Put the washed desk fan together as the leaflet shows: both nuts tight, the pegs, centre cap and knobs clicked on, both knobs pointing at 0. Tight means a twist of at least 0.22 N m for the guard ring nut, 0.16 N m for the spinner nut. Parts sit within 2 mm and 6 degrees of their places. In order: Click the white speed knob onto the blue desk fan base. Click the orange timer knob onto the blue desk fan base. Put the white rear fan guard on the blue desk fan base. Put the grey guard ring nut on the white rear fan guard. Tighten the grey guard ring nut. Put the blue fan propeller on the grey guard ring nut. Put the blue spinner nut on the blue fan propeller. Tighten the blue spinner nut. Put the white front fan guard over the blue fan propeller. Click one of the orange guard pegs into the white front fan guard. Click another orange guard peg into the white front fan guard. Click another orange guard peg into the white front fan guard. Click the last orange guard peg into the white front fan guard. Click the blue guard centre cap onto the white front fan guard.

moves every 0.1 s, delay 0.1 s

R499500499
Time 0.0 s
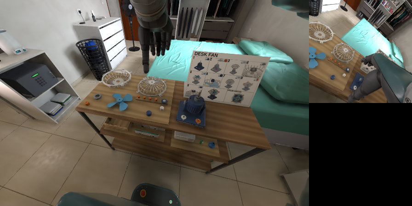C548 R495535331500600499523501597096t515488623i521606624m504606625r487607622l472604602e568499283

R499499499
R498495499e500496501
R498490499e500491501
R498486499e500486501
R499483499e500483500
R499479499e500480500
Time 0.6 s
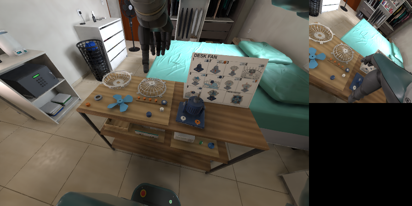C548 R495535331499600499523501597096t515488623i521606624m504606625r487607622l472604602e568499283

R499474499e499478500
R498473499e499477500
R498475499e499478500
R498478499e500479500
R499479499e500480500
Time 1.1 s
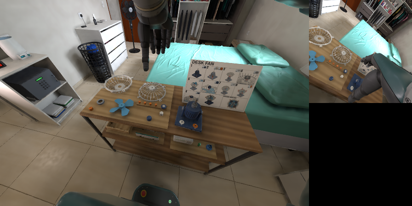C548 R495533331499600499523501597096t515488623i521606624m504606625r487607622l472604602e568499283

R499480499e500480501
R499479499e500480501
R498479499e500480501
R498480499e500480501
R498479499e500479501
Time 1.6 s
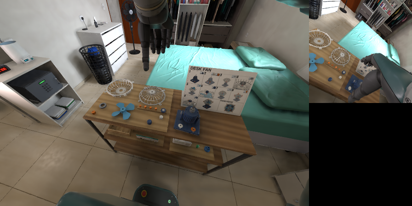C548 R495533331499600499523501597096t515488623i521606624m504606625r487607622l472604602e568499283

R498477499e500478500
R499478499e500479500
R499480499e500480501
R499479499e500480501
R498479499e500479501
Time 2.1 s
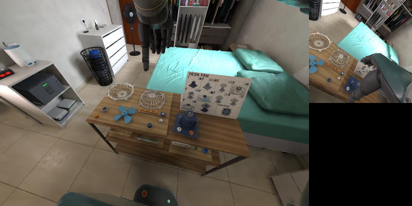C548 R495533331500600499523501597096t515488623i521606624m504606625r487607622l472604602e568499283

R498477499e500478500
R498477499e500478500
R498478499e500479501
R498478499e500479501
R498479499e500479501
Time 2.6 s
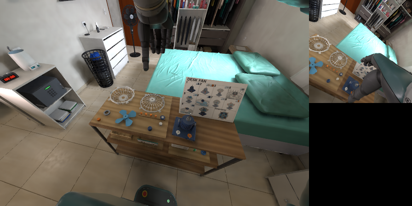C548 R495533331499600499523501597096t515488623i521606624m504606625r487607622l472604602e568499283

R499478499e500479500
R499479499e500480500
R499480499e500481501
R498480499e500480501
R498481499e500480501
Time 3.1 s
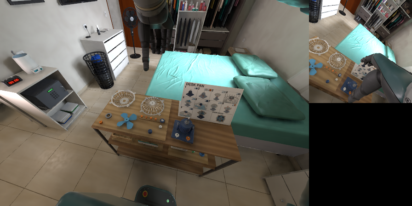C548 R495533331500600499523501597096t515488623i521606624m504606625r487607622l472604602e568499283

R498484498e501481502
R498490498e501487502
R498495499
hold
hold
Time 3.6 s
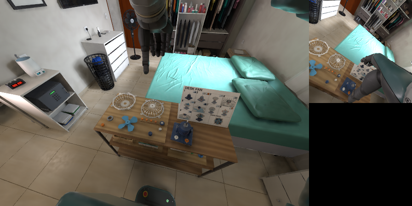C548 R495535331500600499523501597096t515488623i521606624m504606625r487607622l472604602e568499283

hold
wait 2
Ri501500500r500492501l500499501
R499499499i502500500m501500500r500462496l502480507
Rm502500500r502438471l505448498
Rm502500500r503449450l507439471
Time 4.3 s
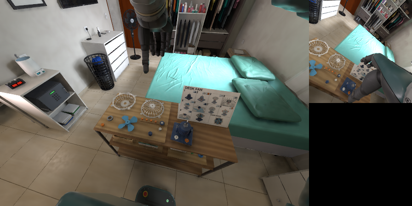C548 R495535331499600499523501597096t515488623i522605624m504606625r487591623l472598605e568499283

Ri501500500r503477453l505462452
Rl502489465
Rr500500492l500501484
hold
Rr500500499 B500502500
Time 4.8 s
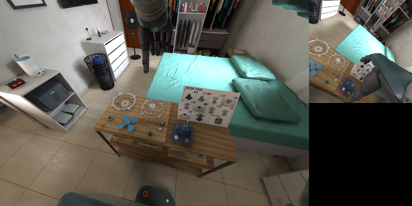C548 R495535331499600499523501597096t515488623i524605624m506606625r490540567l479539562e568499283

Rl500500499 B501508500
B502516500
B503525500
B504533500
B506541500
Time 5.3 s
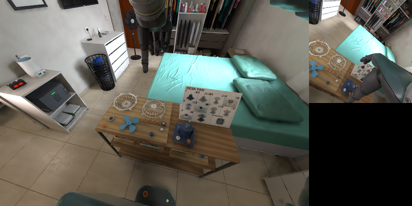C548 R494535332499600499523501597096t515488623i524605624m506606625r490540566l478539560e566499284

B507548500
B507554500
B507558500
B508561500
B508563500
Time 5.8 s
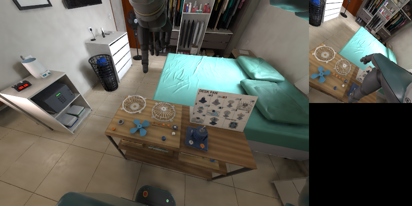C548 R495535331499600499523501597096t515488623i524605624m506606625r490540566l478539560e567499283

B508565500
B508565499
B508564499
B508562500
B508558500
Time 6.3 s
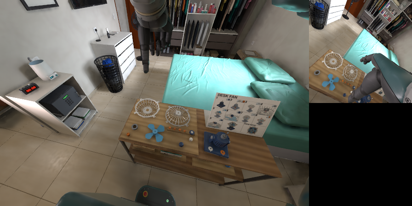C548 R495535331500600499523501597096t515488623i524605624m506606625r490540566l478539560e568499283

B507553500
B506548500
B505542500
B505534500
B504526500
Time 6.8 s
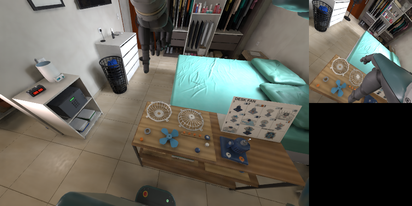C548 R495535331500600499523501597096t515488623i524605624m506606625r490540566l478539560e569499282

B502518500
B501509500
hold
hold
hold
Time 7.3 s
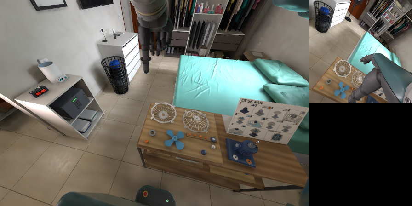C548 R495535331500600499523501597096t515488623i524605624m506606625r490540566l478539560e569499283

hold
hold
hold
R498500499
R501501501500501501500
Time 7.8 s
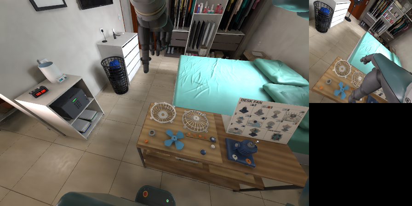C548 R495535331499600499523501597096t515488623i524605624m506606625r490540566l478539560e568499283

R504504504500502502500
R507507508500504504500e508514507
R511510511500506505500e511520510
R515514515499508506500e514524510
R518518518499510507500e516528510
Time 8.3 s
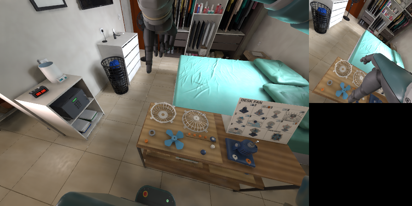C548 R498538335494600499528503596096t515488623i524605624m506606625r490540566l478539560e572504285

R522522520499512509500e519534510
R526527521499514509500e521539509
R531532521499516509500e522543507
R535538521499518509500e522547505
R539543520498520509500e523549501
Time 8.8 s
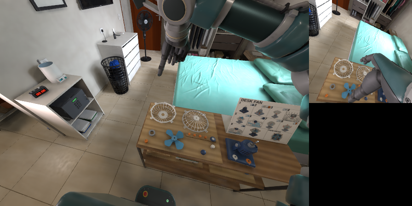C548 R511550345479598500548511587096t515488623i524605624m506606625r490540566l478539560e581522289

R543549518498522508500e523553497
R546554514498524507500e523555492
R549558509498525506500e523554487
R552561503497526504500e521553482
R554564497497526502500e519551478
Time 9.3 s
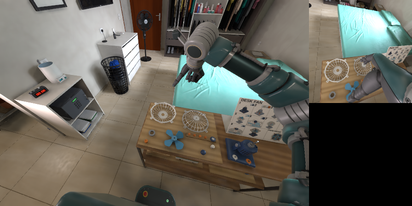C548 R534577354466594507576522560096t515488623i524605624m506606625r490540566l478539560e593549286

R555565491497526500500e518549473
R555563484497526499500e517545469
R554561477498526497500e515540467
R552558472498524495500e513535466
R550553469497522494500e511530466
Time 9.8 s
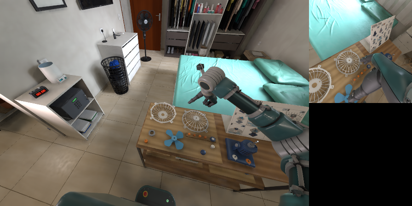C548 R563610349472594517595525518096t515488623i524605624m506606625r490540566l478539560e603574272

R547547466497521493500e509526467
R542542464498519492500e508521468
R538536464498517491500e507517469
R534529466498514492500e505513473
R529523469498512492500e505509476
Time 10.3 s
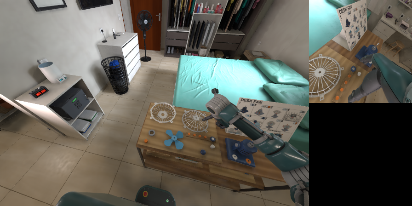C548 R588634331491598520597513482096t515488623i524605624m506606625r490540566l478539560e607586254

R524519473498510493500e504506480
R519514478499508494500e503504484
R513509483499505495500e502503487
R508505488499503497500
R503502494
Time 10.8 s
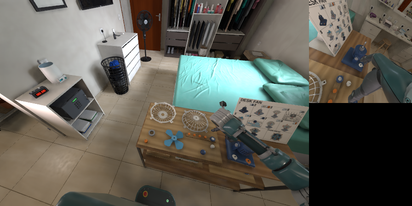C548 R601644318505598518594501466096t515488623i524605624m506606625r490540566l478539560e609590244

R500500498500501499500
hold
R498500500
hold
R498502499t500505501i500491501m500494500
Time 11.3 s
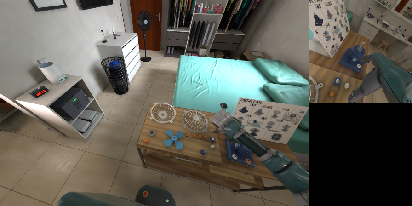C548 R602645317507598517593500464096t515488623i524605624m506606625r490540566l478539560e609590244

R499508499t500511501i500486501m500489500
R499518499t500511501i500487500m500488500
R498529500t500512500i500489500m500488500
R498541500t500512500i500488500m500488500
R498551499t500512500i500488500m500488500
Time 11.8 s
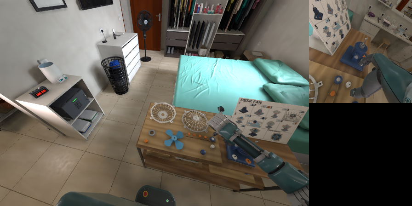C548 R602654317507598517593500464071t515503624i524587625m506590625r490540566l478539560e608593244

R499552499t500512500i500488500m500488500e489517502
R499546499t500511500i500495500m500488500
R499534499t500509500i500495500m500495500
R498523499t500503500m500496500
R498512500t500503500
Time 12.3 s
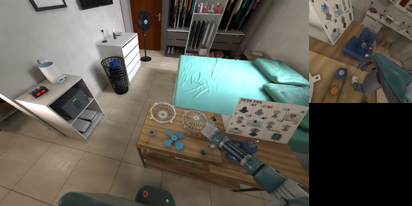C548 R602677317507598517593500464039t515520624i524573625m506574625r490540566l478539560e602602245

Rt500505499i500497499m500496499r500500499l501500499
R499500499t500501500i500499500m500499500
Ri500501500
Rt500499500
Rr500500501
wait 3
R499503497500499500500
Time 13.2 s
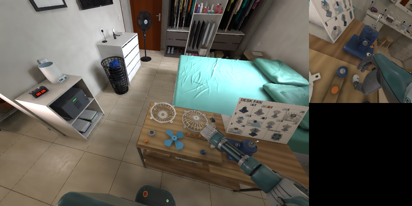C548 R602679317507598517593500464035t515522624i524572625m506572625r490540566l479539559e600603245

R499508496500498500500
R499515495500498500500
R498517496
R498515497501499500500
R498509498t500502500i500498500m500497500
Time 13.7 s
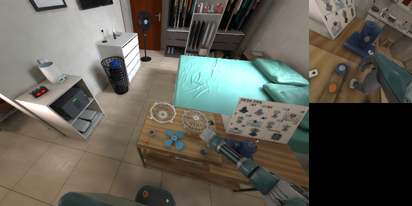C548 R602685316506598518594500467034t515522624i524572625m506572625r490540566l479539559e599605244

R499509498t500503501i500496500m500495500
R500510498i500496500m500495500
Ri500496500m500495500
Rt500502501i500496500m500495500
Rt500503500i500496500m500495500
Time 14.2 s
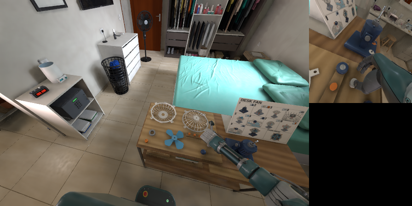C548 R603685317505598520594502467026t515525624i524567625m506565625r490540566l479539559e601605245

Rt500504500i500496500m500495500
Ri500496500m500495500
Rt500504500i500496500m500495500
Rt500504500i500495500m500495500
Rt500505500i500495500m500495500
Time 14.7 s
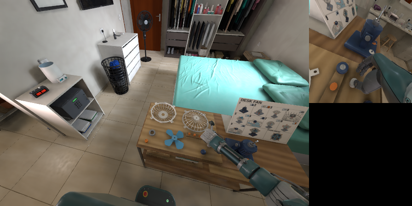C548 R602685317504598520594502467018t515525624i524560625m506557626r490540566l479539559e601605244

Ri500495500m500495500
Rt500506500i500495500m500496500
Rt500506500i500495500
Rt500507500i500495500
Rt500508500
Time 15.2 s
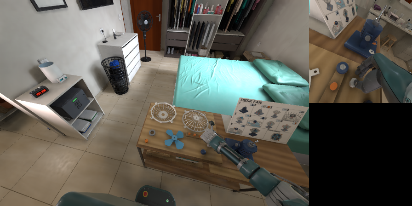C548 R602685317504598520594503467011t515526625i524553626m506551626r490540566l479539559e601605244

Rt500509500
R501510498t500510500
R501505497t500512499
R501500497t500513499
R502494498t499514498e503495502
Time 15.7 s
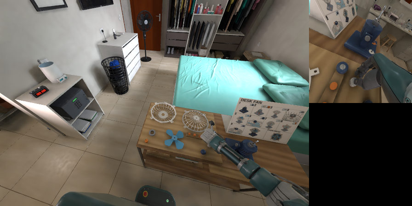C548 R602685316504598519594502467004t516532626i524550626m506551626r490540566l479539559e601605244

R499489499t499506498m500499499
R494486501t500497499i500504500m500504500
R490488502t500488500i500514501m501514501
R489492503t500483500i501519500m500520500
R489496504t500486500i500517500
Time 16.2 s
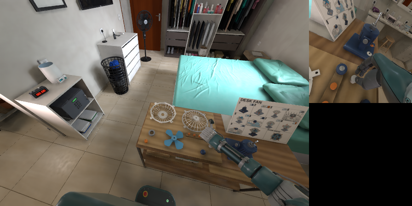C548 R600680316506598518594500467012t515533625i524559626m506560626r490540566l479539559e601603244

R491499504
R492500503m500503500
hold
R498499499
hold
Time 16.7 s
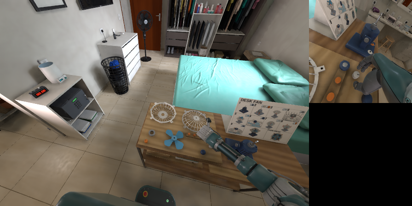C548 R596680318506598518594500467035t515522624i524572626m506572625r490540566l479539559e599604246

hold
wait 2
R502504498500497500500
R505508497499494500500
R507514496499492500500
R506516497500493500500
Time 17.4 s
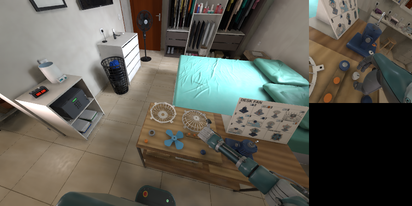C548 R598682317505598518596500472035t515522624i524572626m506572625r490540566l479539559e600604245

R503515498
R500510499501498499500t500504500i500496500m500497500
R498506499t500506500i500493500m500495500
R499503499500500500500i500493500m500495500
Rt500505500i500493500m500495500
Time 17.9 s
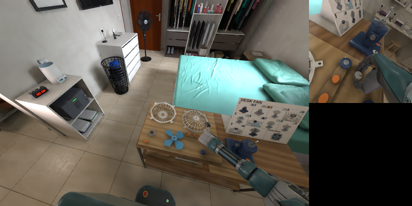C548 R599688316504598518598500478026t515526624i524567626m506568625r490540566l479539559e599605244

Rt500504500i500493500m500495500
Rt500504500i500493499m500495500
Rt500499500i499499499m500495500
Rm500495500
Rm500497500
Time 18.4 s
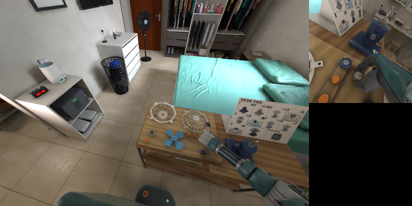C548 R600688316504598518597500478019t514527625i524562626m506561626r490540566l479539559e599605244

Rt501512497i499493498m500498498r500500499
Rt502520495i499490498m500495497r500500497l500500498
Rt501517495i499491498
Rt502517495i499490497m500493497r500500497l501500497
Rt502517495i498489496r500500497
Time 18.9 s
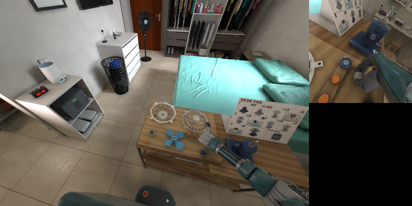C548 R600688316504598518597500478016t514530624i524561626m506560625r490540564l479539557e599605244

Rr500500497l501500498
R498499499t503518495r500500497l500500498
R498496499m499492496r500500497l500500498
R498491497500501500500t504519494i498489496l500500498
R498486491500506500500t504520494r499501498l500501498
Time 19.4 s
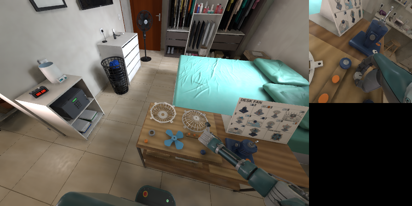C548 R600687316504598518597500477016t514530624i524561626m506560625r491540559l479539554e599605244

R496482482501512500500i498488496r499501498e506495494
R495481474501518499500l500501499e506496491
R495483471502521499500t504523492i497487495m500491496r500501499l500501499e504498490
R494489474501518499500
R496493481501514500500i497486495r500501499l500501499
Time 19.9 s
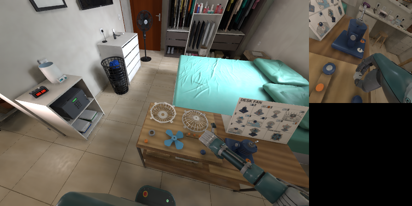C548 R598679306510598519588500452015t514530624i524561626m506560625r490541557l479541552e602604240

R497497489t505523492r500501499
R499499496500503500500
hold
R499499500
B500499500
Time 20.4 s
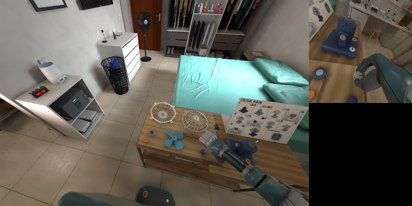C548 R598678302512598518583500444015t515530624i524561626m507560625r490542556l478542551e602604238

B500494500
B500484500
R500500499 B499473500
B499464500
B498458499
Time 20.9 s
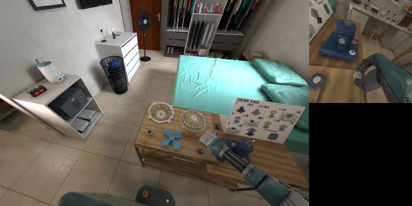C548 R598678302512598518583500444015t515530624i524561626m507560625r490542556l478542551e601604237

B498456499
B498456500
B499460500
B499467500
B499477500
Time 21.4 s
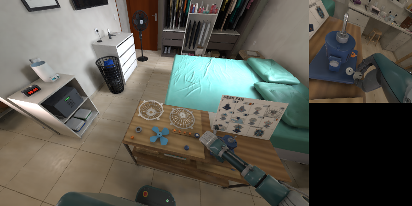C548 R597678302511598518583500444015t515530624i524561626m507560625r490542556l478542551e599604238

B500487500
hold
hold
hold
hold
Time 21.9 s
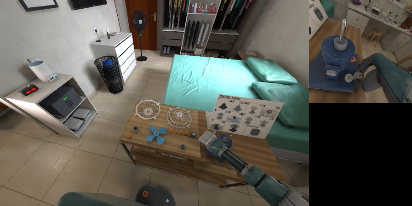C548 R597678302512598518583500444015t515530624i524561626m507560625r490542556l478542551e602604238

hold
hold
hold
hold
hold
R500499502
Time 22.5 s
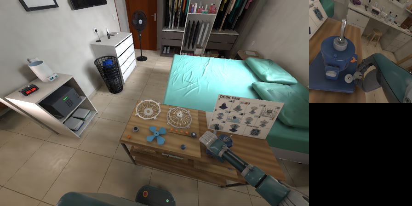C548 R597678302512598518583500444015t515530624i524561626m507560625r490542556l478542551e602604238

R501499505t503523492i498485494m499492497r499501500
R501499508
R501499508
R501500507
R501500506
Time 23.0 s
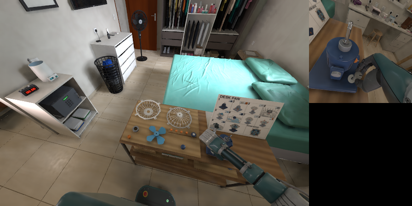C548 R598678305512598518583500444015t514530624i525560625m506560625r490543556l478542551e601604240

R500499504
Rt506522492
hold
hold
R499501499
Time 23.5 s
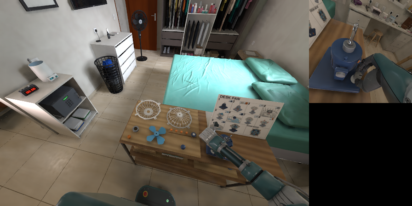C548 R599678307512598518583500444015t514530624i525561625m506560625r489543556l478542551e600605241

R499503499500502500500t505522493i496484494
R499505499
R499505499500502500500
R499505499500502500500
R498505499
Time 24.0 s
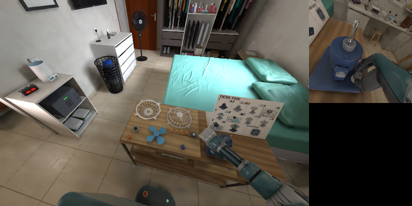C548 R599680307512598517582500442015t515530624i524561625m506559625r489543556l478542551e599606241

R498505499
R499506499
R499506500
R499505499
R499505499
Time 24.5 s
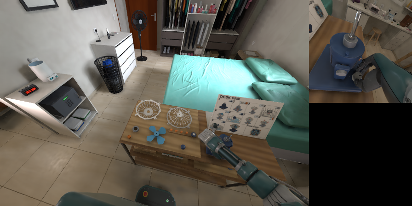C548 R599683307512598517581500441015t515530624i524561625m506559625r489543556l478542551e598607242

R499504499
hold
hold
hold
R499501499
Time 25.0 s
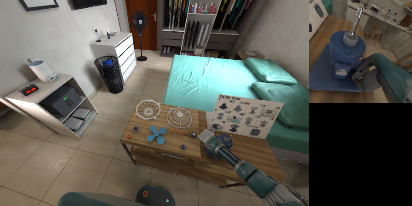C548 R599684307512598517581500441015t515530624i524561625m506559625r489543556l478542551e598608242

R498500499500496500500
R498500499500493500500
hold
hold
R499501499500499500500t502524492i498488496m500491496
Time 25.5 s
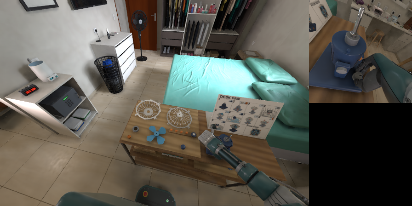C548 R599684307511598518584500446015t515529624i524560625m506559625r489543556l478542551e599607241

R499505499
R499508499
R498509499
R499509499
R499510499
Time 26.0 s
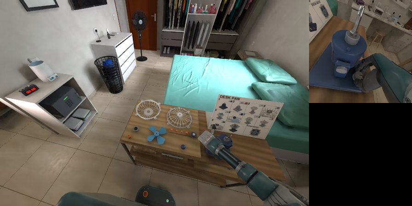C548 R600685307511598518585500447015t515530624i525560625m506559625r489543556l478542551e599607242

hold
R498510499
hold
R498509499
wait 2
R499502500t501512496i498494498m500495498
R498502499t501500500i500499500m500499500
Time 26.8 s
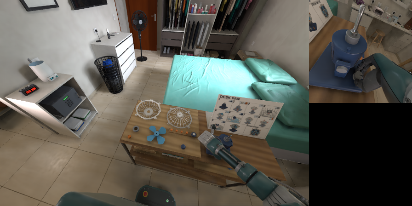C548 R600685307512598518585500447015t515530624i525560625m506560624r489543556l478542551e599608242

Rt500499500i500501500m500501500
R498500499t500499500m500502500
R498498499t500499500i500502500m500503501
R498496499t500498500i500503500m500504501
Rt500493500i500511500m500511501r500499502l500499503
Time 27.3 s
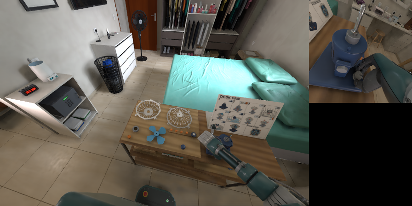C548 R599685307511598518585500447019t515527624i525562626m506561624r489543556l478542551e598607241

Rt500494500i499509500m500509501r500498506
Rt500497500r500500505l501498506
Rr500500503
R499499499r500500502l500500503
R499497499r500500502l500500502
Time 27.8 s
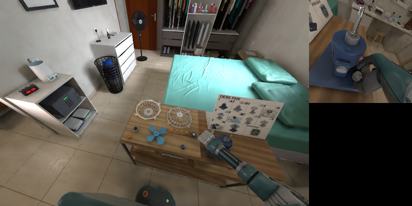C548 R599684307511598518585500447035t515522624i524572626m506571625r490542562l479539557e598607241

R499493499r500500502
R499489497r500500502
R498485494l501500501
R495482490r500499501
R493481488500499500500
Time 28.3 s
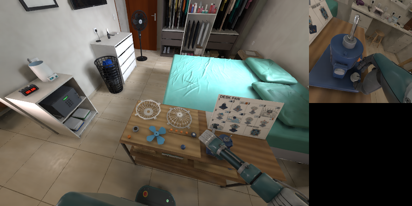C548 R598680305511598518585500447035t515522624i524572626m506571625r490541565l478539559e600606239

R485483488499494499500r500499501
R476487490497488498500
R463491497495480497500e499500505
R453494504494472497500e495503513
R442497511493465496500e490506519
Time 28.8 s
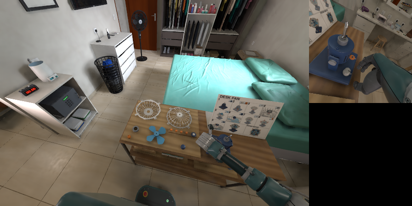C548 R589673301510598516592497462035t515522624i524572626m506571625r490540566l479539559e602604237

R436499514492460496500e486508523
R433499516492458497500e485507526
R433499516492457498500e485505527
R433499516493457498500e485503527
R434500516493457499500e485500528
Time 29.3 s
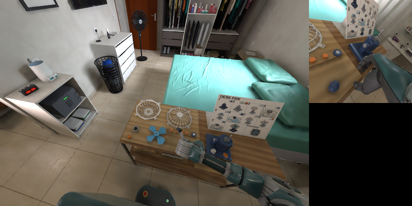C548 R557672308506599508594491533035t515522624i524572626m506571625r490540566l479539559e595607250

R433500516493457500500e485498529
R433499517494457501500e485495529
R433499516494456501500e484493529
R433499516494456502500e483491530
R433500516494457503500e482489532
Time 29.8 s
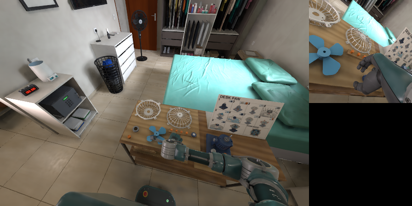C548 R522672316504600500543499590035t515522624i524572626m506571625r490540566l479539559e586607265

R433500517495457504500e480487533
R433499517495457505500e477484534
R433499516495457506500e472481535
R433500516495457507500e465478537
R435501515495458507500
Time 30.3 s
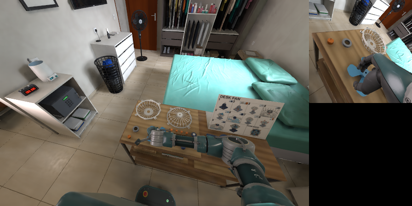C548 R488672325501600492466508594035t515522624i524572626m506571625r490540566l479539559e573599283

R445502513496464507500
R456504511497472506500
R463506509498476506500
R465506509498478506500
R467508510499479505500e460516496
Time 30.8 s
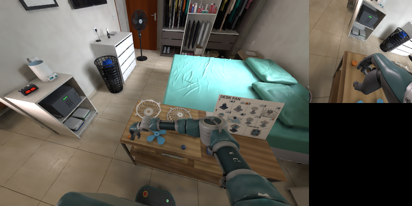C548 R462674331499599485417507556035t515522624i524572626m506571625r490540566l479539559e552589297

R469510508499479505500e458530486
R476510504499482505500e461529483
R483508502499487504500e467517488
R491505500500493502500e479507494
Re492503498
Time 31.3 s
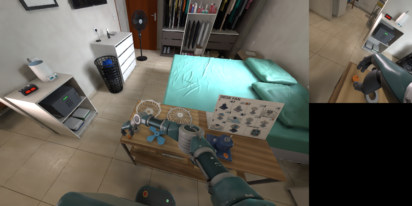C548 R448679335496598481404501526035t515522624i524572626m506571625r490540566l479539559e533599293

hold
hold
hold
hold
R501504500
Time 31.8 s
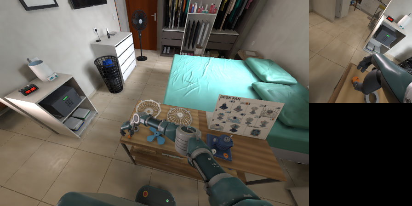C548 R447679335496598482403500524035t515522624i524572626m506571625r490540566l479539559e531600292

R503509501
R503515502
R503517502
R501515500
R501510499t500503500i500496500m500497500
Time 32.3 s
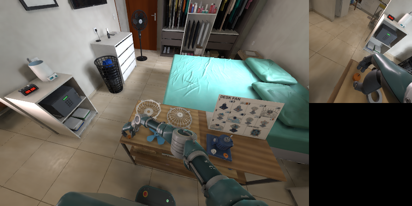C548 R449686336496598481403500524035t515522624i524572626m506571625r490540566l479539559e527602290

R500505499t500505500i500494500m500495500
R501503499t500505500i500494500m500495500
Rt500505500i499493500m500495500
Rt500504500i499493500m500495500
Rt500504500i500493500m500495500
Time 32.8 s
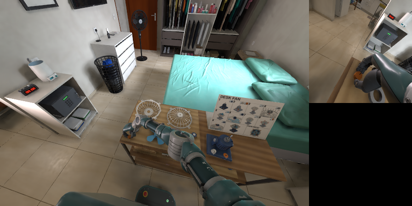C548 R448688336496598482403500524021t515528624i524564626m506565626r490540566l479539559e524603289

Rt500499500i500498500m500494500
Ri500499499m500497500
Rt501511497i499493498m500497498r500500499
Rt502519495i499490497m500495497r500500497l500500497
Ri499492497
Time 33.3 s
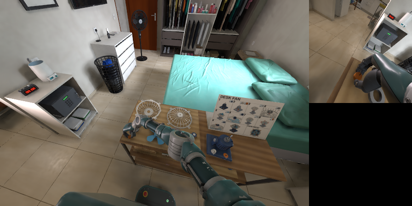C548 R449688336496598482403500524017t515528624i524560626m506561625r490540565l479539559e524603289

Rt502518495i498490497m499493497r500500497
Rt502517495r500500497l501501498
Rl501501498
Rr500500497l501501498
Rl500500498
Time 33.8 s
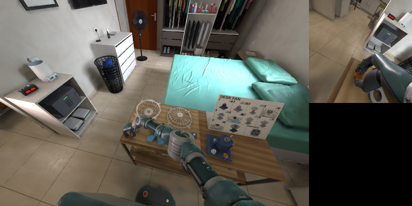C548 R448688336496598482403500524016t514530624i525560626m506561625r490540560l479540555e524603289

Rt503517495r500501497l500500498
hold
Ri497489496r500501498l500501498
Rt503518494r500501498
Rt503519494m500492496
Rr500502499
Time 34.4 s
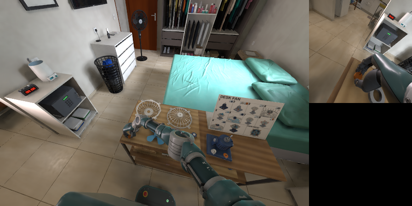C548 R449688336496598482403500524016t514530624i524560626m506561625r490541557l478541552e524603289

Ri498488496
R500500499500502500500t503520494
R501499499501507500500
R502499498501515499500
R502499498501522499500e527505500
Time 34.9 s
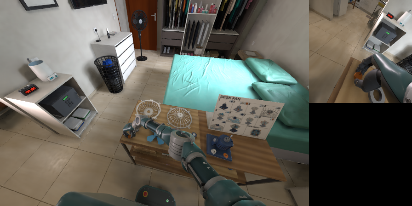C548 R449688336495598482404500528016t515530624i524560626m506560625r490543556l478541551e526604289

R501499498501527500500t502521493e524509495
R500499498501529501500t503523492i498486495m500491496e519515488
R500498498500529501500
R500499498500530500500e506522480
R501500499500534500500
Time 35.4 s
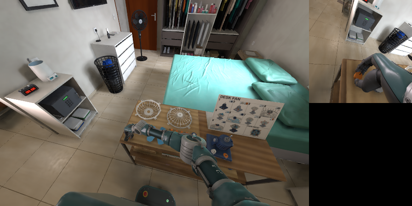C548 R449688336488598487426500568015t514530624i525560626m506560625r490543556l478541551e537609286

R502501499500538500500e492524473
R501500499501540499500e485515481
R500500499501540499500e479510486
R500502498501539500500e476505491
R500502498501535500500
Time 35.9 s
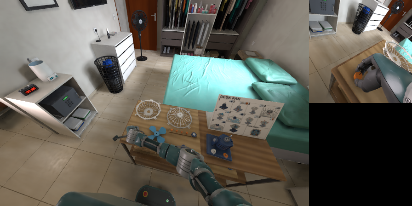C548 R449688336483598496483501599015t514530624i525560626m506560625r490543556l478541551e533619275

R500501499501526500500
R500501498500516500500
R501501498500508500500
hold
hold
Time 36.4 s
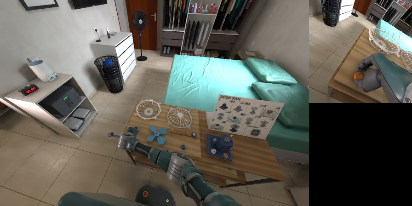C548 R449688336482598505523500597015t514530624i525560626m506560625r490543556l478541551e524620271

Rt504522492
R500500499500498500500t502511497i498494498m500496498
R500500499500497500500t500499500i500501500m500501500
hold
R500500499500499500500t500499500i500501500m500501500
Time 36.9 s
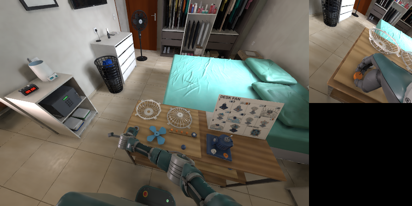C548 R449688336481598504522500598017t515529624i525561626m506561625r490543556l478541551e524621271

Rt500498500i500502500m500502500
Rt500497500i500503500m500503500
Rt500492500i499511499m500509500r500499502l500499503
Rt500494500i499509499r500498506
Rt501497500r500499504l501497504
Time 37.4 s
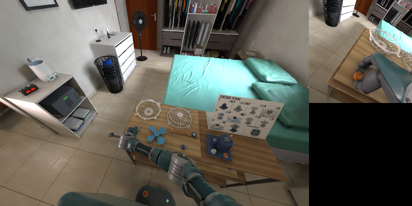C548 R449688336481598504521500598031t514522624i525569626m506569625r490542557l478541553e525620271

Rl501499505
R499499500500499500500r500500502
R499499500500494499500t500501500i500499500
R499499500500487498500r500500502l500500502e510496509
R500499500501476497500r500500502
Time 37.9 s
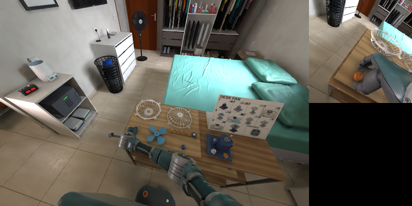C548 R449688336482598503515500599035t515521624i524572625m506572625r490541562l479539558e525620271

R500499500501467496500
R500499499500462497500r500500502e524484522
R499498499500461498500
R499498500499461498500r500499501e514480522
R498499499499462499500r500499501
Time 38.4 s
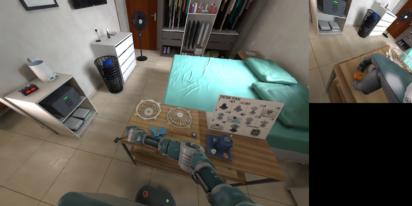C548 R449688336489599495456500590035t515522624i524571625m506572625r490541565l479539560e535614281

R498499499498466500500
R499498500498471501500e495483515
R499498501498474501500
R499499499498474501500
R499498500498473501500
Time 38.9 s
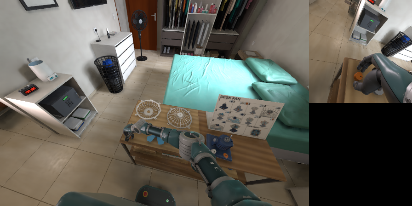C548 R449688336494599487415502553035t515522624i524571625m506572625r490540566l479539560e535605289

R498498498497473502500
R498499498498477502500
R499499498499482502500t500502500i500498500m500498500
R500500498499489501500t500505500i500496500m500495500
R500501498t500505500i500496500m500495500
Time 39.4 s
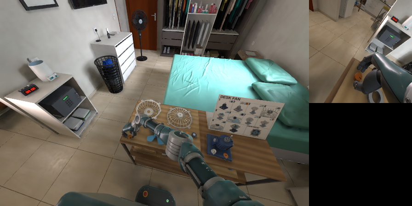C548 R449688336497598482401500516032t515523624i524570625m506571625r490540566l479539560e522603288

Rt500505500i500496500m500495500
Rt500504500i500495500m500495500
Rt500504500m500495500
Rt500504500i499495500m500495500
Rt500499500i499495500m500500499
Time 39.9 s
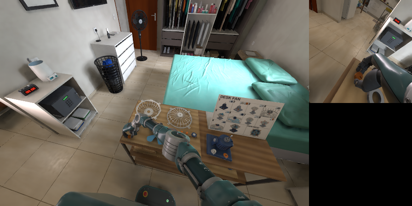C548 R448688336498598481401500514019t515529625i524563625m506563626r490540566l479539560e519603288

Ri500495500m500501499
Rt500505499i500499500m500497499
Rt501515496i499497498m500493498r500500498l500500498
Rt501517496i499496498m500492498r500500497l501500497
Rt501517495i499494498m500492497
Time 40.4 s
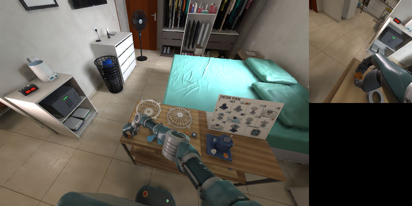C548 R448688336498598481401500514017t516530624i524561625m506563625r490540565l479539559e519603288

Rt501517495i499493498m499491497r500500497l501501497
Rm499490496r500500497
R500499498t501517495i499492498l500500498
R500497498t501518494m500490496r500500497l500500498
R501494498i498492497l500500498
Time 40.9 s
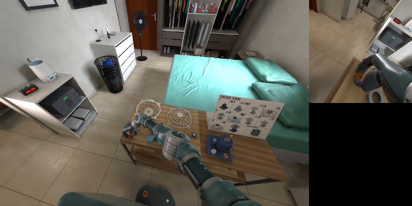C548 R448688336498598481401500514015t516531624i524560625m506562625r491540560l479540555e519603288

R506489496501503500500t501519494m500489496r499501497l500501498
R512487491501506499500l500501498
R520486484501510498500
R525488478501513498500t501521493i499491497m499488495r500501499l500501499
R532490473502517497500t501523492i499490497m499487494l500501499e563502493
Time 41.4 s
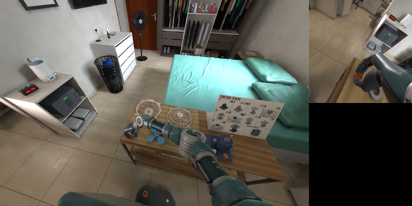C548 R454682331498599483403502525015t516531624i523560625m506562626r490541557l478541552e536604290

R537492468502521497500r500502499e563505484
R541494463502524497500e561510473
R545495460502525497500e557516460
R549495461502527497500
R553495466503528498500
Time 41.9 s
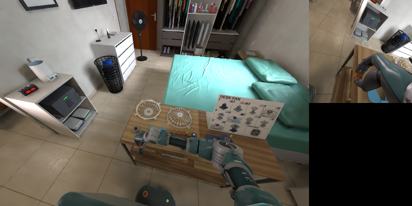C548 R475679314497599488421505561015t516531624i524559625m505562626r490543556l478542551e568608279

R555497471503528497500
R558499476502528497500
R560500481502528497500e534500448
R562501484503528498500e532493451
R562501486503528498500
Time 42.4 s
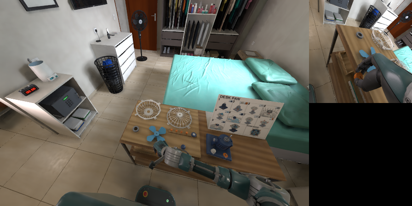C548 R505677301497600494460504592015t516531624i524559625m505562626r490543556l478542551e589613250

R563501486502528498500
R563501486502528499500
R563501486503528499500e522479462
R563501486503528500500e520477468
R562500487503528500500e519475471
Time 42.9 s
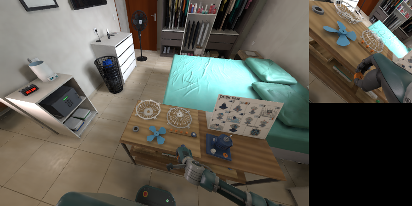C548 R538677295497600501510499600015t516531624i524559625m505562626r490543556l478542551e602605227

R563500486502528500500e516475474
R562500486502528501500e515473478
R562500487503528501500e514473482
R562500490503528501500
R561499495502528502500
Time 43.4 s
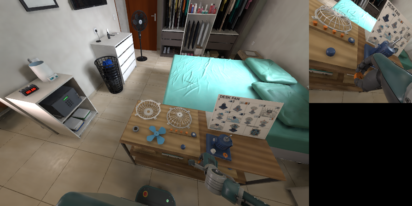C548 R572678288497600507557496582015t516531624i524559625m505562626r490543556l478542551e611592214

R560499503502528503500
R558499511503527503500
R556499519503527503500
R552499523502526503500
R544499523501522503500
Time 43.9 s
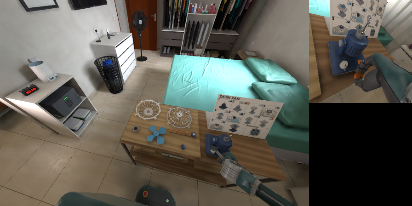C548 R603678293496599513590498544015t516531624i524559625m505562626r490543556l478542551e613586213

R535499519501518502500e499506514
R524499513501512501500
R514498508501507500500t500522492i497491496m500486493
R505499502501503500500
R501499500
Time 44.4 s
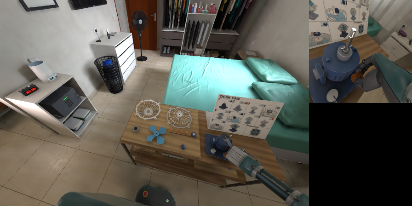C548 R617678301496599516598500521015t516531624i523559625m506562625r490543556l478542551e613588218

hold
hold
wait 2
R497499499
hold
hold
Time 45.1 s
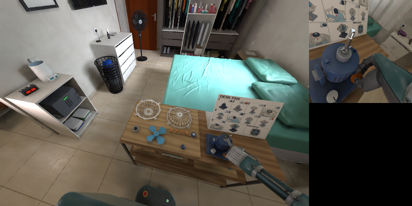C548 R617678301496599516598500521015t515531624i523560625m506562625r490543556l478542551e612589218

hold
R499500500499500500500
R499502501498499499500
R498504502497497498500
R498505501497497498500
R499505500498498498500
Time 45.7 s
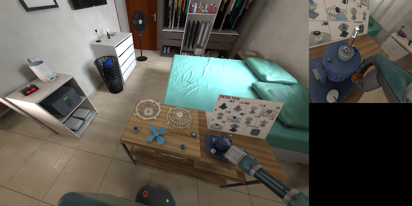C548 R617679302497599514597500523015t515531624i523560625m506562625r490543556l478542551e612590219

R500505499498499498500
R499505500499499499500
R499505500
R499505499
R498506499
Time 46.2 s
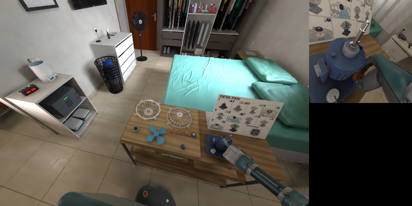C548 R617682302499599511597498526015t515531624i523560625m506562625r490543556l478542551e611592220

R498505499
R498505499t499522492i499492497
hold
hold
R499502499
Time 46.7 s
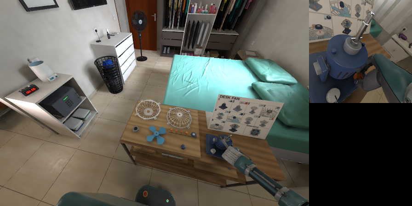C548 R617684302499599511597498526015t515531624i523560625m506562625r490543556l478542551e610594221

hold
R499503499t502523492i499491497m500489496
R499506499
R499509499
R499510499
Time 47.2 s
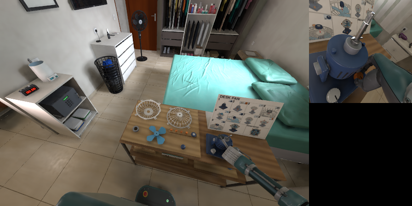C548 R618684302499599511597498526015t515531624i524559624m506562625r490543556l478542551e610594221

R498510499499500500500
hold
R498509499
hold
R498509498
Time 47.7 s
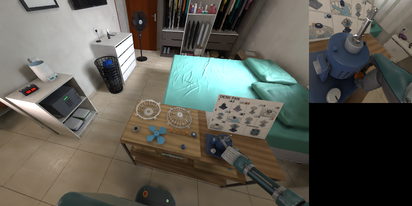C548 R618685303500599511597497526013t515532624i524558624m506562624r490543556l478542551e610595222

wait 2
R499502500t501511497i499496499m500494498
R498503499t500499500i500499500m500499500
R498503498i500501500m500501500
R498500498t500499500i500502500
R498498498t500498500i500502500m500502500
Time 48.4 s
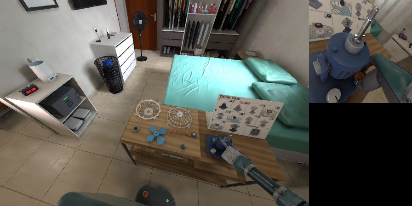C548 R618685302499599511597498526016t515530624i524559625m506563625r490543556l478542551e610595221

R498496499t500497500i500502500m500502500
R498493499t500493500i500510500m500508500r500499504l500499503
R498489498i500512500m500508500
R497483494i499509500m500505500r500497504l501498505
R496479490i499503500r500499505l500499503
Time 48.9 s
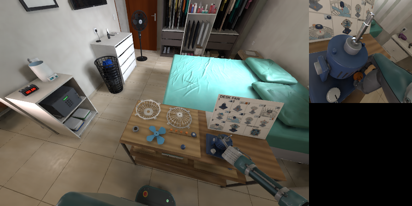C548 R617683301499599510597498526032t515524624i524569625m506571625r490542559l478541553e610593220

R495478485r500499505l500500503
R494480482r500501503l500500502
R494485484i500499501r500500502
R495491489l501500501
R497496494l501500501
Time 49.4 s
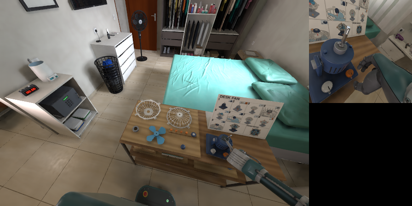C548 R615673295499599511597498525035t515522624i523572625m506572625r490541565l478540558e614584215

Rr500500501
Rl500499501
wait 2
Rt500496501i500505501m500496498
Rt500486502i498516502m499483488
Rt500475501i496526500m499472468
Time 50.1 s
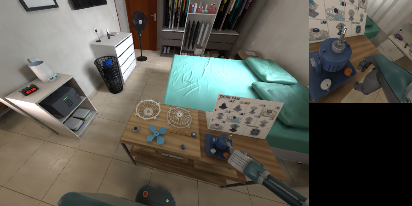C548 R615672293499599510597498525036t515521625i523573626m506571624r490540566l478539559e615583214

Rt500472498i495526497m500478459
Rt500480496i494517496m501491466
Rm501498485
Rm501500494
Rt500499500
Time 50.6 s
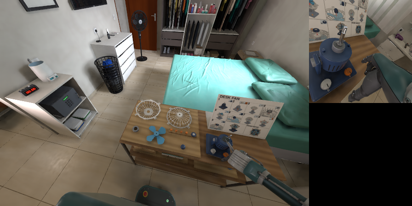C548 R615672293499599510597498525070t515489623i516605624m506543577r490540566l478539559e615583214

hold
hold
hold
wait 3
R492498499500497500500t500501500i499495501
R484496499500494499500t500506502i499488502
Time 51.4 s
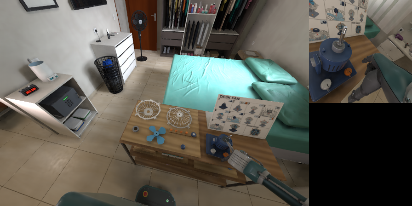C548 R614672293499599510597498526071t515488623i515605624m506543575r490540566l478539559e615583214

R471493498500490498500t500511501i500484501
R458491497499486498500t500515501i500486501
R445489498499482498500t500511500i500489500
R438488501499479498500t500510500i500488500e497509504
R435489507499477498500t500511500e494515509
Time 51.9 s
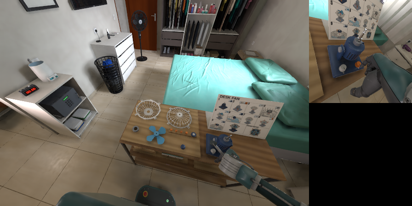C548 R594668293499600509588496548044t515504625i515584626m506543575r490540566l478539559e614584214

R436491515499476498500t500511500e490523514
R438495524499476498500t500500499i500498500e486529520
R440498531499476498500t501506499i501490498m500500498r500500498l501500499e483531527
R441499536499476498500t500502500i500499500m500500499r499500500l501500500e480530533
R441499538499476499500t500501500r500500501e478527537
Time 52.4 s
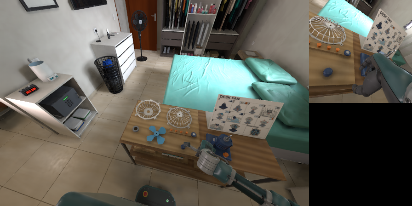C548 R563665304500600507559495581027t515515624i516571625m506543574r490540565l479539559e608598223

R441499539499476499500t500501501m500500501r500500501l500500501e477523540
R441499538499476499500t500502500i500502500e475518542
R441499538499476499500e474514544
R442499538499476499500e473509545
R444500540499476499500e472505546
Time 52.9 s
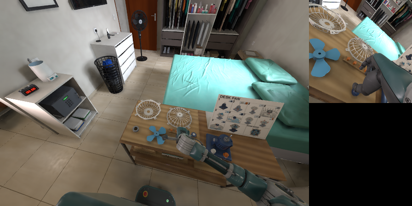C548 R532665325500600504519496598027t515517624i515576625m506543574r490540566l479539560e595609245

R447500542499477499500e471500546
R452503546499477500500e471494547
R458505550499476500500
R466507556499476500500
R472509558499477500500
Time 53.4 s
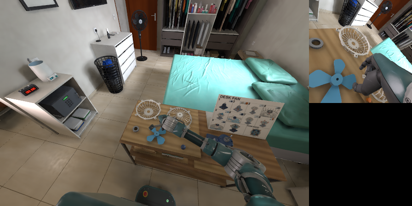C548 R508667349500600501475499597027t515518624i515576625m506543574r490540566l479539560e579609270

R478509553499480500500
R482507544500484501500
R488504531500489501500
R493502519500493501500
R498501508
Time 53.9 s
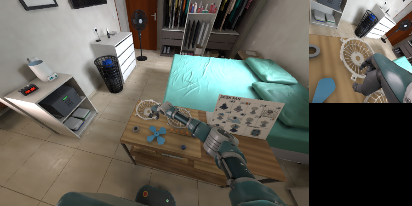C548 R499670372500600500448500585027t515518624i515576625m506543574r490540566l479539560e562599288

R499500502501499500500
R500500499
hold
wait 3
R500501498
hold
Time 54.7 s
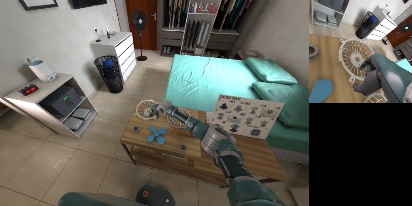C548 R498671373500600500446500584027t515518624i515576625m506543574r490540566l479539560e559599290

hold
hold
R499504499
R499510499
R499517499
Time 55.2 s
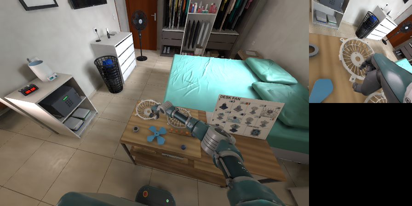C548 R499672373500600500446500584027t515518624i515576625m506543574r490540566l479539560e559599290

R499520499499501500500
R499517499
R499511499t500503500i500497500
R499505499501500500500t500505500i500495500
R499503499
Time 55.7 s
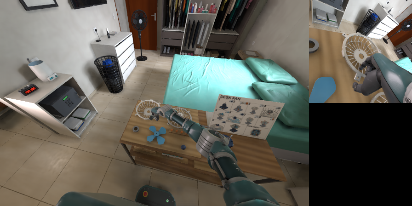C548 R499680373500600499447501585025t515519624i515575625m506543574r490540566l479539560e555602289

Rt500504500i500495500
Rt500504500i500495500
Ri500495500
Rt500504500i500495500
Rt500504500i500495500
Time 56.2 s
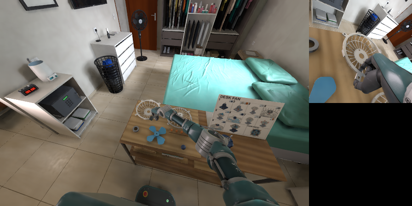C548 R499681373500600500447500585015t516525624i515567625m507543574r490540566l479539560e554602289

Rt499504500i500495500
Ri500496499
Rt501511497i502489496m500500498r500500498l500500498
Rt502519494i503482493m500500497r500500497l501500497
Rt502521493i503480493m500500497r500500497
Rt502521493i503480493m500500497r500500497l501501497
Rm500500497r500500497
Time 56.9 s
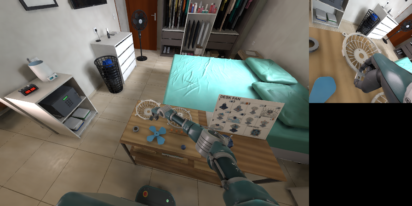C548 R499681373500600500447500585010t515528624i515563625m507543572r490540564l479539557e554602289

Rm500500497r500500497l500500498
R500497499m500500497r500500497l500500498
R500493499501500501500
R500487498503500502500m500500497r500501497l500501498e511496500
R501482497504500502500
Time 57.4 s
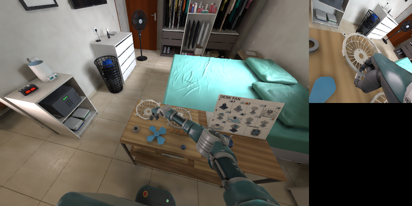C548 R499680373499600500447499585010t516529624i515564625m507544567r490540559l479540553e555602289

R507477494504500502500i504478492m500500497l500501498
R514475489503500502500t501519494m500501498r500501499
R523475483502501502500
R530477479502501501500
R536478475501501501500m500501499r499501499l500501500
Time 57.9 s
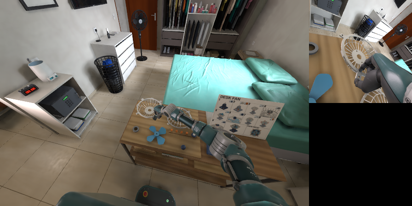C548 R504669369496600506447493585010t515529624i516564625m507544564r490541557l478541551e570600284

R540479473
R541479471e544486474
R541480471500501500500e542483473
R541479472t504519494r500501500
R541480472
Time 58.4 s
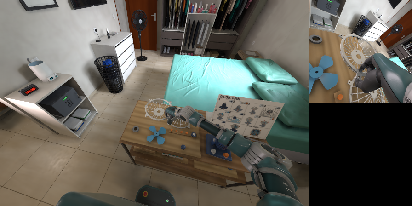C548 R525658356495600507449491586011t514529624i516564625m507545563r490542556l478542551e592595270

R541479472
R541479472499501500500
R541479472
R541479472500501500500
R541479472
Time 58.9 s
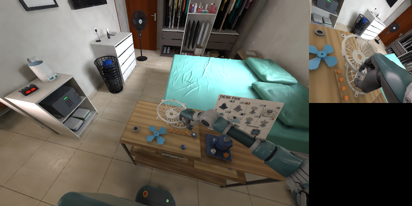C548 R547647341495600507450492586011t516529624i516564625m507545563r490543556l478542551e609584253

R541479472500501501500
R541479472
R541479472499501500500
R541479472
R541479472
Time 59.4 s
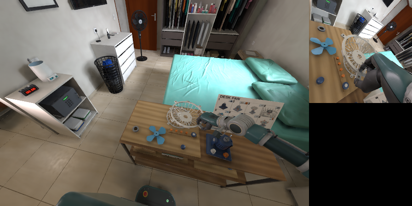C548 R569636327495600507452492587011t516529624i516564625m507545563r490543556l478542551e619570232

R541480471500501501500
R541482471
R541486471500501500500
R542492472
R542499471500501500500
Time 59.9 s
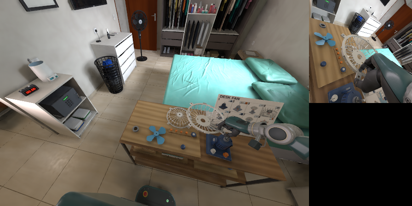C548 R592627313495600507454492588011t516529624i516564625m507545563r490543556l478542551e620556213

R543503471
R543506470
R542507472500501501500
R537507475
R530506479
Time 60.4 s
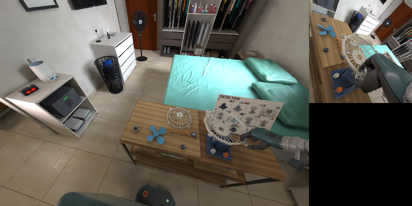C548 R615629298495600507455491589011t516529624i516564625m507545563r490543556l478542551e618547202

R520503485
R512501491
R505500495
hold
hold
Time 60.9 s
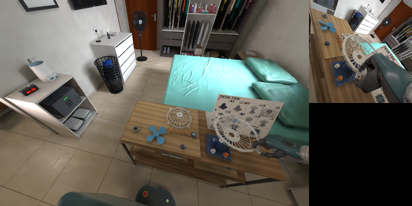C548 R625631291494600507456491589011t516529624i516564625m507545563r490543556l478542551e617546200

hold
hold
R498499500
R497499500
hold
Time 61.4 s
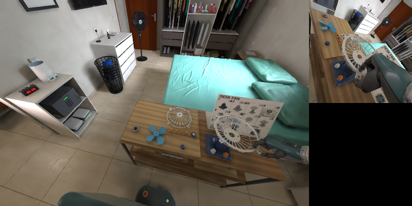C548 R625631291494600507455492589011t516529624i516564625m507545563r490543556l478542551e617546200

hold
hold
R499500500501501499500
R500502500502501499500
R500508499503501499500
R501513499503501499500
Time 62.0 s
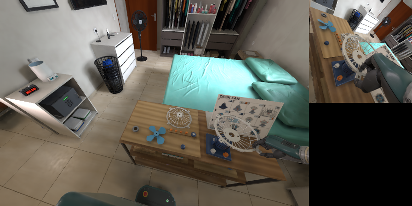C548 R625631291495600508456491589011t516529624i516564625m507545563r490543556l478542551e617546200

R500518499502500499500
R499521500
R499522500
R499520500
R498514500
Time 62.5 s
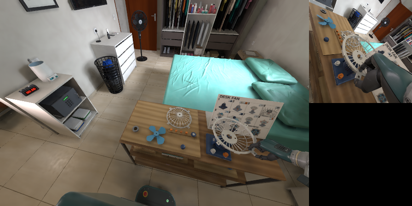C548 R626641291496599510456489589011t516529624i516564625m507545563r490543556l478542551e618549203

R498508499
R498503499
hold
hold
hold
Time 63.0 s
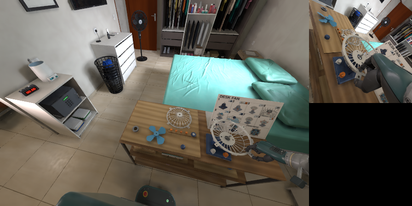C548 R626646291497599510456489589011t516529624i516564625m507545563r490543556l478542551e619551205

R499499499
R499500499501500500500
R499503498
R499505499
R499507499
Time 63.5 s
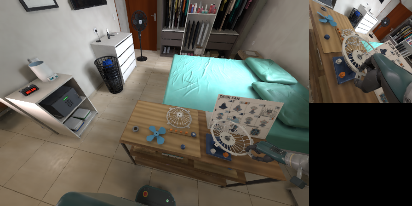C548 R626647291497599511456489589011t516529624i516564625m507545563r490543556l478542551e619551205

R498507500
R498506499
R498503500
hold
R499499500
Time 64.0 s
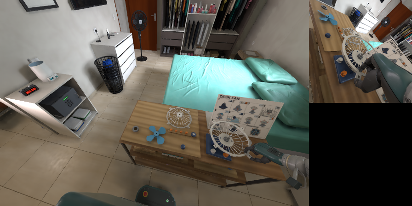C548 R626650291497599511456489589011t516529624i516564625m507545563r490543556l478542551e619553206

hold
hold
R498498499
R498497499500499500500
R498498499
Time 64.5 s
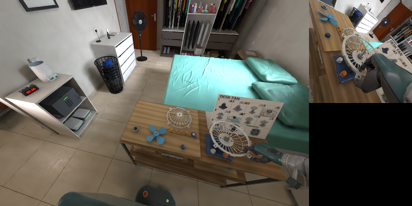C548 R626650291497599511456489589011t516529624i516564625m507545563r490543556l478542551e619553207

R499500500
hold
Rt502518495
hold
hold
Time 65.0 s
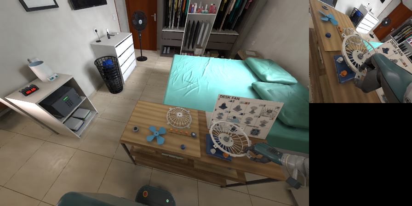C548 R626651291497599510455489589011t516529624i516564625m507545563r490543556l478542551e619553207

R498498499t501510498i501489497
R498497499t500501500i500501500
Rt500499500i500501500
Ri500501500
Rt500498500i500501500
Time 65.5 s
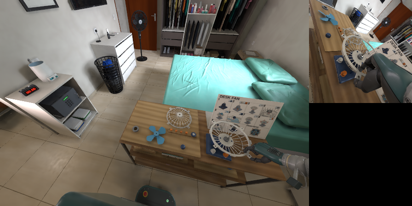C548 R626650291497599510456489589014t516527624i516567626m507545563r490543556l478542551e619553207

R499498500t500498500i500502500
R498493499t500491500i500508500m500499504r500498503l501498502
R498486499t499492500m500498507r500497504l500499503
R498476499500500499500i499505500m500498507r500498507l501498505
R499469499m499500506l500499504
R499472499m499500505r500500504
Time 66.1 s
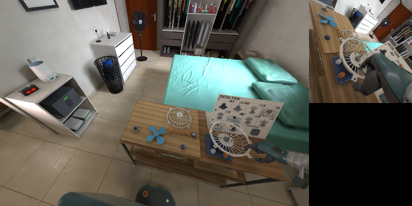C548 R626643291497599511456489589025t516519624i515575626m507543570r490540562l479540555e619550204

R499481499l500500502
R498490499r500500502
Rl501500502
hold
R499499500
hold
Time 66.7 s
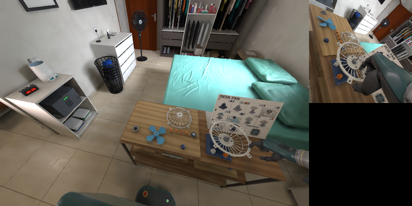C548 R626636291497599511455489589026t515518624i515575626m506543574r490540566l479540559e618547201

Rt500497501i501505501m500500505
Rt499488502i502514501m499504521
Rt500478500i505523499m499525542
Rt500475498i505523498m499549543
Rt500482497i503515497m501556526
Rt500491498i504507499m501538507
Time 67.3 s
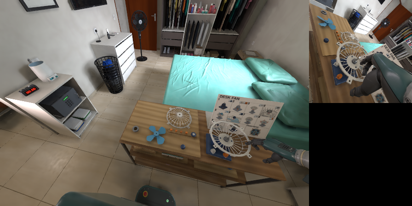C548 R626636291497599511455489589071t515497625i520599626m505568618r490540566l479540559e618547201

Rm501517500
hold
R497499500t500502501i501493501m500497500
R492499502t500508501i500488501m500490499
R484499505500499500500t500512502i500486501m500489500
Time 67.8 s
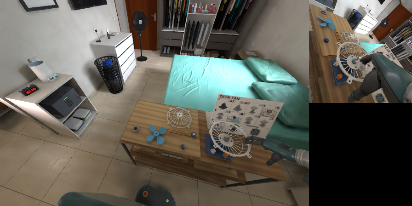C548 R626636291497599511456489589096t515488623i524603625m506605626r490540566l479540559e618547201

R472499509500498500500t500513501i500488500m501488500
R459500513499497499500i500495500m501495500
R446500518499497499500i500497500m500495500
R438500521499497499500t500504498m500496500
R434501523499496499500t501500500i500496500m500496500
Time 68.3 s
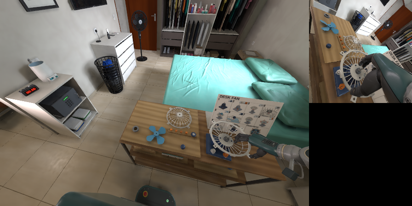C548 R610637297497600510452490587070t515504625i524588625m507590625r490540566l479540559e618548203

R434503524499496499500t500499500i500499500m500498500
R434507524499497499500t500502500e504527531
R435510523499497499500t500512500i500497500m500496500r500500498l500500499e502527537
R435514523499496499500t500500499i500501500m500499500r501500500l500500501e499531542
R435519522499496500500t500499500m500501500r500500501
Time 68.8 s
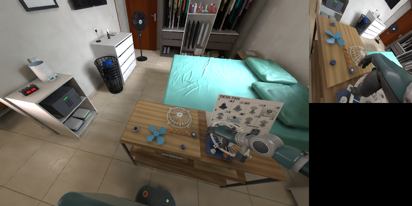C548 R577639309498600507446493584062t515509625i524585626m506586625r490540566l479540559e621561217

R436521522500497500500m500502500r500500501
R437521522500497499500
R437520522499497499500
R436520522499496499500
R436520522500496500500
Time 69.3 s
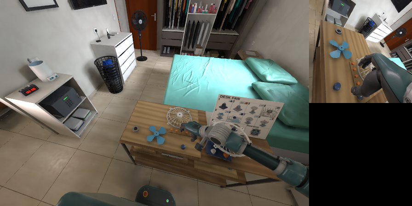C548 R544650321498600505440495580064t515507625i524586626m506586625r490540566l479540560e614582242

R436521522500496500500
R437521522499496499500e458529543
R436521521499496499500e454525541
R436520522500496500500e451522538
R436520521500497500500
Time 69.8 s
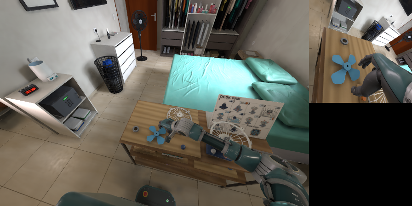C548 R511662333499600503434498575064t515508625i524586626m506586625r490540566l479540560e593599265

R437520522500497500500
R437521522499496499500
R438521522499496499500
R439519521500496500500
R446517518500497500500e441498519
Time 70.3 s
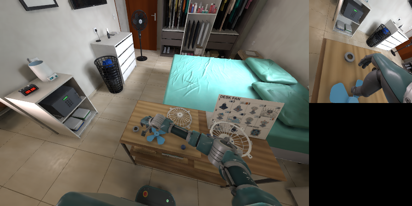C548 R479673345500600500429500571064t515508625i524586626m506586625r490540566l479540560e563607282

R456515515500497500500
R470510511
R481507506
R492503503
hold
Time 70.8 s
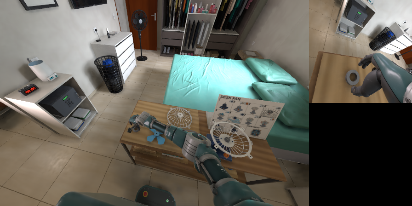C548 R459679352500600500426500568064t515508625i524586626m506586625r490540566l479540560e539606288

hold
hold
hold
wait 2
R501500498
hold
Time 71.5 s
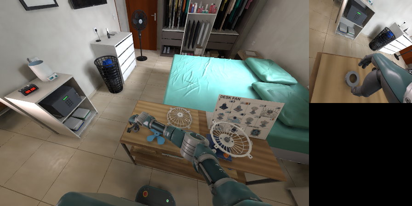C548 R458680353500600500427500568064t515508625i524586626m506586625r490540566l479540560e538606288

hold
R499499499500499500500
hold
R499502499
R500507499
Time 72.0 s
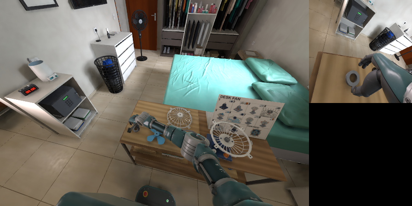C548 R459680352500600500426500567064t515508625i524586626m506586625r490540566l479540560e539606288

R500513499
R500518500
R500518500
R500513499
R500507499t500504500i500495500m500495500
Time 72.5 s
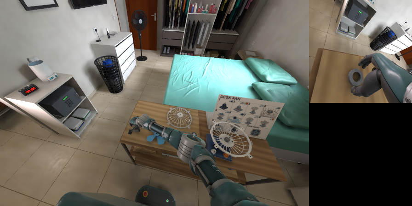C548 R459687353500600500426500567064t515508625i524586626m506586625r490540566l479540560e534608286

R499503499
R499501499t500504500i500495500m500495500
Rt500504500i500495500m500495500
Rt500504500i500495500m500495500
Rt500504500i500495500m500495500
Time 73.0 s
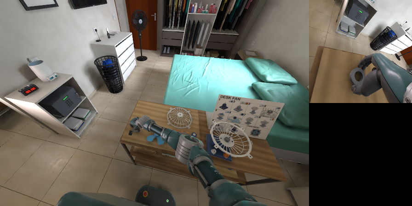C548 R458689353500600500426500567053t515512625i524580626m506580625r490540566l479540560e533608286

Rt500504500i500495500m500495500
Rt500499500i500499500m500499500
Rt500507499i500498499m500498499r500500499l500500499
Rt501514498i499495499m500495498r500500497l500500497
Rt501519497i499492499m500492498l501500497
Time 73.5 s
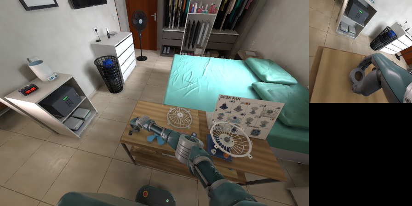C548 R459689353500600500426500567047t515514625i524576625m506576625r490540566l479540560e533608286

Rt501517497r500500497
Rt501518497i499490499m500490498r500500497l501501498
Rr500500497l500500498
Rr500500497l500500498
R500498499r500500497l500500498
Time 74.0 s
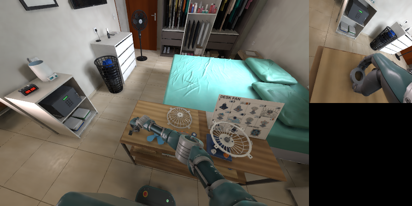C548 R459689353500600500426500567045t515516624i524575626m507576625r490540561l479540556e533608286

R500495499
R504489498500499500500r500501498l500501498
R509482496500498500500
R520475494500496500500
R530470492500494500500r499501499l500501498e546490505
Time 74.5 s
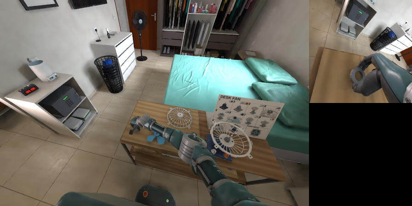C548 R460685352500600500425500566044t515516624i524575626m507575625r490541558l479541553e538608286

R541466490500492500500
R549465488499490500500
R554464487499489500500r500501499
R555464486499489500500
R555464486499488500500
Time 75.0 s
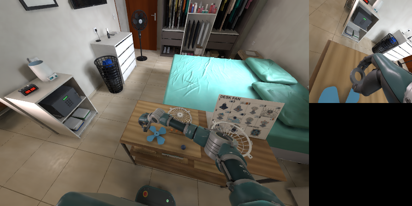C548 R482668347500600500416500555044t515516624i524575626m507575625r490542557l478542551e566601286

R555464486499488500500e550473486
R555464486499488500500e546472484
R555464486499489500500
R555465487499489500500
R554465487499488500500
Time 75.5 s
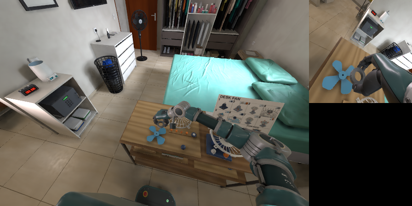C548 R511650340500600500407500537044t515516624i524575626m507575625r490542556l478542551e591588277

R555468486499488499500
R557473486499488499500
R559481486499489500500e524483474
R562488486499489500500
R563493485500489500500
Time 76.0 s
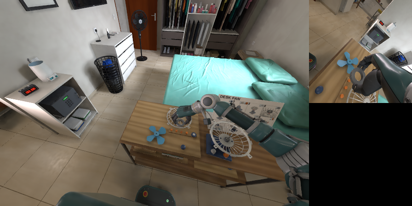C548 R540635334500600500402500517044t515516624i524575626m507575625r490542556l478542551e606578264

R564497484500488500500
R564499484499488500500
R564500485499489500500e508492487
R564500485499489500500e506492490
R564500485499489499500e504493494
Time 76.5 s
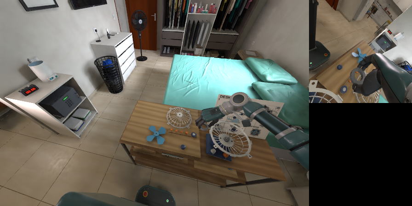C548 R574633326499600500400499497044t515516624i524575626m507575625r490542556l478542551e613574252

R562501485500489499500e502496498
R559504486500489499500e500497503
R551507487499490500500e497500508
R540510490499491499500e496500513
R526511493500493499500e495504511
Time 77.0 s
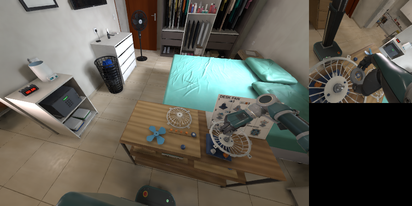C548 R605635319499600499402499478044t515516624i524575626m507575625r490542556l478542551e614571251

R513510496500495499500e495504510
R504509497
R500504499500499499500
hold
hold
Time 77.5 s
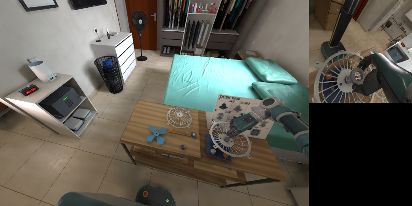C548 R613640317499600499404499470044t515516624i524575626m507575625r490542556l478542551e613573254

hold
hold
R498498499
R497498499
hold
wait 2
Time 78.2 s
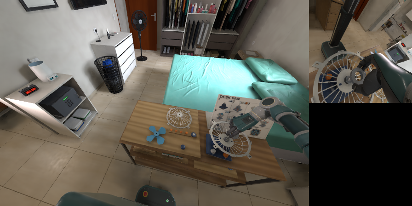C548 R613640317500600499405499470044t515516624i524575626m507575625r490542556l478542551e613573254

R499503499
R498507500499500500500
R497514500
R498521500
R499526499
R499526499
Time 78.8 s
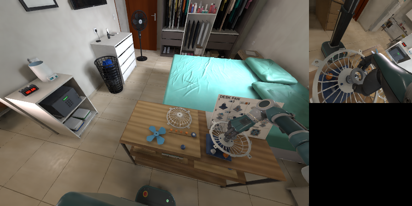C548 R613646317499600498405499470044t515516624i524575626m507575625r490542556l478542551e611575256

R498522498
R498517499
R498511499
R498506499
hold
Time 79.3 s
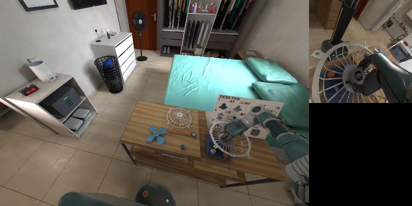C548 R613656317499600498405499470044t515516624i524575626m507575625r490542556l478542551e608580259

hold
R499500500500503500500t502517497r500501500
R499500499500520500500
R499500499500538499500t502515498i499492498m499492498
R499500499500547499500t500515498
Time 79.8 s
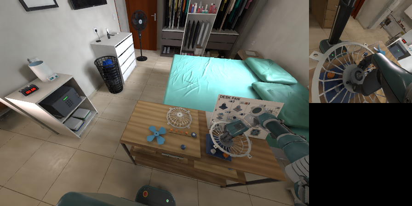C548 R613657317499600498402499481045t517516624i524575626m507575625r490543556l478542551e609581257

R499500499500550499500t500514498
R498499499500551499500m500493498
R498499499500550499500
R499500500500550499500i499493499
R499500500500550499500t502514498
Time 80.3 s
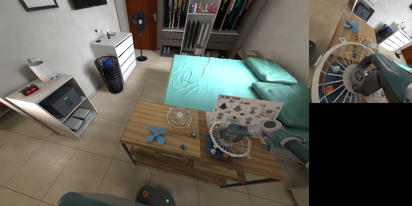C548 R613657318500600497422502562045t515515624i524575625m506575625r490543556l478542551e617577233

R500500499501548497500
R500501498503537492500
R496502494501529489500
R501502493499530486500
R504501496499543490500
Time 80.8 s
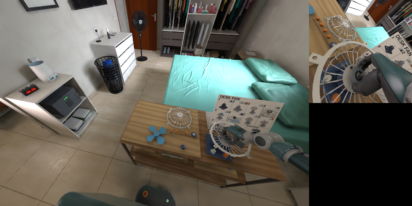C548 R613657317508600497484504599045t516516624i524576625m506576625r490543556l478542551e620569223

R502500499502562501500t500512499i499491499
R500499502509576511500t497512499i499490499
R499500503510573509500
R499501501506560503500
R499501500501552500500t502514498i499494499m500494499
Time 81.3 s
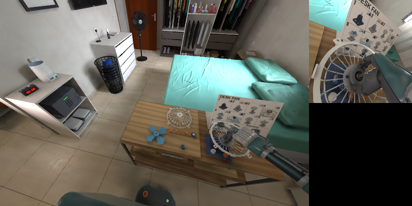C548 R613657318499600498576502564045t514515625i524574625m506575625r490543556l478542551e616580227

R499501500500550500500
R499500500500550500500t504515498i499495499
R498500499499550499500
R498501499499550499500
R498501500499546500500
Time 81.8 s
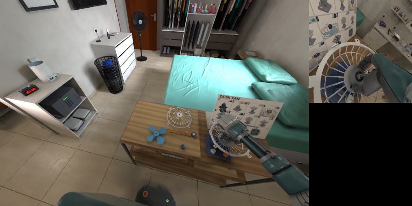C548 R613657318499600501598501479045t513515625i524574625m506575625r490543556l478542551e607595243

R498500500499530500500
R498500500t505514498i499494499
R498500500500502500500
hold
R498500500t503510499i500495499m500494499
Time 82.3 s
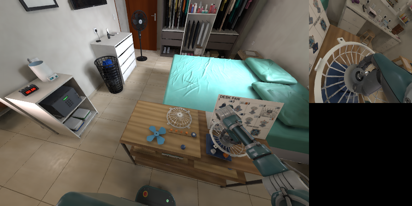C548 R613657318501600500579500439045t514516624i524575625m506576625r490543556l478542551e600600252

R497499500500496501500t501503500i500498500m500498500
R496499499500490501500t499499500i500501500m500501500
R496499499500472501500t499499500m500501500e515489482
R497498499500455500500t499498500i500501500m500501500e524481470
R498498499500446499500t499497500i500501500m500502500
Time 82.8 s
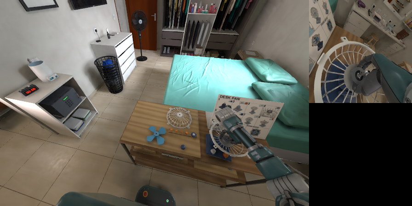C548 R613657317500600500589500454048t515514625i524578625m506578625r490543556l478542551e603598248

R498499499500444500500t500494500i500506500m500505500r500499501l500499501
R498499500500444500500i500508500m500507500r500500503
R499499499500444500500t501497500i500505500m500505500r500499504l501498505
R500499499500444500500m500502500l501499504e518462467
R500498499501446500500r500497504l501498504
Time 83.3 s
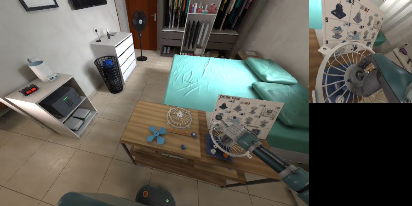C548 R612657317500600499587501550061t514509625i524585626m506585625r490542559l478540553e614585229

R500498499501453500500r500498504l501498503
R500499500501460500500r500498503
R500499500500464500500r500500502l500500502e504483497
R500499500500469500500r500500502
R501498500501473501500
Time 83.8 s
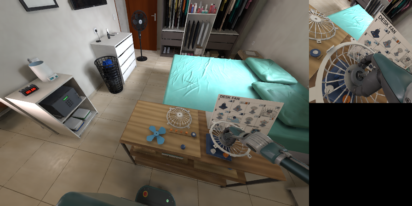C548 R612657317500600498522502598062t515508625i524585626m506585625r490539564l479538558e619571221

R500499500501475501500r500501501l500501501
R500498500501476500500
R499499500500475500500
R498499500500472500500
R497499500500470500500e496517508
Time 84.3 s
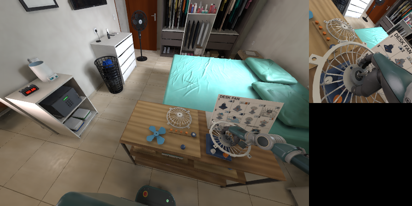C548 R613657317500600499476501597062t515508625i524585626m506585625r490540566l479539559e619569223

R497499500500469500500e494522510
R498499499500463500500
R499499499500453500500
R499499500501446500500
R498500500500444499500
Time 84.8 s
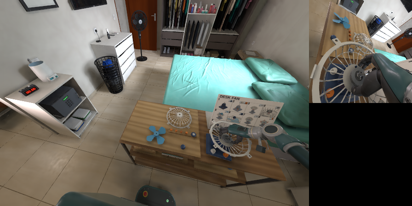C548 R613657318500600499423501563062t515508625i524585626m506585625r490541566l479539559e616579232

R498499499500444499500
R498499499499444499500
R498498499499458499500e483497545
R499498499499479499500
hold
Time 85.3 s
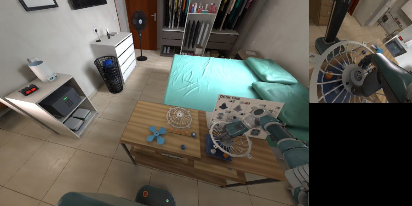C548 R612657318499600501403499475062t515508625i524585626m506585625r490541566l479539559e608584256

hold
hold
hold
R498499500500500499500t500503500i500497500m500497500
R498498499500500498500t500505500i500495500m500495500
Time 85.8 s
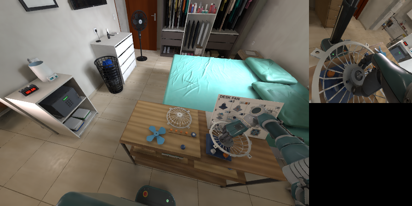C548 R613657317500600500405500470062t515508625i524585626m506585625r490541566l479539559e607583258

Rm500495500
Rt500504500i500495500m500495500
Rt500504500i500495500m500495500
Rt500504500i500495500m500495500
Rt500504500i500494500m500495500
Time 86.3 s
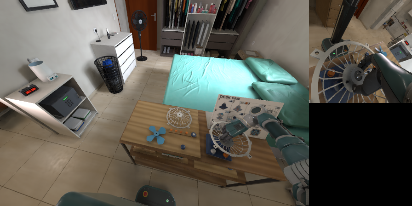C548 R613657317501600500405501470048t515514625i524578626m506578625r490541566l479539559e607583257

R498499499500504500500t500501500i500499500m500499500
R499500499500523500500t500507499i499497499m500498499r500500499l500500499
R499500499500544500500t501512498i499495499m500496498r500500497l501500497
R500499497500555501500t502514498i499494499m500495498
R499499497501557501500t502514498i499492499m500493499r500500497l501501497e518490447
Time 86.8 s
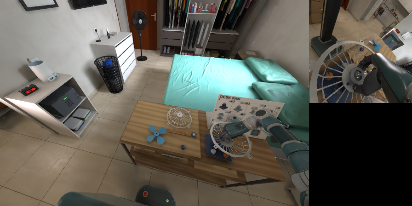C548 R613657317502600499400502501045t514516624i524576625m506575625r490541565l479539558e611583249

R498499498500558500500t503513498r500500497
R498499498500556500500r500500497l500500498
R498499498501547501500t504513498r500500497l500500498
R497499498501537501500
R497499498500532500500r500501497l500501498
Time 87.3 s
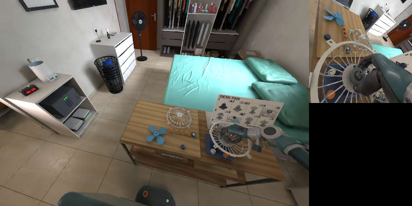C548 R613657318501600498444502583044t513516624i524576625m506575625r490540560l479540554e617576226

R497499498500530500500
R496499498501528500500
R496499498501527500500t504513498r499501499l500501499
R496499498500527500500
R496499499500528500500
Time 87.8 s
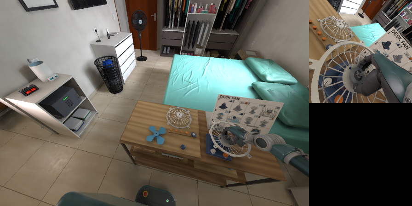C548 R613657317500600499494501600044t514517624i524576625m506575626r490541557l479541552e619570221

R496499499500531500500m500493498r500501499
R496499499500535500500
R496499500501539500500
R496499500501546500500
R496499500500553500500
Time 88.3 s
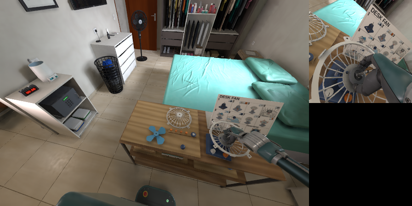C548 R613657317499600499550501587044t514516624i524576625m506575625r490543556l478542551e617576221

R496499501500557500500
R496499501500558500500e480536537
R496499501500558500500e478532541
R497499501500558500500t504511499i499494499m500495499e474529542
R497499501500558500500t501504500i500498500m500498500
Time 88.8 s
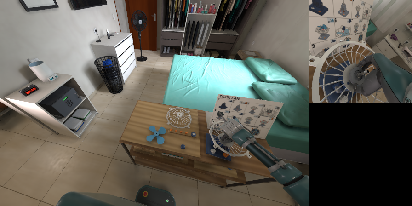C548 R613657317499600501600501506044t514516624i524576625m506575625r490543556l478542551e609593237

R497499501500555500500t500499500i500501500m500501500
R497499501499537500500i500501500m500501500
R497499500499513500500t501498500i500502500m500501500
R498499499500483500500t501498500i500502500m500501500
R498499499500458500500t500495500i500504500m500504500r500500501l500500501e523485472
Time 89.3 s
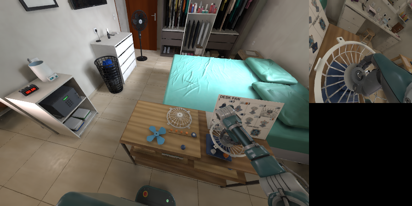C548 R613657317500600501578501438049t514515624i524579626m506578626r490543556l478542551e598602250

R499499499500445499500t501494500i500507500m500507499r500499502
R499499499500443499500t501496500i500505500m501507499r500498506l501498505
R499499499500443500500i500502499m501504499r500499504l500499504
R499499499500443500500m501500500l500499502e524462462
R499499499500443500500m500499500r500500502l500500502
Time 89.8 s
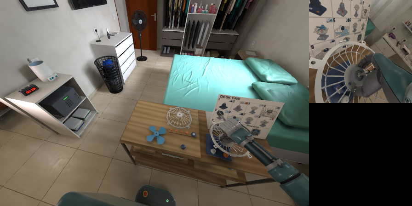C548 R612657317499600500598501522062t515509624i524585625m506586625r490541561l478540556e611591233

R499499500500443500500
R499499500501449500500r500500502
R500498500501457500500m500499500r500500502l500500502
R499498500501462500500r500500502e506478495
R500499500501466500500r500500502
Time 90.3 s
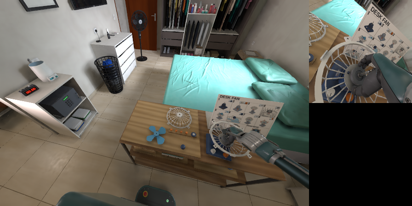C548 R612658317499600498540502592062t515509624i524585625m507585625r490541564l478540558e618575221

R501499500501471500500l501499501
R500499500500474500500r500499501
R499498500500474500500
R499499500500473500500
R499499500500472500500
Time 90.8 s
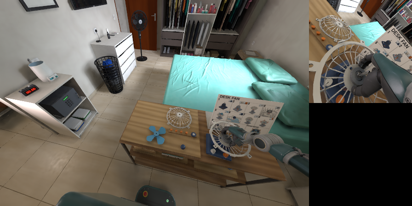C548 R612657317500600498487502599061t515509624i524585625m507585625r490540566l479539560e619570222

R498499500500470500500e496516509
R497498499500469500500e493524509
R497499499500462500500
R498500499500452500500t500502500i500498500m500499500
R499499500500444500500t500506500i500494500m500495500
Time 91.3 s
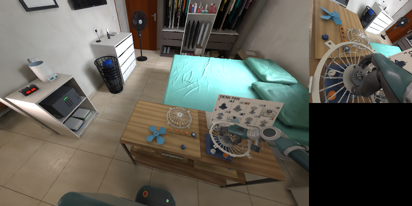C548 R613658317501600498436502577061t515509624i524585625m507585625r490540566l479539560e617578227

R498499500500442500500
R498499500500442500500t500505500i500495500m500495500
R498499499499443499500t500504500i500495500m500495500
R498498499499459499500t500499500m500496500
R498498499499481499500i500496500m500496500
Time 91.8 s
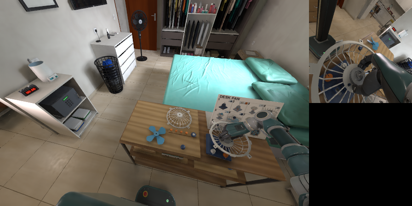C548 R612658317500600501401500487048t515514624i524578625m506578625r490540566l479539560e608586253

Ri500501500m500496500
Rm500496500
R500499499t500504500i500499500m500499500
Rt500509499i499496500m500497499r500501498l500500498
Rt500513499i499494500m500495499r500500497
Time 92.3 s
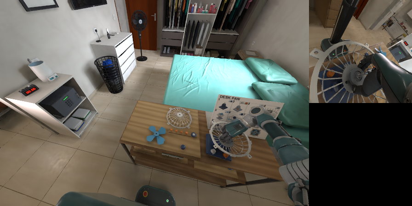C548 R612657318500600500405500470048t515513624i524577625m506575625r490540566l479539560e606586257

R499499499500500499500t500513498i499493499m500493498r500500497l501500497
Rt500513499i499492499m500492498r500500497
Rr500500497l501501497
R499500498500516500500r500500497
R500500498501539500500r500500497l500500498
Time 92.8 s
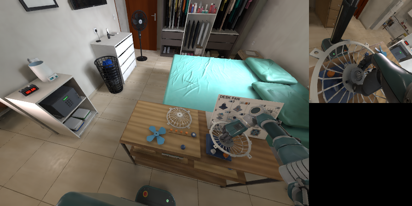C548 R613657318501600500404501470045t515515624i524576625m506575625r490540562l479539556e606586257

R500500498501553500500r500501497l500500498e519498449
R500500498501557500500
R500500498500558500500
R499499498500558501500t503513498r499501498l500501499
R499499498501551501500
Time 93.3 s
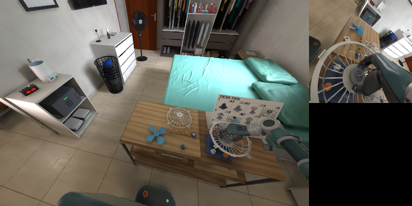C548 R613658318501600499415502553045t513515624i524576625m506575625r490541558l479540553e614583234

R499500498501540500500e508480476
R498500498500533500500t504512498r500501499l500501499
R498500498500531500500
R497500498500530500500
R497499498500529500500
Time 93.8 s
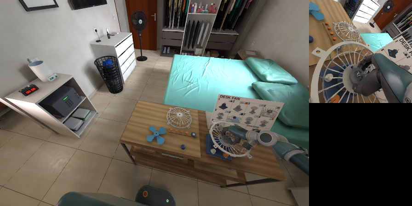C548 R613657318500600499472501596045t515515624i524576625m506575625r490542556l478541551e618574221

R497499498500529500500
R497500498500529500500
R496500498500532500500
R496499498500537500500
R496499499501541500500
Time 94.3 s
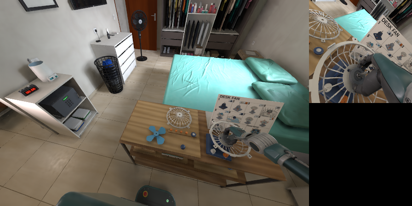C548 R613657317499600499525501597045t515515624i524576625m506575625r490542556l478542551e618574219

R496499499501547500500
R496499499500554500500
R496499500500557500500
R496499500500558500500
R497499500500558501500
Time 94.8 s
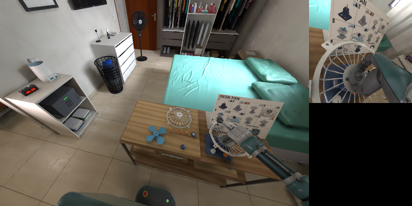C548 R612658317499600500590501544045t515515624i524576625m506575625r490542556l478542551e611590227

R497499500499557501500t502509499i500494499m500494498r500501500
R496499500499554501500t501503500i500498500m500498500r500501500
R496499501499551500500t501500500i500501500m500501500r500499500e476512541
R496499501499537500500t500499500i499502500m500501500r500499500e489498531
R496500499499518500500t500498500i499502500m500501500e498494515
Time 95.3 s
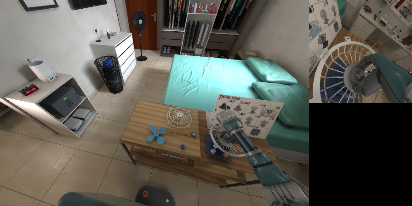C548 R613657318499600501586501449047t515515624i525577625m506577626r490543556l478542551e598605247

R497499498500491500500t500497500i499502500e510490496
R498499498500464500500t500494500i500505500m500505500r500500501l500499501
R499499499500448500500i500506500m500507499r500498503l501498503
R499500499500443500500t500497500r500499506l501498505
R500499500500443499500i500501500m500503500
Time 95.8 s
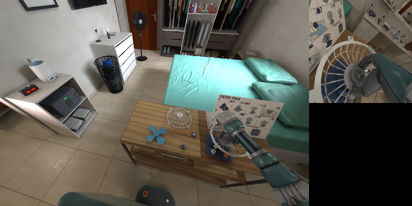C548 R612657317499600500597501475059t515509624i524584625m506583625r490541558l478540552e604599243

R499499500500443499500r500500503
R499498500500442500500m500499500r500500502l500500502
R499499499500442500500r500500502
R499498499501447500500r500500502l500500502
R499498500501454500500r500500502l500500502
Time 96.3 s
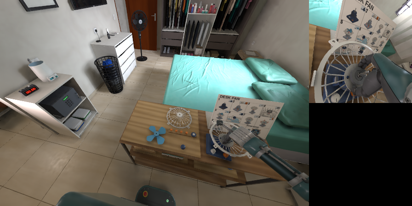C548 R612658317500600498571502571062t515508624i524585625m506585625r490541563l479539557e615583224

R500499500501459500500r500500502
R500499500501464500500
R500498500501469500500
R500498500500473501500
R500498500500474500500
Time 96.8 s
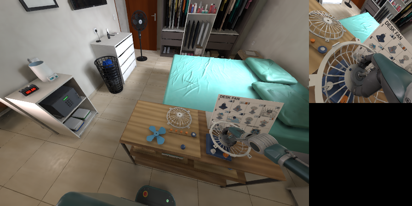C548 R612658317500600498507502600061t515508624i524585625m506585625r490540566l478539559e618572220

R499499500501473500500
R498499500500471500500
R498499500500470500500
R498498500501469500500e494520510
R498499499500463500500
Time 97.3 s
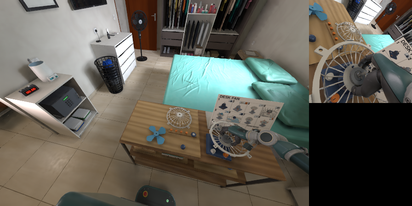C548 R613658318501600499459502591061t515508624i524585625m506585625r490540566l478539559e618574224

R498500499500453500500t500501500
R498499501500445500500t500506500i500495500m500495500
R498499500500442500500
R498499500500442499500t500505500i500495500m500495500
R498499499499443499500t500504500i500495500m500495500
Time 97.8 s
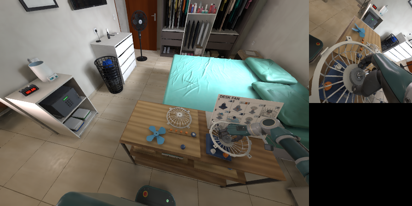C548 R612658318500600500404500529053t515513624i524581625m506581625r490540566l478539559e612585241

R498499498499457499500t500499500i500495500m500496500
R499499499499479499500i500495500m500496500
R499499498499494498500i500498500m500496500
Ri499500500m500496500
R500499498m500499500
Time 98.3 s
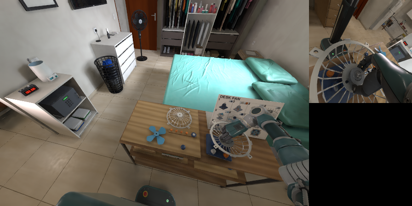C548 R612658317500600501405500470048t515513624i524576626m506575625r490540566l478539559e606586257

Rt500506500i500497500m500499500
Rt500511499i500494499m500496499r500500497l501500498
Rt501514499i500492499m500494499
Rm500494498r500500497l501500497
R499499499500512500500t502519497i499489498m500490497r500500497
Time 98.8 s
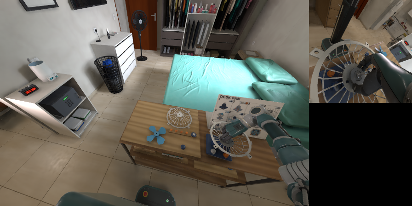C548 R613657317501600500405501470045t515515624i524576626m506574625r490540563l479539558e606586257

R499499499500531500500t502523495i499487497m500488496r500500497l501500498
R500499498501544500500t502525495i498485497m500487497r500500497l500500498
R501499498501548500500r500500497l500500498
R500498498501540500500t503525495m500487496l500500498
R499498499500526500500t504525495r500501498l500501498
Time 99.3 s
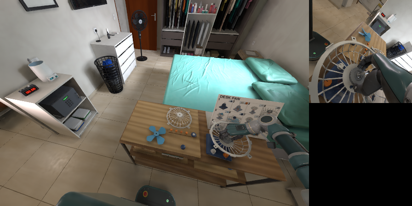C548 R613658318501600500405501531043t513517624i524575625m506574625r490540559l479539554e611587242

R499498499500516500500
R499498499500512500500
R499498499501511500500t505525495r499501498l500501499
R499498499501512500500
R499498499500512500500
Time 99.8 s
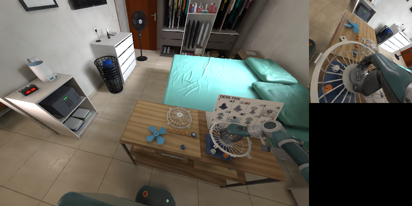C548 R613658318501600500417501555043t514516624i524574625m507574625r490542557l478541552e613585233

R499498499500512500500
R499498500500512500500
R498498499501512499500t507525494m499486496r500501500l500501499
R499499499501510499500
R498498499500507500500
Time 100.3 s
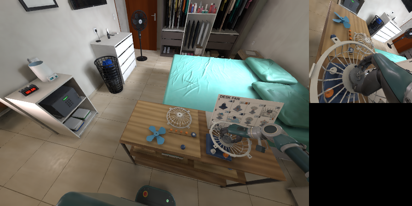C548 R613658318501600499430501571043t515516624i524575626m506573625r490542556l478542551e614584228

R498498499500505500500
R498498499500504500500
R498498499500504500500
R498498499500504500500t503526494m500488496
R498498499501506500500
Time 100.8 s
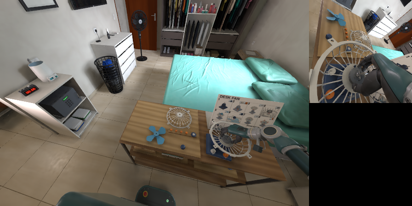C548 R613658318501600499436501577043t516516624i524575626m506573625r490543556l478542551e615583226

R498498499501509500500
R498498499500511500500
R499498499500512500500
R499498500500510500500
R499498500500507500500
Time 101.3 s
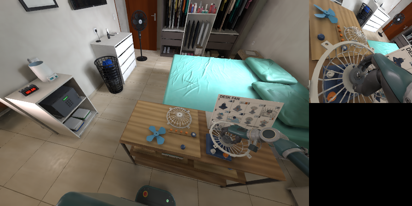C548 R613658318500600499450501586043t514516624i524575626m506574625r490543556l478542551e616581223

R499498500500505500500
R499498499501505499500
R499498499501505499500t508526495
R499498500500505500500
R498499499500500500500
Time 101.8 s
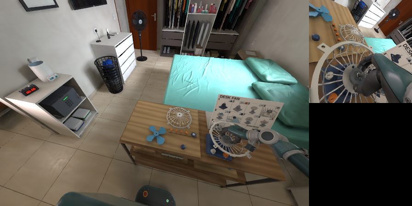C548 R613658318501600500457501590043t512516624i524574626m506574625r490543556l478542551e616579222

Rt510526494
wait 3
Rt509525495
R498498499t505512499i499494499m500494499
Rt500499500i500501500m500500501
R499497499m500501500
Rt500499500i500502500m500502500
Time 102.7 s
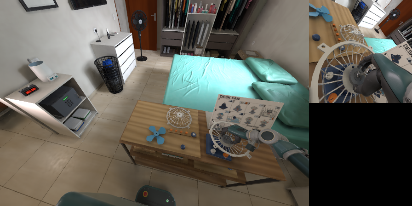C548 R613658318501600500455501590045t513514624i524575626m506574626r490543556l478542551e616579222

Rt501499500i500502500m500502499
Rt501497500i500503500m500503499
Rt501493500i500509500m500509500r500499504l500499501
Rt501494500i499509500m500509500l501498505
Rt501497500r500497504l500498504
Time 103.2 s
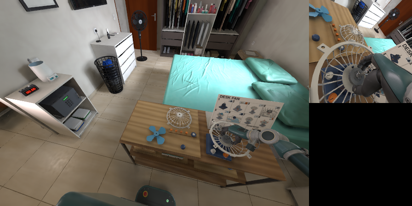C548 R613657318501600500456501590055t514510624i524580626m506580625r490542557l478542551e616579222

Rr500499505l501499506
R498499499t501500500r500499505l501499504
R498497499r500501503l501499504
R498493499r500500502
R498487499l500500501
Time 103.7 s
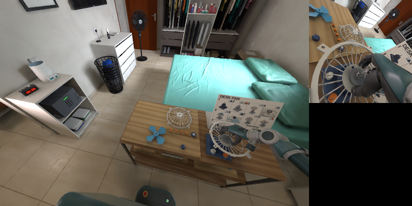C548 R613657318501600500456501590064t515507624i523586626m506586625r490540565l479539559e617579222

R499482499
R499476499
R498473499
R493472500
R487473502500501500500t500503500i500498500m500497500
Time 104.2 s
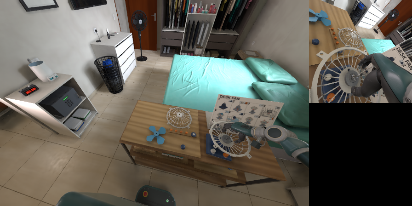C548 R613647318501600500456501590064t515507624i523586626m506586625r490540566l479539560e618574220

R475475504500503500500t500505500i500496500m500495500
R462479506500504500500t500505500m500495500
R449485509500505500500t500505500i500496500m500496500
R440492511500506500500t500502500i500499500m500499500
R435501512500506500500t500509499i500495499m500495499r500500499l500500499
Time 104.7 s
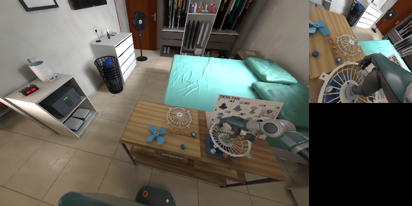C548 R598636321501600500461501592054t515512624i523582626m506581625r490540566l479539560e619571220

R435509512500507500500t500502500i500499500m500499500r500500501l501500500
R437519511501507500500t500509499i500495499m500495499r500500499l500500499
R438525511501507500500t500497500i501500500m500502500r500500501l500500501
R438530511500507501500i500501500
R438531511500507500500
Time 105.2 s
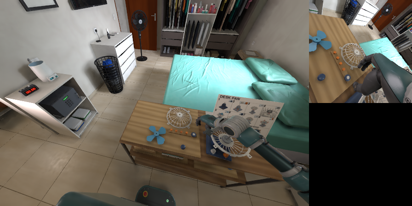C548 R565642327501600500472501596042t515520624i524577625m506577625r490540565l479539559e612589233

R438532511500506500500
R438530511501506500500e459540526
R438531511501507500500e455537524
R439531511501507500500
R439531511500506500500
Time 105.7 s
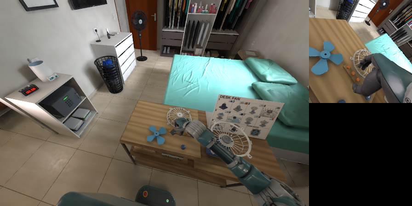C548 R534659334500600500484500599050t515515624i523580625m506579625r490540566l478539560e592611247

R441530510500506500500
R447527509501506500500
R456522507501505500500
R469515505
R481509502500502499500e484503507
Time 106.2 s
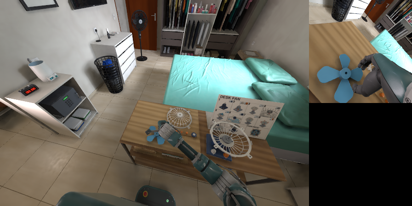C548 R506673339500600500494500600050t515515624i523580625m506579625r490540566l478539560e566625255

R491504501
hold
hold
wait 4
R500500499
hold
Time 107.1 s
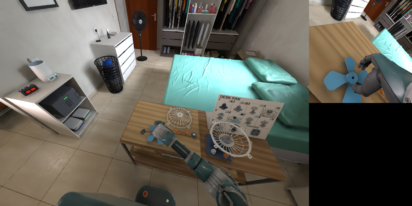C548 R501676340501600500496500600050t515515624i523580625m506579625r490540566l478539560e562625257

R499500499
hold
R498501500
R498505499
R498510499501500501500
R498516498
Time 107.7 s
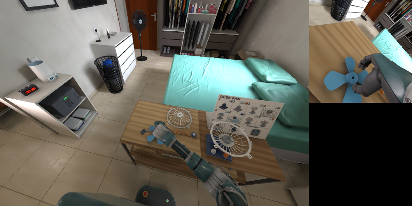C548 R501677340501600500496500600050t515515624i523580625m506579625r490540566l478539560e561625257

R498518498
R498515498
R499510499t500503500i500498500m500498500
R499506500t500505500i500495500m500496500
Rm500496500
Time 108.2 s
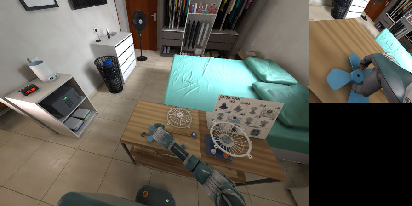C548 R501684339500600500496500600049t515515624i523579625m506579625r490540566l478539560e560627255

R499501499t500504500i500495500m500496500
Rt500503500i500496500m500496500
Rt500503500i500496500m500496500
Rt500503500i500496500m500496500
Rt500499500i500501500m500496500
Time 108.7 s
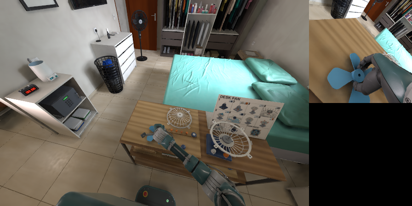C548 R501685340500600500496500600036t515521624i523572625m506572625r490540566l478539560e559627255

Rt500502500i500499500m500499500l500500499
Rt501510498i500496499m500498499r500500498l501501498
Rt501517497i499492499m500495498r500500497l501500497
Rt501517497m500493498r500500497l501500497
Ri499491498m500491498r500500497
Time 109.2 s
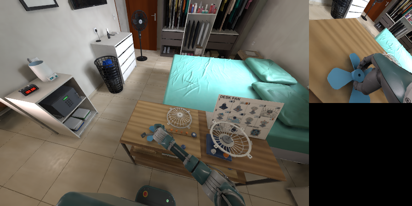C548 R501685340500600500496500600033t515523624i524571625m506571625r490540564l479539558e560627255

Ri499490498r500500497l501500497
Rt501516496r500500497
R499499500i499491498r500500497l500500498
R499497499r500501497l500500498
R499492499
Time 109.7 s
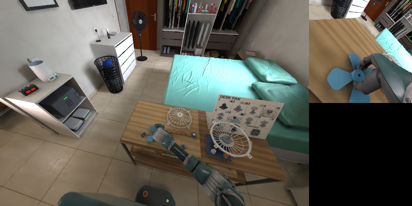C548 R501685340500600500496500600033t515522624i524570625m507571625r490540560l479539554e560627255

R502485499m499492497r500501498l500501498
R506478498500501500500
R515471496500504500500
R523465495500507500500r499501499l500501499e520494498
R534461493500509500500
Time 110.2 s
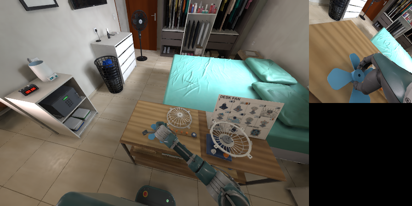C548 R505674339499600501500499600033t515522624i524570625m506570625r490541557l479540552e563626254

R542459491500511500500
R547458489500512500500r500502499l500501500
R549457489500513499500
R549457489499513499500e529485493
R549458489499513500500e529484494
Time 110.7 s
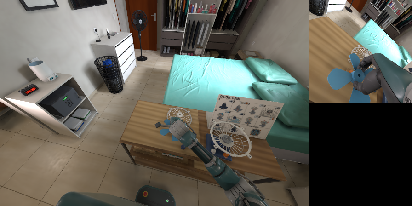C548 R528653334500600501520499598033t515522624i524570625m506570625r490543556l478542551e577622249

R550458490500513500500e528483493
R551460489500513500500e527483491
R552466489500513499500e526482488
R554474488499514499500e526482483
R558485488499514500500e526481477
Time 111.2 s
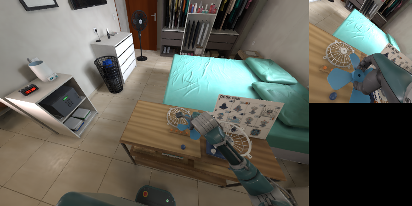C548 R555633329500600501543499590033t515522624i524570625m506570625r490543556l478542551e592613244

R561494488500513500500
R562502487500513500500
R563505486500513499500
R563506487500513499500
R561506487500512499500e517479473
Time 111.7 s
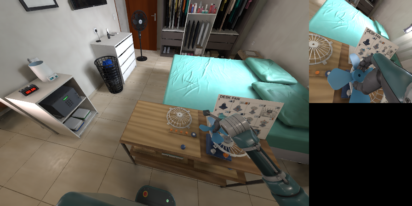C548 R588633322500600500563500578033t515522624i524570625m506570625r490543556l478542551e603604230

R553505489500511499500e514480478
R544503490500509499500e509485484
R530502493500507500500e505491489
R518501495500504500500
R508500498501502499500
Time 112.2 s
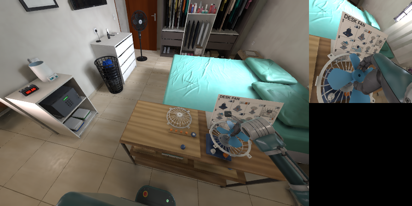C548 R611635318500600500575500566033t515522624i524570625m506570625r490543556l478542551e609596220

hold
hold
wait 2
R498500499
R498502499500500501500
R497504499
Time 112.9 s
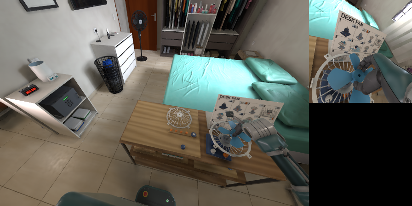C548 R613636318501600501575499566033t515522624i524570625m506570625r490543556l478542551e609595219

R497505499
R497505499
R498505499
R498505499
R498505499501500501500
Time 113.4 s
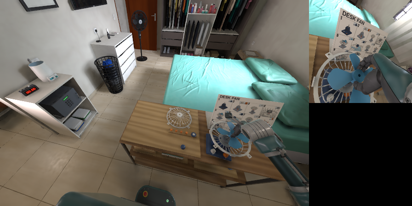C548 R612638317500600501575500566033t515522624i524570625m506570625r490543556l478542551e608596219

R498505499
R499505499500500500500
R498505499
R498505500
R499505499
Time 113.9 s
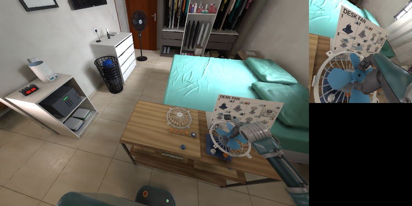C548 R612641317499600501575500566033t515522624i524570625m506570625r490543556l478542551e608597218

R499505499
R499505499
R498505499
R499505499
R499505499
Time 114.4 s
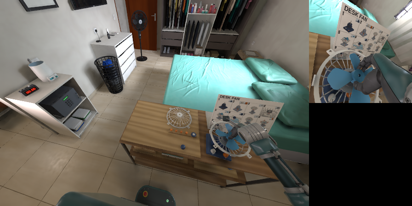C548 R612645317499600501575500566033t515522624i524570625m506570625r490543556l478542551e607598218

R499505499
R498505499
R498505499
R498505499
R499505499
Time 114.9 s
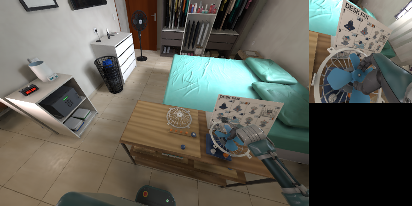C548 R612648317499600501575500566033t515522624i524570625m506570625r490543556l478542551e606600218

R499505499
R499505499
R498504499
R499499499
R499499499
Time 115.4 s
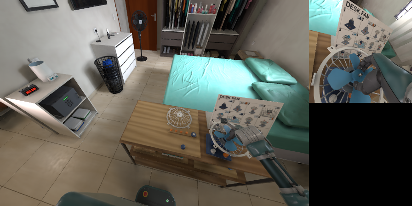C548 R613649318499600502575499566033t515522624i524570625m506570625r490543556l478542551e606601218

hold
hold
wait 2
R498499499t501513498i499494499m500494499
R498498499t500504500i500498500m500498500
Rt500499500i500501500m500501500
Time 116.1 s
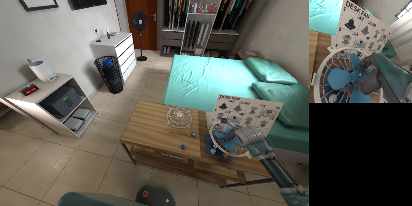C548 R612649318499600501575500566033t515522624i523570625m506571625r490543556l478542551e606600218

Rt500499500i500501500
Rt500498500i500502500m500502500
Rt500498500i500502500m500502500
Rt500495500i500506500m500505500r500499501l500499501
R499499499t500495500i500506500m500506500r500500503l500500503
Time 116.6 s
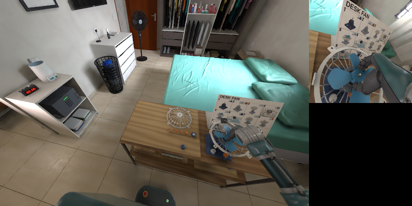C548 R612649318499600501575500566039t515519625i524574626m506574625r490543556l478542551e606600218

Rr500499504l500499504
Rr500497505l501497504
Rr500498505l501498505
R499497499r500499505
R499493499
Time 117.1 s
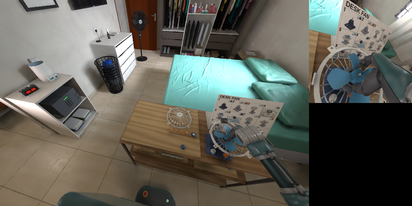C548 R612649317499600501575500566049t515515625i524579626m506579625r490540563l478539558e606600218

R498488499r500500502l500500501
R497484500
R494479499500498500500
R488477499500495500500t500503500i500497500m500497500
R476478498500491500500t500504500i500498500m500498500
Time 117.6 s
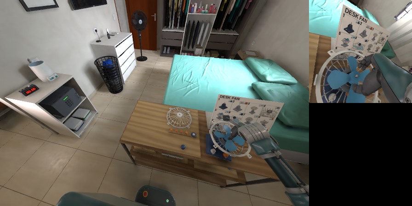C548 R611641317499600501574500567049t515515625i524579626m506579625r490540566l478539559e607598218

R464480499500487500500t501510499i500495499m500495499r500500498l501500499
R452485499500483499500t500502500i500498500m500499500r500500501l501500500
R444491498500479499500t500498500i500499500r500500501
R443502498500477500500i500501500l500500501
R446514499499476500500
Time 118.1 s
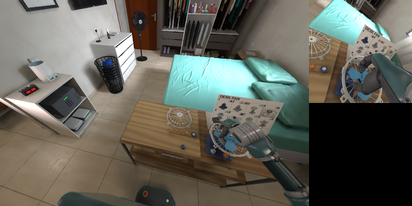C548 R589634317500600501552499586041t515519624i524575625m506576625r490540566l479539559e608597219

R452529499499476500500
R457541499500476500500
R461550498500476500500
R462554498500475500500
R464555499500476500500e490512503
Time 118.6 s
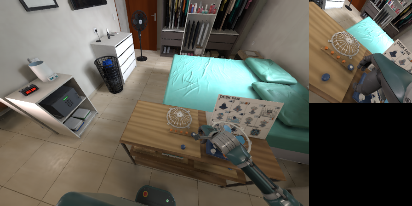C548 R566653317500600500510500599043t515518624i524575625m506576625r490540566l479539560e603604219

R465553499500477500500e490512507
R470546499501480500500e491511508
R475538499501484500500e492509508
R483527499500489500500
R489517499500493500500
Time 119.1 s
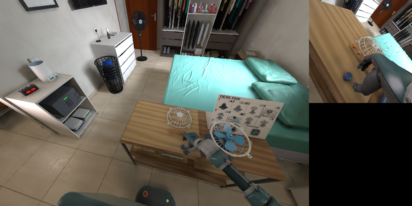C548 R551676316500600500475500597043t515518624i524575625m506576625r490540566l479539560e598610223

R495508499500496500500
R498502499
hold
hold
R498504499
R498510499
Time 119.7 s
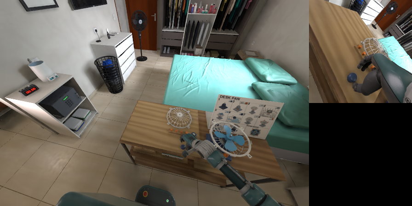C548 R549680316500600500470500595043t515518624i524575625m506576625r490540566l479539560e597611224

R497515498
R498517499
R498515499
R499510499t500503500i500498500m500497500
R498505499501501500500t500506500i500496500m500495500
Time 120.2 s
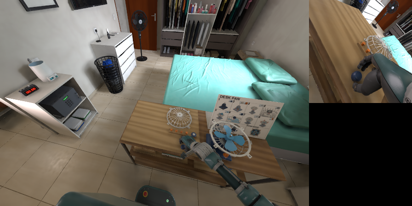C548 R549687316500600500470500595043t515518624i524575625m506576625r490540566l479539560e594614224

R499503499i500496500m500495500
Rt500505500i500496500m500495500
Rt500504500i500496500m500495500
Rt500504500i500496500m500495500
Rt500504500i500496500m500495500
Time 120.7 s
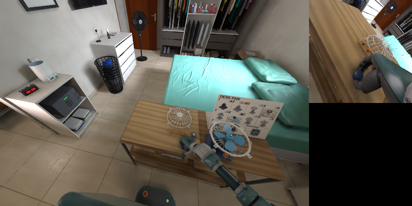C548 R549689316499600500471499596029t515525625i524569625m506568625r490540566l479539560e593615224

Rt500499500i500495500m500500499
Rt500505499i500499500m500498499
Rt501512497i499497499m500495498r500500498l500500498
Rt501518495i499495498m500493497r500500497l501500497
Rt501516496i499494498r500500497
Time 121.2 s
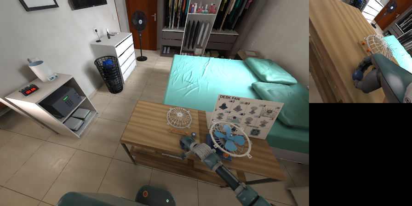C548 R549689316500600500471499596026t515526624i524567625m506567625r490540565l479539558e593615224

Ri499493498m500492497r500500497l501501497
Ri499492498m500492498r500500497
Rt501515496r500500497l500500498
Rr500500497l500500498
R498496499t501516496m499491497l500500498
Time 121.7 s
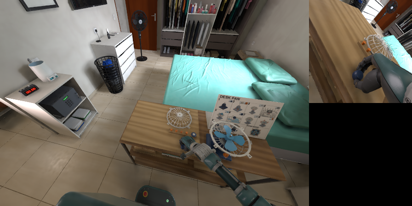C548 R549689316500600500471499596025t515527624i524567625m506566625r490540560l479540554e593615224

R499491499500499499500t501517495r500501497l500501498
R503482498500496499500i499492498l500501498
R507473496500492500500
R515462492500485500500r499501499l500501499
R520453489500479500500
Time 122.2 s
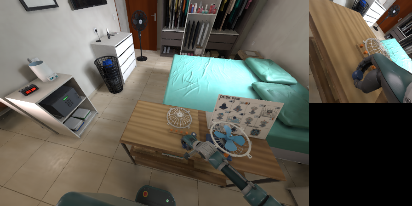C548 R551680315500600500463500593024t516527624i524567625m505566625r490541557l478541551e598610224

R526446486499474500500
R530444484499471500500r500502499
R532442483499469500500
R532442484499468500500
R533447487499468501500
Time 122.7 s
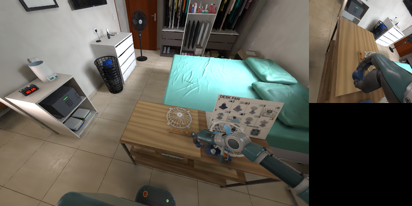C548 R566652307501600500424501565024t516527624i524567625m505566625r490543556l478542551e616581224

R537455492499468501500
R543468501499468501500
R548480510499468501500
R553494518499468500500
R556503522499469500500
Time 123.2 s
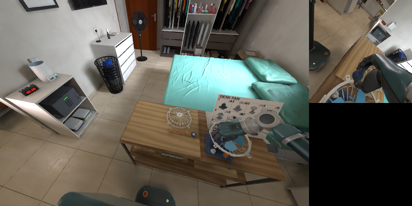C548 R589635308500600500401500513024t516527624i524567625m505566625r490543556l478542551e618574227

R550507522499472500500
R541507518499477500500
R528505512499483499500
R517502507499489499500
R508501502
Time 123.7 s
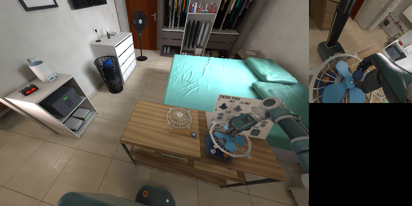C548 R611638316499600499404499473024t516527624i524567625m505566625r490543556l478542551e611580249

R502500500t500516496
hold
hold
R499502500
R500506500501500500500
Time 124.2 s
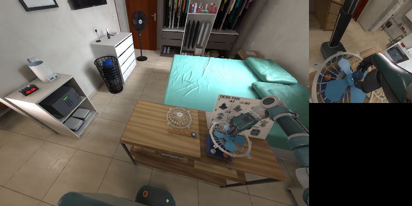C548 R612639317499600499404499470024t515527624i524567625m505566625r490543556l478542551e610580253

R500510500
R500511500
R499509499
R499505499
R499502499
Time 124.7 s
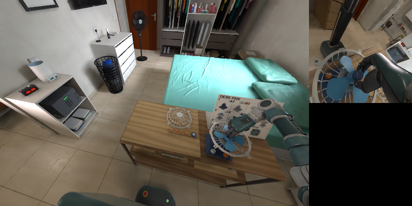C548 R613644318499600500404499470024t515527624i524567625m505566625r490543556l478542551e609582254

hold
hold
R499500499500510500500
R499500498500529500500
R500500498500543500500t500514496m501492497
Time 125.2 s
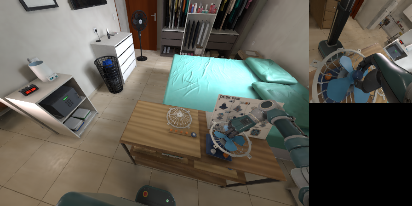C548 R613644318499600500402499480024t515527624i524567625m505566625r490543556l478542551e610582253

R500500498500549500500
R500500498500550500500
R499500498500550499500
R499500498500549499500t503513497i499493498
R498500498500549500500
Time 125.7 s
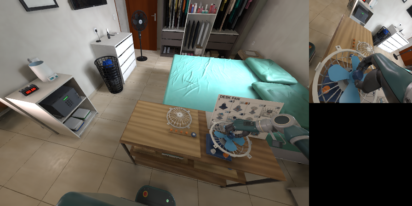C548 R613644318500600499421501562024t513527624i524567625m507567625r490543556l478542551e616581231

R499500498499550500500
R498501497500548499500
R499501497501543495500
R498502497501540493500
R497501498500546497500
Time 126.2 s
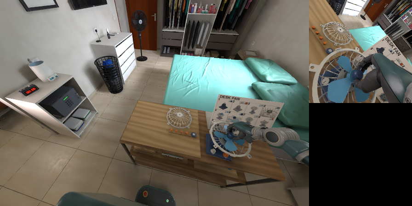C548 R613644317503600498491502600024t515527624i524567625m507566625r490543556l478542551e619569217

R496501499501557505500
R496501500503560506500
R496501500502555503500
R496501500500551501500
R496501500500550500500t504514496
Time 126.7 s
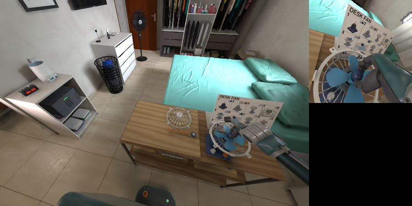C548 R612644318497600499575502566024t514527624i524567625m507566625r490543556l478542551e616579221

R496501500500550500500
R496501501500550500500
R496501501499548501500
R496501501499533501500
R496501501499515500500
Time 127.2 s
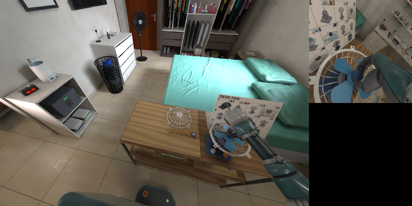C548 R612644318498600501599503486024t515527624i524567625m507566625r490543556l478542551e606598238

hold
hold
R497499500500496499500t504512497i498494499m499493498
R496499501500490499500t501505499i499498499m500497499
R497500501500473499500t499500500i501500500m501500500
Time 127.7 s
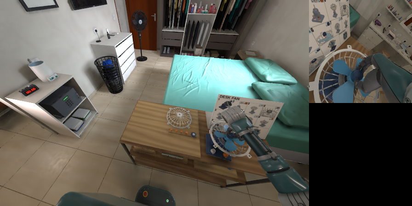C548 R612644318499600500599501483025t515527624i524568625m506566625r490543556l478542551e604600241

R497500501500455499500t499499500i501500500m501501500
R498499500500446499500t500498500i500501500m500501500
R498499499500444500500t500497500i500502500m500501500e525456458
R498498500500444500500t500494500i500505500m500504500
R498498500500446500500t500494500i500506500m500507499r500500503l500499501
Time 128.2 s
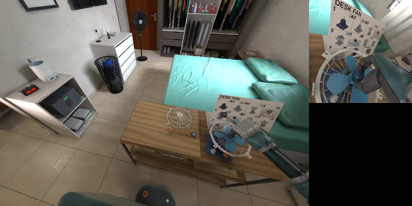C548 R612645318500600499579501561031t514524624i524570625m507570625r490543556l478542551e613587225

R499499499501452501500m500505500r500498506l501498505
R500499499501459501500r500496505l500499504e509465490
R500499499501463500500t501499500r500498505l500499503
R500498500500466500500r500501503l501498503
R500499500500468500500r500501503l501499503e502492504
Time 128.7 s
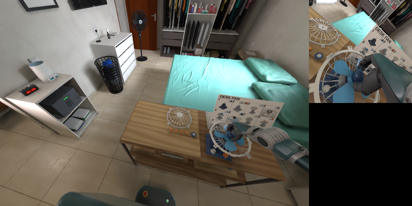C548 R612644318500600499512501599041t515519624i524575625m507576625r490540563l478539556e619569217

R500498500501469500500r500500502
R500498500500469500500l500500501
R498500499500466500500r500499501l500500501
R497499500500463500500
R497499500500459500500
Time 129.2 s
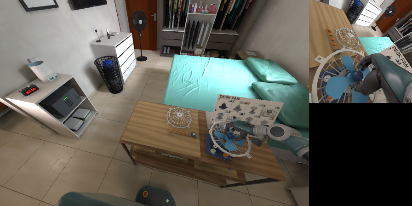C548 R613644318501600499455501589042t515519624i524575625m507576625r490540566l478538559e619569220

R498498500500453500500
R498499500500447500500
R497500500500444500500
R497500500500444500500
R497499499499445499500
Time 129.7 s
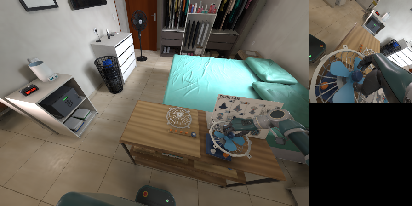C548 R612644318500600501402500521042t515519624i524575625m507576625r490540566l478539559e615580238

R498498499499455499500
R499498499499475499500
hold
hold
R499500498
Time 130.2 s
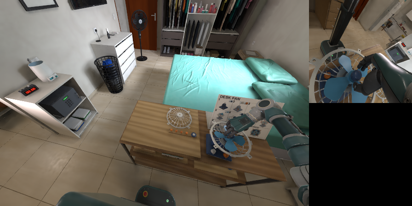C548 R612644318500600500405500470042t515519624i524575625m507576625r490540566l478539559e609582254

R499500498t500505500i499496500m499495500
R500499496500500499500
R501499495i500496500m500495500
R501499497500500499500t500504500i500496500m500495500
Ri500496500m500495500
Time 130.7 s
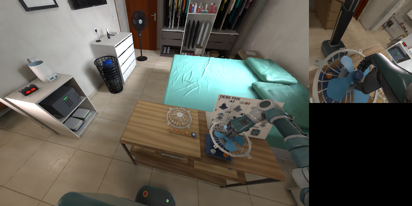C548 R613644317501600500405500470032t515523624i524571625m506570625r490540566l478539559e610582253

Rt500504500i500496500m500495500
Rt500504500i500496500m500500499
Rt500502500i500501500m500498499
R499500499500511500500t500507498i499498499m500495498r500500499l500501499e504497494
R499500498500532500500t500509497i499496499m500493498r500500497l501501497
R499499497500549500500
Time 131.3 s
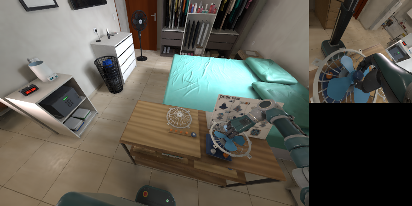C548 R613644317501600500403501475026t516526624i524568625m506567625r490540566l478539559e610581252

R500499497500556500500t501509498i499495499r500500497l501501498
R500499498501557500500t502511498i499494499m500493498r500500497l500500498
R500499498501557500500t502512498m500492498l500500498e513477450
R500499498501554500500t502513497i499493498r500500497l500500498
R500499498501546501500t502512497l500501498
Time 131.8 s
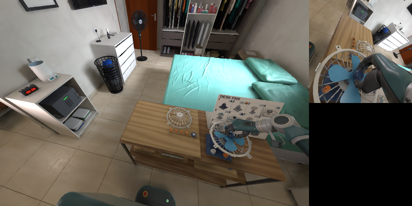C548 R613644317501600498423502564025t515528624i524568625m507567625r490540561l479540555e618576228

R500499498501539500500m499491497r500501497l500501498
R500499498500535500500l500501498
R499499498500533500500
R499499498500532500500m500492497r500501499l500501499
R499499498500531499500e499502494
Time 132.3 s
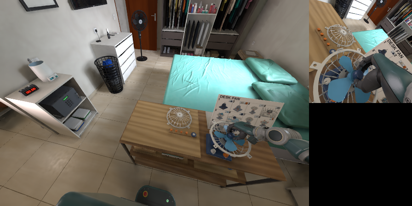C548 R613644317499600498484502599024t516528624i524568625m506567626r490541557l478541552e620566217

R499499498500533499500e497513495
R499499498500538499500r499501499e495522498
R499499498501542500500t499511497
R499499498501548500500r500501499
R499499498500553500500r500501499
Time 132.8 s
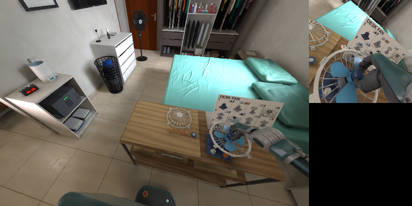C548 R613644317498600499546501589024t516528624i524568625m506567625r490542556l478542551e618573216

R499499498500556500500t499510497m500493497
R499499498499557500500i499494499m500494498e479543540
R499499498499557500500t500505499i500498500m500498500
R498499498499556500500t500501500i500501500m500501500
R498499497499539500500t501500500i500502500m500502500e482518533
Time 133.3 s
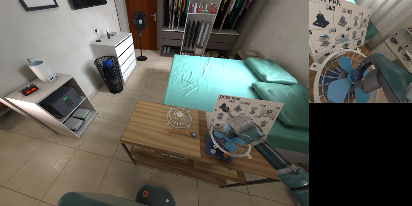C548 R613644317498600501599502510025t516526624i524567625m507566625r490543556l478542551e609595232

R498500498499515500500t501500500i500503500m500503500
R500500498499485499500t501499500i500503500m500503500
R500499499500460499500t501496500i500505500m500505500r500499501
R500499498500446499500t500493500i500505500m500506500r500497503l500500503
R499499498500442499500i500503500r500498506l501498505
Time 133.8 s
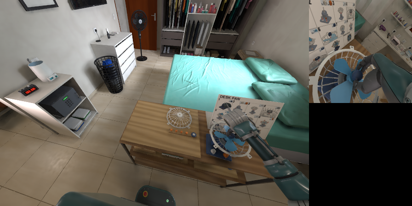C548 R613644316499600501600501502033t516523625i524572625m507571625r490543556l478542551e608596234

R498499500500442500500t499497500l501497504
R498498501500442500500r500500503l501498504
R498498500500448500500r500500502l500499504e514455477
R498498499500455500500r500500502l500500503
R498498499501459500500r500500502
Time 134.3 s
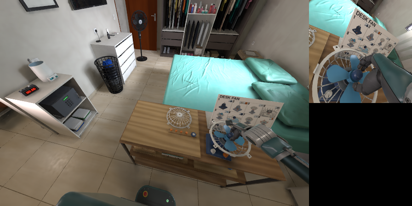C548 R613645317499600498553502585042t515518625i524575625m507575626r490540563l479539558e618575218

R499499500501462501500r500500502
R500498500501466500500r500500502
R499498500501468500500
R499499499501467500500
R498499500500466500500
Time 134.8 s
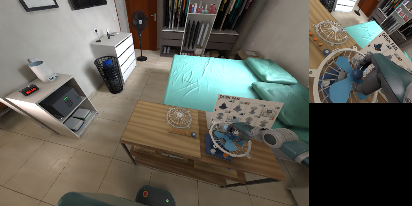C548 R613644317500600498490502600042t515518625i524575625m507575626r490540566l478539559e619569216

R498499500500464500500
R497498500501460500500
R498499500501453500500
R498499500500447500500t500504500i500496500m500496500
R498499501499444500500t500506500i500495500m500495500e487519555
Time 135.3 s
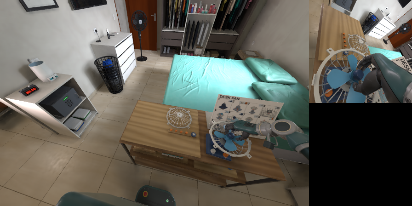C548 R613644317501600499429501570042t515518625i524575625m507575625r490540566l478539559e617578225

R498499500499443499500i500495500m500495500
R498499499500443499500t500505500i500495500m500494500
R497499499500449499500t500505500i500495500m500494500
R498499499499470499500t500505500i500495500m500494500
R499499498t499501500i500499500m500499500
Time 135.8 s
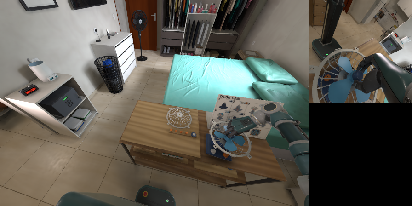C548 R613644317500600501402500480027t516525625i524568625m507567626r490540566l478539559e610583251

Rt499507498i499498499m500498498
Rt500513496i499495498m500495497r500500497l501500497
Rt501516496i499493498m500493497
Rt501514496r500500497
R499499498500499499500m499492498r500500497l501500498
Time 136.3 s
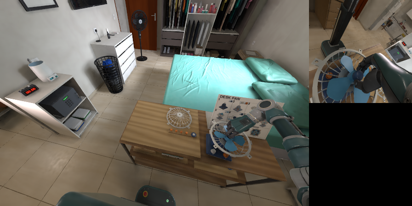C548 R613644317500600500404500471025t515527624i524567625m506566625r490540563l479539557e609583253

Rl500500498
Rr500500497l500500498
R499499498500507500500r500500497l500500498
R499499498500527501500
R500499498501546501500r500501498l500501498e514499459
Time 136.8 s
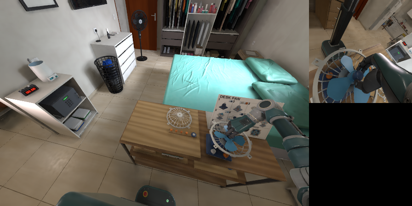C548 R613644317501600499404501473024t515527624i524566625m505566625r490540559l479539554e609583252

R500499498501556500500
R500499498501558500500
R500499498501558500500t504513497r500501499l500501499
R500499498501555500500e511474455
R500499498501547500500
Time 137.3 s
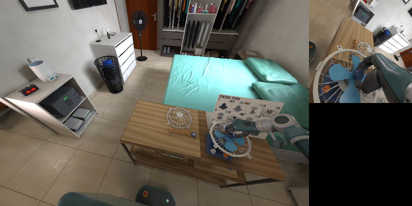C548 R613644317500600499421501561024t514528624i524567625m505566626r490541557l478541552e616579228

R500499498501540500500t502512497m500491496r499501499l500501499
R499499498500536500500
R499499498500534500500
R499499498501532500500
R499499497501531500500e500499494
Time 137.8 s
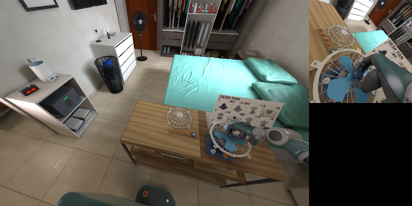C548 R613645317500600499482501598024t516528624i524568625m506566625r490542556l478542551e619569216

R498499498500533500500e497512495
R498499498500538500500e493527497
R499499498500543500500
R499499498500548499500
R499499498500554499500t499511497i498491498m501492497r500501500
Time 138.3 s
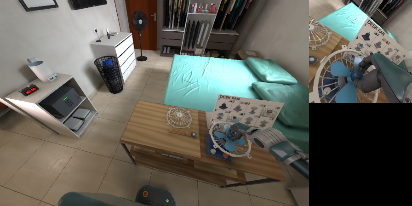C548 R613644317499600500544501590024t516528624i524568625m506566625r490542556l478542551e617576215

R499499498500557499500
R499499498500557500500i498492498m500494498e476544541
R498499498499557500500t500506499i499497499m499497499
R498499498499556500500t501501500i500501500m499501500r500499500e472530549
R498499498499540500500t501500500i500502500m500502500
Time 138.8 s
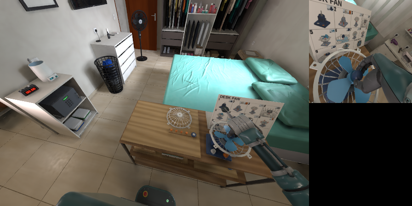C548 R613644317499600501599501512025t516526624i524567625m506565625r490543556l478542551e606599232

R498499498499518499500t501500500i500503500m500502500
R499499498499488499500t501499500i500503500m500503500
R500499498500462499500t501497499i500504500m500504500
R501499498500447500500t499493499i500505500m500507500r500499504l500498504
R500499498500442500500t498493500r500499503l500499503e530458454
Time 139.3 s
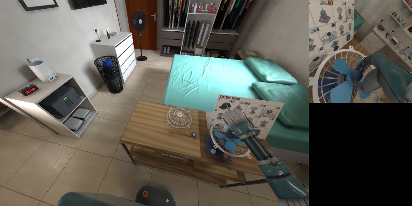C548 R613644316500600500600500500032t517523624i524572625m506569625r490542556l478542550e605601234

R498499500500442500500t498496500r500499507l501498505
R497499500500442500500l501500503
R497498500500446500500t499501500l500500503
R498498500501453500500r500500502l500500502e513458485
R498499500501457500500r500500502
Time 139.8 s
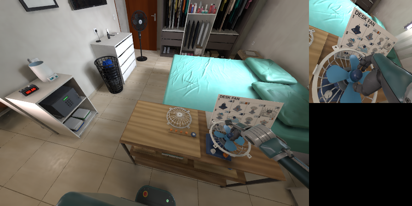C548 R613644317500600498554501584042t515518624i524575625m506575625r490540564l478540556e616579217

R499498499501461500500l500500501
R499498499501465500500r500500501l500500501
R499498499501467500500
R499499500501467501500
R499499501501465501500
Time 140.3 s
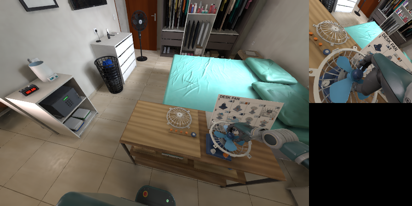C548 R613644317501600499489501599041t515518624i524575625m506575625r490540566l478540558e619570215

R498499501500463500500l501499501
R498498500500460500500
R498498500500453500500
R498499500501446500500t500504500i500496500m500496500
R497500500500443500500i500495500
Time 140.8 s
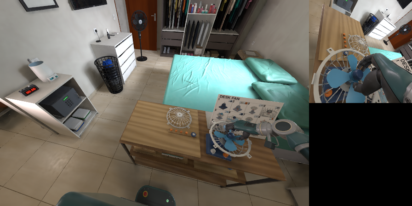C548 R613644317500600499428500569041t515519624i524575625m506575625r490540566l479539559e616580225

R497500500500443499500t500504500i500495500m500496500
R497499499500443498500t500504500i500495500m500496500e485500557
R498498498499451499500i500495500m500496500
R499498498499472499500t500503500i500495500m500496500
Rt500499500i499500500m500496500
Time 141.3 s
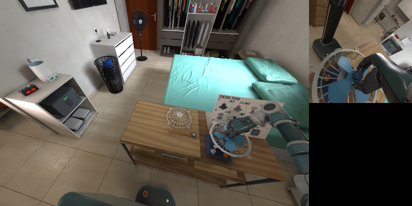C548 R613644317499600501402499478029t515524624i524568625m506568625r490540566l479539559e609584251

Rm500496500
Rt500501500i500498500m501500500
R500500499499500499500t501507499i500495499m500498499r500500499l500500499
Rt501512498i499493499m500496498r500500497l500500497
Rt501514497i499492498m500493498l501500497
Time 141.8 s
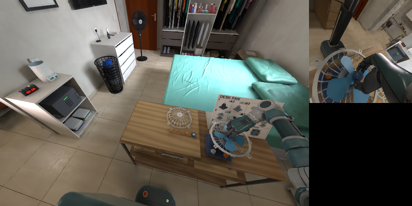C548 R613644317500600500405500470027t515525624i524567626m506566625r490540566l479539559e609584254

Rr500500497
R499499498500509499500i499492498m500493498r500500497l501501498
R499500498501530499500m500493497l501500498
R500500498501548500500r500500497l500500498
R501499498501556500500l500500498e515497446
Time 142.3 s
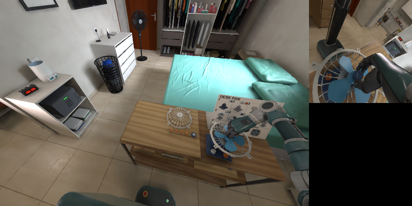C548 R613644317501600500401501488024t515526624i524566626m506566625r490540561l479539555e610585249

R501499498500557500500r500501497l500500498
R501499498500557500500
R500499498501555500500t503511497r500501498l500501499e512474454
R500499498501547500500
R500500498501541500500
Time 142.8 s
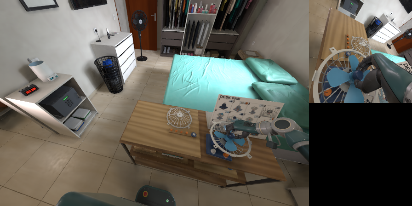C548 R613644317501600499436501576024t515527624i524566626m506567625r490541558l479540552e617578223

R500500498501537500500i498491497r499501499l500501499
R500499497501535500500
R499499497500534500500
R499499497500533500500t500510498r500501499l500501500
R499499497500535499500
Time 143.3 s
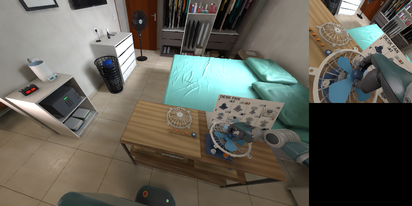C548 R613644317499600499497501600024t516528624i524567625m506567625r490542556l478541551e619569215

R499499497500538499500
R499499498500542500500e493527506
R499499498500548500500
R499499498500554500500
R499499498500557499500t498511497i498490498
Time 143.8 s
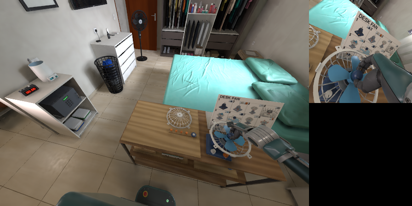C548 R613644317499600500562501578024t517527624i524567625m506566625r490543556l478542551e616580217

R499499498499557500500t499509497i499492498m500495498
R498500497499557500500t499504499i500497499m500498499
R498500497499554500500t500501500i500501500m500501500e473530546
R497499497499536500500t501500500i500503500m500502500
R498499498499512499500t500499500i499503500m500503500
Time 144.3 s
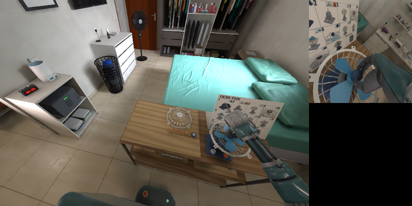C548 R613644317499600501599501489026t516525624i525567625m506566625r490543556l478542551e604601237

R500499498499482499500t501499500i500503500m500503500
R500499499499458499500t500496500i500505500m500505500r500500501l500500501
R500499499500446500500t499494500i500505500m500506501r500500503l501498503
R499499499500442500500r500499503l501497504e528457455
R499498500500442500500m500503500r500498506l500499504
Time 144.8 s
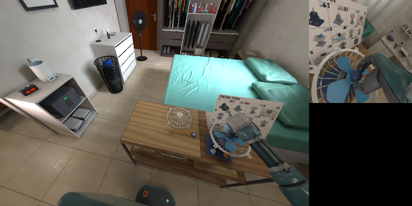C548 R613644317500600499597501524037t516521624i524573625m507572625r490542557l478541552e609596230

R498498500501443500500t499499500r500499504l500500503
R497498500501448500500m500501500r500500504l500500503
R498498500501453500500r500500502e511462486
R498498500501458500500r500500502
R499498500501462500500l501500501
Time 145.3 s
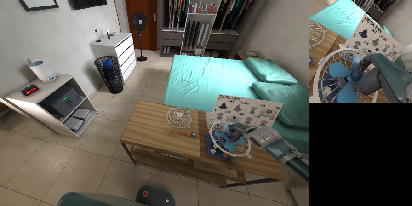C548 R613645317500600498537502593042t515518624i524575625m507575625r490541564l478540558e618574216

R499498500501465500500r500500502l501500501
R500498500501467501500r500499501
R499498499501467500500
R498499500501465500500
R498499500500463500500
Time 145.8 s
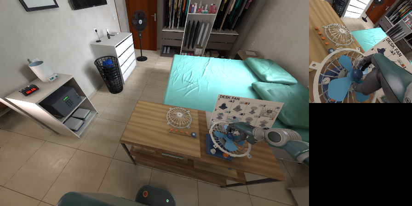C548 R613644317501600499475501597042t515518624i524575625m507576625r490540566l479540559e619570216

R498499501500458500500
R498499500500451500500
R498499500500446500500t500505500i500495500m500495500
R498499500500443500500
R497499500500443499500t500505500i500495500m500495500e486507560
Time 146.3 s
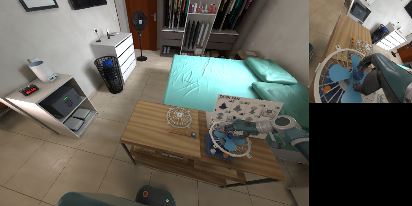C548 R613644317500600500413500550040t515519624i524574625m507574625r490540566l479540559e615583231

R497499499500443499500t500504500i500495500m500495500
R498498499499455499500t500504500i500495500m500495500
R498499498499477499500t500504500i500495500m500495500
R500499498499493498500t499500500i499499500m500495500
Rm500497500
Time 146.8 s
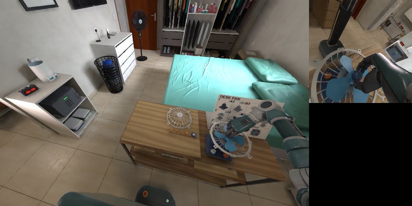C548 R613644317499600501404499471027t515524625i524567626m507566626r490540566l479540559e609584253

Rt501507499i499495499m500497499
Rt502513497i499492498m500495497r500500497l500500498
Rt502517496i499491498m499493497
R500499498r500500497l501500497
Rt502515496r500500497
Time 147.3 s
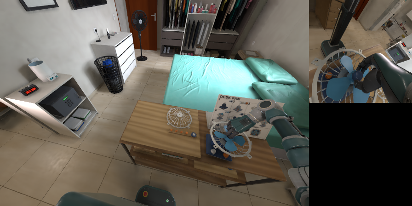C548 R613644317500600500405500470025t515526624i524566626m506565625r490540564l479540557e609584253

R500499498500513499500t502514496i499491497m500493497l501501498
R500500498500535499500r500500497l500500498
R500500497500551500500
R501499497500557500500r500501497l500500498e516493446
R501499497500558500500
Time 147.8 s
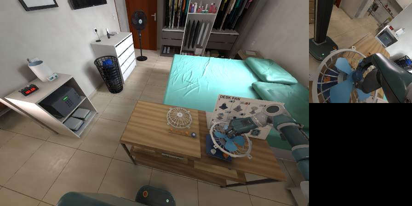C548 R613644317501600500401501511024t514526624i524566625m506565625r490540560l479540554e612585242

R501499497500558500500
R500499497501553500500t504513497m500491497r500501498l500501498
R500499497501545500500
R500499497501540500500
R499499497500537500500i499489498r499502499l500501500
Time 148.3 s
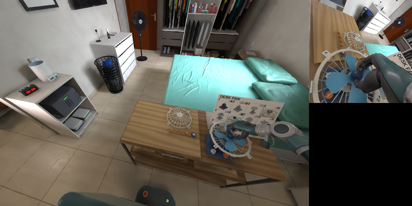C548 R613644317500600499451501587024t515527624i524567625m506566625r490541556l478541551e618575219

R499499497500535500500
R498499497500533500500
R498499497500533500500
R498500497500536500500
R498500497500539499500
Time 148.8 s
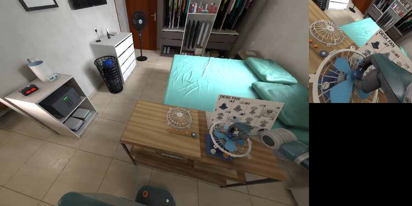C548 R613644317499600499510501599024t516527624i525567626m506566625r490543556l478542551e619569215

R498499497500543499500
R498499498500549500500
R498499498500554500500
R498499498500557500500
R498499499500558500500t500509498i498492498m500495498
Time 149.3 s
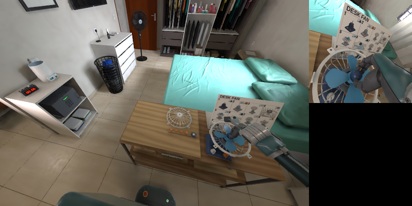C548 R613644317499600500579501561024t517527624i525567626m506565625r490543556l478542551e615583221

R497499499499558500500t500503500i499498500m500499500
R497500499499552500500t500501500i500501500m500502500
R497500499499532499500t500500499i500502500m500503500
R498499499499507499500t501499500i500503500m500503500
R500499499500477499500t501498500i500503500m500503500
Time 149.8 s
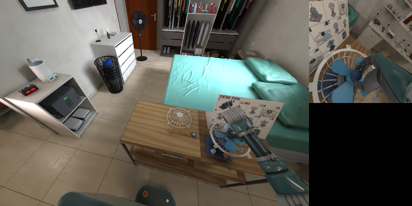C548 R613644316499600500597501477027t515525625i525568626m506566625r490543556l478542551e603602240

R501499499500455499500t501494500i500507499m500506500r500499502l500499501
R500499498500444499500t499493500i499507499m500507500r500498504l501498503e529462455
R499498499500442500500t499496499i499504499r501497505l501498506
R498499500500442500500t499499500i499501500m500503500r500499506l500500504
R498498501501444500500l500500502
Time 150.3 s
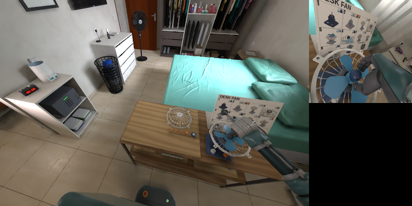C548 R613645317500600499588501547042t516518624i524576625m506574625r490541560l478540555e613589225

R498498500501449500500r500501503l500500502
R498498500500455501500i500499500r500500502e510464488
R498499500500459501500r500500502
R500498500501464500500l501500501
R500498500502467500500
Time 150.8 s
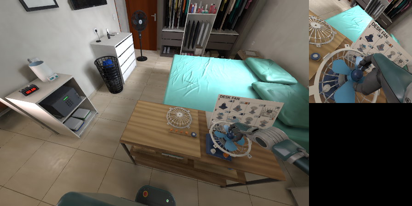C548 R613644317500600497521503598042t515518625i524575625m506575625r490541565l478540558e619570216

R499498500501468500500l500499501
R499498500501467500500l500499501
R498499500500465500500
R498499501501463500500
R498499500500458501500
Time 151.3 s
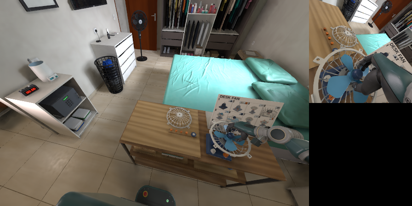C548 R614644317501600499463502593042t515518625i524575625m506575625r490541566l478539560e619571218

R498499500500450500500t500501500i500499500
R497499500500445500500t500505500i500495500m500495500
R497499500500443500500i500495500
R498499500500443499500t500505500i500495500m500495500
R497499499500443499500t500504500i500495500m500495500
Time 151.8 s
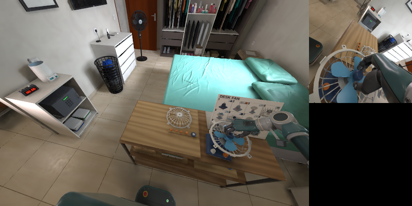C548 R613644317500600500404500530034t515522625i524571625m506572625r490541566l479539560e614583237

R498499499499457499500t500504500i500495500m500495500e486496543
R499498499499479499500t500505500i500494500m500495500
R500498498499494498500t499500500i500499500m500495500
Rt499505499i499496499m500499499
Rt500511497i499494498m500497498r500500498l500501498
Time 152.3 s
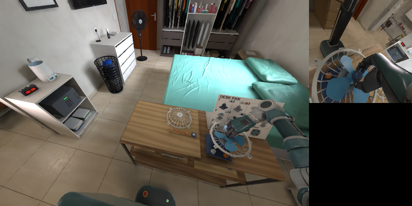C548 R613644317500600501404500471027t516525625i524567626m506566626r490541566l479539560e609583253

Rt501516495i499492497m500494497r500500497l501500497
R499499498t502515496r500500497l501501497
Rt501512497r500500497l501501498
Rt501511497i498493498m500494498r500500497l501500498
R499499498500514500500t502513497i498492498r500500497l500500498
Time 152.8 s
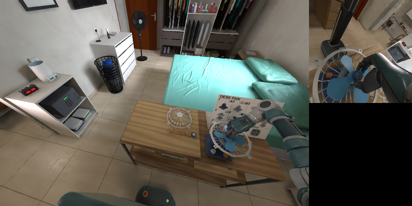C548 R613644317500600500404500471024t515527624i524566625m506566625r490541562l479540556e609583253

R499499498500536500500r500500497l500500498
R500499497500551500500l500500498
R500499497501557500500r500501497l500501498e516494447
R500499498501558500500m500493497l500501498
R500499498501558501500
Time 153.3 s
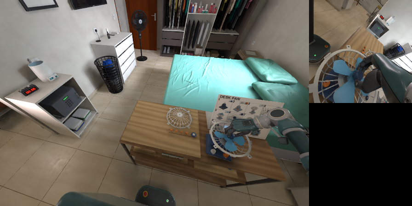C548 R613644317501600499405501533024t514527624i524567625m506567625r490541558l479540553e614583236

R500499498501552501500t504512497r499501499l500501499
R500499498501544500500
R500499498500538500500
R499499498500535500500
R499499498501533500500
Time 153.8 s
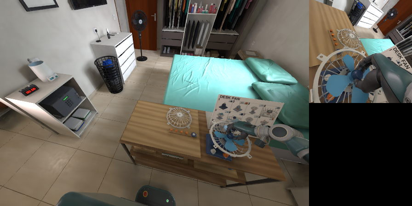C548 R613644317500600499464501593024t516528624i524568625m506567625r490542556l478542551e619572218

R499499497501532500500
R498499498500532500500
R498499498500535499500
R498499498500538499500t500511497i499489498r500501499
R499499498501540499500
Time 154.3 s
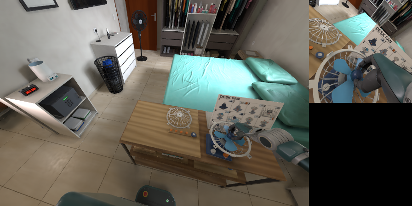C548 R613644317499600499522501598024t517528624i524568625m506567625r490542556l478542551e619570215

R499499498501546500500
R499499498500553500500
R499499499500556500500
R498499499499557500500t500510498i498492498m500495499
R498499498499557500500t500505499i499498499m500499499e474539546
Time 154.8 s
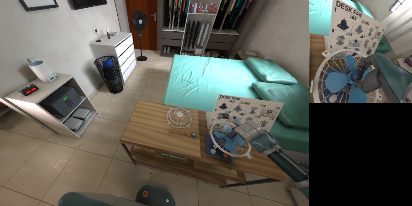C548 R613644317499600501588501547024t516527624i525566626m506565624r490543556l478542551e613588224

R498499498499555500500t500501500i500502500m500501500
R498499498499536499500t501500500i500502500m500502500
R498499498499512499500t501500499i500503500m500503500
R500499498499482500500t501499500i500503500m500503500
R500499498499458500500t501496500i500506500m500505500r500500501l500500501
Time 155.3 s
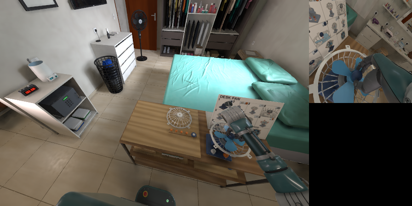C548 R613644317500600501597500477029t516525624i525569626m506568625r490543556l478542551e603601240

R500499498500446499500t500493500i500507500m500506501r500499504l501498503e528464456
R499499498500442499500t499493500i499504500l501497504
R498499499500442500500t499497500r500498506l500499504
R498499500500443500500t499500500m500501500r500500504l500499503
R498498500501448500500r500500503
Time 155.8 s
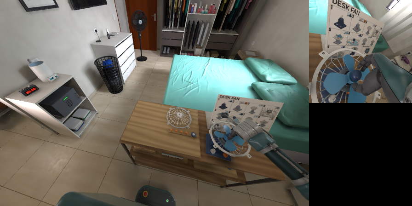C548 R613645317500600499580501560043t516517624i524576626m506575625r490541561l478539555e615584222

R498498500501455500500r500500502l501500502e510463486
R498499499501459500500r500500502
R499498500501463500500r500500502l500500502
R499498500501466501500
R499499499500468500500r500499501l500500501
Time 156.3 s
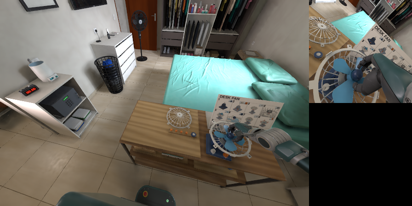C548 R613644317500600499512501599042t515518624i524576626m506575625r490541565l479539558e619569215

R499499500501468500500
R498499500500466500500
R499498500500464500500
R498498500501461500500
R498499500501454500500
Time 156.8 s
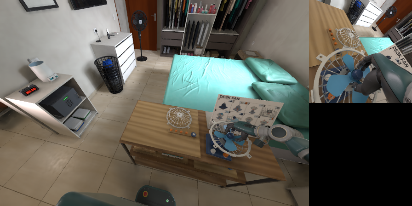C548 R613644317501600499454501589042t515518624i524576626m506575625r490540566l478539559e618572220

R498499500500447500500t500504500i500494500m500496500
R497500500500444500500t500505500i500493500m500495500
R497500500500443499500t500505500i500493500m500495500
R497499500499443499500t500504500i500493500m500495500
R498498499499449499500t500504500i500493499m500495500
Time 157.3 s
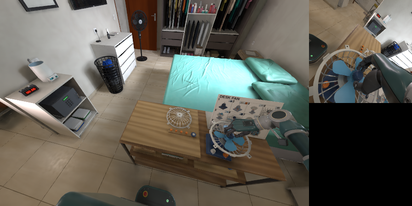C548 R613644317500600501402499517032t515523624i524569626m506570625r490540566l478539559e613584241

R499498499499470499500t500504500i500498499m500495500
Rt499500500m500495500
R500499497m500497500
Rt500506499i499495499m500497499
Rt501513497i499493498m500495497r500500497l501500498
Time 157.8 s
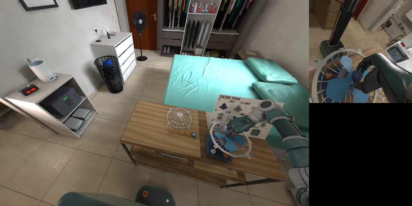C548 R613644317499600500404499471028t515523625i524567625m506565626r490540566l478539559e609584253

Rt502517496i499491498m500493497
Rm500493497r500500497l501501497
Rt501515496r500500497
R500499498500506499500i498492498l501500498e503496497
R500499498500526499500r500500497l500500498
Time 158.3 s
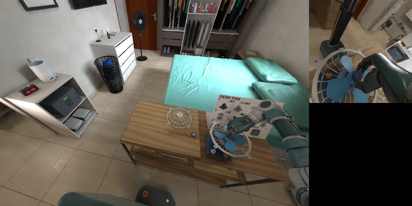C548 R613644317499600500404499471025t515526624i525566625m506565625r490540562l479540556e609584253

R500499498500546499500
R500499497500555499500t503514497m500492497r500501497l500500498
R501499497500557500500
R501499498500558500500r500501498l500501498e513481448
R500499498500556500500
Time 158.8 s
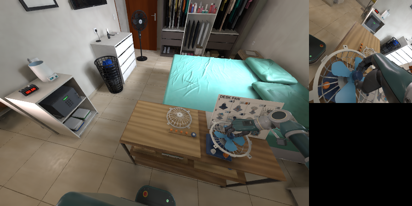C548 R613644317501600499410501543024t514527624i524566626m506566626r490541558l479540553e615582233

R500499497501548500500
R500500497501541500500t503512497i498490498r500501499l500501499
R500500497501537500500
R499499497501535500500
R499500497500533500500i498489497m499491496r499501499
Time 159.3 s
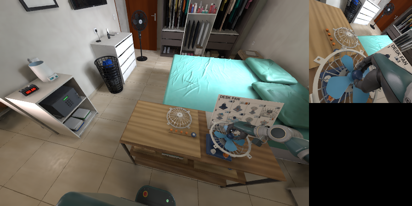C548 R613644317500600498471501596025t516527624i524567626m507566626r490542557l478542551e619570217

R498500497500532500500e499503495
R498500497500534500500e496515495
R498500497500539499500e493527497
R499499497500544499500
R499499497500550500500
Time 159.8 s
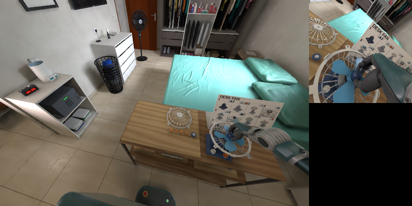C548 R613644317499600499531502595024t516527624i524567626m506566625r490543556l478542551e618574214

R499500498500555500500
R498500498500557499500
R498500498500558499500t499510497i499491498m500494498e475544542
R498499498499557500500t499504499i500497499m500498499
R498499498499554500500t500501500i500501500m500501500
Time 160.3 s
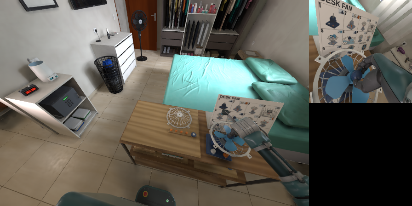C548 R613644317498600501596501529024t518526625i524566626m506564625r490543556l478542551e609596227

R497499498499536500500t501500500i499503500m500502500
R497499498499512499500t501500500i499503500m500503500
R500499498499482499500t501499500i500503500m500503500e512489486
R501499498500458499500t500496500i500506500m500505500r500500501l500500501
R500499498500446500500t499493500i500507500m500507501r500500503l501498503
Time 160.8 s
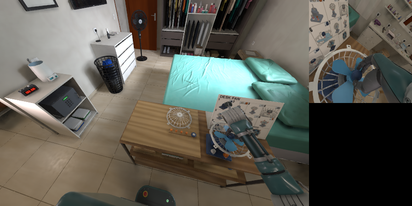C548 R613644316499600500599501487030t518524625i524570626m506568625r490543556l478542551e603603238

R499499499500443500500t498494500i499504500r500499503l501497504
R499498501500442500500t498497499r500498506l500499504e526451460
R498498501500442500500t498500500l500500503
R498498500501447500500r500500504l500500503
R498499499501454500500m501501500r500500502e512460487
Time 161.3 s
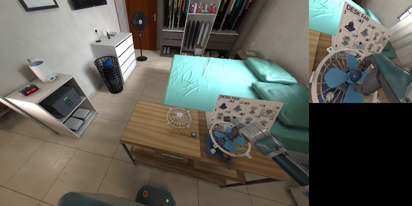C548 R613645317499600498565502576043t516518624i523576626m506575626r490540562l478540556e615583218

R498498499501458500500r500500502l501500502
R499497500501462500500r500500502
R499498500501466500500l501500501
R499498500501467500500
R499499500501466501500
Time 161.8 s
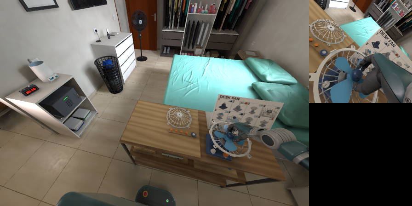C548 R613645317500600498498502600042t515518625i523576626m507575626r490541566l479540559e619570215

R499499500501464501500
R498498500501462500500
R497499500500457500500
R498499500500450500500t500501500i500498500m500499500
R498499501500445500500t500506500i500494500m500494500
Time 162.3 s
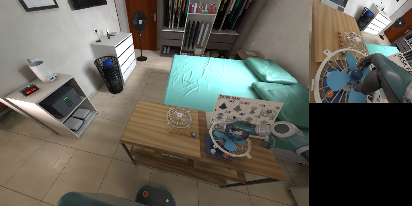C548 R613644317500600499437501578042t515518625i523576626m507576626r490541566l479539559e617578223

R497499500500443499500i500493500
R497500500500442499500t500505500i500493500m500494500
R498499499499443499500t500505500i500493500m500494500
R498498499499457499500t500505500i500493500m500494500
R499498498499479499500t500501499i500497499m500499499
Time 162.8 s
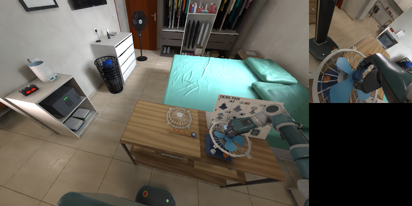C548 R613644317500600501401500488028t515525625i524568626m507568626r490541566l479539559e610586249

Rt500507498i499495498m500498499r500500499
Rt500513497i499493498m499496498r500500497l500500497
Rt501516496i499491497m499493497
Rr500500497
Ri499490497r500500497l501501498
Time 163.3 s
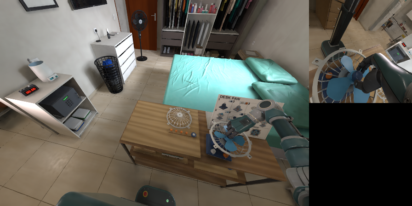C548 R613644317500600500405500470025t514526624i524567626m506566625r490541563l479539557e608585254

R499499498500500499500m500493498l501501498
Rr500500497l501501498
Rt502515496l500500498
R499499498500509500500t503523493i498486496m500489496r500501497l500500498
R499499498500522500500t504528490i498484495m500487494l500500498
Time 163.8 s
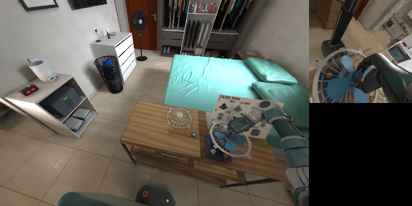C548 R613644317501600500404501471025t514527624i524566626m506566625r490541559l479540553e608585253

R499499498500531500500i498484495m500487495r500501498l500501498
R500498498500535500500t505528490r500501498
R499498498500531500500t506528490i497484495
R499498499500524500500
R499498499500519500500t507528490m499486494r500501499
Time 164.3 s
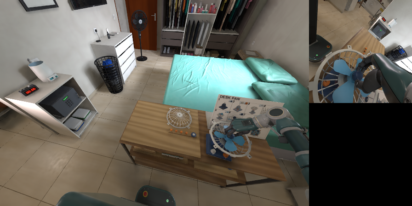C548 R613644317501600499402501522024t513527624i524566626m507566625r490542556l478541551e612586241

R499499499501518500500
R499498499501518499500
R499498499500518499500
R499498499500518500500
R499499499501518500500
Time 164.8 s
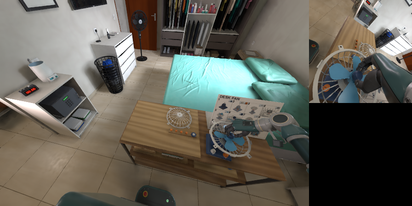C548 R613644317501600498414502551023t512527624i524565626m506566625r490543556l478541551e614585232

R499499499501518500500t509528490
R499498499500518500500
R499498500500515500500
R499498500501511500500t512528490m499485494
R499498500501508500500
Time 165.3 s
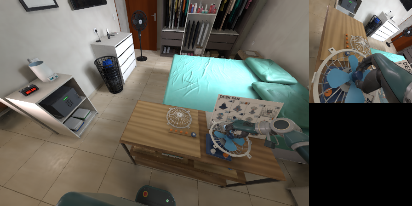C548 R613644317501600498432502573023t511528624i525565626m507567625r490543556l478541551e615582225

R499498500500507500500
R499499500500506500500
R499499500501506500500t513528490i496484495
R499498499501506500500
R499498499500507500500
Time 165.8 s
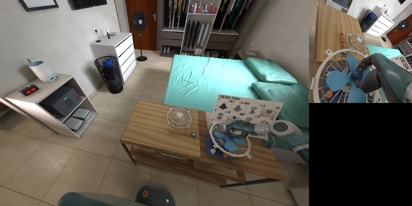C548 R613644318501600499440502580023t511528624i524565626m506566625r490543556l478541551e616581222

R499500499500498500500t514528490i497483494
hold
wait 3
R498499499t508518495i498489497m500491497
R498498499t501503500i500498500m500498500
Rt500499500i500501500m500501500
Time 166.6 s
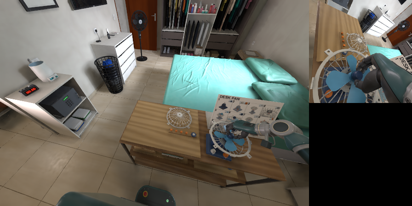C548 R613644317501600498439502579023t514527624i524565626m506566625r490543556l478541551e616581222

Rt500499500i499501500m500501500
Rt501499499i499502499m500502499
R499498499t501498500i500502500
R499494499t501493500i500508500m500507500r500498502l500499501
R498489499t501493500i500509499m500508500r500499503l500499503
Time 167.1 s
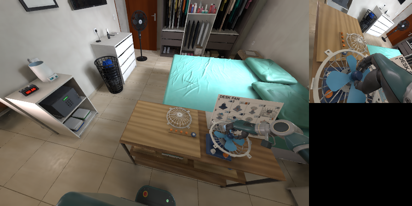C548 R613644317501600498439502579031t514524624i524569626m506570625r490543556l478541551e616581222

R498482499i499506499m500505500r500498507l501497504
R499478499l501499505
R499480499
R498486499i500499500r500500502l500500503
R498492499r500500502
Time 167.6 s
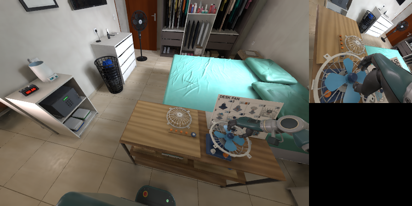C548 R613635317501600499439502580044t515518624i523576625m506576625r490540563l479539557e617577221

Rr500500502l500500502
Rr500500502
hold
Ri500501500
Rt500494501i500509500m500503500r500500501
Rt499476500i500527496m500518499r499501514l501499506
Rt499461493i499539490m499533494r496523541l499506528
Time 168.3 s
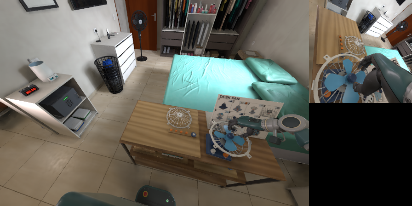C548 R612634317501600499439502579046t515516624i524578625m506577625r490540566l478539559e617576221

Rt501460486i498541483m498545485r494564545l494540544
Rt501470483i498527486r497580523l488576524
Rt498485488r500559498l491575493
R499499500t500494494i499504497m500508495r503526491l498541482
Rt501498498r502513493l502513489
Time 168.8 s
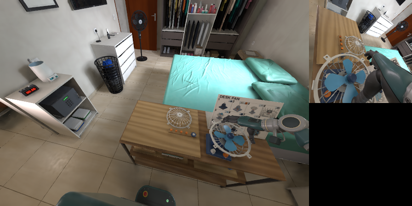C548 R612634317501600499439502579096t514465609i522629608m504626611r486618612l468609598e617576221

R498499500t502502502i500496503m500497503r501502501l503499501
R494499503500502499500t501504504i500494505l502496504
R489499508500504499500t500505504m500495504r500496504
R481499517500506498500t500506504i500495504m500495504r500496503
R474499526500509497500
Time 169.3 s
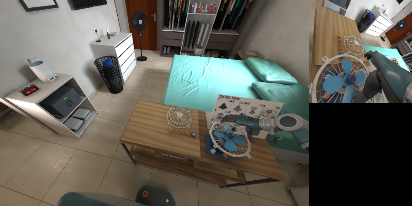C548 R611634319502600498442502581096t515467610i521624612m504625613r488625610l471618591e617577222

R465499536500513496500t500503502
R458499542501515496500t500499500m500499500
R455501545501516496500t500506503i500495502m500497501
R455505544501516495500t500501500i500501500m499500500
R457512543502517495500t500504502i500497502m500499501
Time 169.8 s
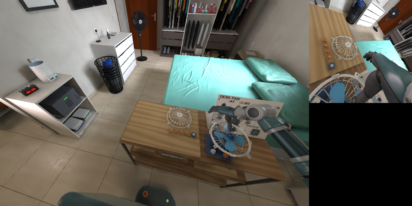C548 R594634338507600497461505592096t515473614i521620615m504620616r488622612l471618591e612587237

R459519541502517495500t500498499i500502500m500502500
R461529538502517495500t501498499i500501499
R463536536502516495500i500502499m500501499
R464542534503516495500
R465544533503516494500
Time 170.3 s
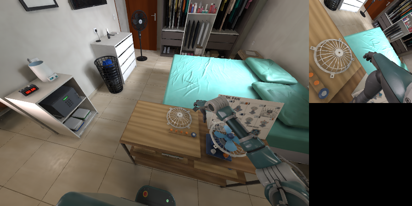C548 R574646359515599496491505599096t515473614i521621615m504621616r488622612l471618591e595601259

R465544532503516494500
R466542532503516495500
R471538527503514495500
R477531521502511496500
R484522513501507497500
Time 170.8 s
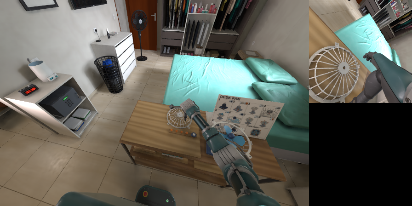C548 R557667377522597496519500598096t515473614i521621615m504621616r488622612l471618591e569609276

R490514508501504498500
R496508503501502499500
hold
hold
hold
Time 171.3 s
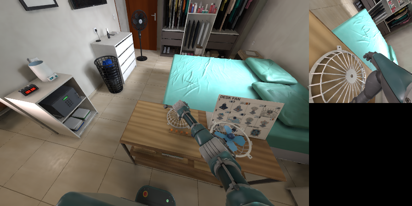C548 R553674382525597495526498596096t515473614i521621615m504621616r488622612l471618591e559608282

hold
R499503498
R499507498
R499513498
R499517499
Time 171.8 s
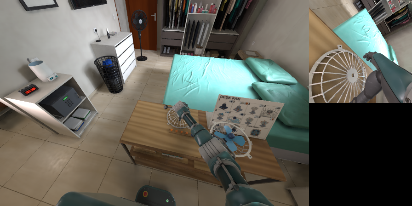C548 R553676381525597495526498596096t515473614i521621615m504621616r488622612l471618591e558609282

R498518499
R499515499
R499511498
R499506499t500503502i500496503m500498502r500498502l500499501
R499503499t500505503i500494504m500495503r500496504l501497503
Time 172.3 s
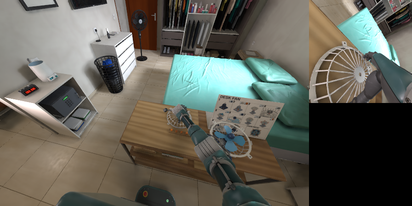C548 R553684381524597495526498596096t515473614i521621615m504621616r488622612l471618591e554609283

R499501499i500493504m500495503r500495504
Ri500493504m500495503r500494504l500496504
Rm500496503r500493504l500495504
Rt500502501i500494503m500496503r500494503l500495504
Rt500503502i500494504m500496503r500494503l500496503
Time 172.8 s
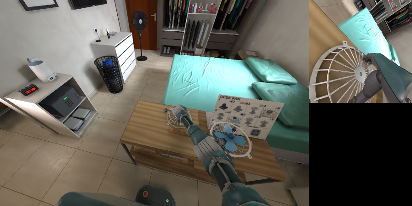C548 R553685381524597495526498596096t515478617i521613620m504614621r488613618l472611597e553609284

Rt500504503i500494504m500495503r500495503l500496503
Rt500505503i500492504m500495503r500496502l500496503
R499501498t500505503i500490504m500494503r500495501l500494504
Rt500509504m500494501r500495500l500495503
Rm500493500r500495500l500496502
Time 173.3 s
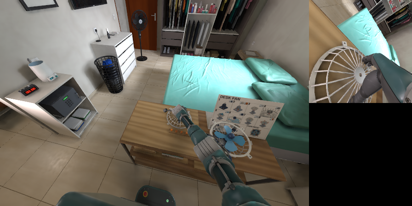C548 R553684382524597496526497596096t515478619i520608623m504609625r488605622l472604602e553609284

Rt501511504i501494502m500494500r500495500
Rt501511504m500496501r499495500l500501500
Rm499497501r499495500
Ri501495502r500495500
Ri501500500r500500501
Rt500509503r500501500l500499500
Rt500505502
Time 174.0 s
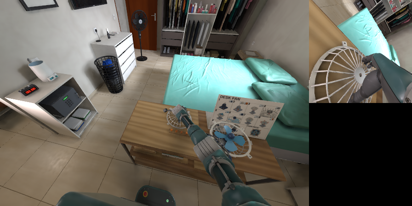C548 R553684382524597496526498596096t515482621i520608623m504607625r488599622l472602603e553609284

hold
Rm500496501l500502499
hold
Rt501512504i501495502m499500500r500503500l500499501
Rt501516505i501493502m500498500
Rt501517505
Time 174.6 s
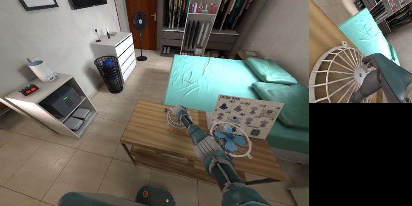C548 R553684382524597496526498596096t515482621i520607624m504607625r488600621l472602603e553609284

R500501499t501517505i501492503
R500498499t500518505m499496501r500499501
R499494499
R500487497t500518504i500490503m499495501r500498500
R500478496e516499495
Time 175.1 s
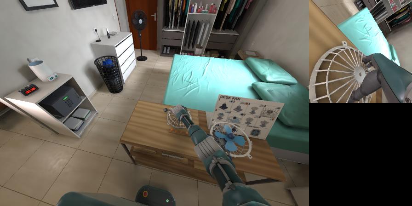C548 R553683381524597495526498596096t515487623i520607624m505608624r488601622l472601604e554609283

R502470491
R504462487501499500500t500517504i500490503m499493501r500497501l500498501
R507458480500499501500
R509455476500499501500
R510454473500499501500
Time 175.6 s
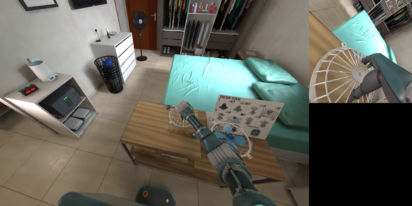C548 R556666375524597496525498597096t516490624i520604625m505607625r487600622l472599605e567610276

R510453471
R510452471499498501500e531491484
R510452471e530488486
R511454472500499501500e528488486
R513457471500499501500t499515503i501492502r500499500
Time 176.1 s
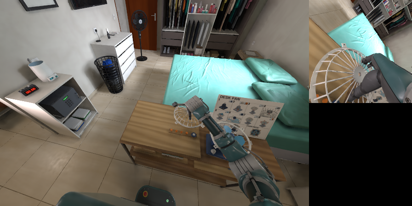C548 R561642360522597497523497597096t516490624i520604625m505606625r487600622l472599605e583608266

R518463471499498501500t499513503i501493502
R523472470
R530484470500499500500t499514503i501492502
R537493469500499501500t499516503r500498500
R542499469500498501500
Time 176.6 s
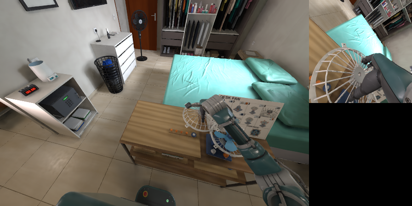C548 R574627345521598498520497598096t516490624i520604625m505606625r487601622l472599605e597603254

R544502469t499517504i501491503m499493501l501499501
R544504469500499500500
R544505469500499501500
R543505469500498501500e523464454
R542505470
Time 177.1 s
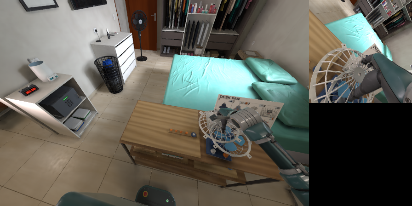C548 R597630329519598499518498598096t516490624i520603625m505606625r487600621l473597606e610593231

R537504474500499500500
R530503479
R520501485
R512500490500500500500
R505500495
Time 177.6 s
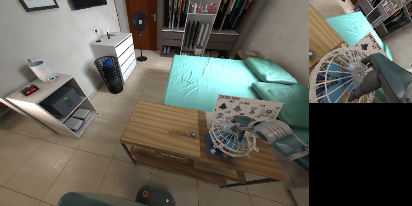C548 R613632318519598499516498599096t516490624i520603625m505606625r487600621l473597606e617575215

hold
hold
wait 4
R498500498
hold
R498499499
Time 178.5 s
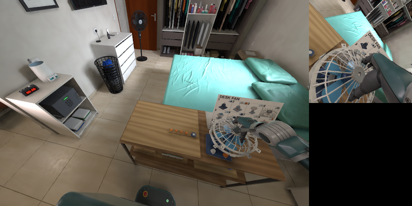C548 R614632317519598499516498599096t516490624i520603625m505606625r487600621l473597606e618573213

hold
hold
R499501499500501501500
R499504499501504502500
R498507498501508503500
R498510498501510503500
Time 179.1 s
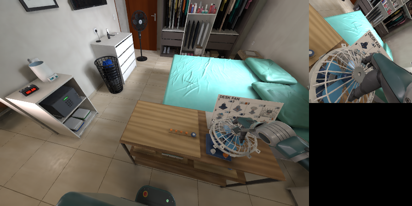C548 R614633317517598499519498598096t516490624i520603625m505606625r487600621l473597606e618574213

R498511499500510503500
R498512499500508503500
R498511499500505502500
R498510499
R499507499500501500500
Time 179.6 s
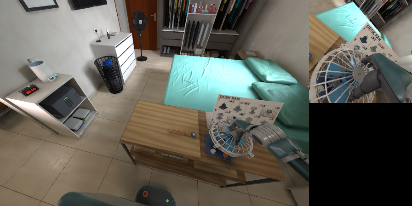C548 R613639317512599497533499594096t516490624i520603625m505606625r487600621l473597606e616580214

R499505499
hold
hold
hold
R498500499t499514503i501494502m499496500r500499500l499503498
R498501499t500501500i501506497m499504497r500508497l499512493
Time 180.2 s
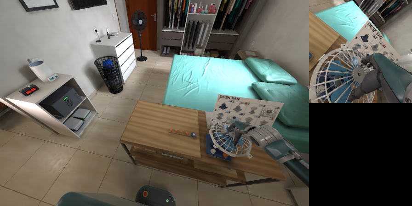C548 R613642317512599497534499594096t516490624i520603625m505606625r487600621l473597606e615581214

Rt504487494i501515492m499508495r500515494l499516490
Rt501482490i501517489m499512493r500519491l499517488
Rt503480488i501517488m499512493
R499499499t498483488i500510490m500511493r500508496l500506495
Rt496492493i500503497m500505497l500504496
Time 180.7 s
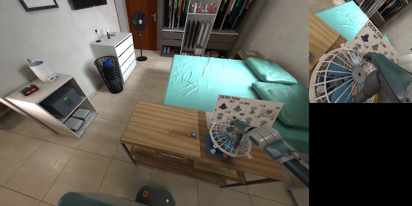C548 R613642317511599497534499594096t518471614i521621614m504620616r487621612l472614595e615582214

Rt497501500i500499501l499504496
R500499499t499504503m500499501
Rl499504497
Rt500502502
hold
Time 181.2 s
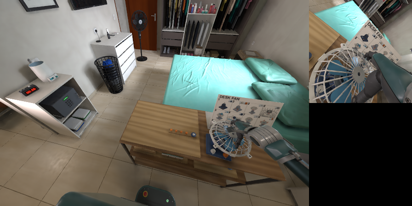C548 R614642317512599497534499594096t515471613i521622613m504622615r487623611l472618592e615581214

hold
hold
R498495499
R498489499
R499480499
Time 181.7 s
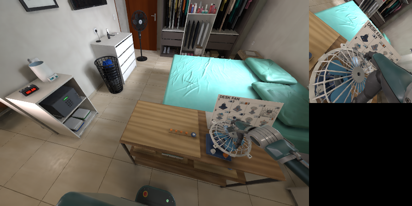C548 R613641317512599497534499594096t515472614i521622613m504622615r487623611l471619590e615581214

R499475499
R499477499
R498484499
hold
hold
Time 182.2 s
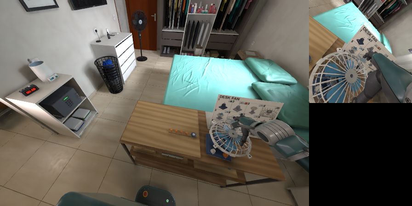C548 R614631317512599497534499594096t515472614i521622613m504622615r487623611l471619590e617576214

hold
R498499499
hold
Rt500501501i500498502m501499501r500498501
Rt502506504i501493506m501495503r499481504l501492507
Rt502511507i502486509m502490507r501437495l503461516
Rt498514507i502486508m502487508r502426469l506429498
Rt501510506m501489507r503448453l507434464
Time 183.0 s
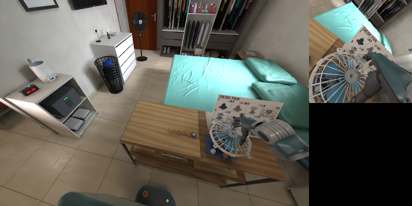C548 R613631317512599497534499594096t516477618i522615619m505617619r487593616l472604601e617575214

Ri501497502r502481463l505466456
Rt501502501l501493473
Rt499501500l500500492
R498499500t498503501i500494502m500497500r500500498l500500497
R494498502t499508501i500488501m500492499
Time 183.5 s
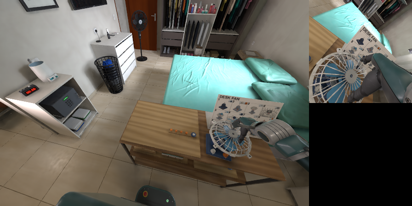C548 R613631317512599497534499594096t516488623i524606624m506606626r490540568l478539562e617575214

R487496505501501500500t500513502i500488501m500489500r500500499
R476494509501502501500t500514500i500490499m500488500
R466492514501503501500t500511500i500490500m500488500
R457494519501503501500t500510500i500489500m500488500
R451497522501504502500t500512500i500488500m500488500
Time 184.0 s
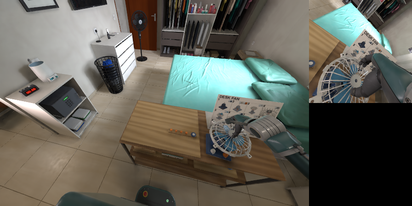C548 R605629321510599498537498593070t515505624i524589625m506590625r490540566l478539560e615583219

R451507521500505502500t500512500i500489500m500488500
R454518519501505502500t500510500i500488500m500488500
R460533516501504502500t500509500i500495500m500490500
R465544514501504502500t500503500i500495500m500495500e475529516
R469552514501505503500t500503500m500497500e474528512
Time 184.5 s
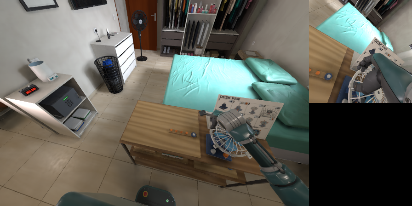C548 R582636331507600499544498590036t515521625i524571626m506571625r490540566l478539560e604602236

R470555513501505503500e472528510
R470556512501504502500t500507499i500496499m500496499r500500498l501500498e470527509
R471553512501504502500t500502500i500499500m500499500r500500499l501500500e469524509
R474546511501504502500i500501500r500500501e472519509
R479537508501503501500r500500501
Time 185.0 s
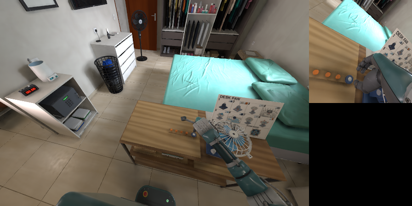C548 R566663339502600499551500586025t515526624i524567625m506567625r490540565l479539559e588616242

R486526505501502501500i500501500
R491516503
R495507501501501500500
hold
hold
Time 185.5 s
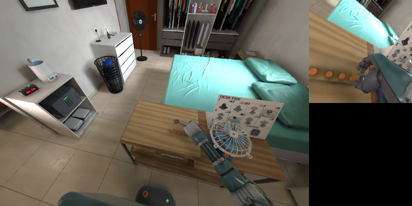C548 R560676341500600500554500584028t515525625i524568625m506568625r490540566l479539560e580621244

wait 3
R500499500
hold
R500499500
hold
hold
R498504499
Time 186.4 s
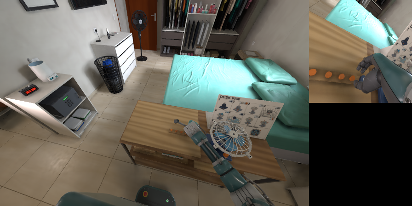C548 R560676342500600500554500584028t515525625i524568625m506568625r490540566l479539560e580621245

R498510498
R497516497
R498519498499500500500
R498516498
R499510499500500500500t500504500i500497500m500497500
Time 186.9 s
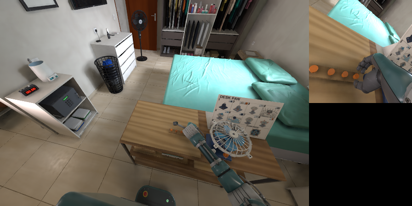C548 R560683341500600499554500584028t515525625i524568625m506568625r490540566l479539560e579622244

R498505499t500506500i500495500m500495500
R499502499t500506500i500495500m500495500
R499501499t500505500i500495500m500495500
Rt500505500i500495500m500495500
Rt500505500i500495500m501495500
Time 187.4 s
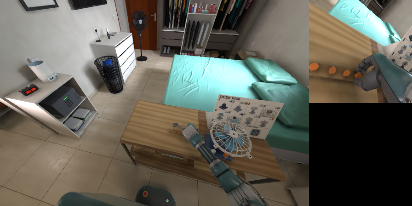C548 R560686341500600500554500584014t515532625i524562626m506561625r490540566l479539560e578623244

Rt500503500i500494500m501495500
Rt500505498i499498499m500498499
Rt501513496i499495498m499496497r500500498l500500498
Rt502520493i498493497m499493496r500500497l500500497
Rt502521492i498491496m499491495r500500497l501500497
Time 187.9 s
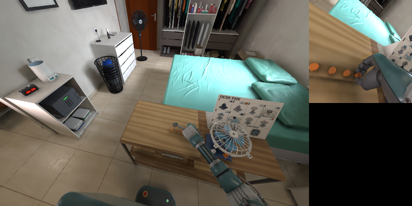C548 R559685341500600500554500584008t515535624i524559625m506558625r490540565l479539559e578623244

Ri498489496m500491496r500500497l501500497
Rt501517493r500500497
Rt501516494r500500497l500500498
Rr500500497l500500498
hold
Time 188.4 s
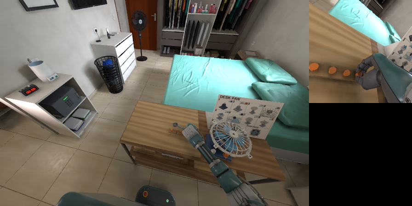C548 R559686341500600500554500584004t515538623i524559625m506557624r490540560l479539555e578623244

R499497500r500501497l500501498
R499495500t501510497i498492497m499495498l500501498
R499492499
R499489499m500495498r499501499l500501499
R500484499t501512496
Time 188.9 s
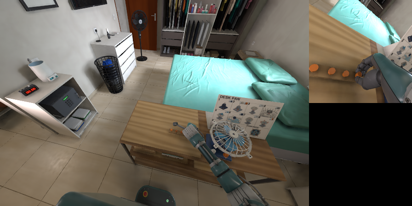C548 R559683341500600500554500584005t515537624i524558625m505556624r490541557l479540552e578623244

R501478500500501500500
R505470499500503500500r500502499l500501499e510493503
R509462500500505500500e512491504
R515454501500508500500t502513495i498491497e513490506
R520449501500510500500t502515494i498490497m500494497e513488508
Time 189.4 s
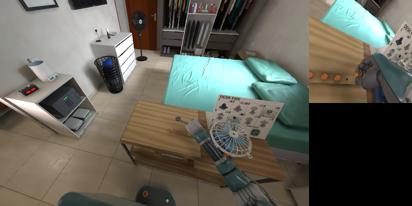C548 R563668341500600500558500581005t515538624i524559625m506556625r490543556l478542551e582620245

R528450501500510500500t502516494m500493497
R536454502499511500500t502516494i497489496
R545462503499511500500
R550470503500511500500m499493496
R549478503500510500500t501516494
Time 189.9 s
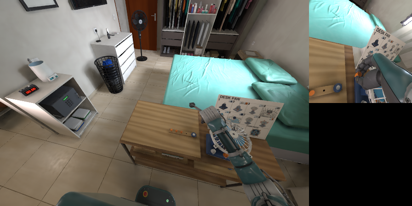C548 R582646343500600500573500568004t516538623i524559625m506556625r490543556l478542551e589613248

R541484502500508500500
R529489502500505499500
R517493500500503499500
R507495500500502500500
hold
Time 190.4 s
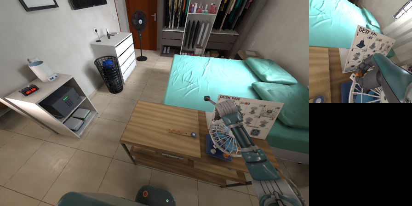C548 R598639344500600500580500560004t516538623i524559625m506556624r490543556l478542551e594608249

hold
R499500499
R499500499
hold
R498500499
hold
Ri498488495m500494497
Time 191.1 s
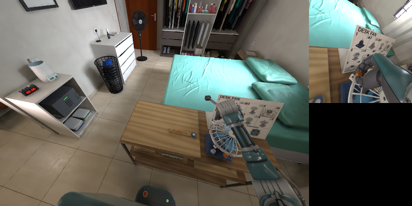C548 R599639344500600499580501559004t516538623i524559625m506556624r490543556l478542551e594608249

hold
hold
R499501498501500499500
R498503498502500498500
R498504498503500498500e503500494
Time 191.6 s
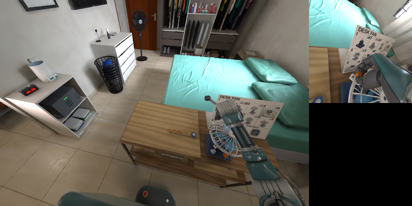C548 R599640344500600500580500560003t515538623i525558625m506556624r490543556l478542551e594608249

R498505498503500499500
R499505498503500499500
R499506498503500498500
R499505499503500498500
R499505499
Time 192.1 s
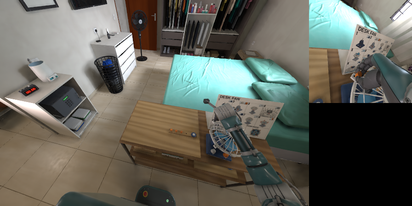C548 R598643344503600505580495559003t515538623i525558625m506556624r490543556l478542551e595609246

R499505499
R498506499
R498506499
R499507499
R499499499500500500500
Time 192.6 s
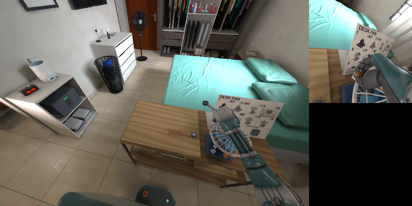C548 R599645344504600507580493559003t515538623i525558625m506556624r490543556l478542551e594610245

hold
hold
hold
hold
hold
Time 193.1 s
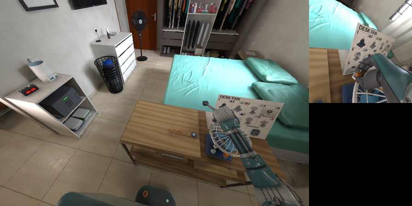C548 R599645344503600507580493559003t515538623i525558625m506556624r490543556l478542551e594610244

R499499499t503520492i497490496m500492496
R499503499t503522491i497489496m500491496
R499507499i497488496
R498511499
R498514499
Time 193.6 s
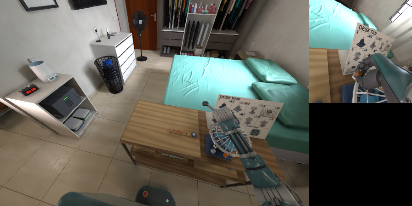C548 R599646344504600507580493559002t515540623i525559625m506555624r490543556l478542551e594611245

R499515499
R499514499
R499514499
R498516499
R498516498
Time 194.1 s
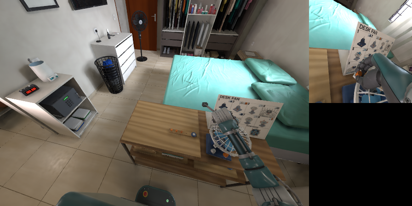C548 R600647345504600508580491559002t516540623i525559625m506554623r490543556l478542551e594611245

hold
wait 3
R499504500499500500500t501511496i498493498m500496498
R498507499498500501500t499500500i500499500m500499500
R498506499t500499500i500501500m500501500
R497504498t500499500i500502500m500502500
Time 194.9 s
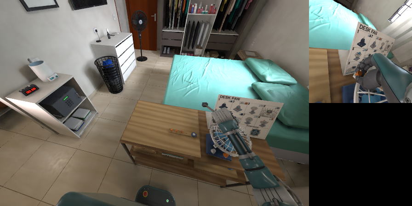C548 R599647344504600508580492559003t516538623i526559626m506554623r490543556l478542551e594611244

R497501498t500499500i500503500m500503501
R498499498t500498500i500503500m500504501
Rt500490500i500508500m500511502r500498504l500499503
Ri498507499m501514502
Rt500493501i498503500m501513502r500498507l501498506
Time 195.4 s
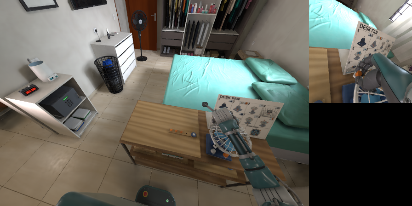C548 R599647344504600507580493559013t515534624i526565626m506559623r490542557l478541551e593611244

R498499499m501509502l501499503
Rm500500501r500500504l500500503
R498497499i500499500m500496500r500500502l500500502
R498494499r500500502
R497488499
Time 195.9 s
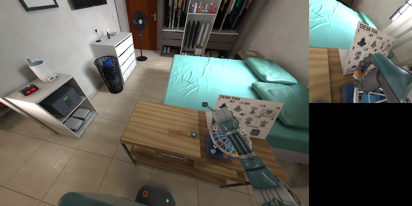C548 R598647343504600507580493559026t515527625i524568626m507569626r490541564l478540557e593611244

R494484499500499500500t500498500i500501500m500501500l501500501
R486481499499496499500r500500501
R477481499499492499500
R467490500499488500500l500499501
R460502500498486500500
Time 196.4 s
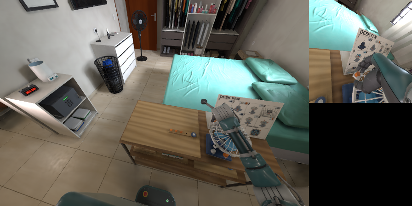C548 R593639343504600507577493564028t515525625i524568626m507569625r490540566l479540559e594610245

R456519499497483500500
R455531500498482500500e493508497
R456542499498481500500
R457547499498481500500
R458548499498482501500
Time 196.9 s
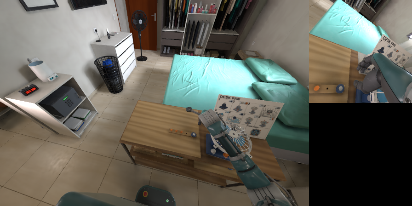C548 R572650343502600503554496584028t515525625i524568626m507569625r490540566l479539560e590614245

R460546500498483501500
R464541500499484501500
R471533500499487501500
R480522499500491500500
R487513499500495500500
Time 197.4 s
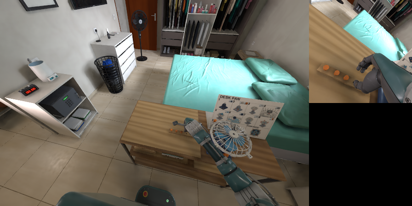C548 R553672343501600500527500596028t515525625i524568626m507569625r490540566l479539560e583619245

R493507499
hold
hold
hold
hold
R499504499500499500500
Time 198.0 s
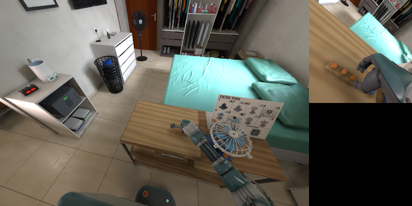C548 R550676343500600500523500597028t515525625i524568626m507569625r490540566l479539560e581620245

R499509499
R499515499
R499518500e498500501
R499515499e499500501
R499509500t500503500i500496500m500497500e499500500
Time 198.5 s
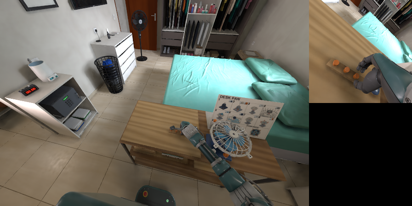C548 R550683343500600500522500598028t515525625i524568626m507569625r490540566l479539560e580621245

R499505499500500501500t500506500i500494500m500495500e498501499
R499503499i500494500m500495500
Rt500505500i500494500m500494500
Rt500505500i500494500m500494500
Rt500505500i500494500m500494500
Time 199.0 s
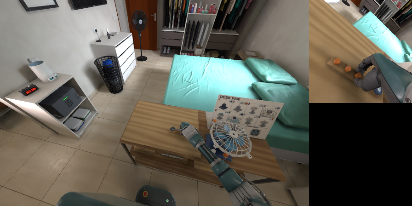C548 R550686343499600500522500598014t515532625i524560626m507561626r490540566l479539560e579622245

Rt499500500i500493500m500497500
Rt500505499i499497499m499497499
Rt501513496i498495498m499495497r500500498l500501498
Rt502520493i498494497m499492496r500500497l501500497
Rt502515495i499495498m500494497r500500497l501501497
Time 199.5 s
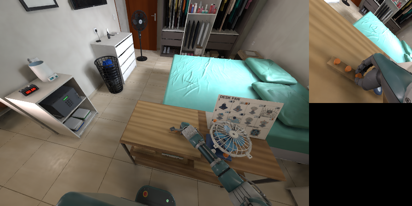C548 R550685343499600500522500598008t515534625i523556626m506558625r490540565l479539558e579622245

Rt501515495i499493497m500492497r500500497l501501497
Rt501514496r500500497
Rr500500497l500500498
hold
Ri499494498r500500497l500500498
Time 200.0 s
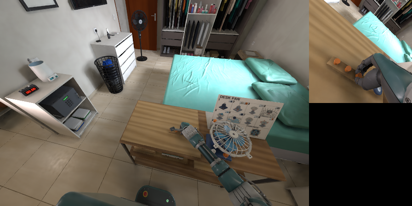C548 R550685343499600500522500598007t515535624i524555625m506558625r490540560l479540554e579622245

R499498499
R499495499
R499492500i498494498r500501498l500501498
R499489500
R501484499
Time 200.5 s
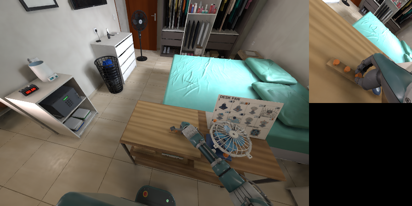C548 R550683343499600500522500598006t515535624i524555625m506558626r490541557l479541552e580621245

R503479498500499499500t501515494r499501499l500501500
R510473497500497500500t501516494l500501500
R518468496500496500500i498493497m499491496r500502499
R528460496500495500500t501516494
R535455495500494500500e537470493
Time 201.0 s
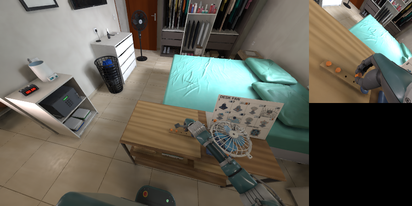C548 R556670342500600500518500598006t515536624i524555625m506558626r490543556l478542551e587617244

R539451494500493500500t501517494i498492497m500490495
R541450493500493500500t501518494i498491497m500489495
R541449493500492500500
R541448493500492500500t501518493
R542450493499492500500
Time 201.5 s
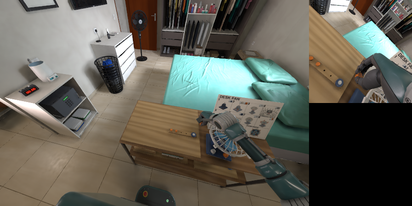C548 R577645339500600501505499600005t515536624i524555625m506558625r490543556l478542551e605600238

R544455493499493500500
R548463493500493500500
R551471492500492500500
R556482491500492500500
R560490490500493500500
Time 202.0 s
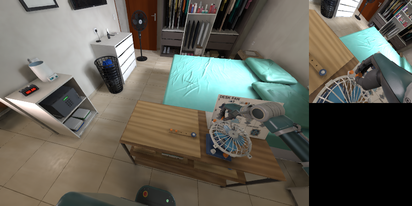C548 R603625336500600500491500600005t515537624i524555625m506558625r490543556l478542551e615583231

R561497490500493500500
R560501491500492500500
R552510492500492500500
R542519493500493500500
R528526495500494499500
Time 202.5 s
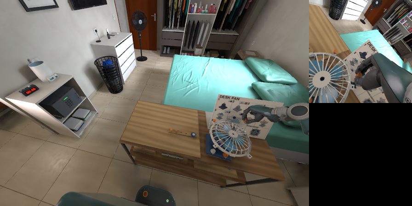C548 R633627332499600500478500598005t515537624i524555625m506558625r490543556l478542551e616579230

R516528496500494499500
R506524498500496499500
R500517499500498499500
R498508499500499499500
hold
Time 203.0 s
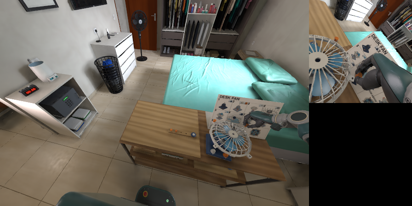C548 R640639331500600500471500596005t515537624i524555625m506558625r490543556l478542551e614584235

R499499499
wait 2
R498501498501500499500
R498504498502500499500
R499505497503500499500
R499504498503500499500
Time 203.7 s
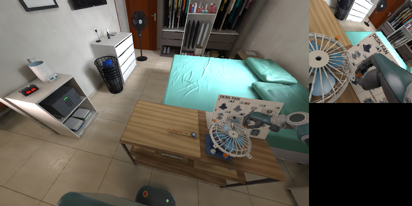C548 R640640330501600501471499596005t515537624i524555625m506558625r490543556l478542551e613585234

R499504498502500499500
R499505498502500499500t500517494m500489494
R499506498502500499500
R498505498
R498504499
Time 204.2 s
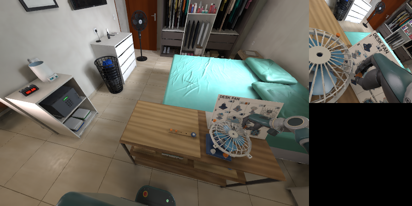C548 R640643330502600505471496596005t515536624i524555625m506558625r490543556l478542551e613586232

R498505499
R499506499
R499507498
R499499499500500500500
hold
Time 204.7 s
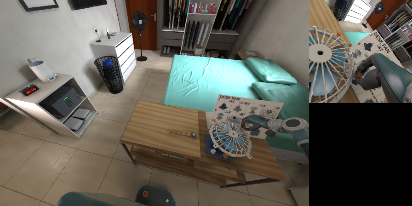C548 R640645330502600506471495596004t514536624i524554625m506558625r490543556l478542551e613587233

R499498499
hold
hold
hold
Rt502518493
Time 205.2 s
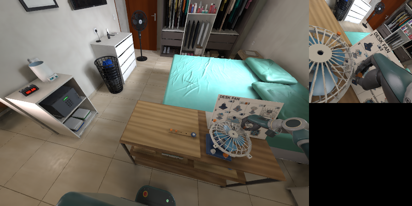C548 R640645330502600506471495596005t514536624i524554625m506558625r490543556l478542551e613587233

R498501498t504523491i498490496m499488495
R498505498t504524490
R499510499i497489495m499487494
R499513499
R498514499
R498515499
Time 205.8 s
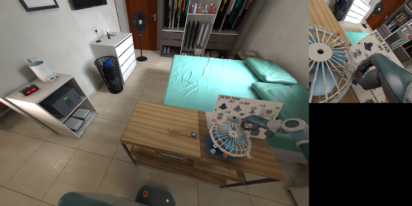C548 R641646331502600507471494596003t515538623i524554625m506558625r490543556l478542551e613588234

R499514498
R499515498
R499516498
hold
hold
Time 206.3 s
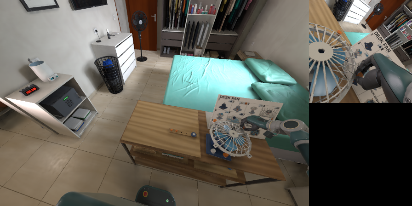C548 R642647331502600508471493596003t515538623i524553624m506557625r490543556l478542551e613589235

R498516498
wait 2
R499504500499500500500t502516494i498493497m500491496
R498507498498500500500t501505498i499498499m500497499
R498507498t500499500i500500499m500501500
R498504498t500499500i500501500
R498502498t500499500i500502500m500502500
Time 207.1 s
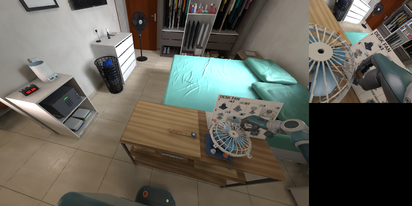C548 R641647331502600507471494596005t515536623i524554624m506558625r490543556l478542551e612589234

R498500498t500498500i500503501m500502500
R498499498t500494500i500509501m500507500r500499502l500499501
Rt500492500i501513501m500509500r500498504l501498503
Ri500512500m501508500r500497505l501498506
Ri500504500m501502500r500499506l500500504
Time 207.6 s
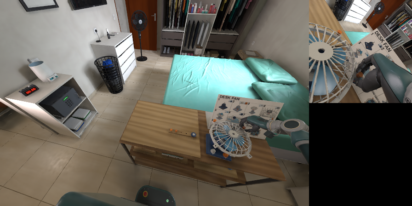C548 R640647330502600506471495596019t515530624i524563625m506566625r490542558l478541552e612588233

Rt500499501l500499502
Rr500501503l500500502
R498499499r500500502
R497499499l500500502
Rr500499501
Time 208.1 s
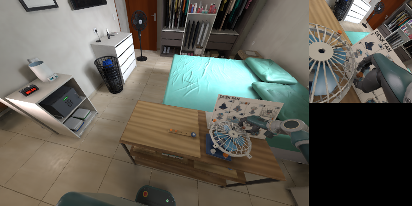C548 R640647330502600506471495596026t514527625i524567625m506568625r490541565l478540558e612588233

hold
Rl501500501
hold
R499497499r500500501
R498494499
R498488499
R497482499
R493472500500501500500t501498500i500501501m500501501
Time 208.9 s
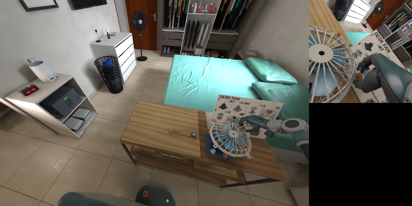C548 R639645330502600506471495596026t514527625i524567625m506568625r491540566l479540560e613587232

R487463501500502500500
R477460502500504500500t500499500
R464464504499505500500
R451474506499506501500
R441484508499507501500
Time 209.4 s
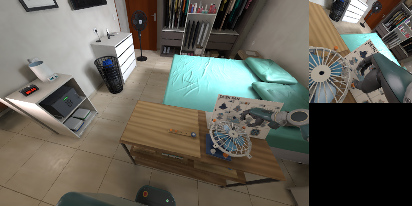C548 R631628331502600505476495597028t515525625i524568626m507569626r491540566l479540560e616580227

R434493509499507501500
R430497510500507501500
R428499511500507501500
R428500510499507501500
R429500510499507501500
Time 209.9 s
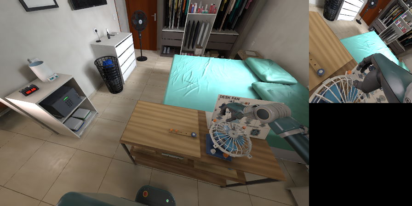C548 R597624337502600504488496599028t515525625i524568626m507569626r491540566l479540560e615584230

R429499510500507501500
R431502510500507500500
R434506509499506500500
R442516508499506501500
R453529506499507501500
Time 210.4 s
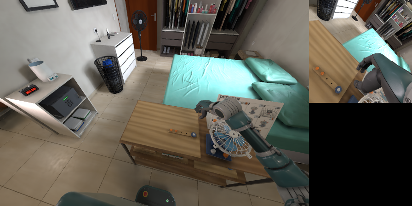C548 R562625342501600503500497600028t515525625i524568626m507569626r491540566l479540560e603598248

R465544504499507500500e475524509
R476556502499507500500e478523500
R483564502500507500500
R485568502500506500500
R486564501500506500500
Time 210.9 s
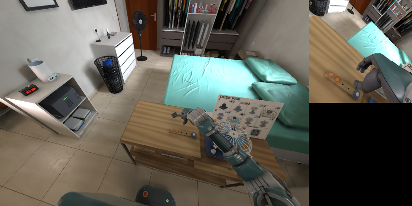C548 R545649345501600501513499599028t515525625i524568626m507569626r491540566l479540560e590611253

R488555501500505500500
R492542501500504500500
R495529500500503500500
R497516499
hold
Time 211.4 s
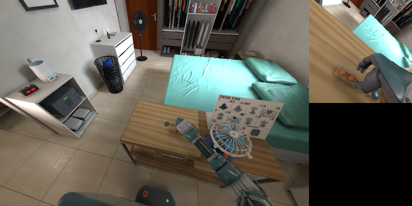C548 R540675345500600500521500598028t515525625i524568626m507569626r491540566l479540560e579620251

hold
R499499500
hold
R499502500
R500506499
R500512499e499500501
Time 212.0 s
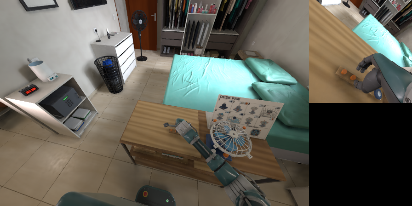C548 R540677345500600500521500598028t515525625i524568626m507569626r491540566l479540560e578621250

R499517500500501500500e497501501
R499517500
R498513499
R499507499t500506500i500493500m500494500
R499503499
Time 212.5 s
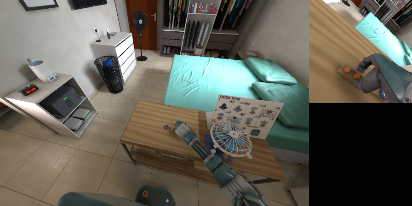C548 R540684345500600500522500597028t515525625i524568626m507569626r491540566l479540560e576622250

R500502499t500506499i500492499m500494499
Rt500505499i500493499m500494499
Rt500504500i500494500m500494500
Rt500498500i499500500m500495500
Rt501502499i499498499m500499499
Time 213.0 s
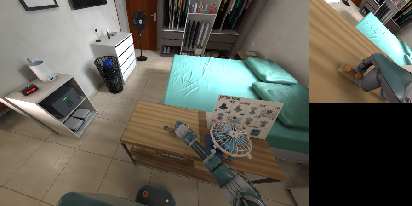C548 R540685345500600500522500597011t515532624i524558626m507559625r491540566l479540560e576622250

Rt501511497i499495498m499497498r500500498l500500498
Rt501515496i499493498m499496498r500500497
Rm500495498l500500497
Rt501513496i498492497m500494497r500500497
Rm500493497r500500497l501500498
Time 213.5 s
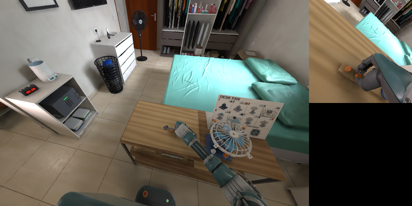C548 R540685345500600500522500597009t515534624i524557625m506559625r491540564l479540557e576622250

Rl501501498
Rt502514495r499500497l500500498
Rt502515495l500500498
Rr500501497l500500498
Rm500493497l500501498
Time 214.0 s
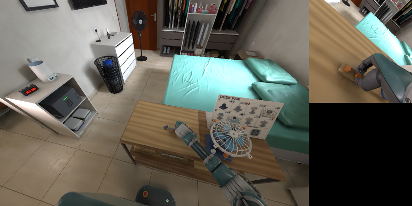C548 R540685345500600500522500597008t515534624i523557625m506558625r490540559l479540553e576622250

R499500501t502516495r500501498l500501498
Rr499501499
R499499500r499501499l500501499
Rt502517494i499492497m499492496r500501499
Rt502519493i499491497m499491496r500502499
hold
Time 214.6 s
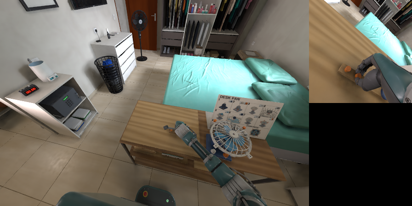C548 R540685346500600500522500597008t515534624i524556625m506558625r490542557l478542551e576622251

R499498500
R499496500
R499492500
R500489499
R501485498
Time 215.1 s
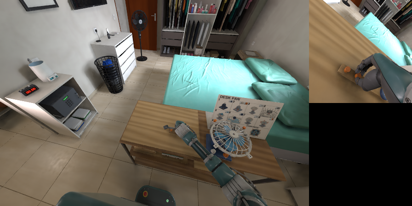C548 R540684346500600500522500597008t514535624i525556625m506558625r490543556l478542551e576622251

R502481497500501500500
R508475493500504500500t502512496i498494498m500494497
R515470488500506500500
R523464483500509500500t502513496m500493497e522490488
R530459479500511500500t502515495i498492497m499492497
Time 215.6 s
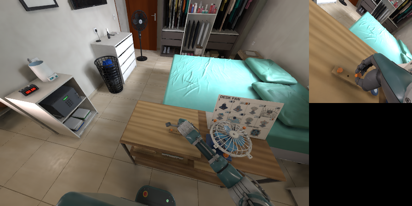C548 R544673343500600500527500596008t515535624i524556625m506558625r490543556l478542551e581620248

R535456476500513500500t502517494
R536455474499514500500t502518493i498491496m499491496
R537453474499514500500t502519493
R537453475499514500500i498491497
R537454474499514500500e525477486
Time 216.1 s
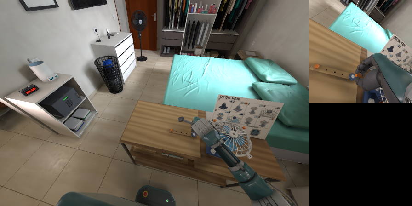C548 R562650332500600501548500588007t515535624i524555625m505557625r490543556l478542551e593613239

R537455474500515500500e525475485
R540459473500515500500
R542465471499514500500
R545475469499514500500
R548483468499514500500
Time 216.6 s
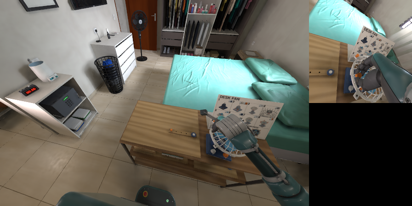C548 R583628318500600500569500573007t515535624i524555625m505557625r490543556l478542551e606601229

R551492466499515500500
R552497465500515499500e519454456
R551500466500514499500e513458458
R548501468500513500500e500482462
R542509472500513500500
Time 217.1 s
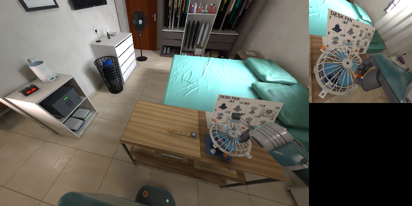C548 R610624301500600500585500552007t515535624i524555625m505557625r490543556l478542551e615581209

R535519476499514499500
R524525483499513499500
R514528490500510499500
R506525495500507499500
R501518498500505500500
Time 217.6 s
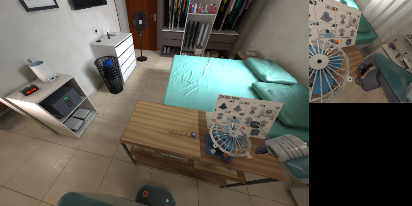C548 R626634291500600500595500532007t515535624i524555625m505557625r490543556l478542551e610585199

R498509499
hold
R499500500500500499500
hold
hold
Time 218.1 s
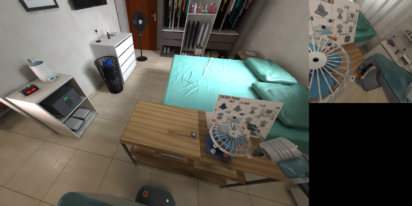C548 R627639290500600500596500528007t515535624i524555625m505557625r490543556l478542551e609588200

R498499499
R498501499499500503500
R498503500497500506500
R498505501496500507500
R498505501497500507500
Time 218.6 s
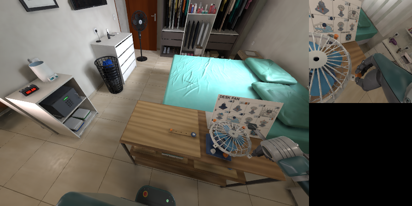C548 R627640290495600497596506528007t515535624i524555625m505557625r490543556l478542551e609588201

R498505500497500506500
R498504500497500506500e502498504
R498505500498500504500e502498503
R499505500499500502500
R499505499
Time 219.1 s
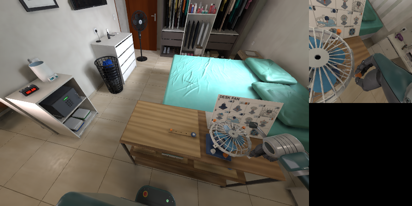C548 R626643290485599492595516527006t515535624i524555625m505557625r490543556l478542551e610588203

R498506499
R498507499
R499499500
R498497499
Rt501518494i497491496
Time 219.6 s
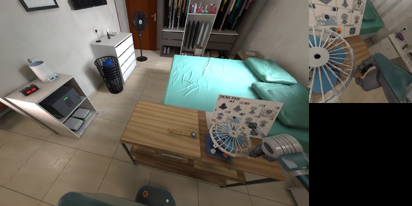C548 R626644290485598492595517527006t515535623i524555625m505558625r490543556l478542551e610589204

hold
hold
hold
Rt503519492i498490496m500490495
R499502499t504522491i498488496m500488495
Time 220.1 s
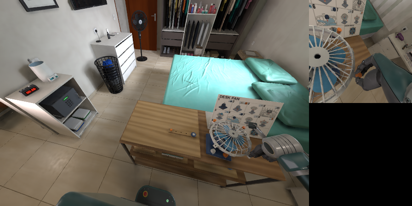C548 R626644290485599492595517527006t514536624i524555625m505558625r490543556l478542551e610589203

R499507499t504523490i498488495m500488494
R498511499
R498513499
R497512499t503521491
R496513498
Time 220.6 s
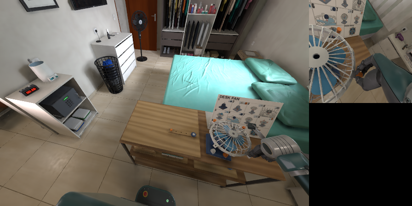C548 R627646291486599493595516527002t515538623i525552624m505556624r490543556l478542551e610590204

R497514498
R497515498
hold
R497513498
hold
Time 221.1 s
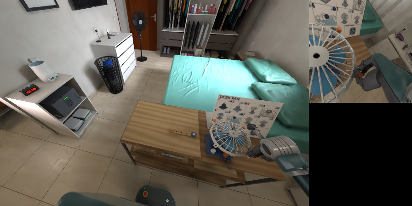C548 R628647291486599493595515527002t514537623i524551623m505556623r490543556l478542551e610591204

hold
R496512498
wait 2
R498502500499500501500t502514496i498495499m500494498
R497504499t500502500i500499500m500499500
R497503498499500501500t500499500i500500499m500500499
R496501497t500499499i500502499m500502499
R496499498t500499499i500502500m500502500
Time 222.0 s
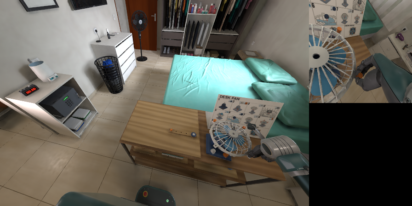C548 R627647291485599493595516527005t514534624i525552624m505556624r490543556l478542551e609590203

R497497499t500498499i500503500m500503500
R498497499t501494500i501511501m500508501r500499502l500499502
Rt501494501i500514501m501509501r500497504l501498503
Ri499511502r500498506l501498506
Ri499504501m501502501r500499503l500500504
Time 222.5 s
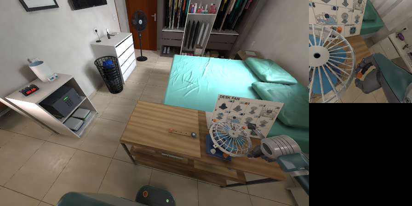C548 R626646290485599492595517527020t514529623i525563624m505565624r490541558l478541553e609590203

R498499499t500499501i499500501r500500502l500500503
R498497499r500500502l500500502
R498493499m501499500
R496488498500499500500r500500502
R493483495500498500500t501499500i500501500m500501500r500500502l500500501
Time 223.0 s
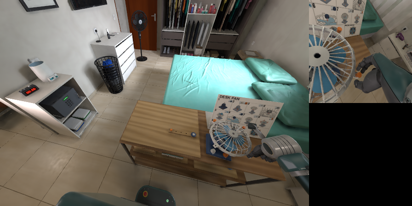C548 R626645290485599492595517527026t514527624i524567626m506567625r490540563l478540558e609589203

R484477490501495500500r500500502
R473474485502492500500l501499501
R460473478502487499500r500500501
R452474474502484499500
R448479477503483499500
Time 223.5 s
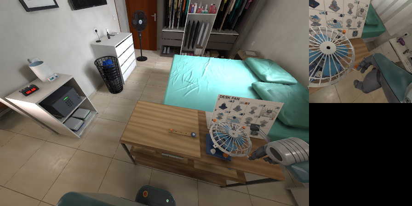C548 R615633284486599493591516539027t515526624i524568626m506568625r490540566l479539560e608586195

R447486485503482499500e487504479
R449498501503481499500e498498497
R453508516502482500500e510494514
R459518528502483500500e510507528
R463524535502484499500e495535531
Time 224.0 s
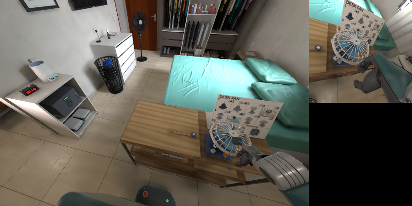C548 R590629281490599494574511567027t515526624i524568626m506568625r490540566l479539560e607586190

R463528541503484499500e481552534
R459530545503483500500e478550538
R457533546503481500500e478541539
R458534547503481499500
R458533547503481499500
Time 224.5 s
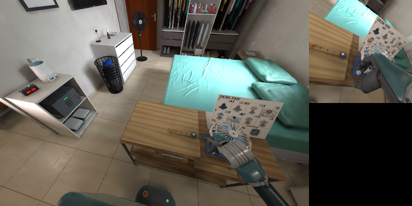C548 R570643301493600495550507586027t515526624i524568626m506568625r490540566l479539560e599607209

R458533546502481499500
R458533546502482498500
R459533546503482498500
R459533546503481499500
R459533545502481499500
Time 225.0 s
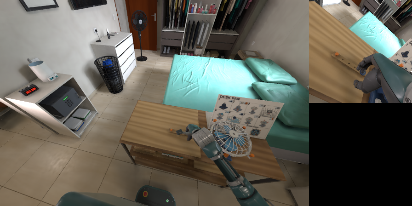C548 R549660325497600497519503598027t515526624i524568626m506568625r490540566l479539560e586620230

R462530541502483498500
R467525535502486499500
R476519526502490499500
R484513517501493500500
R492507508501496500500
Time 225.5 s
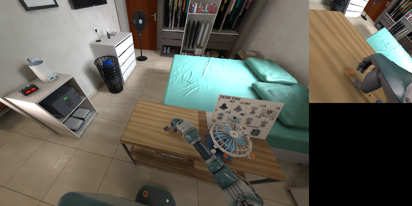C548 R532674345500600499491501600027t515526624i524568626m506568625r490540566l479539560e574623248

R497502503
hold
hold
R499505500
R499510500
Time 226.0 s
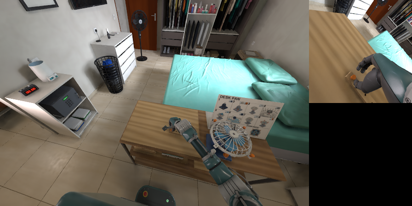C548 R530676347500600500487500599027t515526624i524568626m506568625r490540566l479539560e573623251

R499516500
R499518500
R499515500
R499510499t500503500i500496500m500497500
R499505499t500505500i500494500m500495500
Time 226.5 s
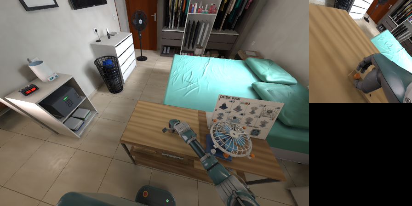C548 R530684348500600500487500599027t515526624i524568626m506568625r490540566l479539560e571624250

R499503499t500505500i500494500
Rt500505500i500494500m500495500
Rt500504500i500494500m500495500
Rt500504500i500493500m500495500
Rt500505500i500493500m500495500
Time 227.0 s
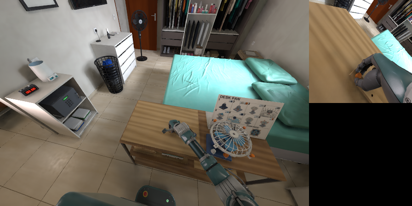C548 R530685348500600500487500599013t515533624i524559626m506561625r490540566l479539560e570625250

Rt500502499i499498499m500499499
Rt500509497i498496498m500497498r500500499l500500499
Rt501517494i498493497m500494497r500500497l500500497
Rt502521492i498491496m500491496l501500497
Rt502519493i498491496r500500497
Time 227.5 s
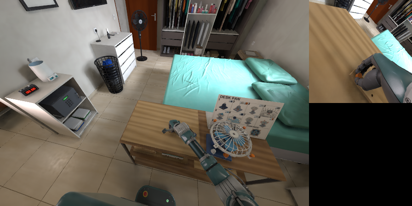C548 R530685348500600500487500599007t515535624i524556626m506559625r490540565l479539559e570625250

Ri498490496m499490495r500500497l501501497
hold
Rr500500497l500500498
Ri498491497r500500497l500500498
R499498500
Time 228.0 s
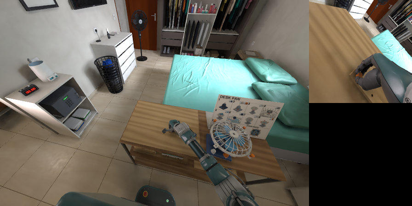C548 R530685348500600500487500599005t515537623i524554625m505558624r490540560l479540554e570625250

R499496499
R500492499r500501498l500501498
R500490499
R501486499
R502482497500499500500r499502499l500501499e511494501
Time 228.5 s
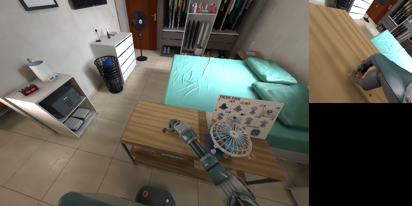C548 R531683348500600500487500599004t515537623i524554625m505558624r490541557l479541551e571624250

R507478492500497500500
R513474487500495500500
R522470480500493500500
R529466475500491500500
R534463471499490500500
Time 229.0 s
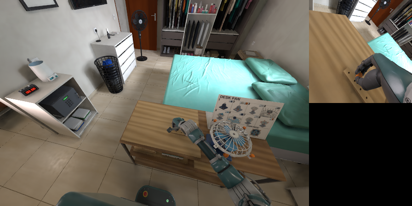C548 R537671343500600500481500598004t515537623i524554625m505558624r490542556l478542551e582620246

R536462468499489500500
R538463467500488500500
R540466466500488500500
R542470465499488500500
R543474463499488500500
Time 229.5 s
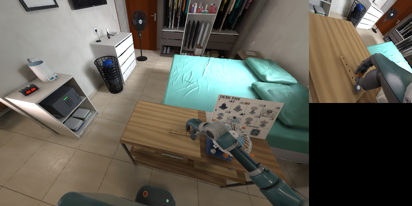C548 R556652327500600501462499593004t515537623i524554625m505558624r490542556l478542551e604602232

R543478463500489500500
R543481463500489500500
R538485467499490500500
R531488474499492500500
R521492482499495500500
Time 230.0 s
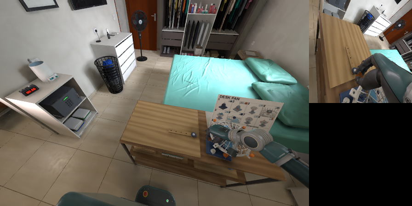C548 R578641309500600500445500583004t515537623i524554625m505558624r490542556l478542551e618573215

R513494489500497500500
R506497494
hold
hold
hold
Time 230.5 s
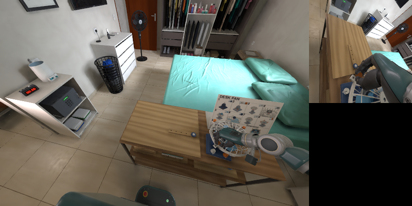C548 R585639303500600500440500580004t515537623i524554625m505558624r490542556l478542551e620563211

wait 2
R498502500
R498504500
R499506499500500501500
R499506499
R498506499
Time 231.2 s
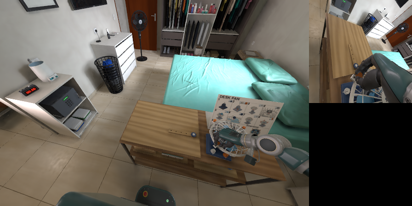C548 R585641303499600500440500580004t515537623i524554625m505558624r490542556l478542551e619564211

R498505499
R499505499499500500500
R499505499
R499505500
R498505500
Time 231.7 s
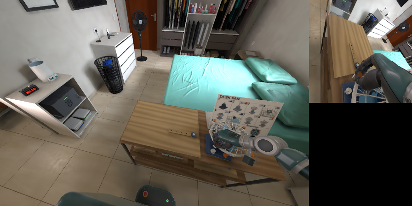C548 R585644303499600499440500580004t515537623i524554625m505558624r490542556l478542551e619566211

R498507499
R499507499
R499498499
hold
hold
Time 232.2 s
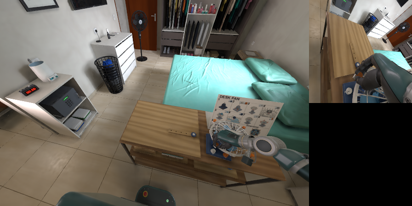C548 R585645303499600499440500580004t515537623i524554625m505558624r490542556l478542551e619568212

R498499499t501515495i497491496r500501500
hold
hold
R499500499t503520492i498490496m500490496
R499504499t503522491m500489496
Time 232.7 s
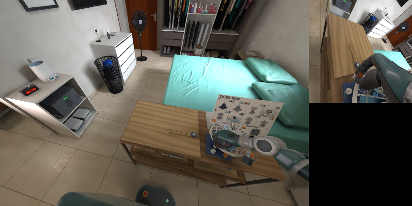C548 R585645303499600499440500580004t515537624i523553625m505558624r490543556l478542551e619567211

R499508499t503522490i498489495m500488495
R498512499t503522491
R498513499
R499512498
R499511498
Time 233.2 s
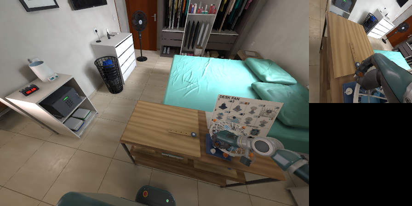C548 R585647304499600500440499580002t515538623i524552624m505558624r490543556l478542551e619569213

R499513499
R499513498
hold
hold
hold
hold
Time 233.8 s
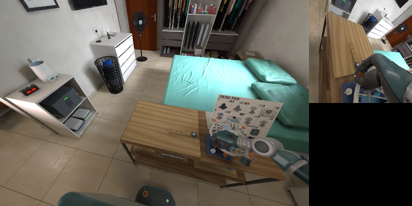C548 R586647304499600501440499580002t515538623i524552624m505558624r490543556l478542551e619570213

hold
R499504500499500500500
R499507499
R499509498
hold
R500509497498500500500
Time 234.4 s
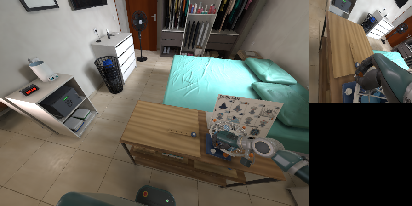C548 R586647304499600502440498580002t515538623i524552624m505558624r490543556l478542551e619569212

R500509496
hold
hold
R500509496
hold
R500509496
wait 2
R500509495
hold
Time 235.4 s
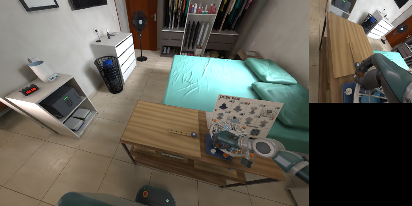C548 R586647303499600501440498580002t515538623i524552624m505558624r490543556l478542551e619568212

hold
R501509495
hold
hold
R501509494
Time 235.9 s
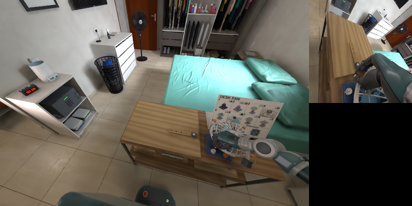C548 R586647303499600502440498580002t515539623i524553624m505559624r490543556l478542551e620568211

hold
hold
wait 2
R499509497
R499509498
R499509498
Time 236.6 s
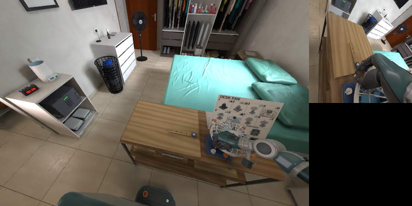C548 R586647303499600502440498580002t515539623i524553624m505559624r490543556l478542551e620568211

hold
hold
R499506498t501511496i498495498m500494498
R499504497t500501500i500500501m500499500
R499502498t500499500i500501500m500501500
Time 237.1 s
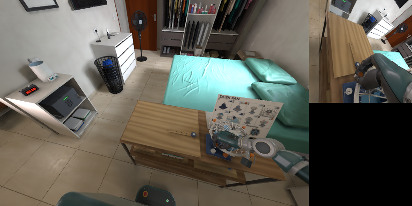C548 R586647303499600501440499580003t515538623i524554625m505559624r490543556l478542551e619568212

R499501498t500499500i500501499m500502500
R499499498t500498500i500501499m500502500
R499498498t500498500i500502500m500503501
Rt500492500i500511500m501508500r500498503l500499503
R498498499t500492501i500513500m501509501r500497504
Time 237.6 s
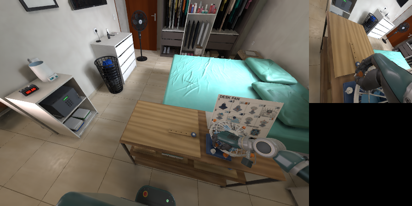C548 R586646302499600500440500580010t515535624i525558625m505563625r490543556l478542551e619567211

Ri499510500r500498507l501498506
Rt500497500i499503500m501500500l500499503
Rt500498500i499499500m500497500r500500504l500500502
Rl500500502
R498500499m500498500r500500502
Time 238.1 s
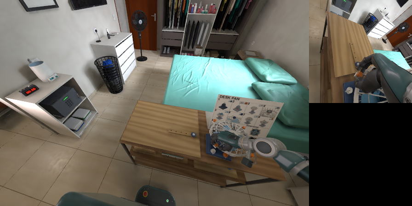C548 R585646302499600500440500580026t515527624i524568625m506568625r490540564l478540556e619567211

hold
Rr500500501l501500502
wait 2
R498497499
R498493500
R497486502500501500500
R496480506500503500500t500496500i500503500m500504500
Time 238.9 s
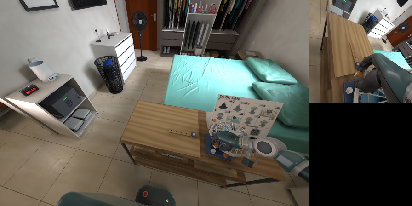C548 R585645302499600500440500580026t515527624i523567625m506567625r490540566l479539560e619566211

R493472515500507500500t500491500i500509500m500509500
R489466526500512500500t500486500i500513500m500513500
R485465539500518500500
R482469548500522500500t500494500
R480480553500525500500
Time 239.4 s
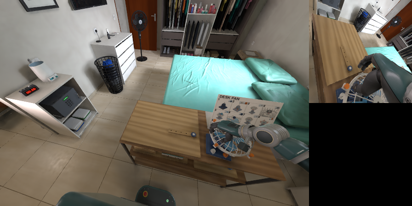C548 R582631313499600500455500589051t515514624i523580625m506580625r490540566l479539560e619571216

R481494552500526499500
R483515542500526499500
R487534530500526499500
R492553516501526500500
R496565506501526499500
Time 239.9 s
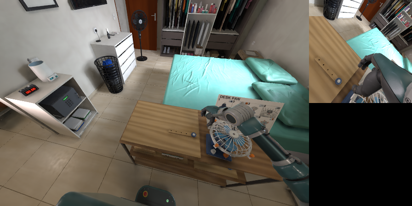C548 R574632337499600499499501600054t515512624i523581625m506581625r490540566l479539560e609594238

R498572500500525499500
R499572499500524499500
R499565498500522499500
R498555497500519499500
R499540497500513499500
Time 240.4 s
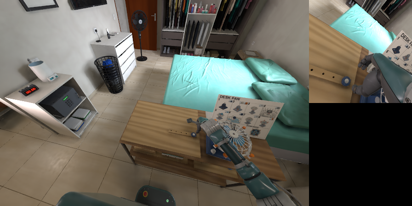C548 R573666339499600500542500591054t515512624i523581625m506581625r490540566l479539560e593613239

R499526497500508500500
R500512497
R499504498
R499500499500500499500
hold
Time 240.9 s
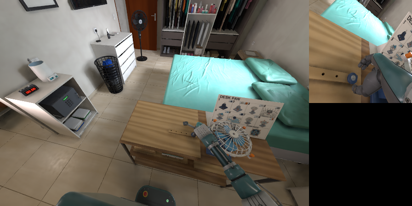C548 R573678339499600500554500584054t515512624i523581625m506581625r490540566l479539560e586619239

hold
R498504499
R498510499e500500501
R498516498
R500518498
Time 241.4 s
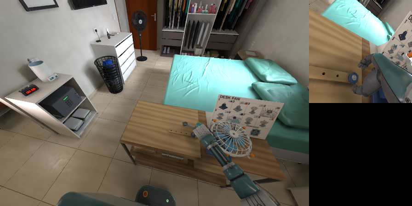C548 R573680339500600500554500584054t515512624i523581625m506581625r490540566l479539560e586619239

R499515499
R499509499t500505500i500497500m500497500
R498505499t500507500i500495500m500495500
Rm500495500
R499501499t500504500i500496500m500495500
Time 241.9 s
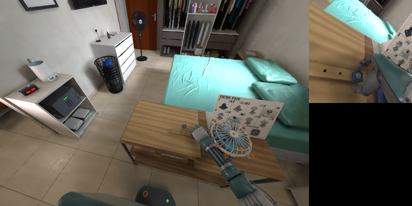C548 R573686338500600500554500584047t515516624i523578625m506578625r490540566l479539560e584620239

Rt500504500i500496500m500495500
Rt500504500i500496500m500495500
R499499500t500504500i500496500m500495500
Rt500504500i500496500m500495500
Rt500504500m500495500
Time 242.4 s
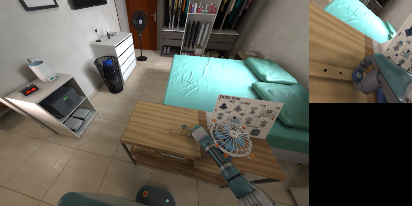C548 R573687338500600500554500584034t515522624i523572625m506570625r490540566l479539560e584620239

Rt500499500i500496501m500501500
Rt500506499i500499500m500497499
Rt501514497i500497499m500494498r500500497l500500497
Rt502520495i499494498m500491497
Rt502517495r500500497
Rt502518495i499492498m499490496r500500497l501501498
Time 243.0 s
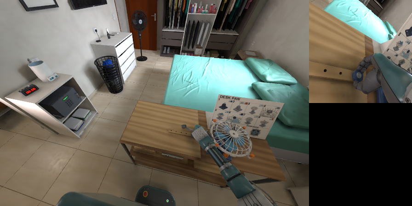C548 R573686338500600500554500584030t515524624i524570625m507569625r490540564l479539557e584620240

Rt502517496l501501498
Rr500500497l501501498
R499499499500501500500m500489497r500500497l500500498
R500499499
Rr500501497l500500498
hold
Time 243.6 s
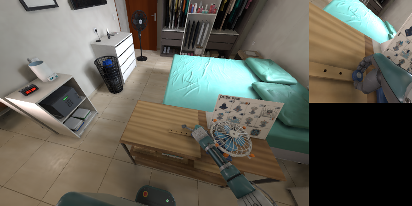C548 R573686338500600500554500584030t515524624i524569625m507569626r490540559l479540553e584620240

hold
R499498499r500501499l500501499
R499496499
R499492499
R499487499m499491496r499501499
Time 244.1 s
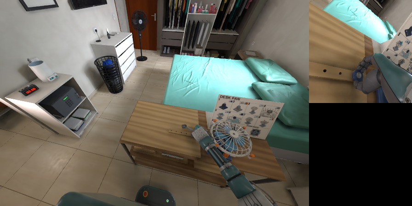C548 R573686338500600500554500584030t515524624i524569625m507568626r490542556l478541551e584620239

R499482499
R499477499
R499468499500502500500
R499458499500503500500e511490503
R500447499500504500500e513488505
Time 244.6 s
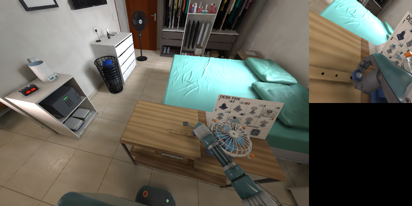C548 R573676338500600500555500583029t516524624i524569625m506568625r490542556l478542551e587618239

R501439499500505499500e513487508
R500435498500505500500
R501432498500505500500
R501432497500506500500
R502433497500506499500
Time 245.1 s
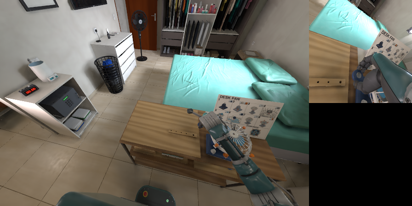C548 R574645338500600501562499579029t516524624i524569625m506568625r490542556l478542551e593612243

R506439495499505500500e509482520
R514448491499505500500e513481512
R527462484500506500500
R537474478500506499500
R547487473500506499500
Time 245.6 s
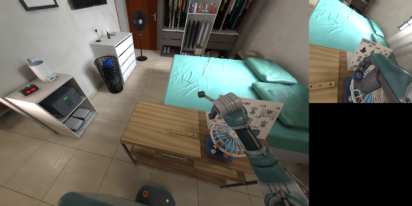C548 R581616334501600501570499572029t516524624i524569625m506568625r490542556l478542551e598604249

R552498471500506500500
R550510473500505500500
R543518477500505499500
R532525482500505499500e508492465
R522527487500505499500
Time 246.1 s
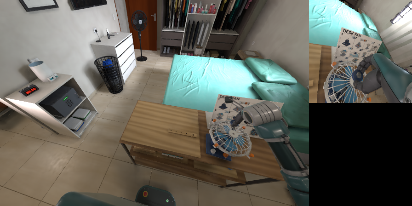C548 R606617321501600501576499564029t516524624i524569625m506568625r490542556l478542551e607598230

R513523493
R506517496501502499500
R501509498t500518495m500492497r500501500
hold
R498499499500500500500
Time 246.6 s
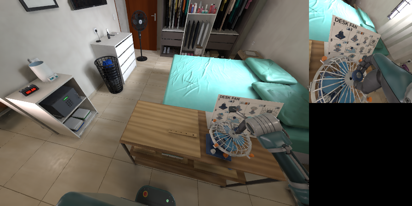C548 R613628317502600501580497560029t516524624i524569625m506568625r490542556l478542551e607598221

hold
R499499500
R499502500
R498504499
R498505499
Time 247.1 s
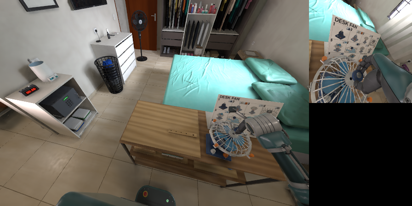C548 R613628317502600501580498560029t515524624i524569625m506568625r490543556l478542551e607598221

R498505499
R498506499500500501500
R498506499
R498505499
R498504499501500500500
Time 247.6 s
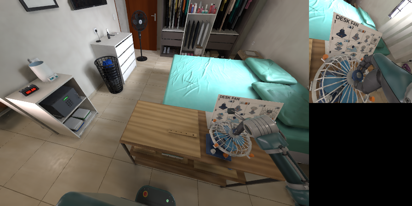C548 R613632317501600501580498560029t515524624i524569625m506568625r490543556l478542551e607599221

R498505499
R498505499
R498505500
R498505500
R498505499
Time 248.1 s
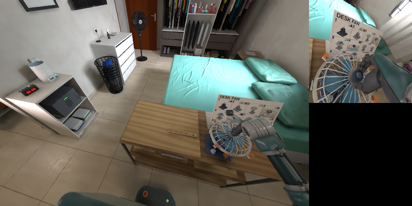C548 R613635317501600502580498560029t515524624i524569625m506568625r490543556l478542551e606600220

R499506499
R499505499
R499504499
R499499499
hold
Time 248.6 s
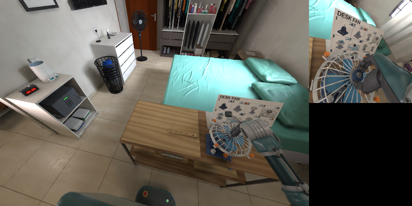C548 R613637317501600502580498560029t515525624i524569625m506568625r490543556l478542551e605601220

hold
hold
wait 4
R498499499t501515497m500493498
R498498499t500506499i499497499m500497499
Rt500499500i500501500m500501500
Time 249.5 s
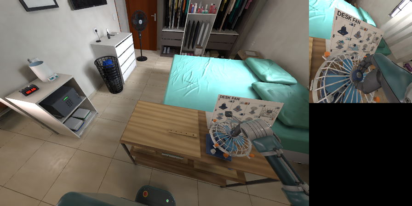C548 R613637317501600502580498560029t515524624i524569625m506568625r490543556l478542551e605601219

Rm500501500
Rt500499500i500502500m500502500
R499498499t500498500i500502500m500502500
R499495499t500495500i500504500m500505500
R498491499r500500503l500498504
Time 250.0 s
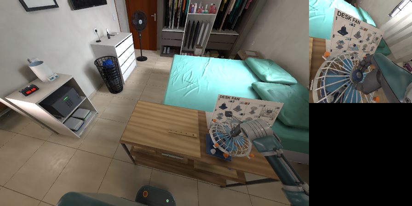C548 R613636317501600502580498560035t515522624i524572625m506571625r490543556l478542551e605601220

R498489500r500499504l500499503
R499490500t500504500i500498500m500496500r500497509l501498507
R499494499t500506500i500496500m500495500
R498498499i500496500m500495500
R498500499t500505500i500496500m500495500
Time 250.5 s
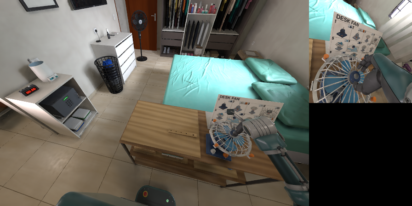C548 R613632317501600502580498560036t515522624i524573625m506572625r490540565l479539558e606600220

Rt500504500i500496500m500495500
Rt500504500i500496500m500495500
Rt500504500i500496500m500495500
Rt500504500i500496500m500495500
Rt500504500i500496500m500495500
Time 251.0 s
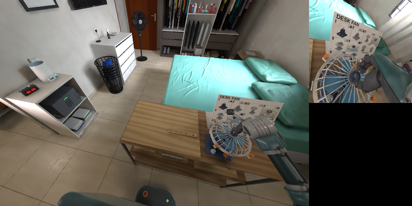C548 R613633317501600502580498560022t515528624i524567625m506564626r490540566l479539559e606600220

Rt500504500i500496500m500495500
Rt500505500i500496500m500494500
Rt500505500i500496500m500494500
Rt500505500i500496500m500494500
Rt500505500i500496500m500495500
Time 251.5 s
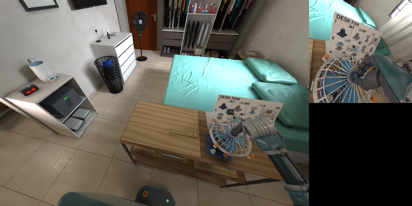C548 R613633317501600502580498560008t515535625i524560625m506555626r490540566l479539559e606600220

Rt500505500i500496500
R499501499t500505500i500495500
R499502499t500504500i500495500
Ri500495500
Rt500505498i499499499m500497498
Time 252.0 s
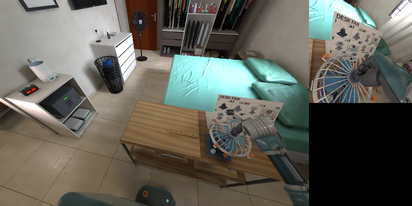C548 R613633317501600502580498560000t515541625i524553625m506551626r490540566l479539559e606600220

Rt500509497i499498499m500496498r500501498l500501498
Rt500505498i499500499m500498498r500500497
Rt500505499r500500497l501500497
Rr500500497l501500498
R498501500r500501498
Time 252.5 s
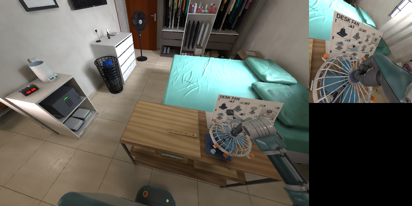C548 R613633317501600502580498560000t516543624i523553625m507551625r490540563l479540557e606600220

R498506500l500501499
R499509499r500501499
R499512499t500506497i500497499m499496498
R499513499t501511495i499494498m499493497r500500499l500500499
R500513499499500501500t501514495i499493498m499492497r500501497l500500498
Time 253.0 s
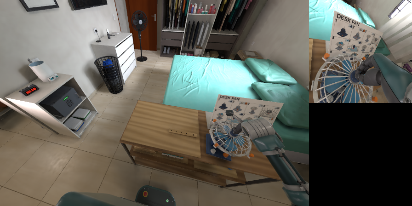C548 R613634318501600503580497560000t515544624i524553625m506551625r490541561l479540555e606601221

R500514500
R500514500498500502500t501513495r500501497l500501498
R499514499497500502500i498495498l500501498
R499513499t501512495m500494497
Rt501513495
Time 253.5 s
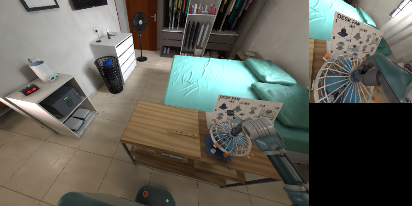C548 R614634318499600503579499561000t515544624i524552625m506550625r490542557l478541552e607601221

R498512499r500501499
Rm499494497
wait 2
R499503500499500500500t501509496i499498498m500497498r499500500
R499505499t500493500i501510501m501511501r500498504l500500502
R499504499499500500500t499474501i502519501m500522501r500496506l501497505
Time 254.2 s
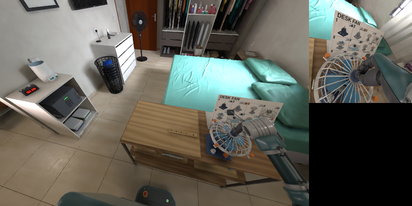C548 R613634318499600502579500561000t516544624i523553625m506550625r490543556l478541551e606600221

R498502498t500471501i501525501m501525501r500499505l500498504
R497500499t499468500i501525500m500521500r500500503
R498496499t500486499i499513499m499517499r500500502l501500502
R498491499t500496500i499504500m499507500r500500502l501500502
R498487498m500501500r500500502
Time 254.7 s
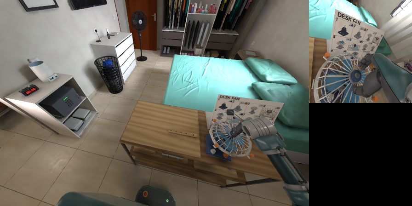C548 R612634317499600501579500561057t515511624i524582625m506583625r490540563l479539557e606600220

R498480498i500499500r500500502l500500502
R498473496i500499500r500500502
R497470491
R495470485
R494472480
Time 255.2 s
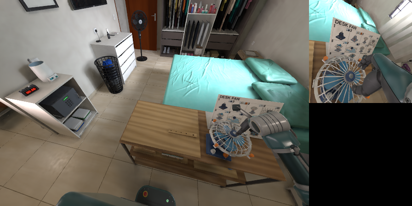C548 R612622315499600501579500561055t515512625i524581626m506582625r490540566l479539559e608597221

R494472478
R494474478
R494476479
R495482484
R496488490e503492493
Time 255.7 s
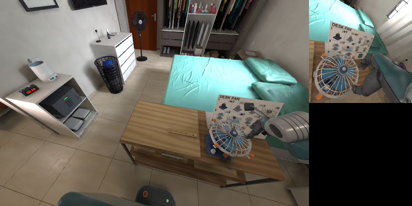C548 R609609304499600501579500561054t515512625i524581626m506582625r490540566l479539559e611590214

R497494495
hold
hold
hold
hold
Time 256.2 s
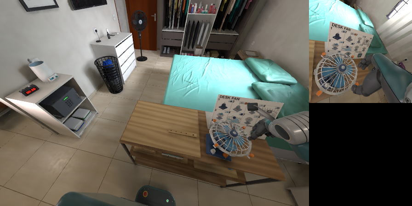C548 R609607302499600501579500561054t515512625i524581626m506582625r490540566l479539559e612588213

hold
hold
hold
hold
hold
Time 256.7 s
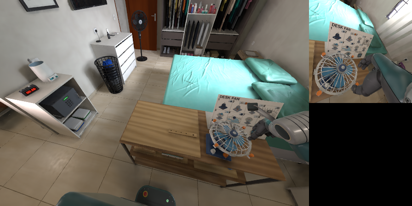C548 R609607302499600501579500561054t515512625i524581626m506582625r490540566l479539559e612588213

done
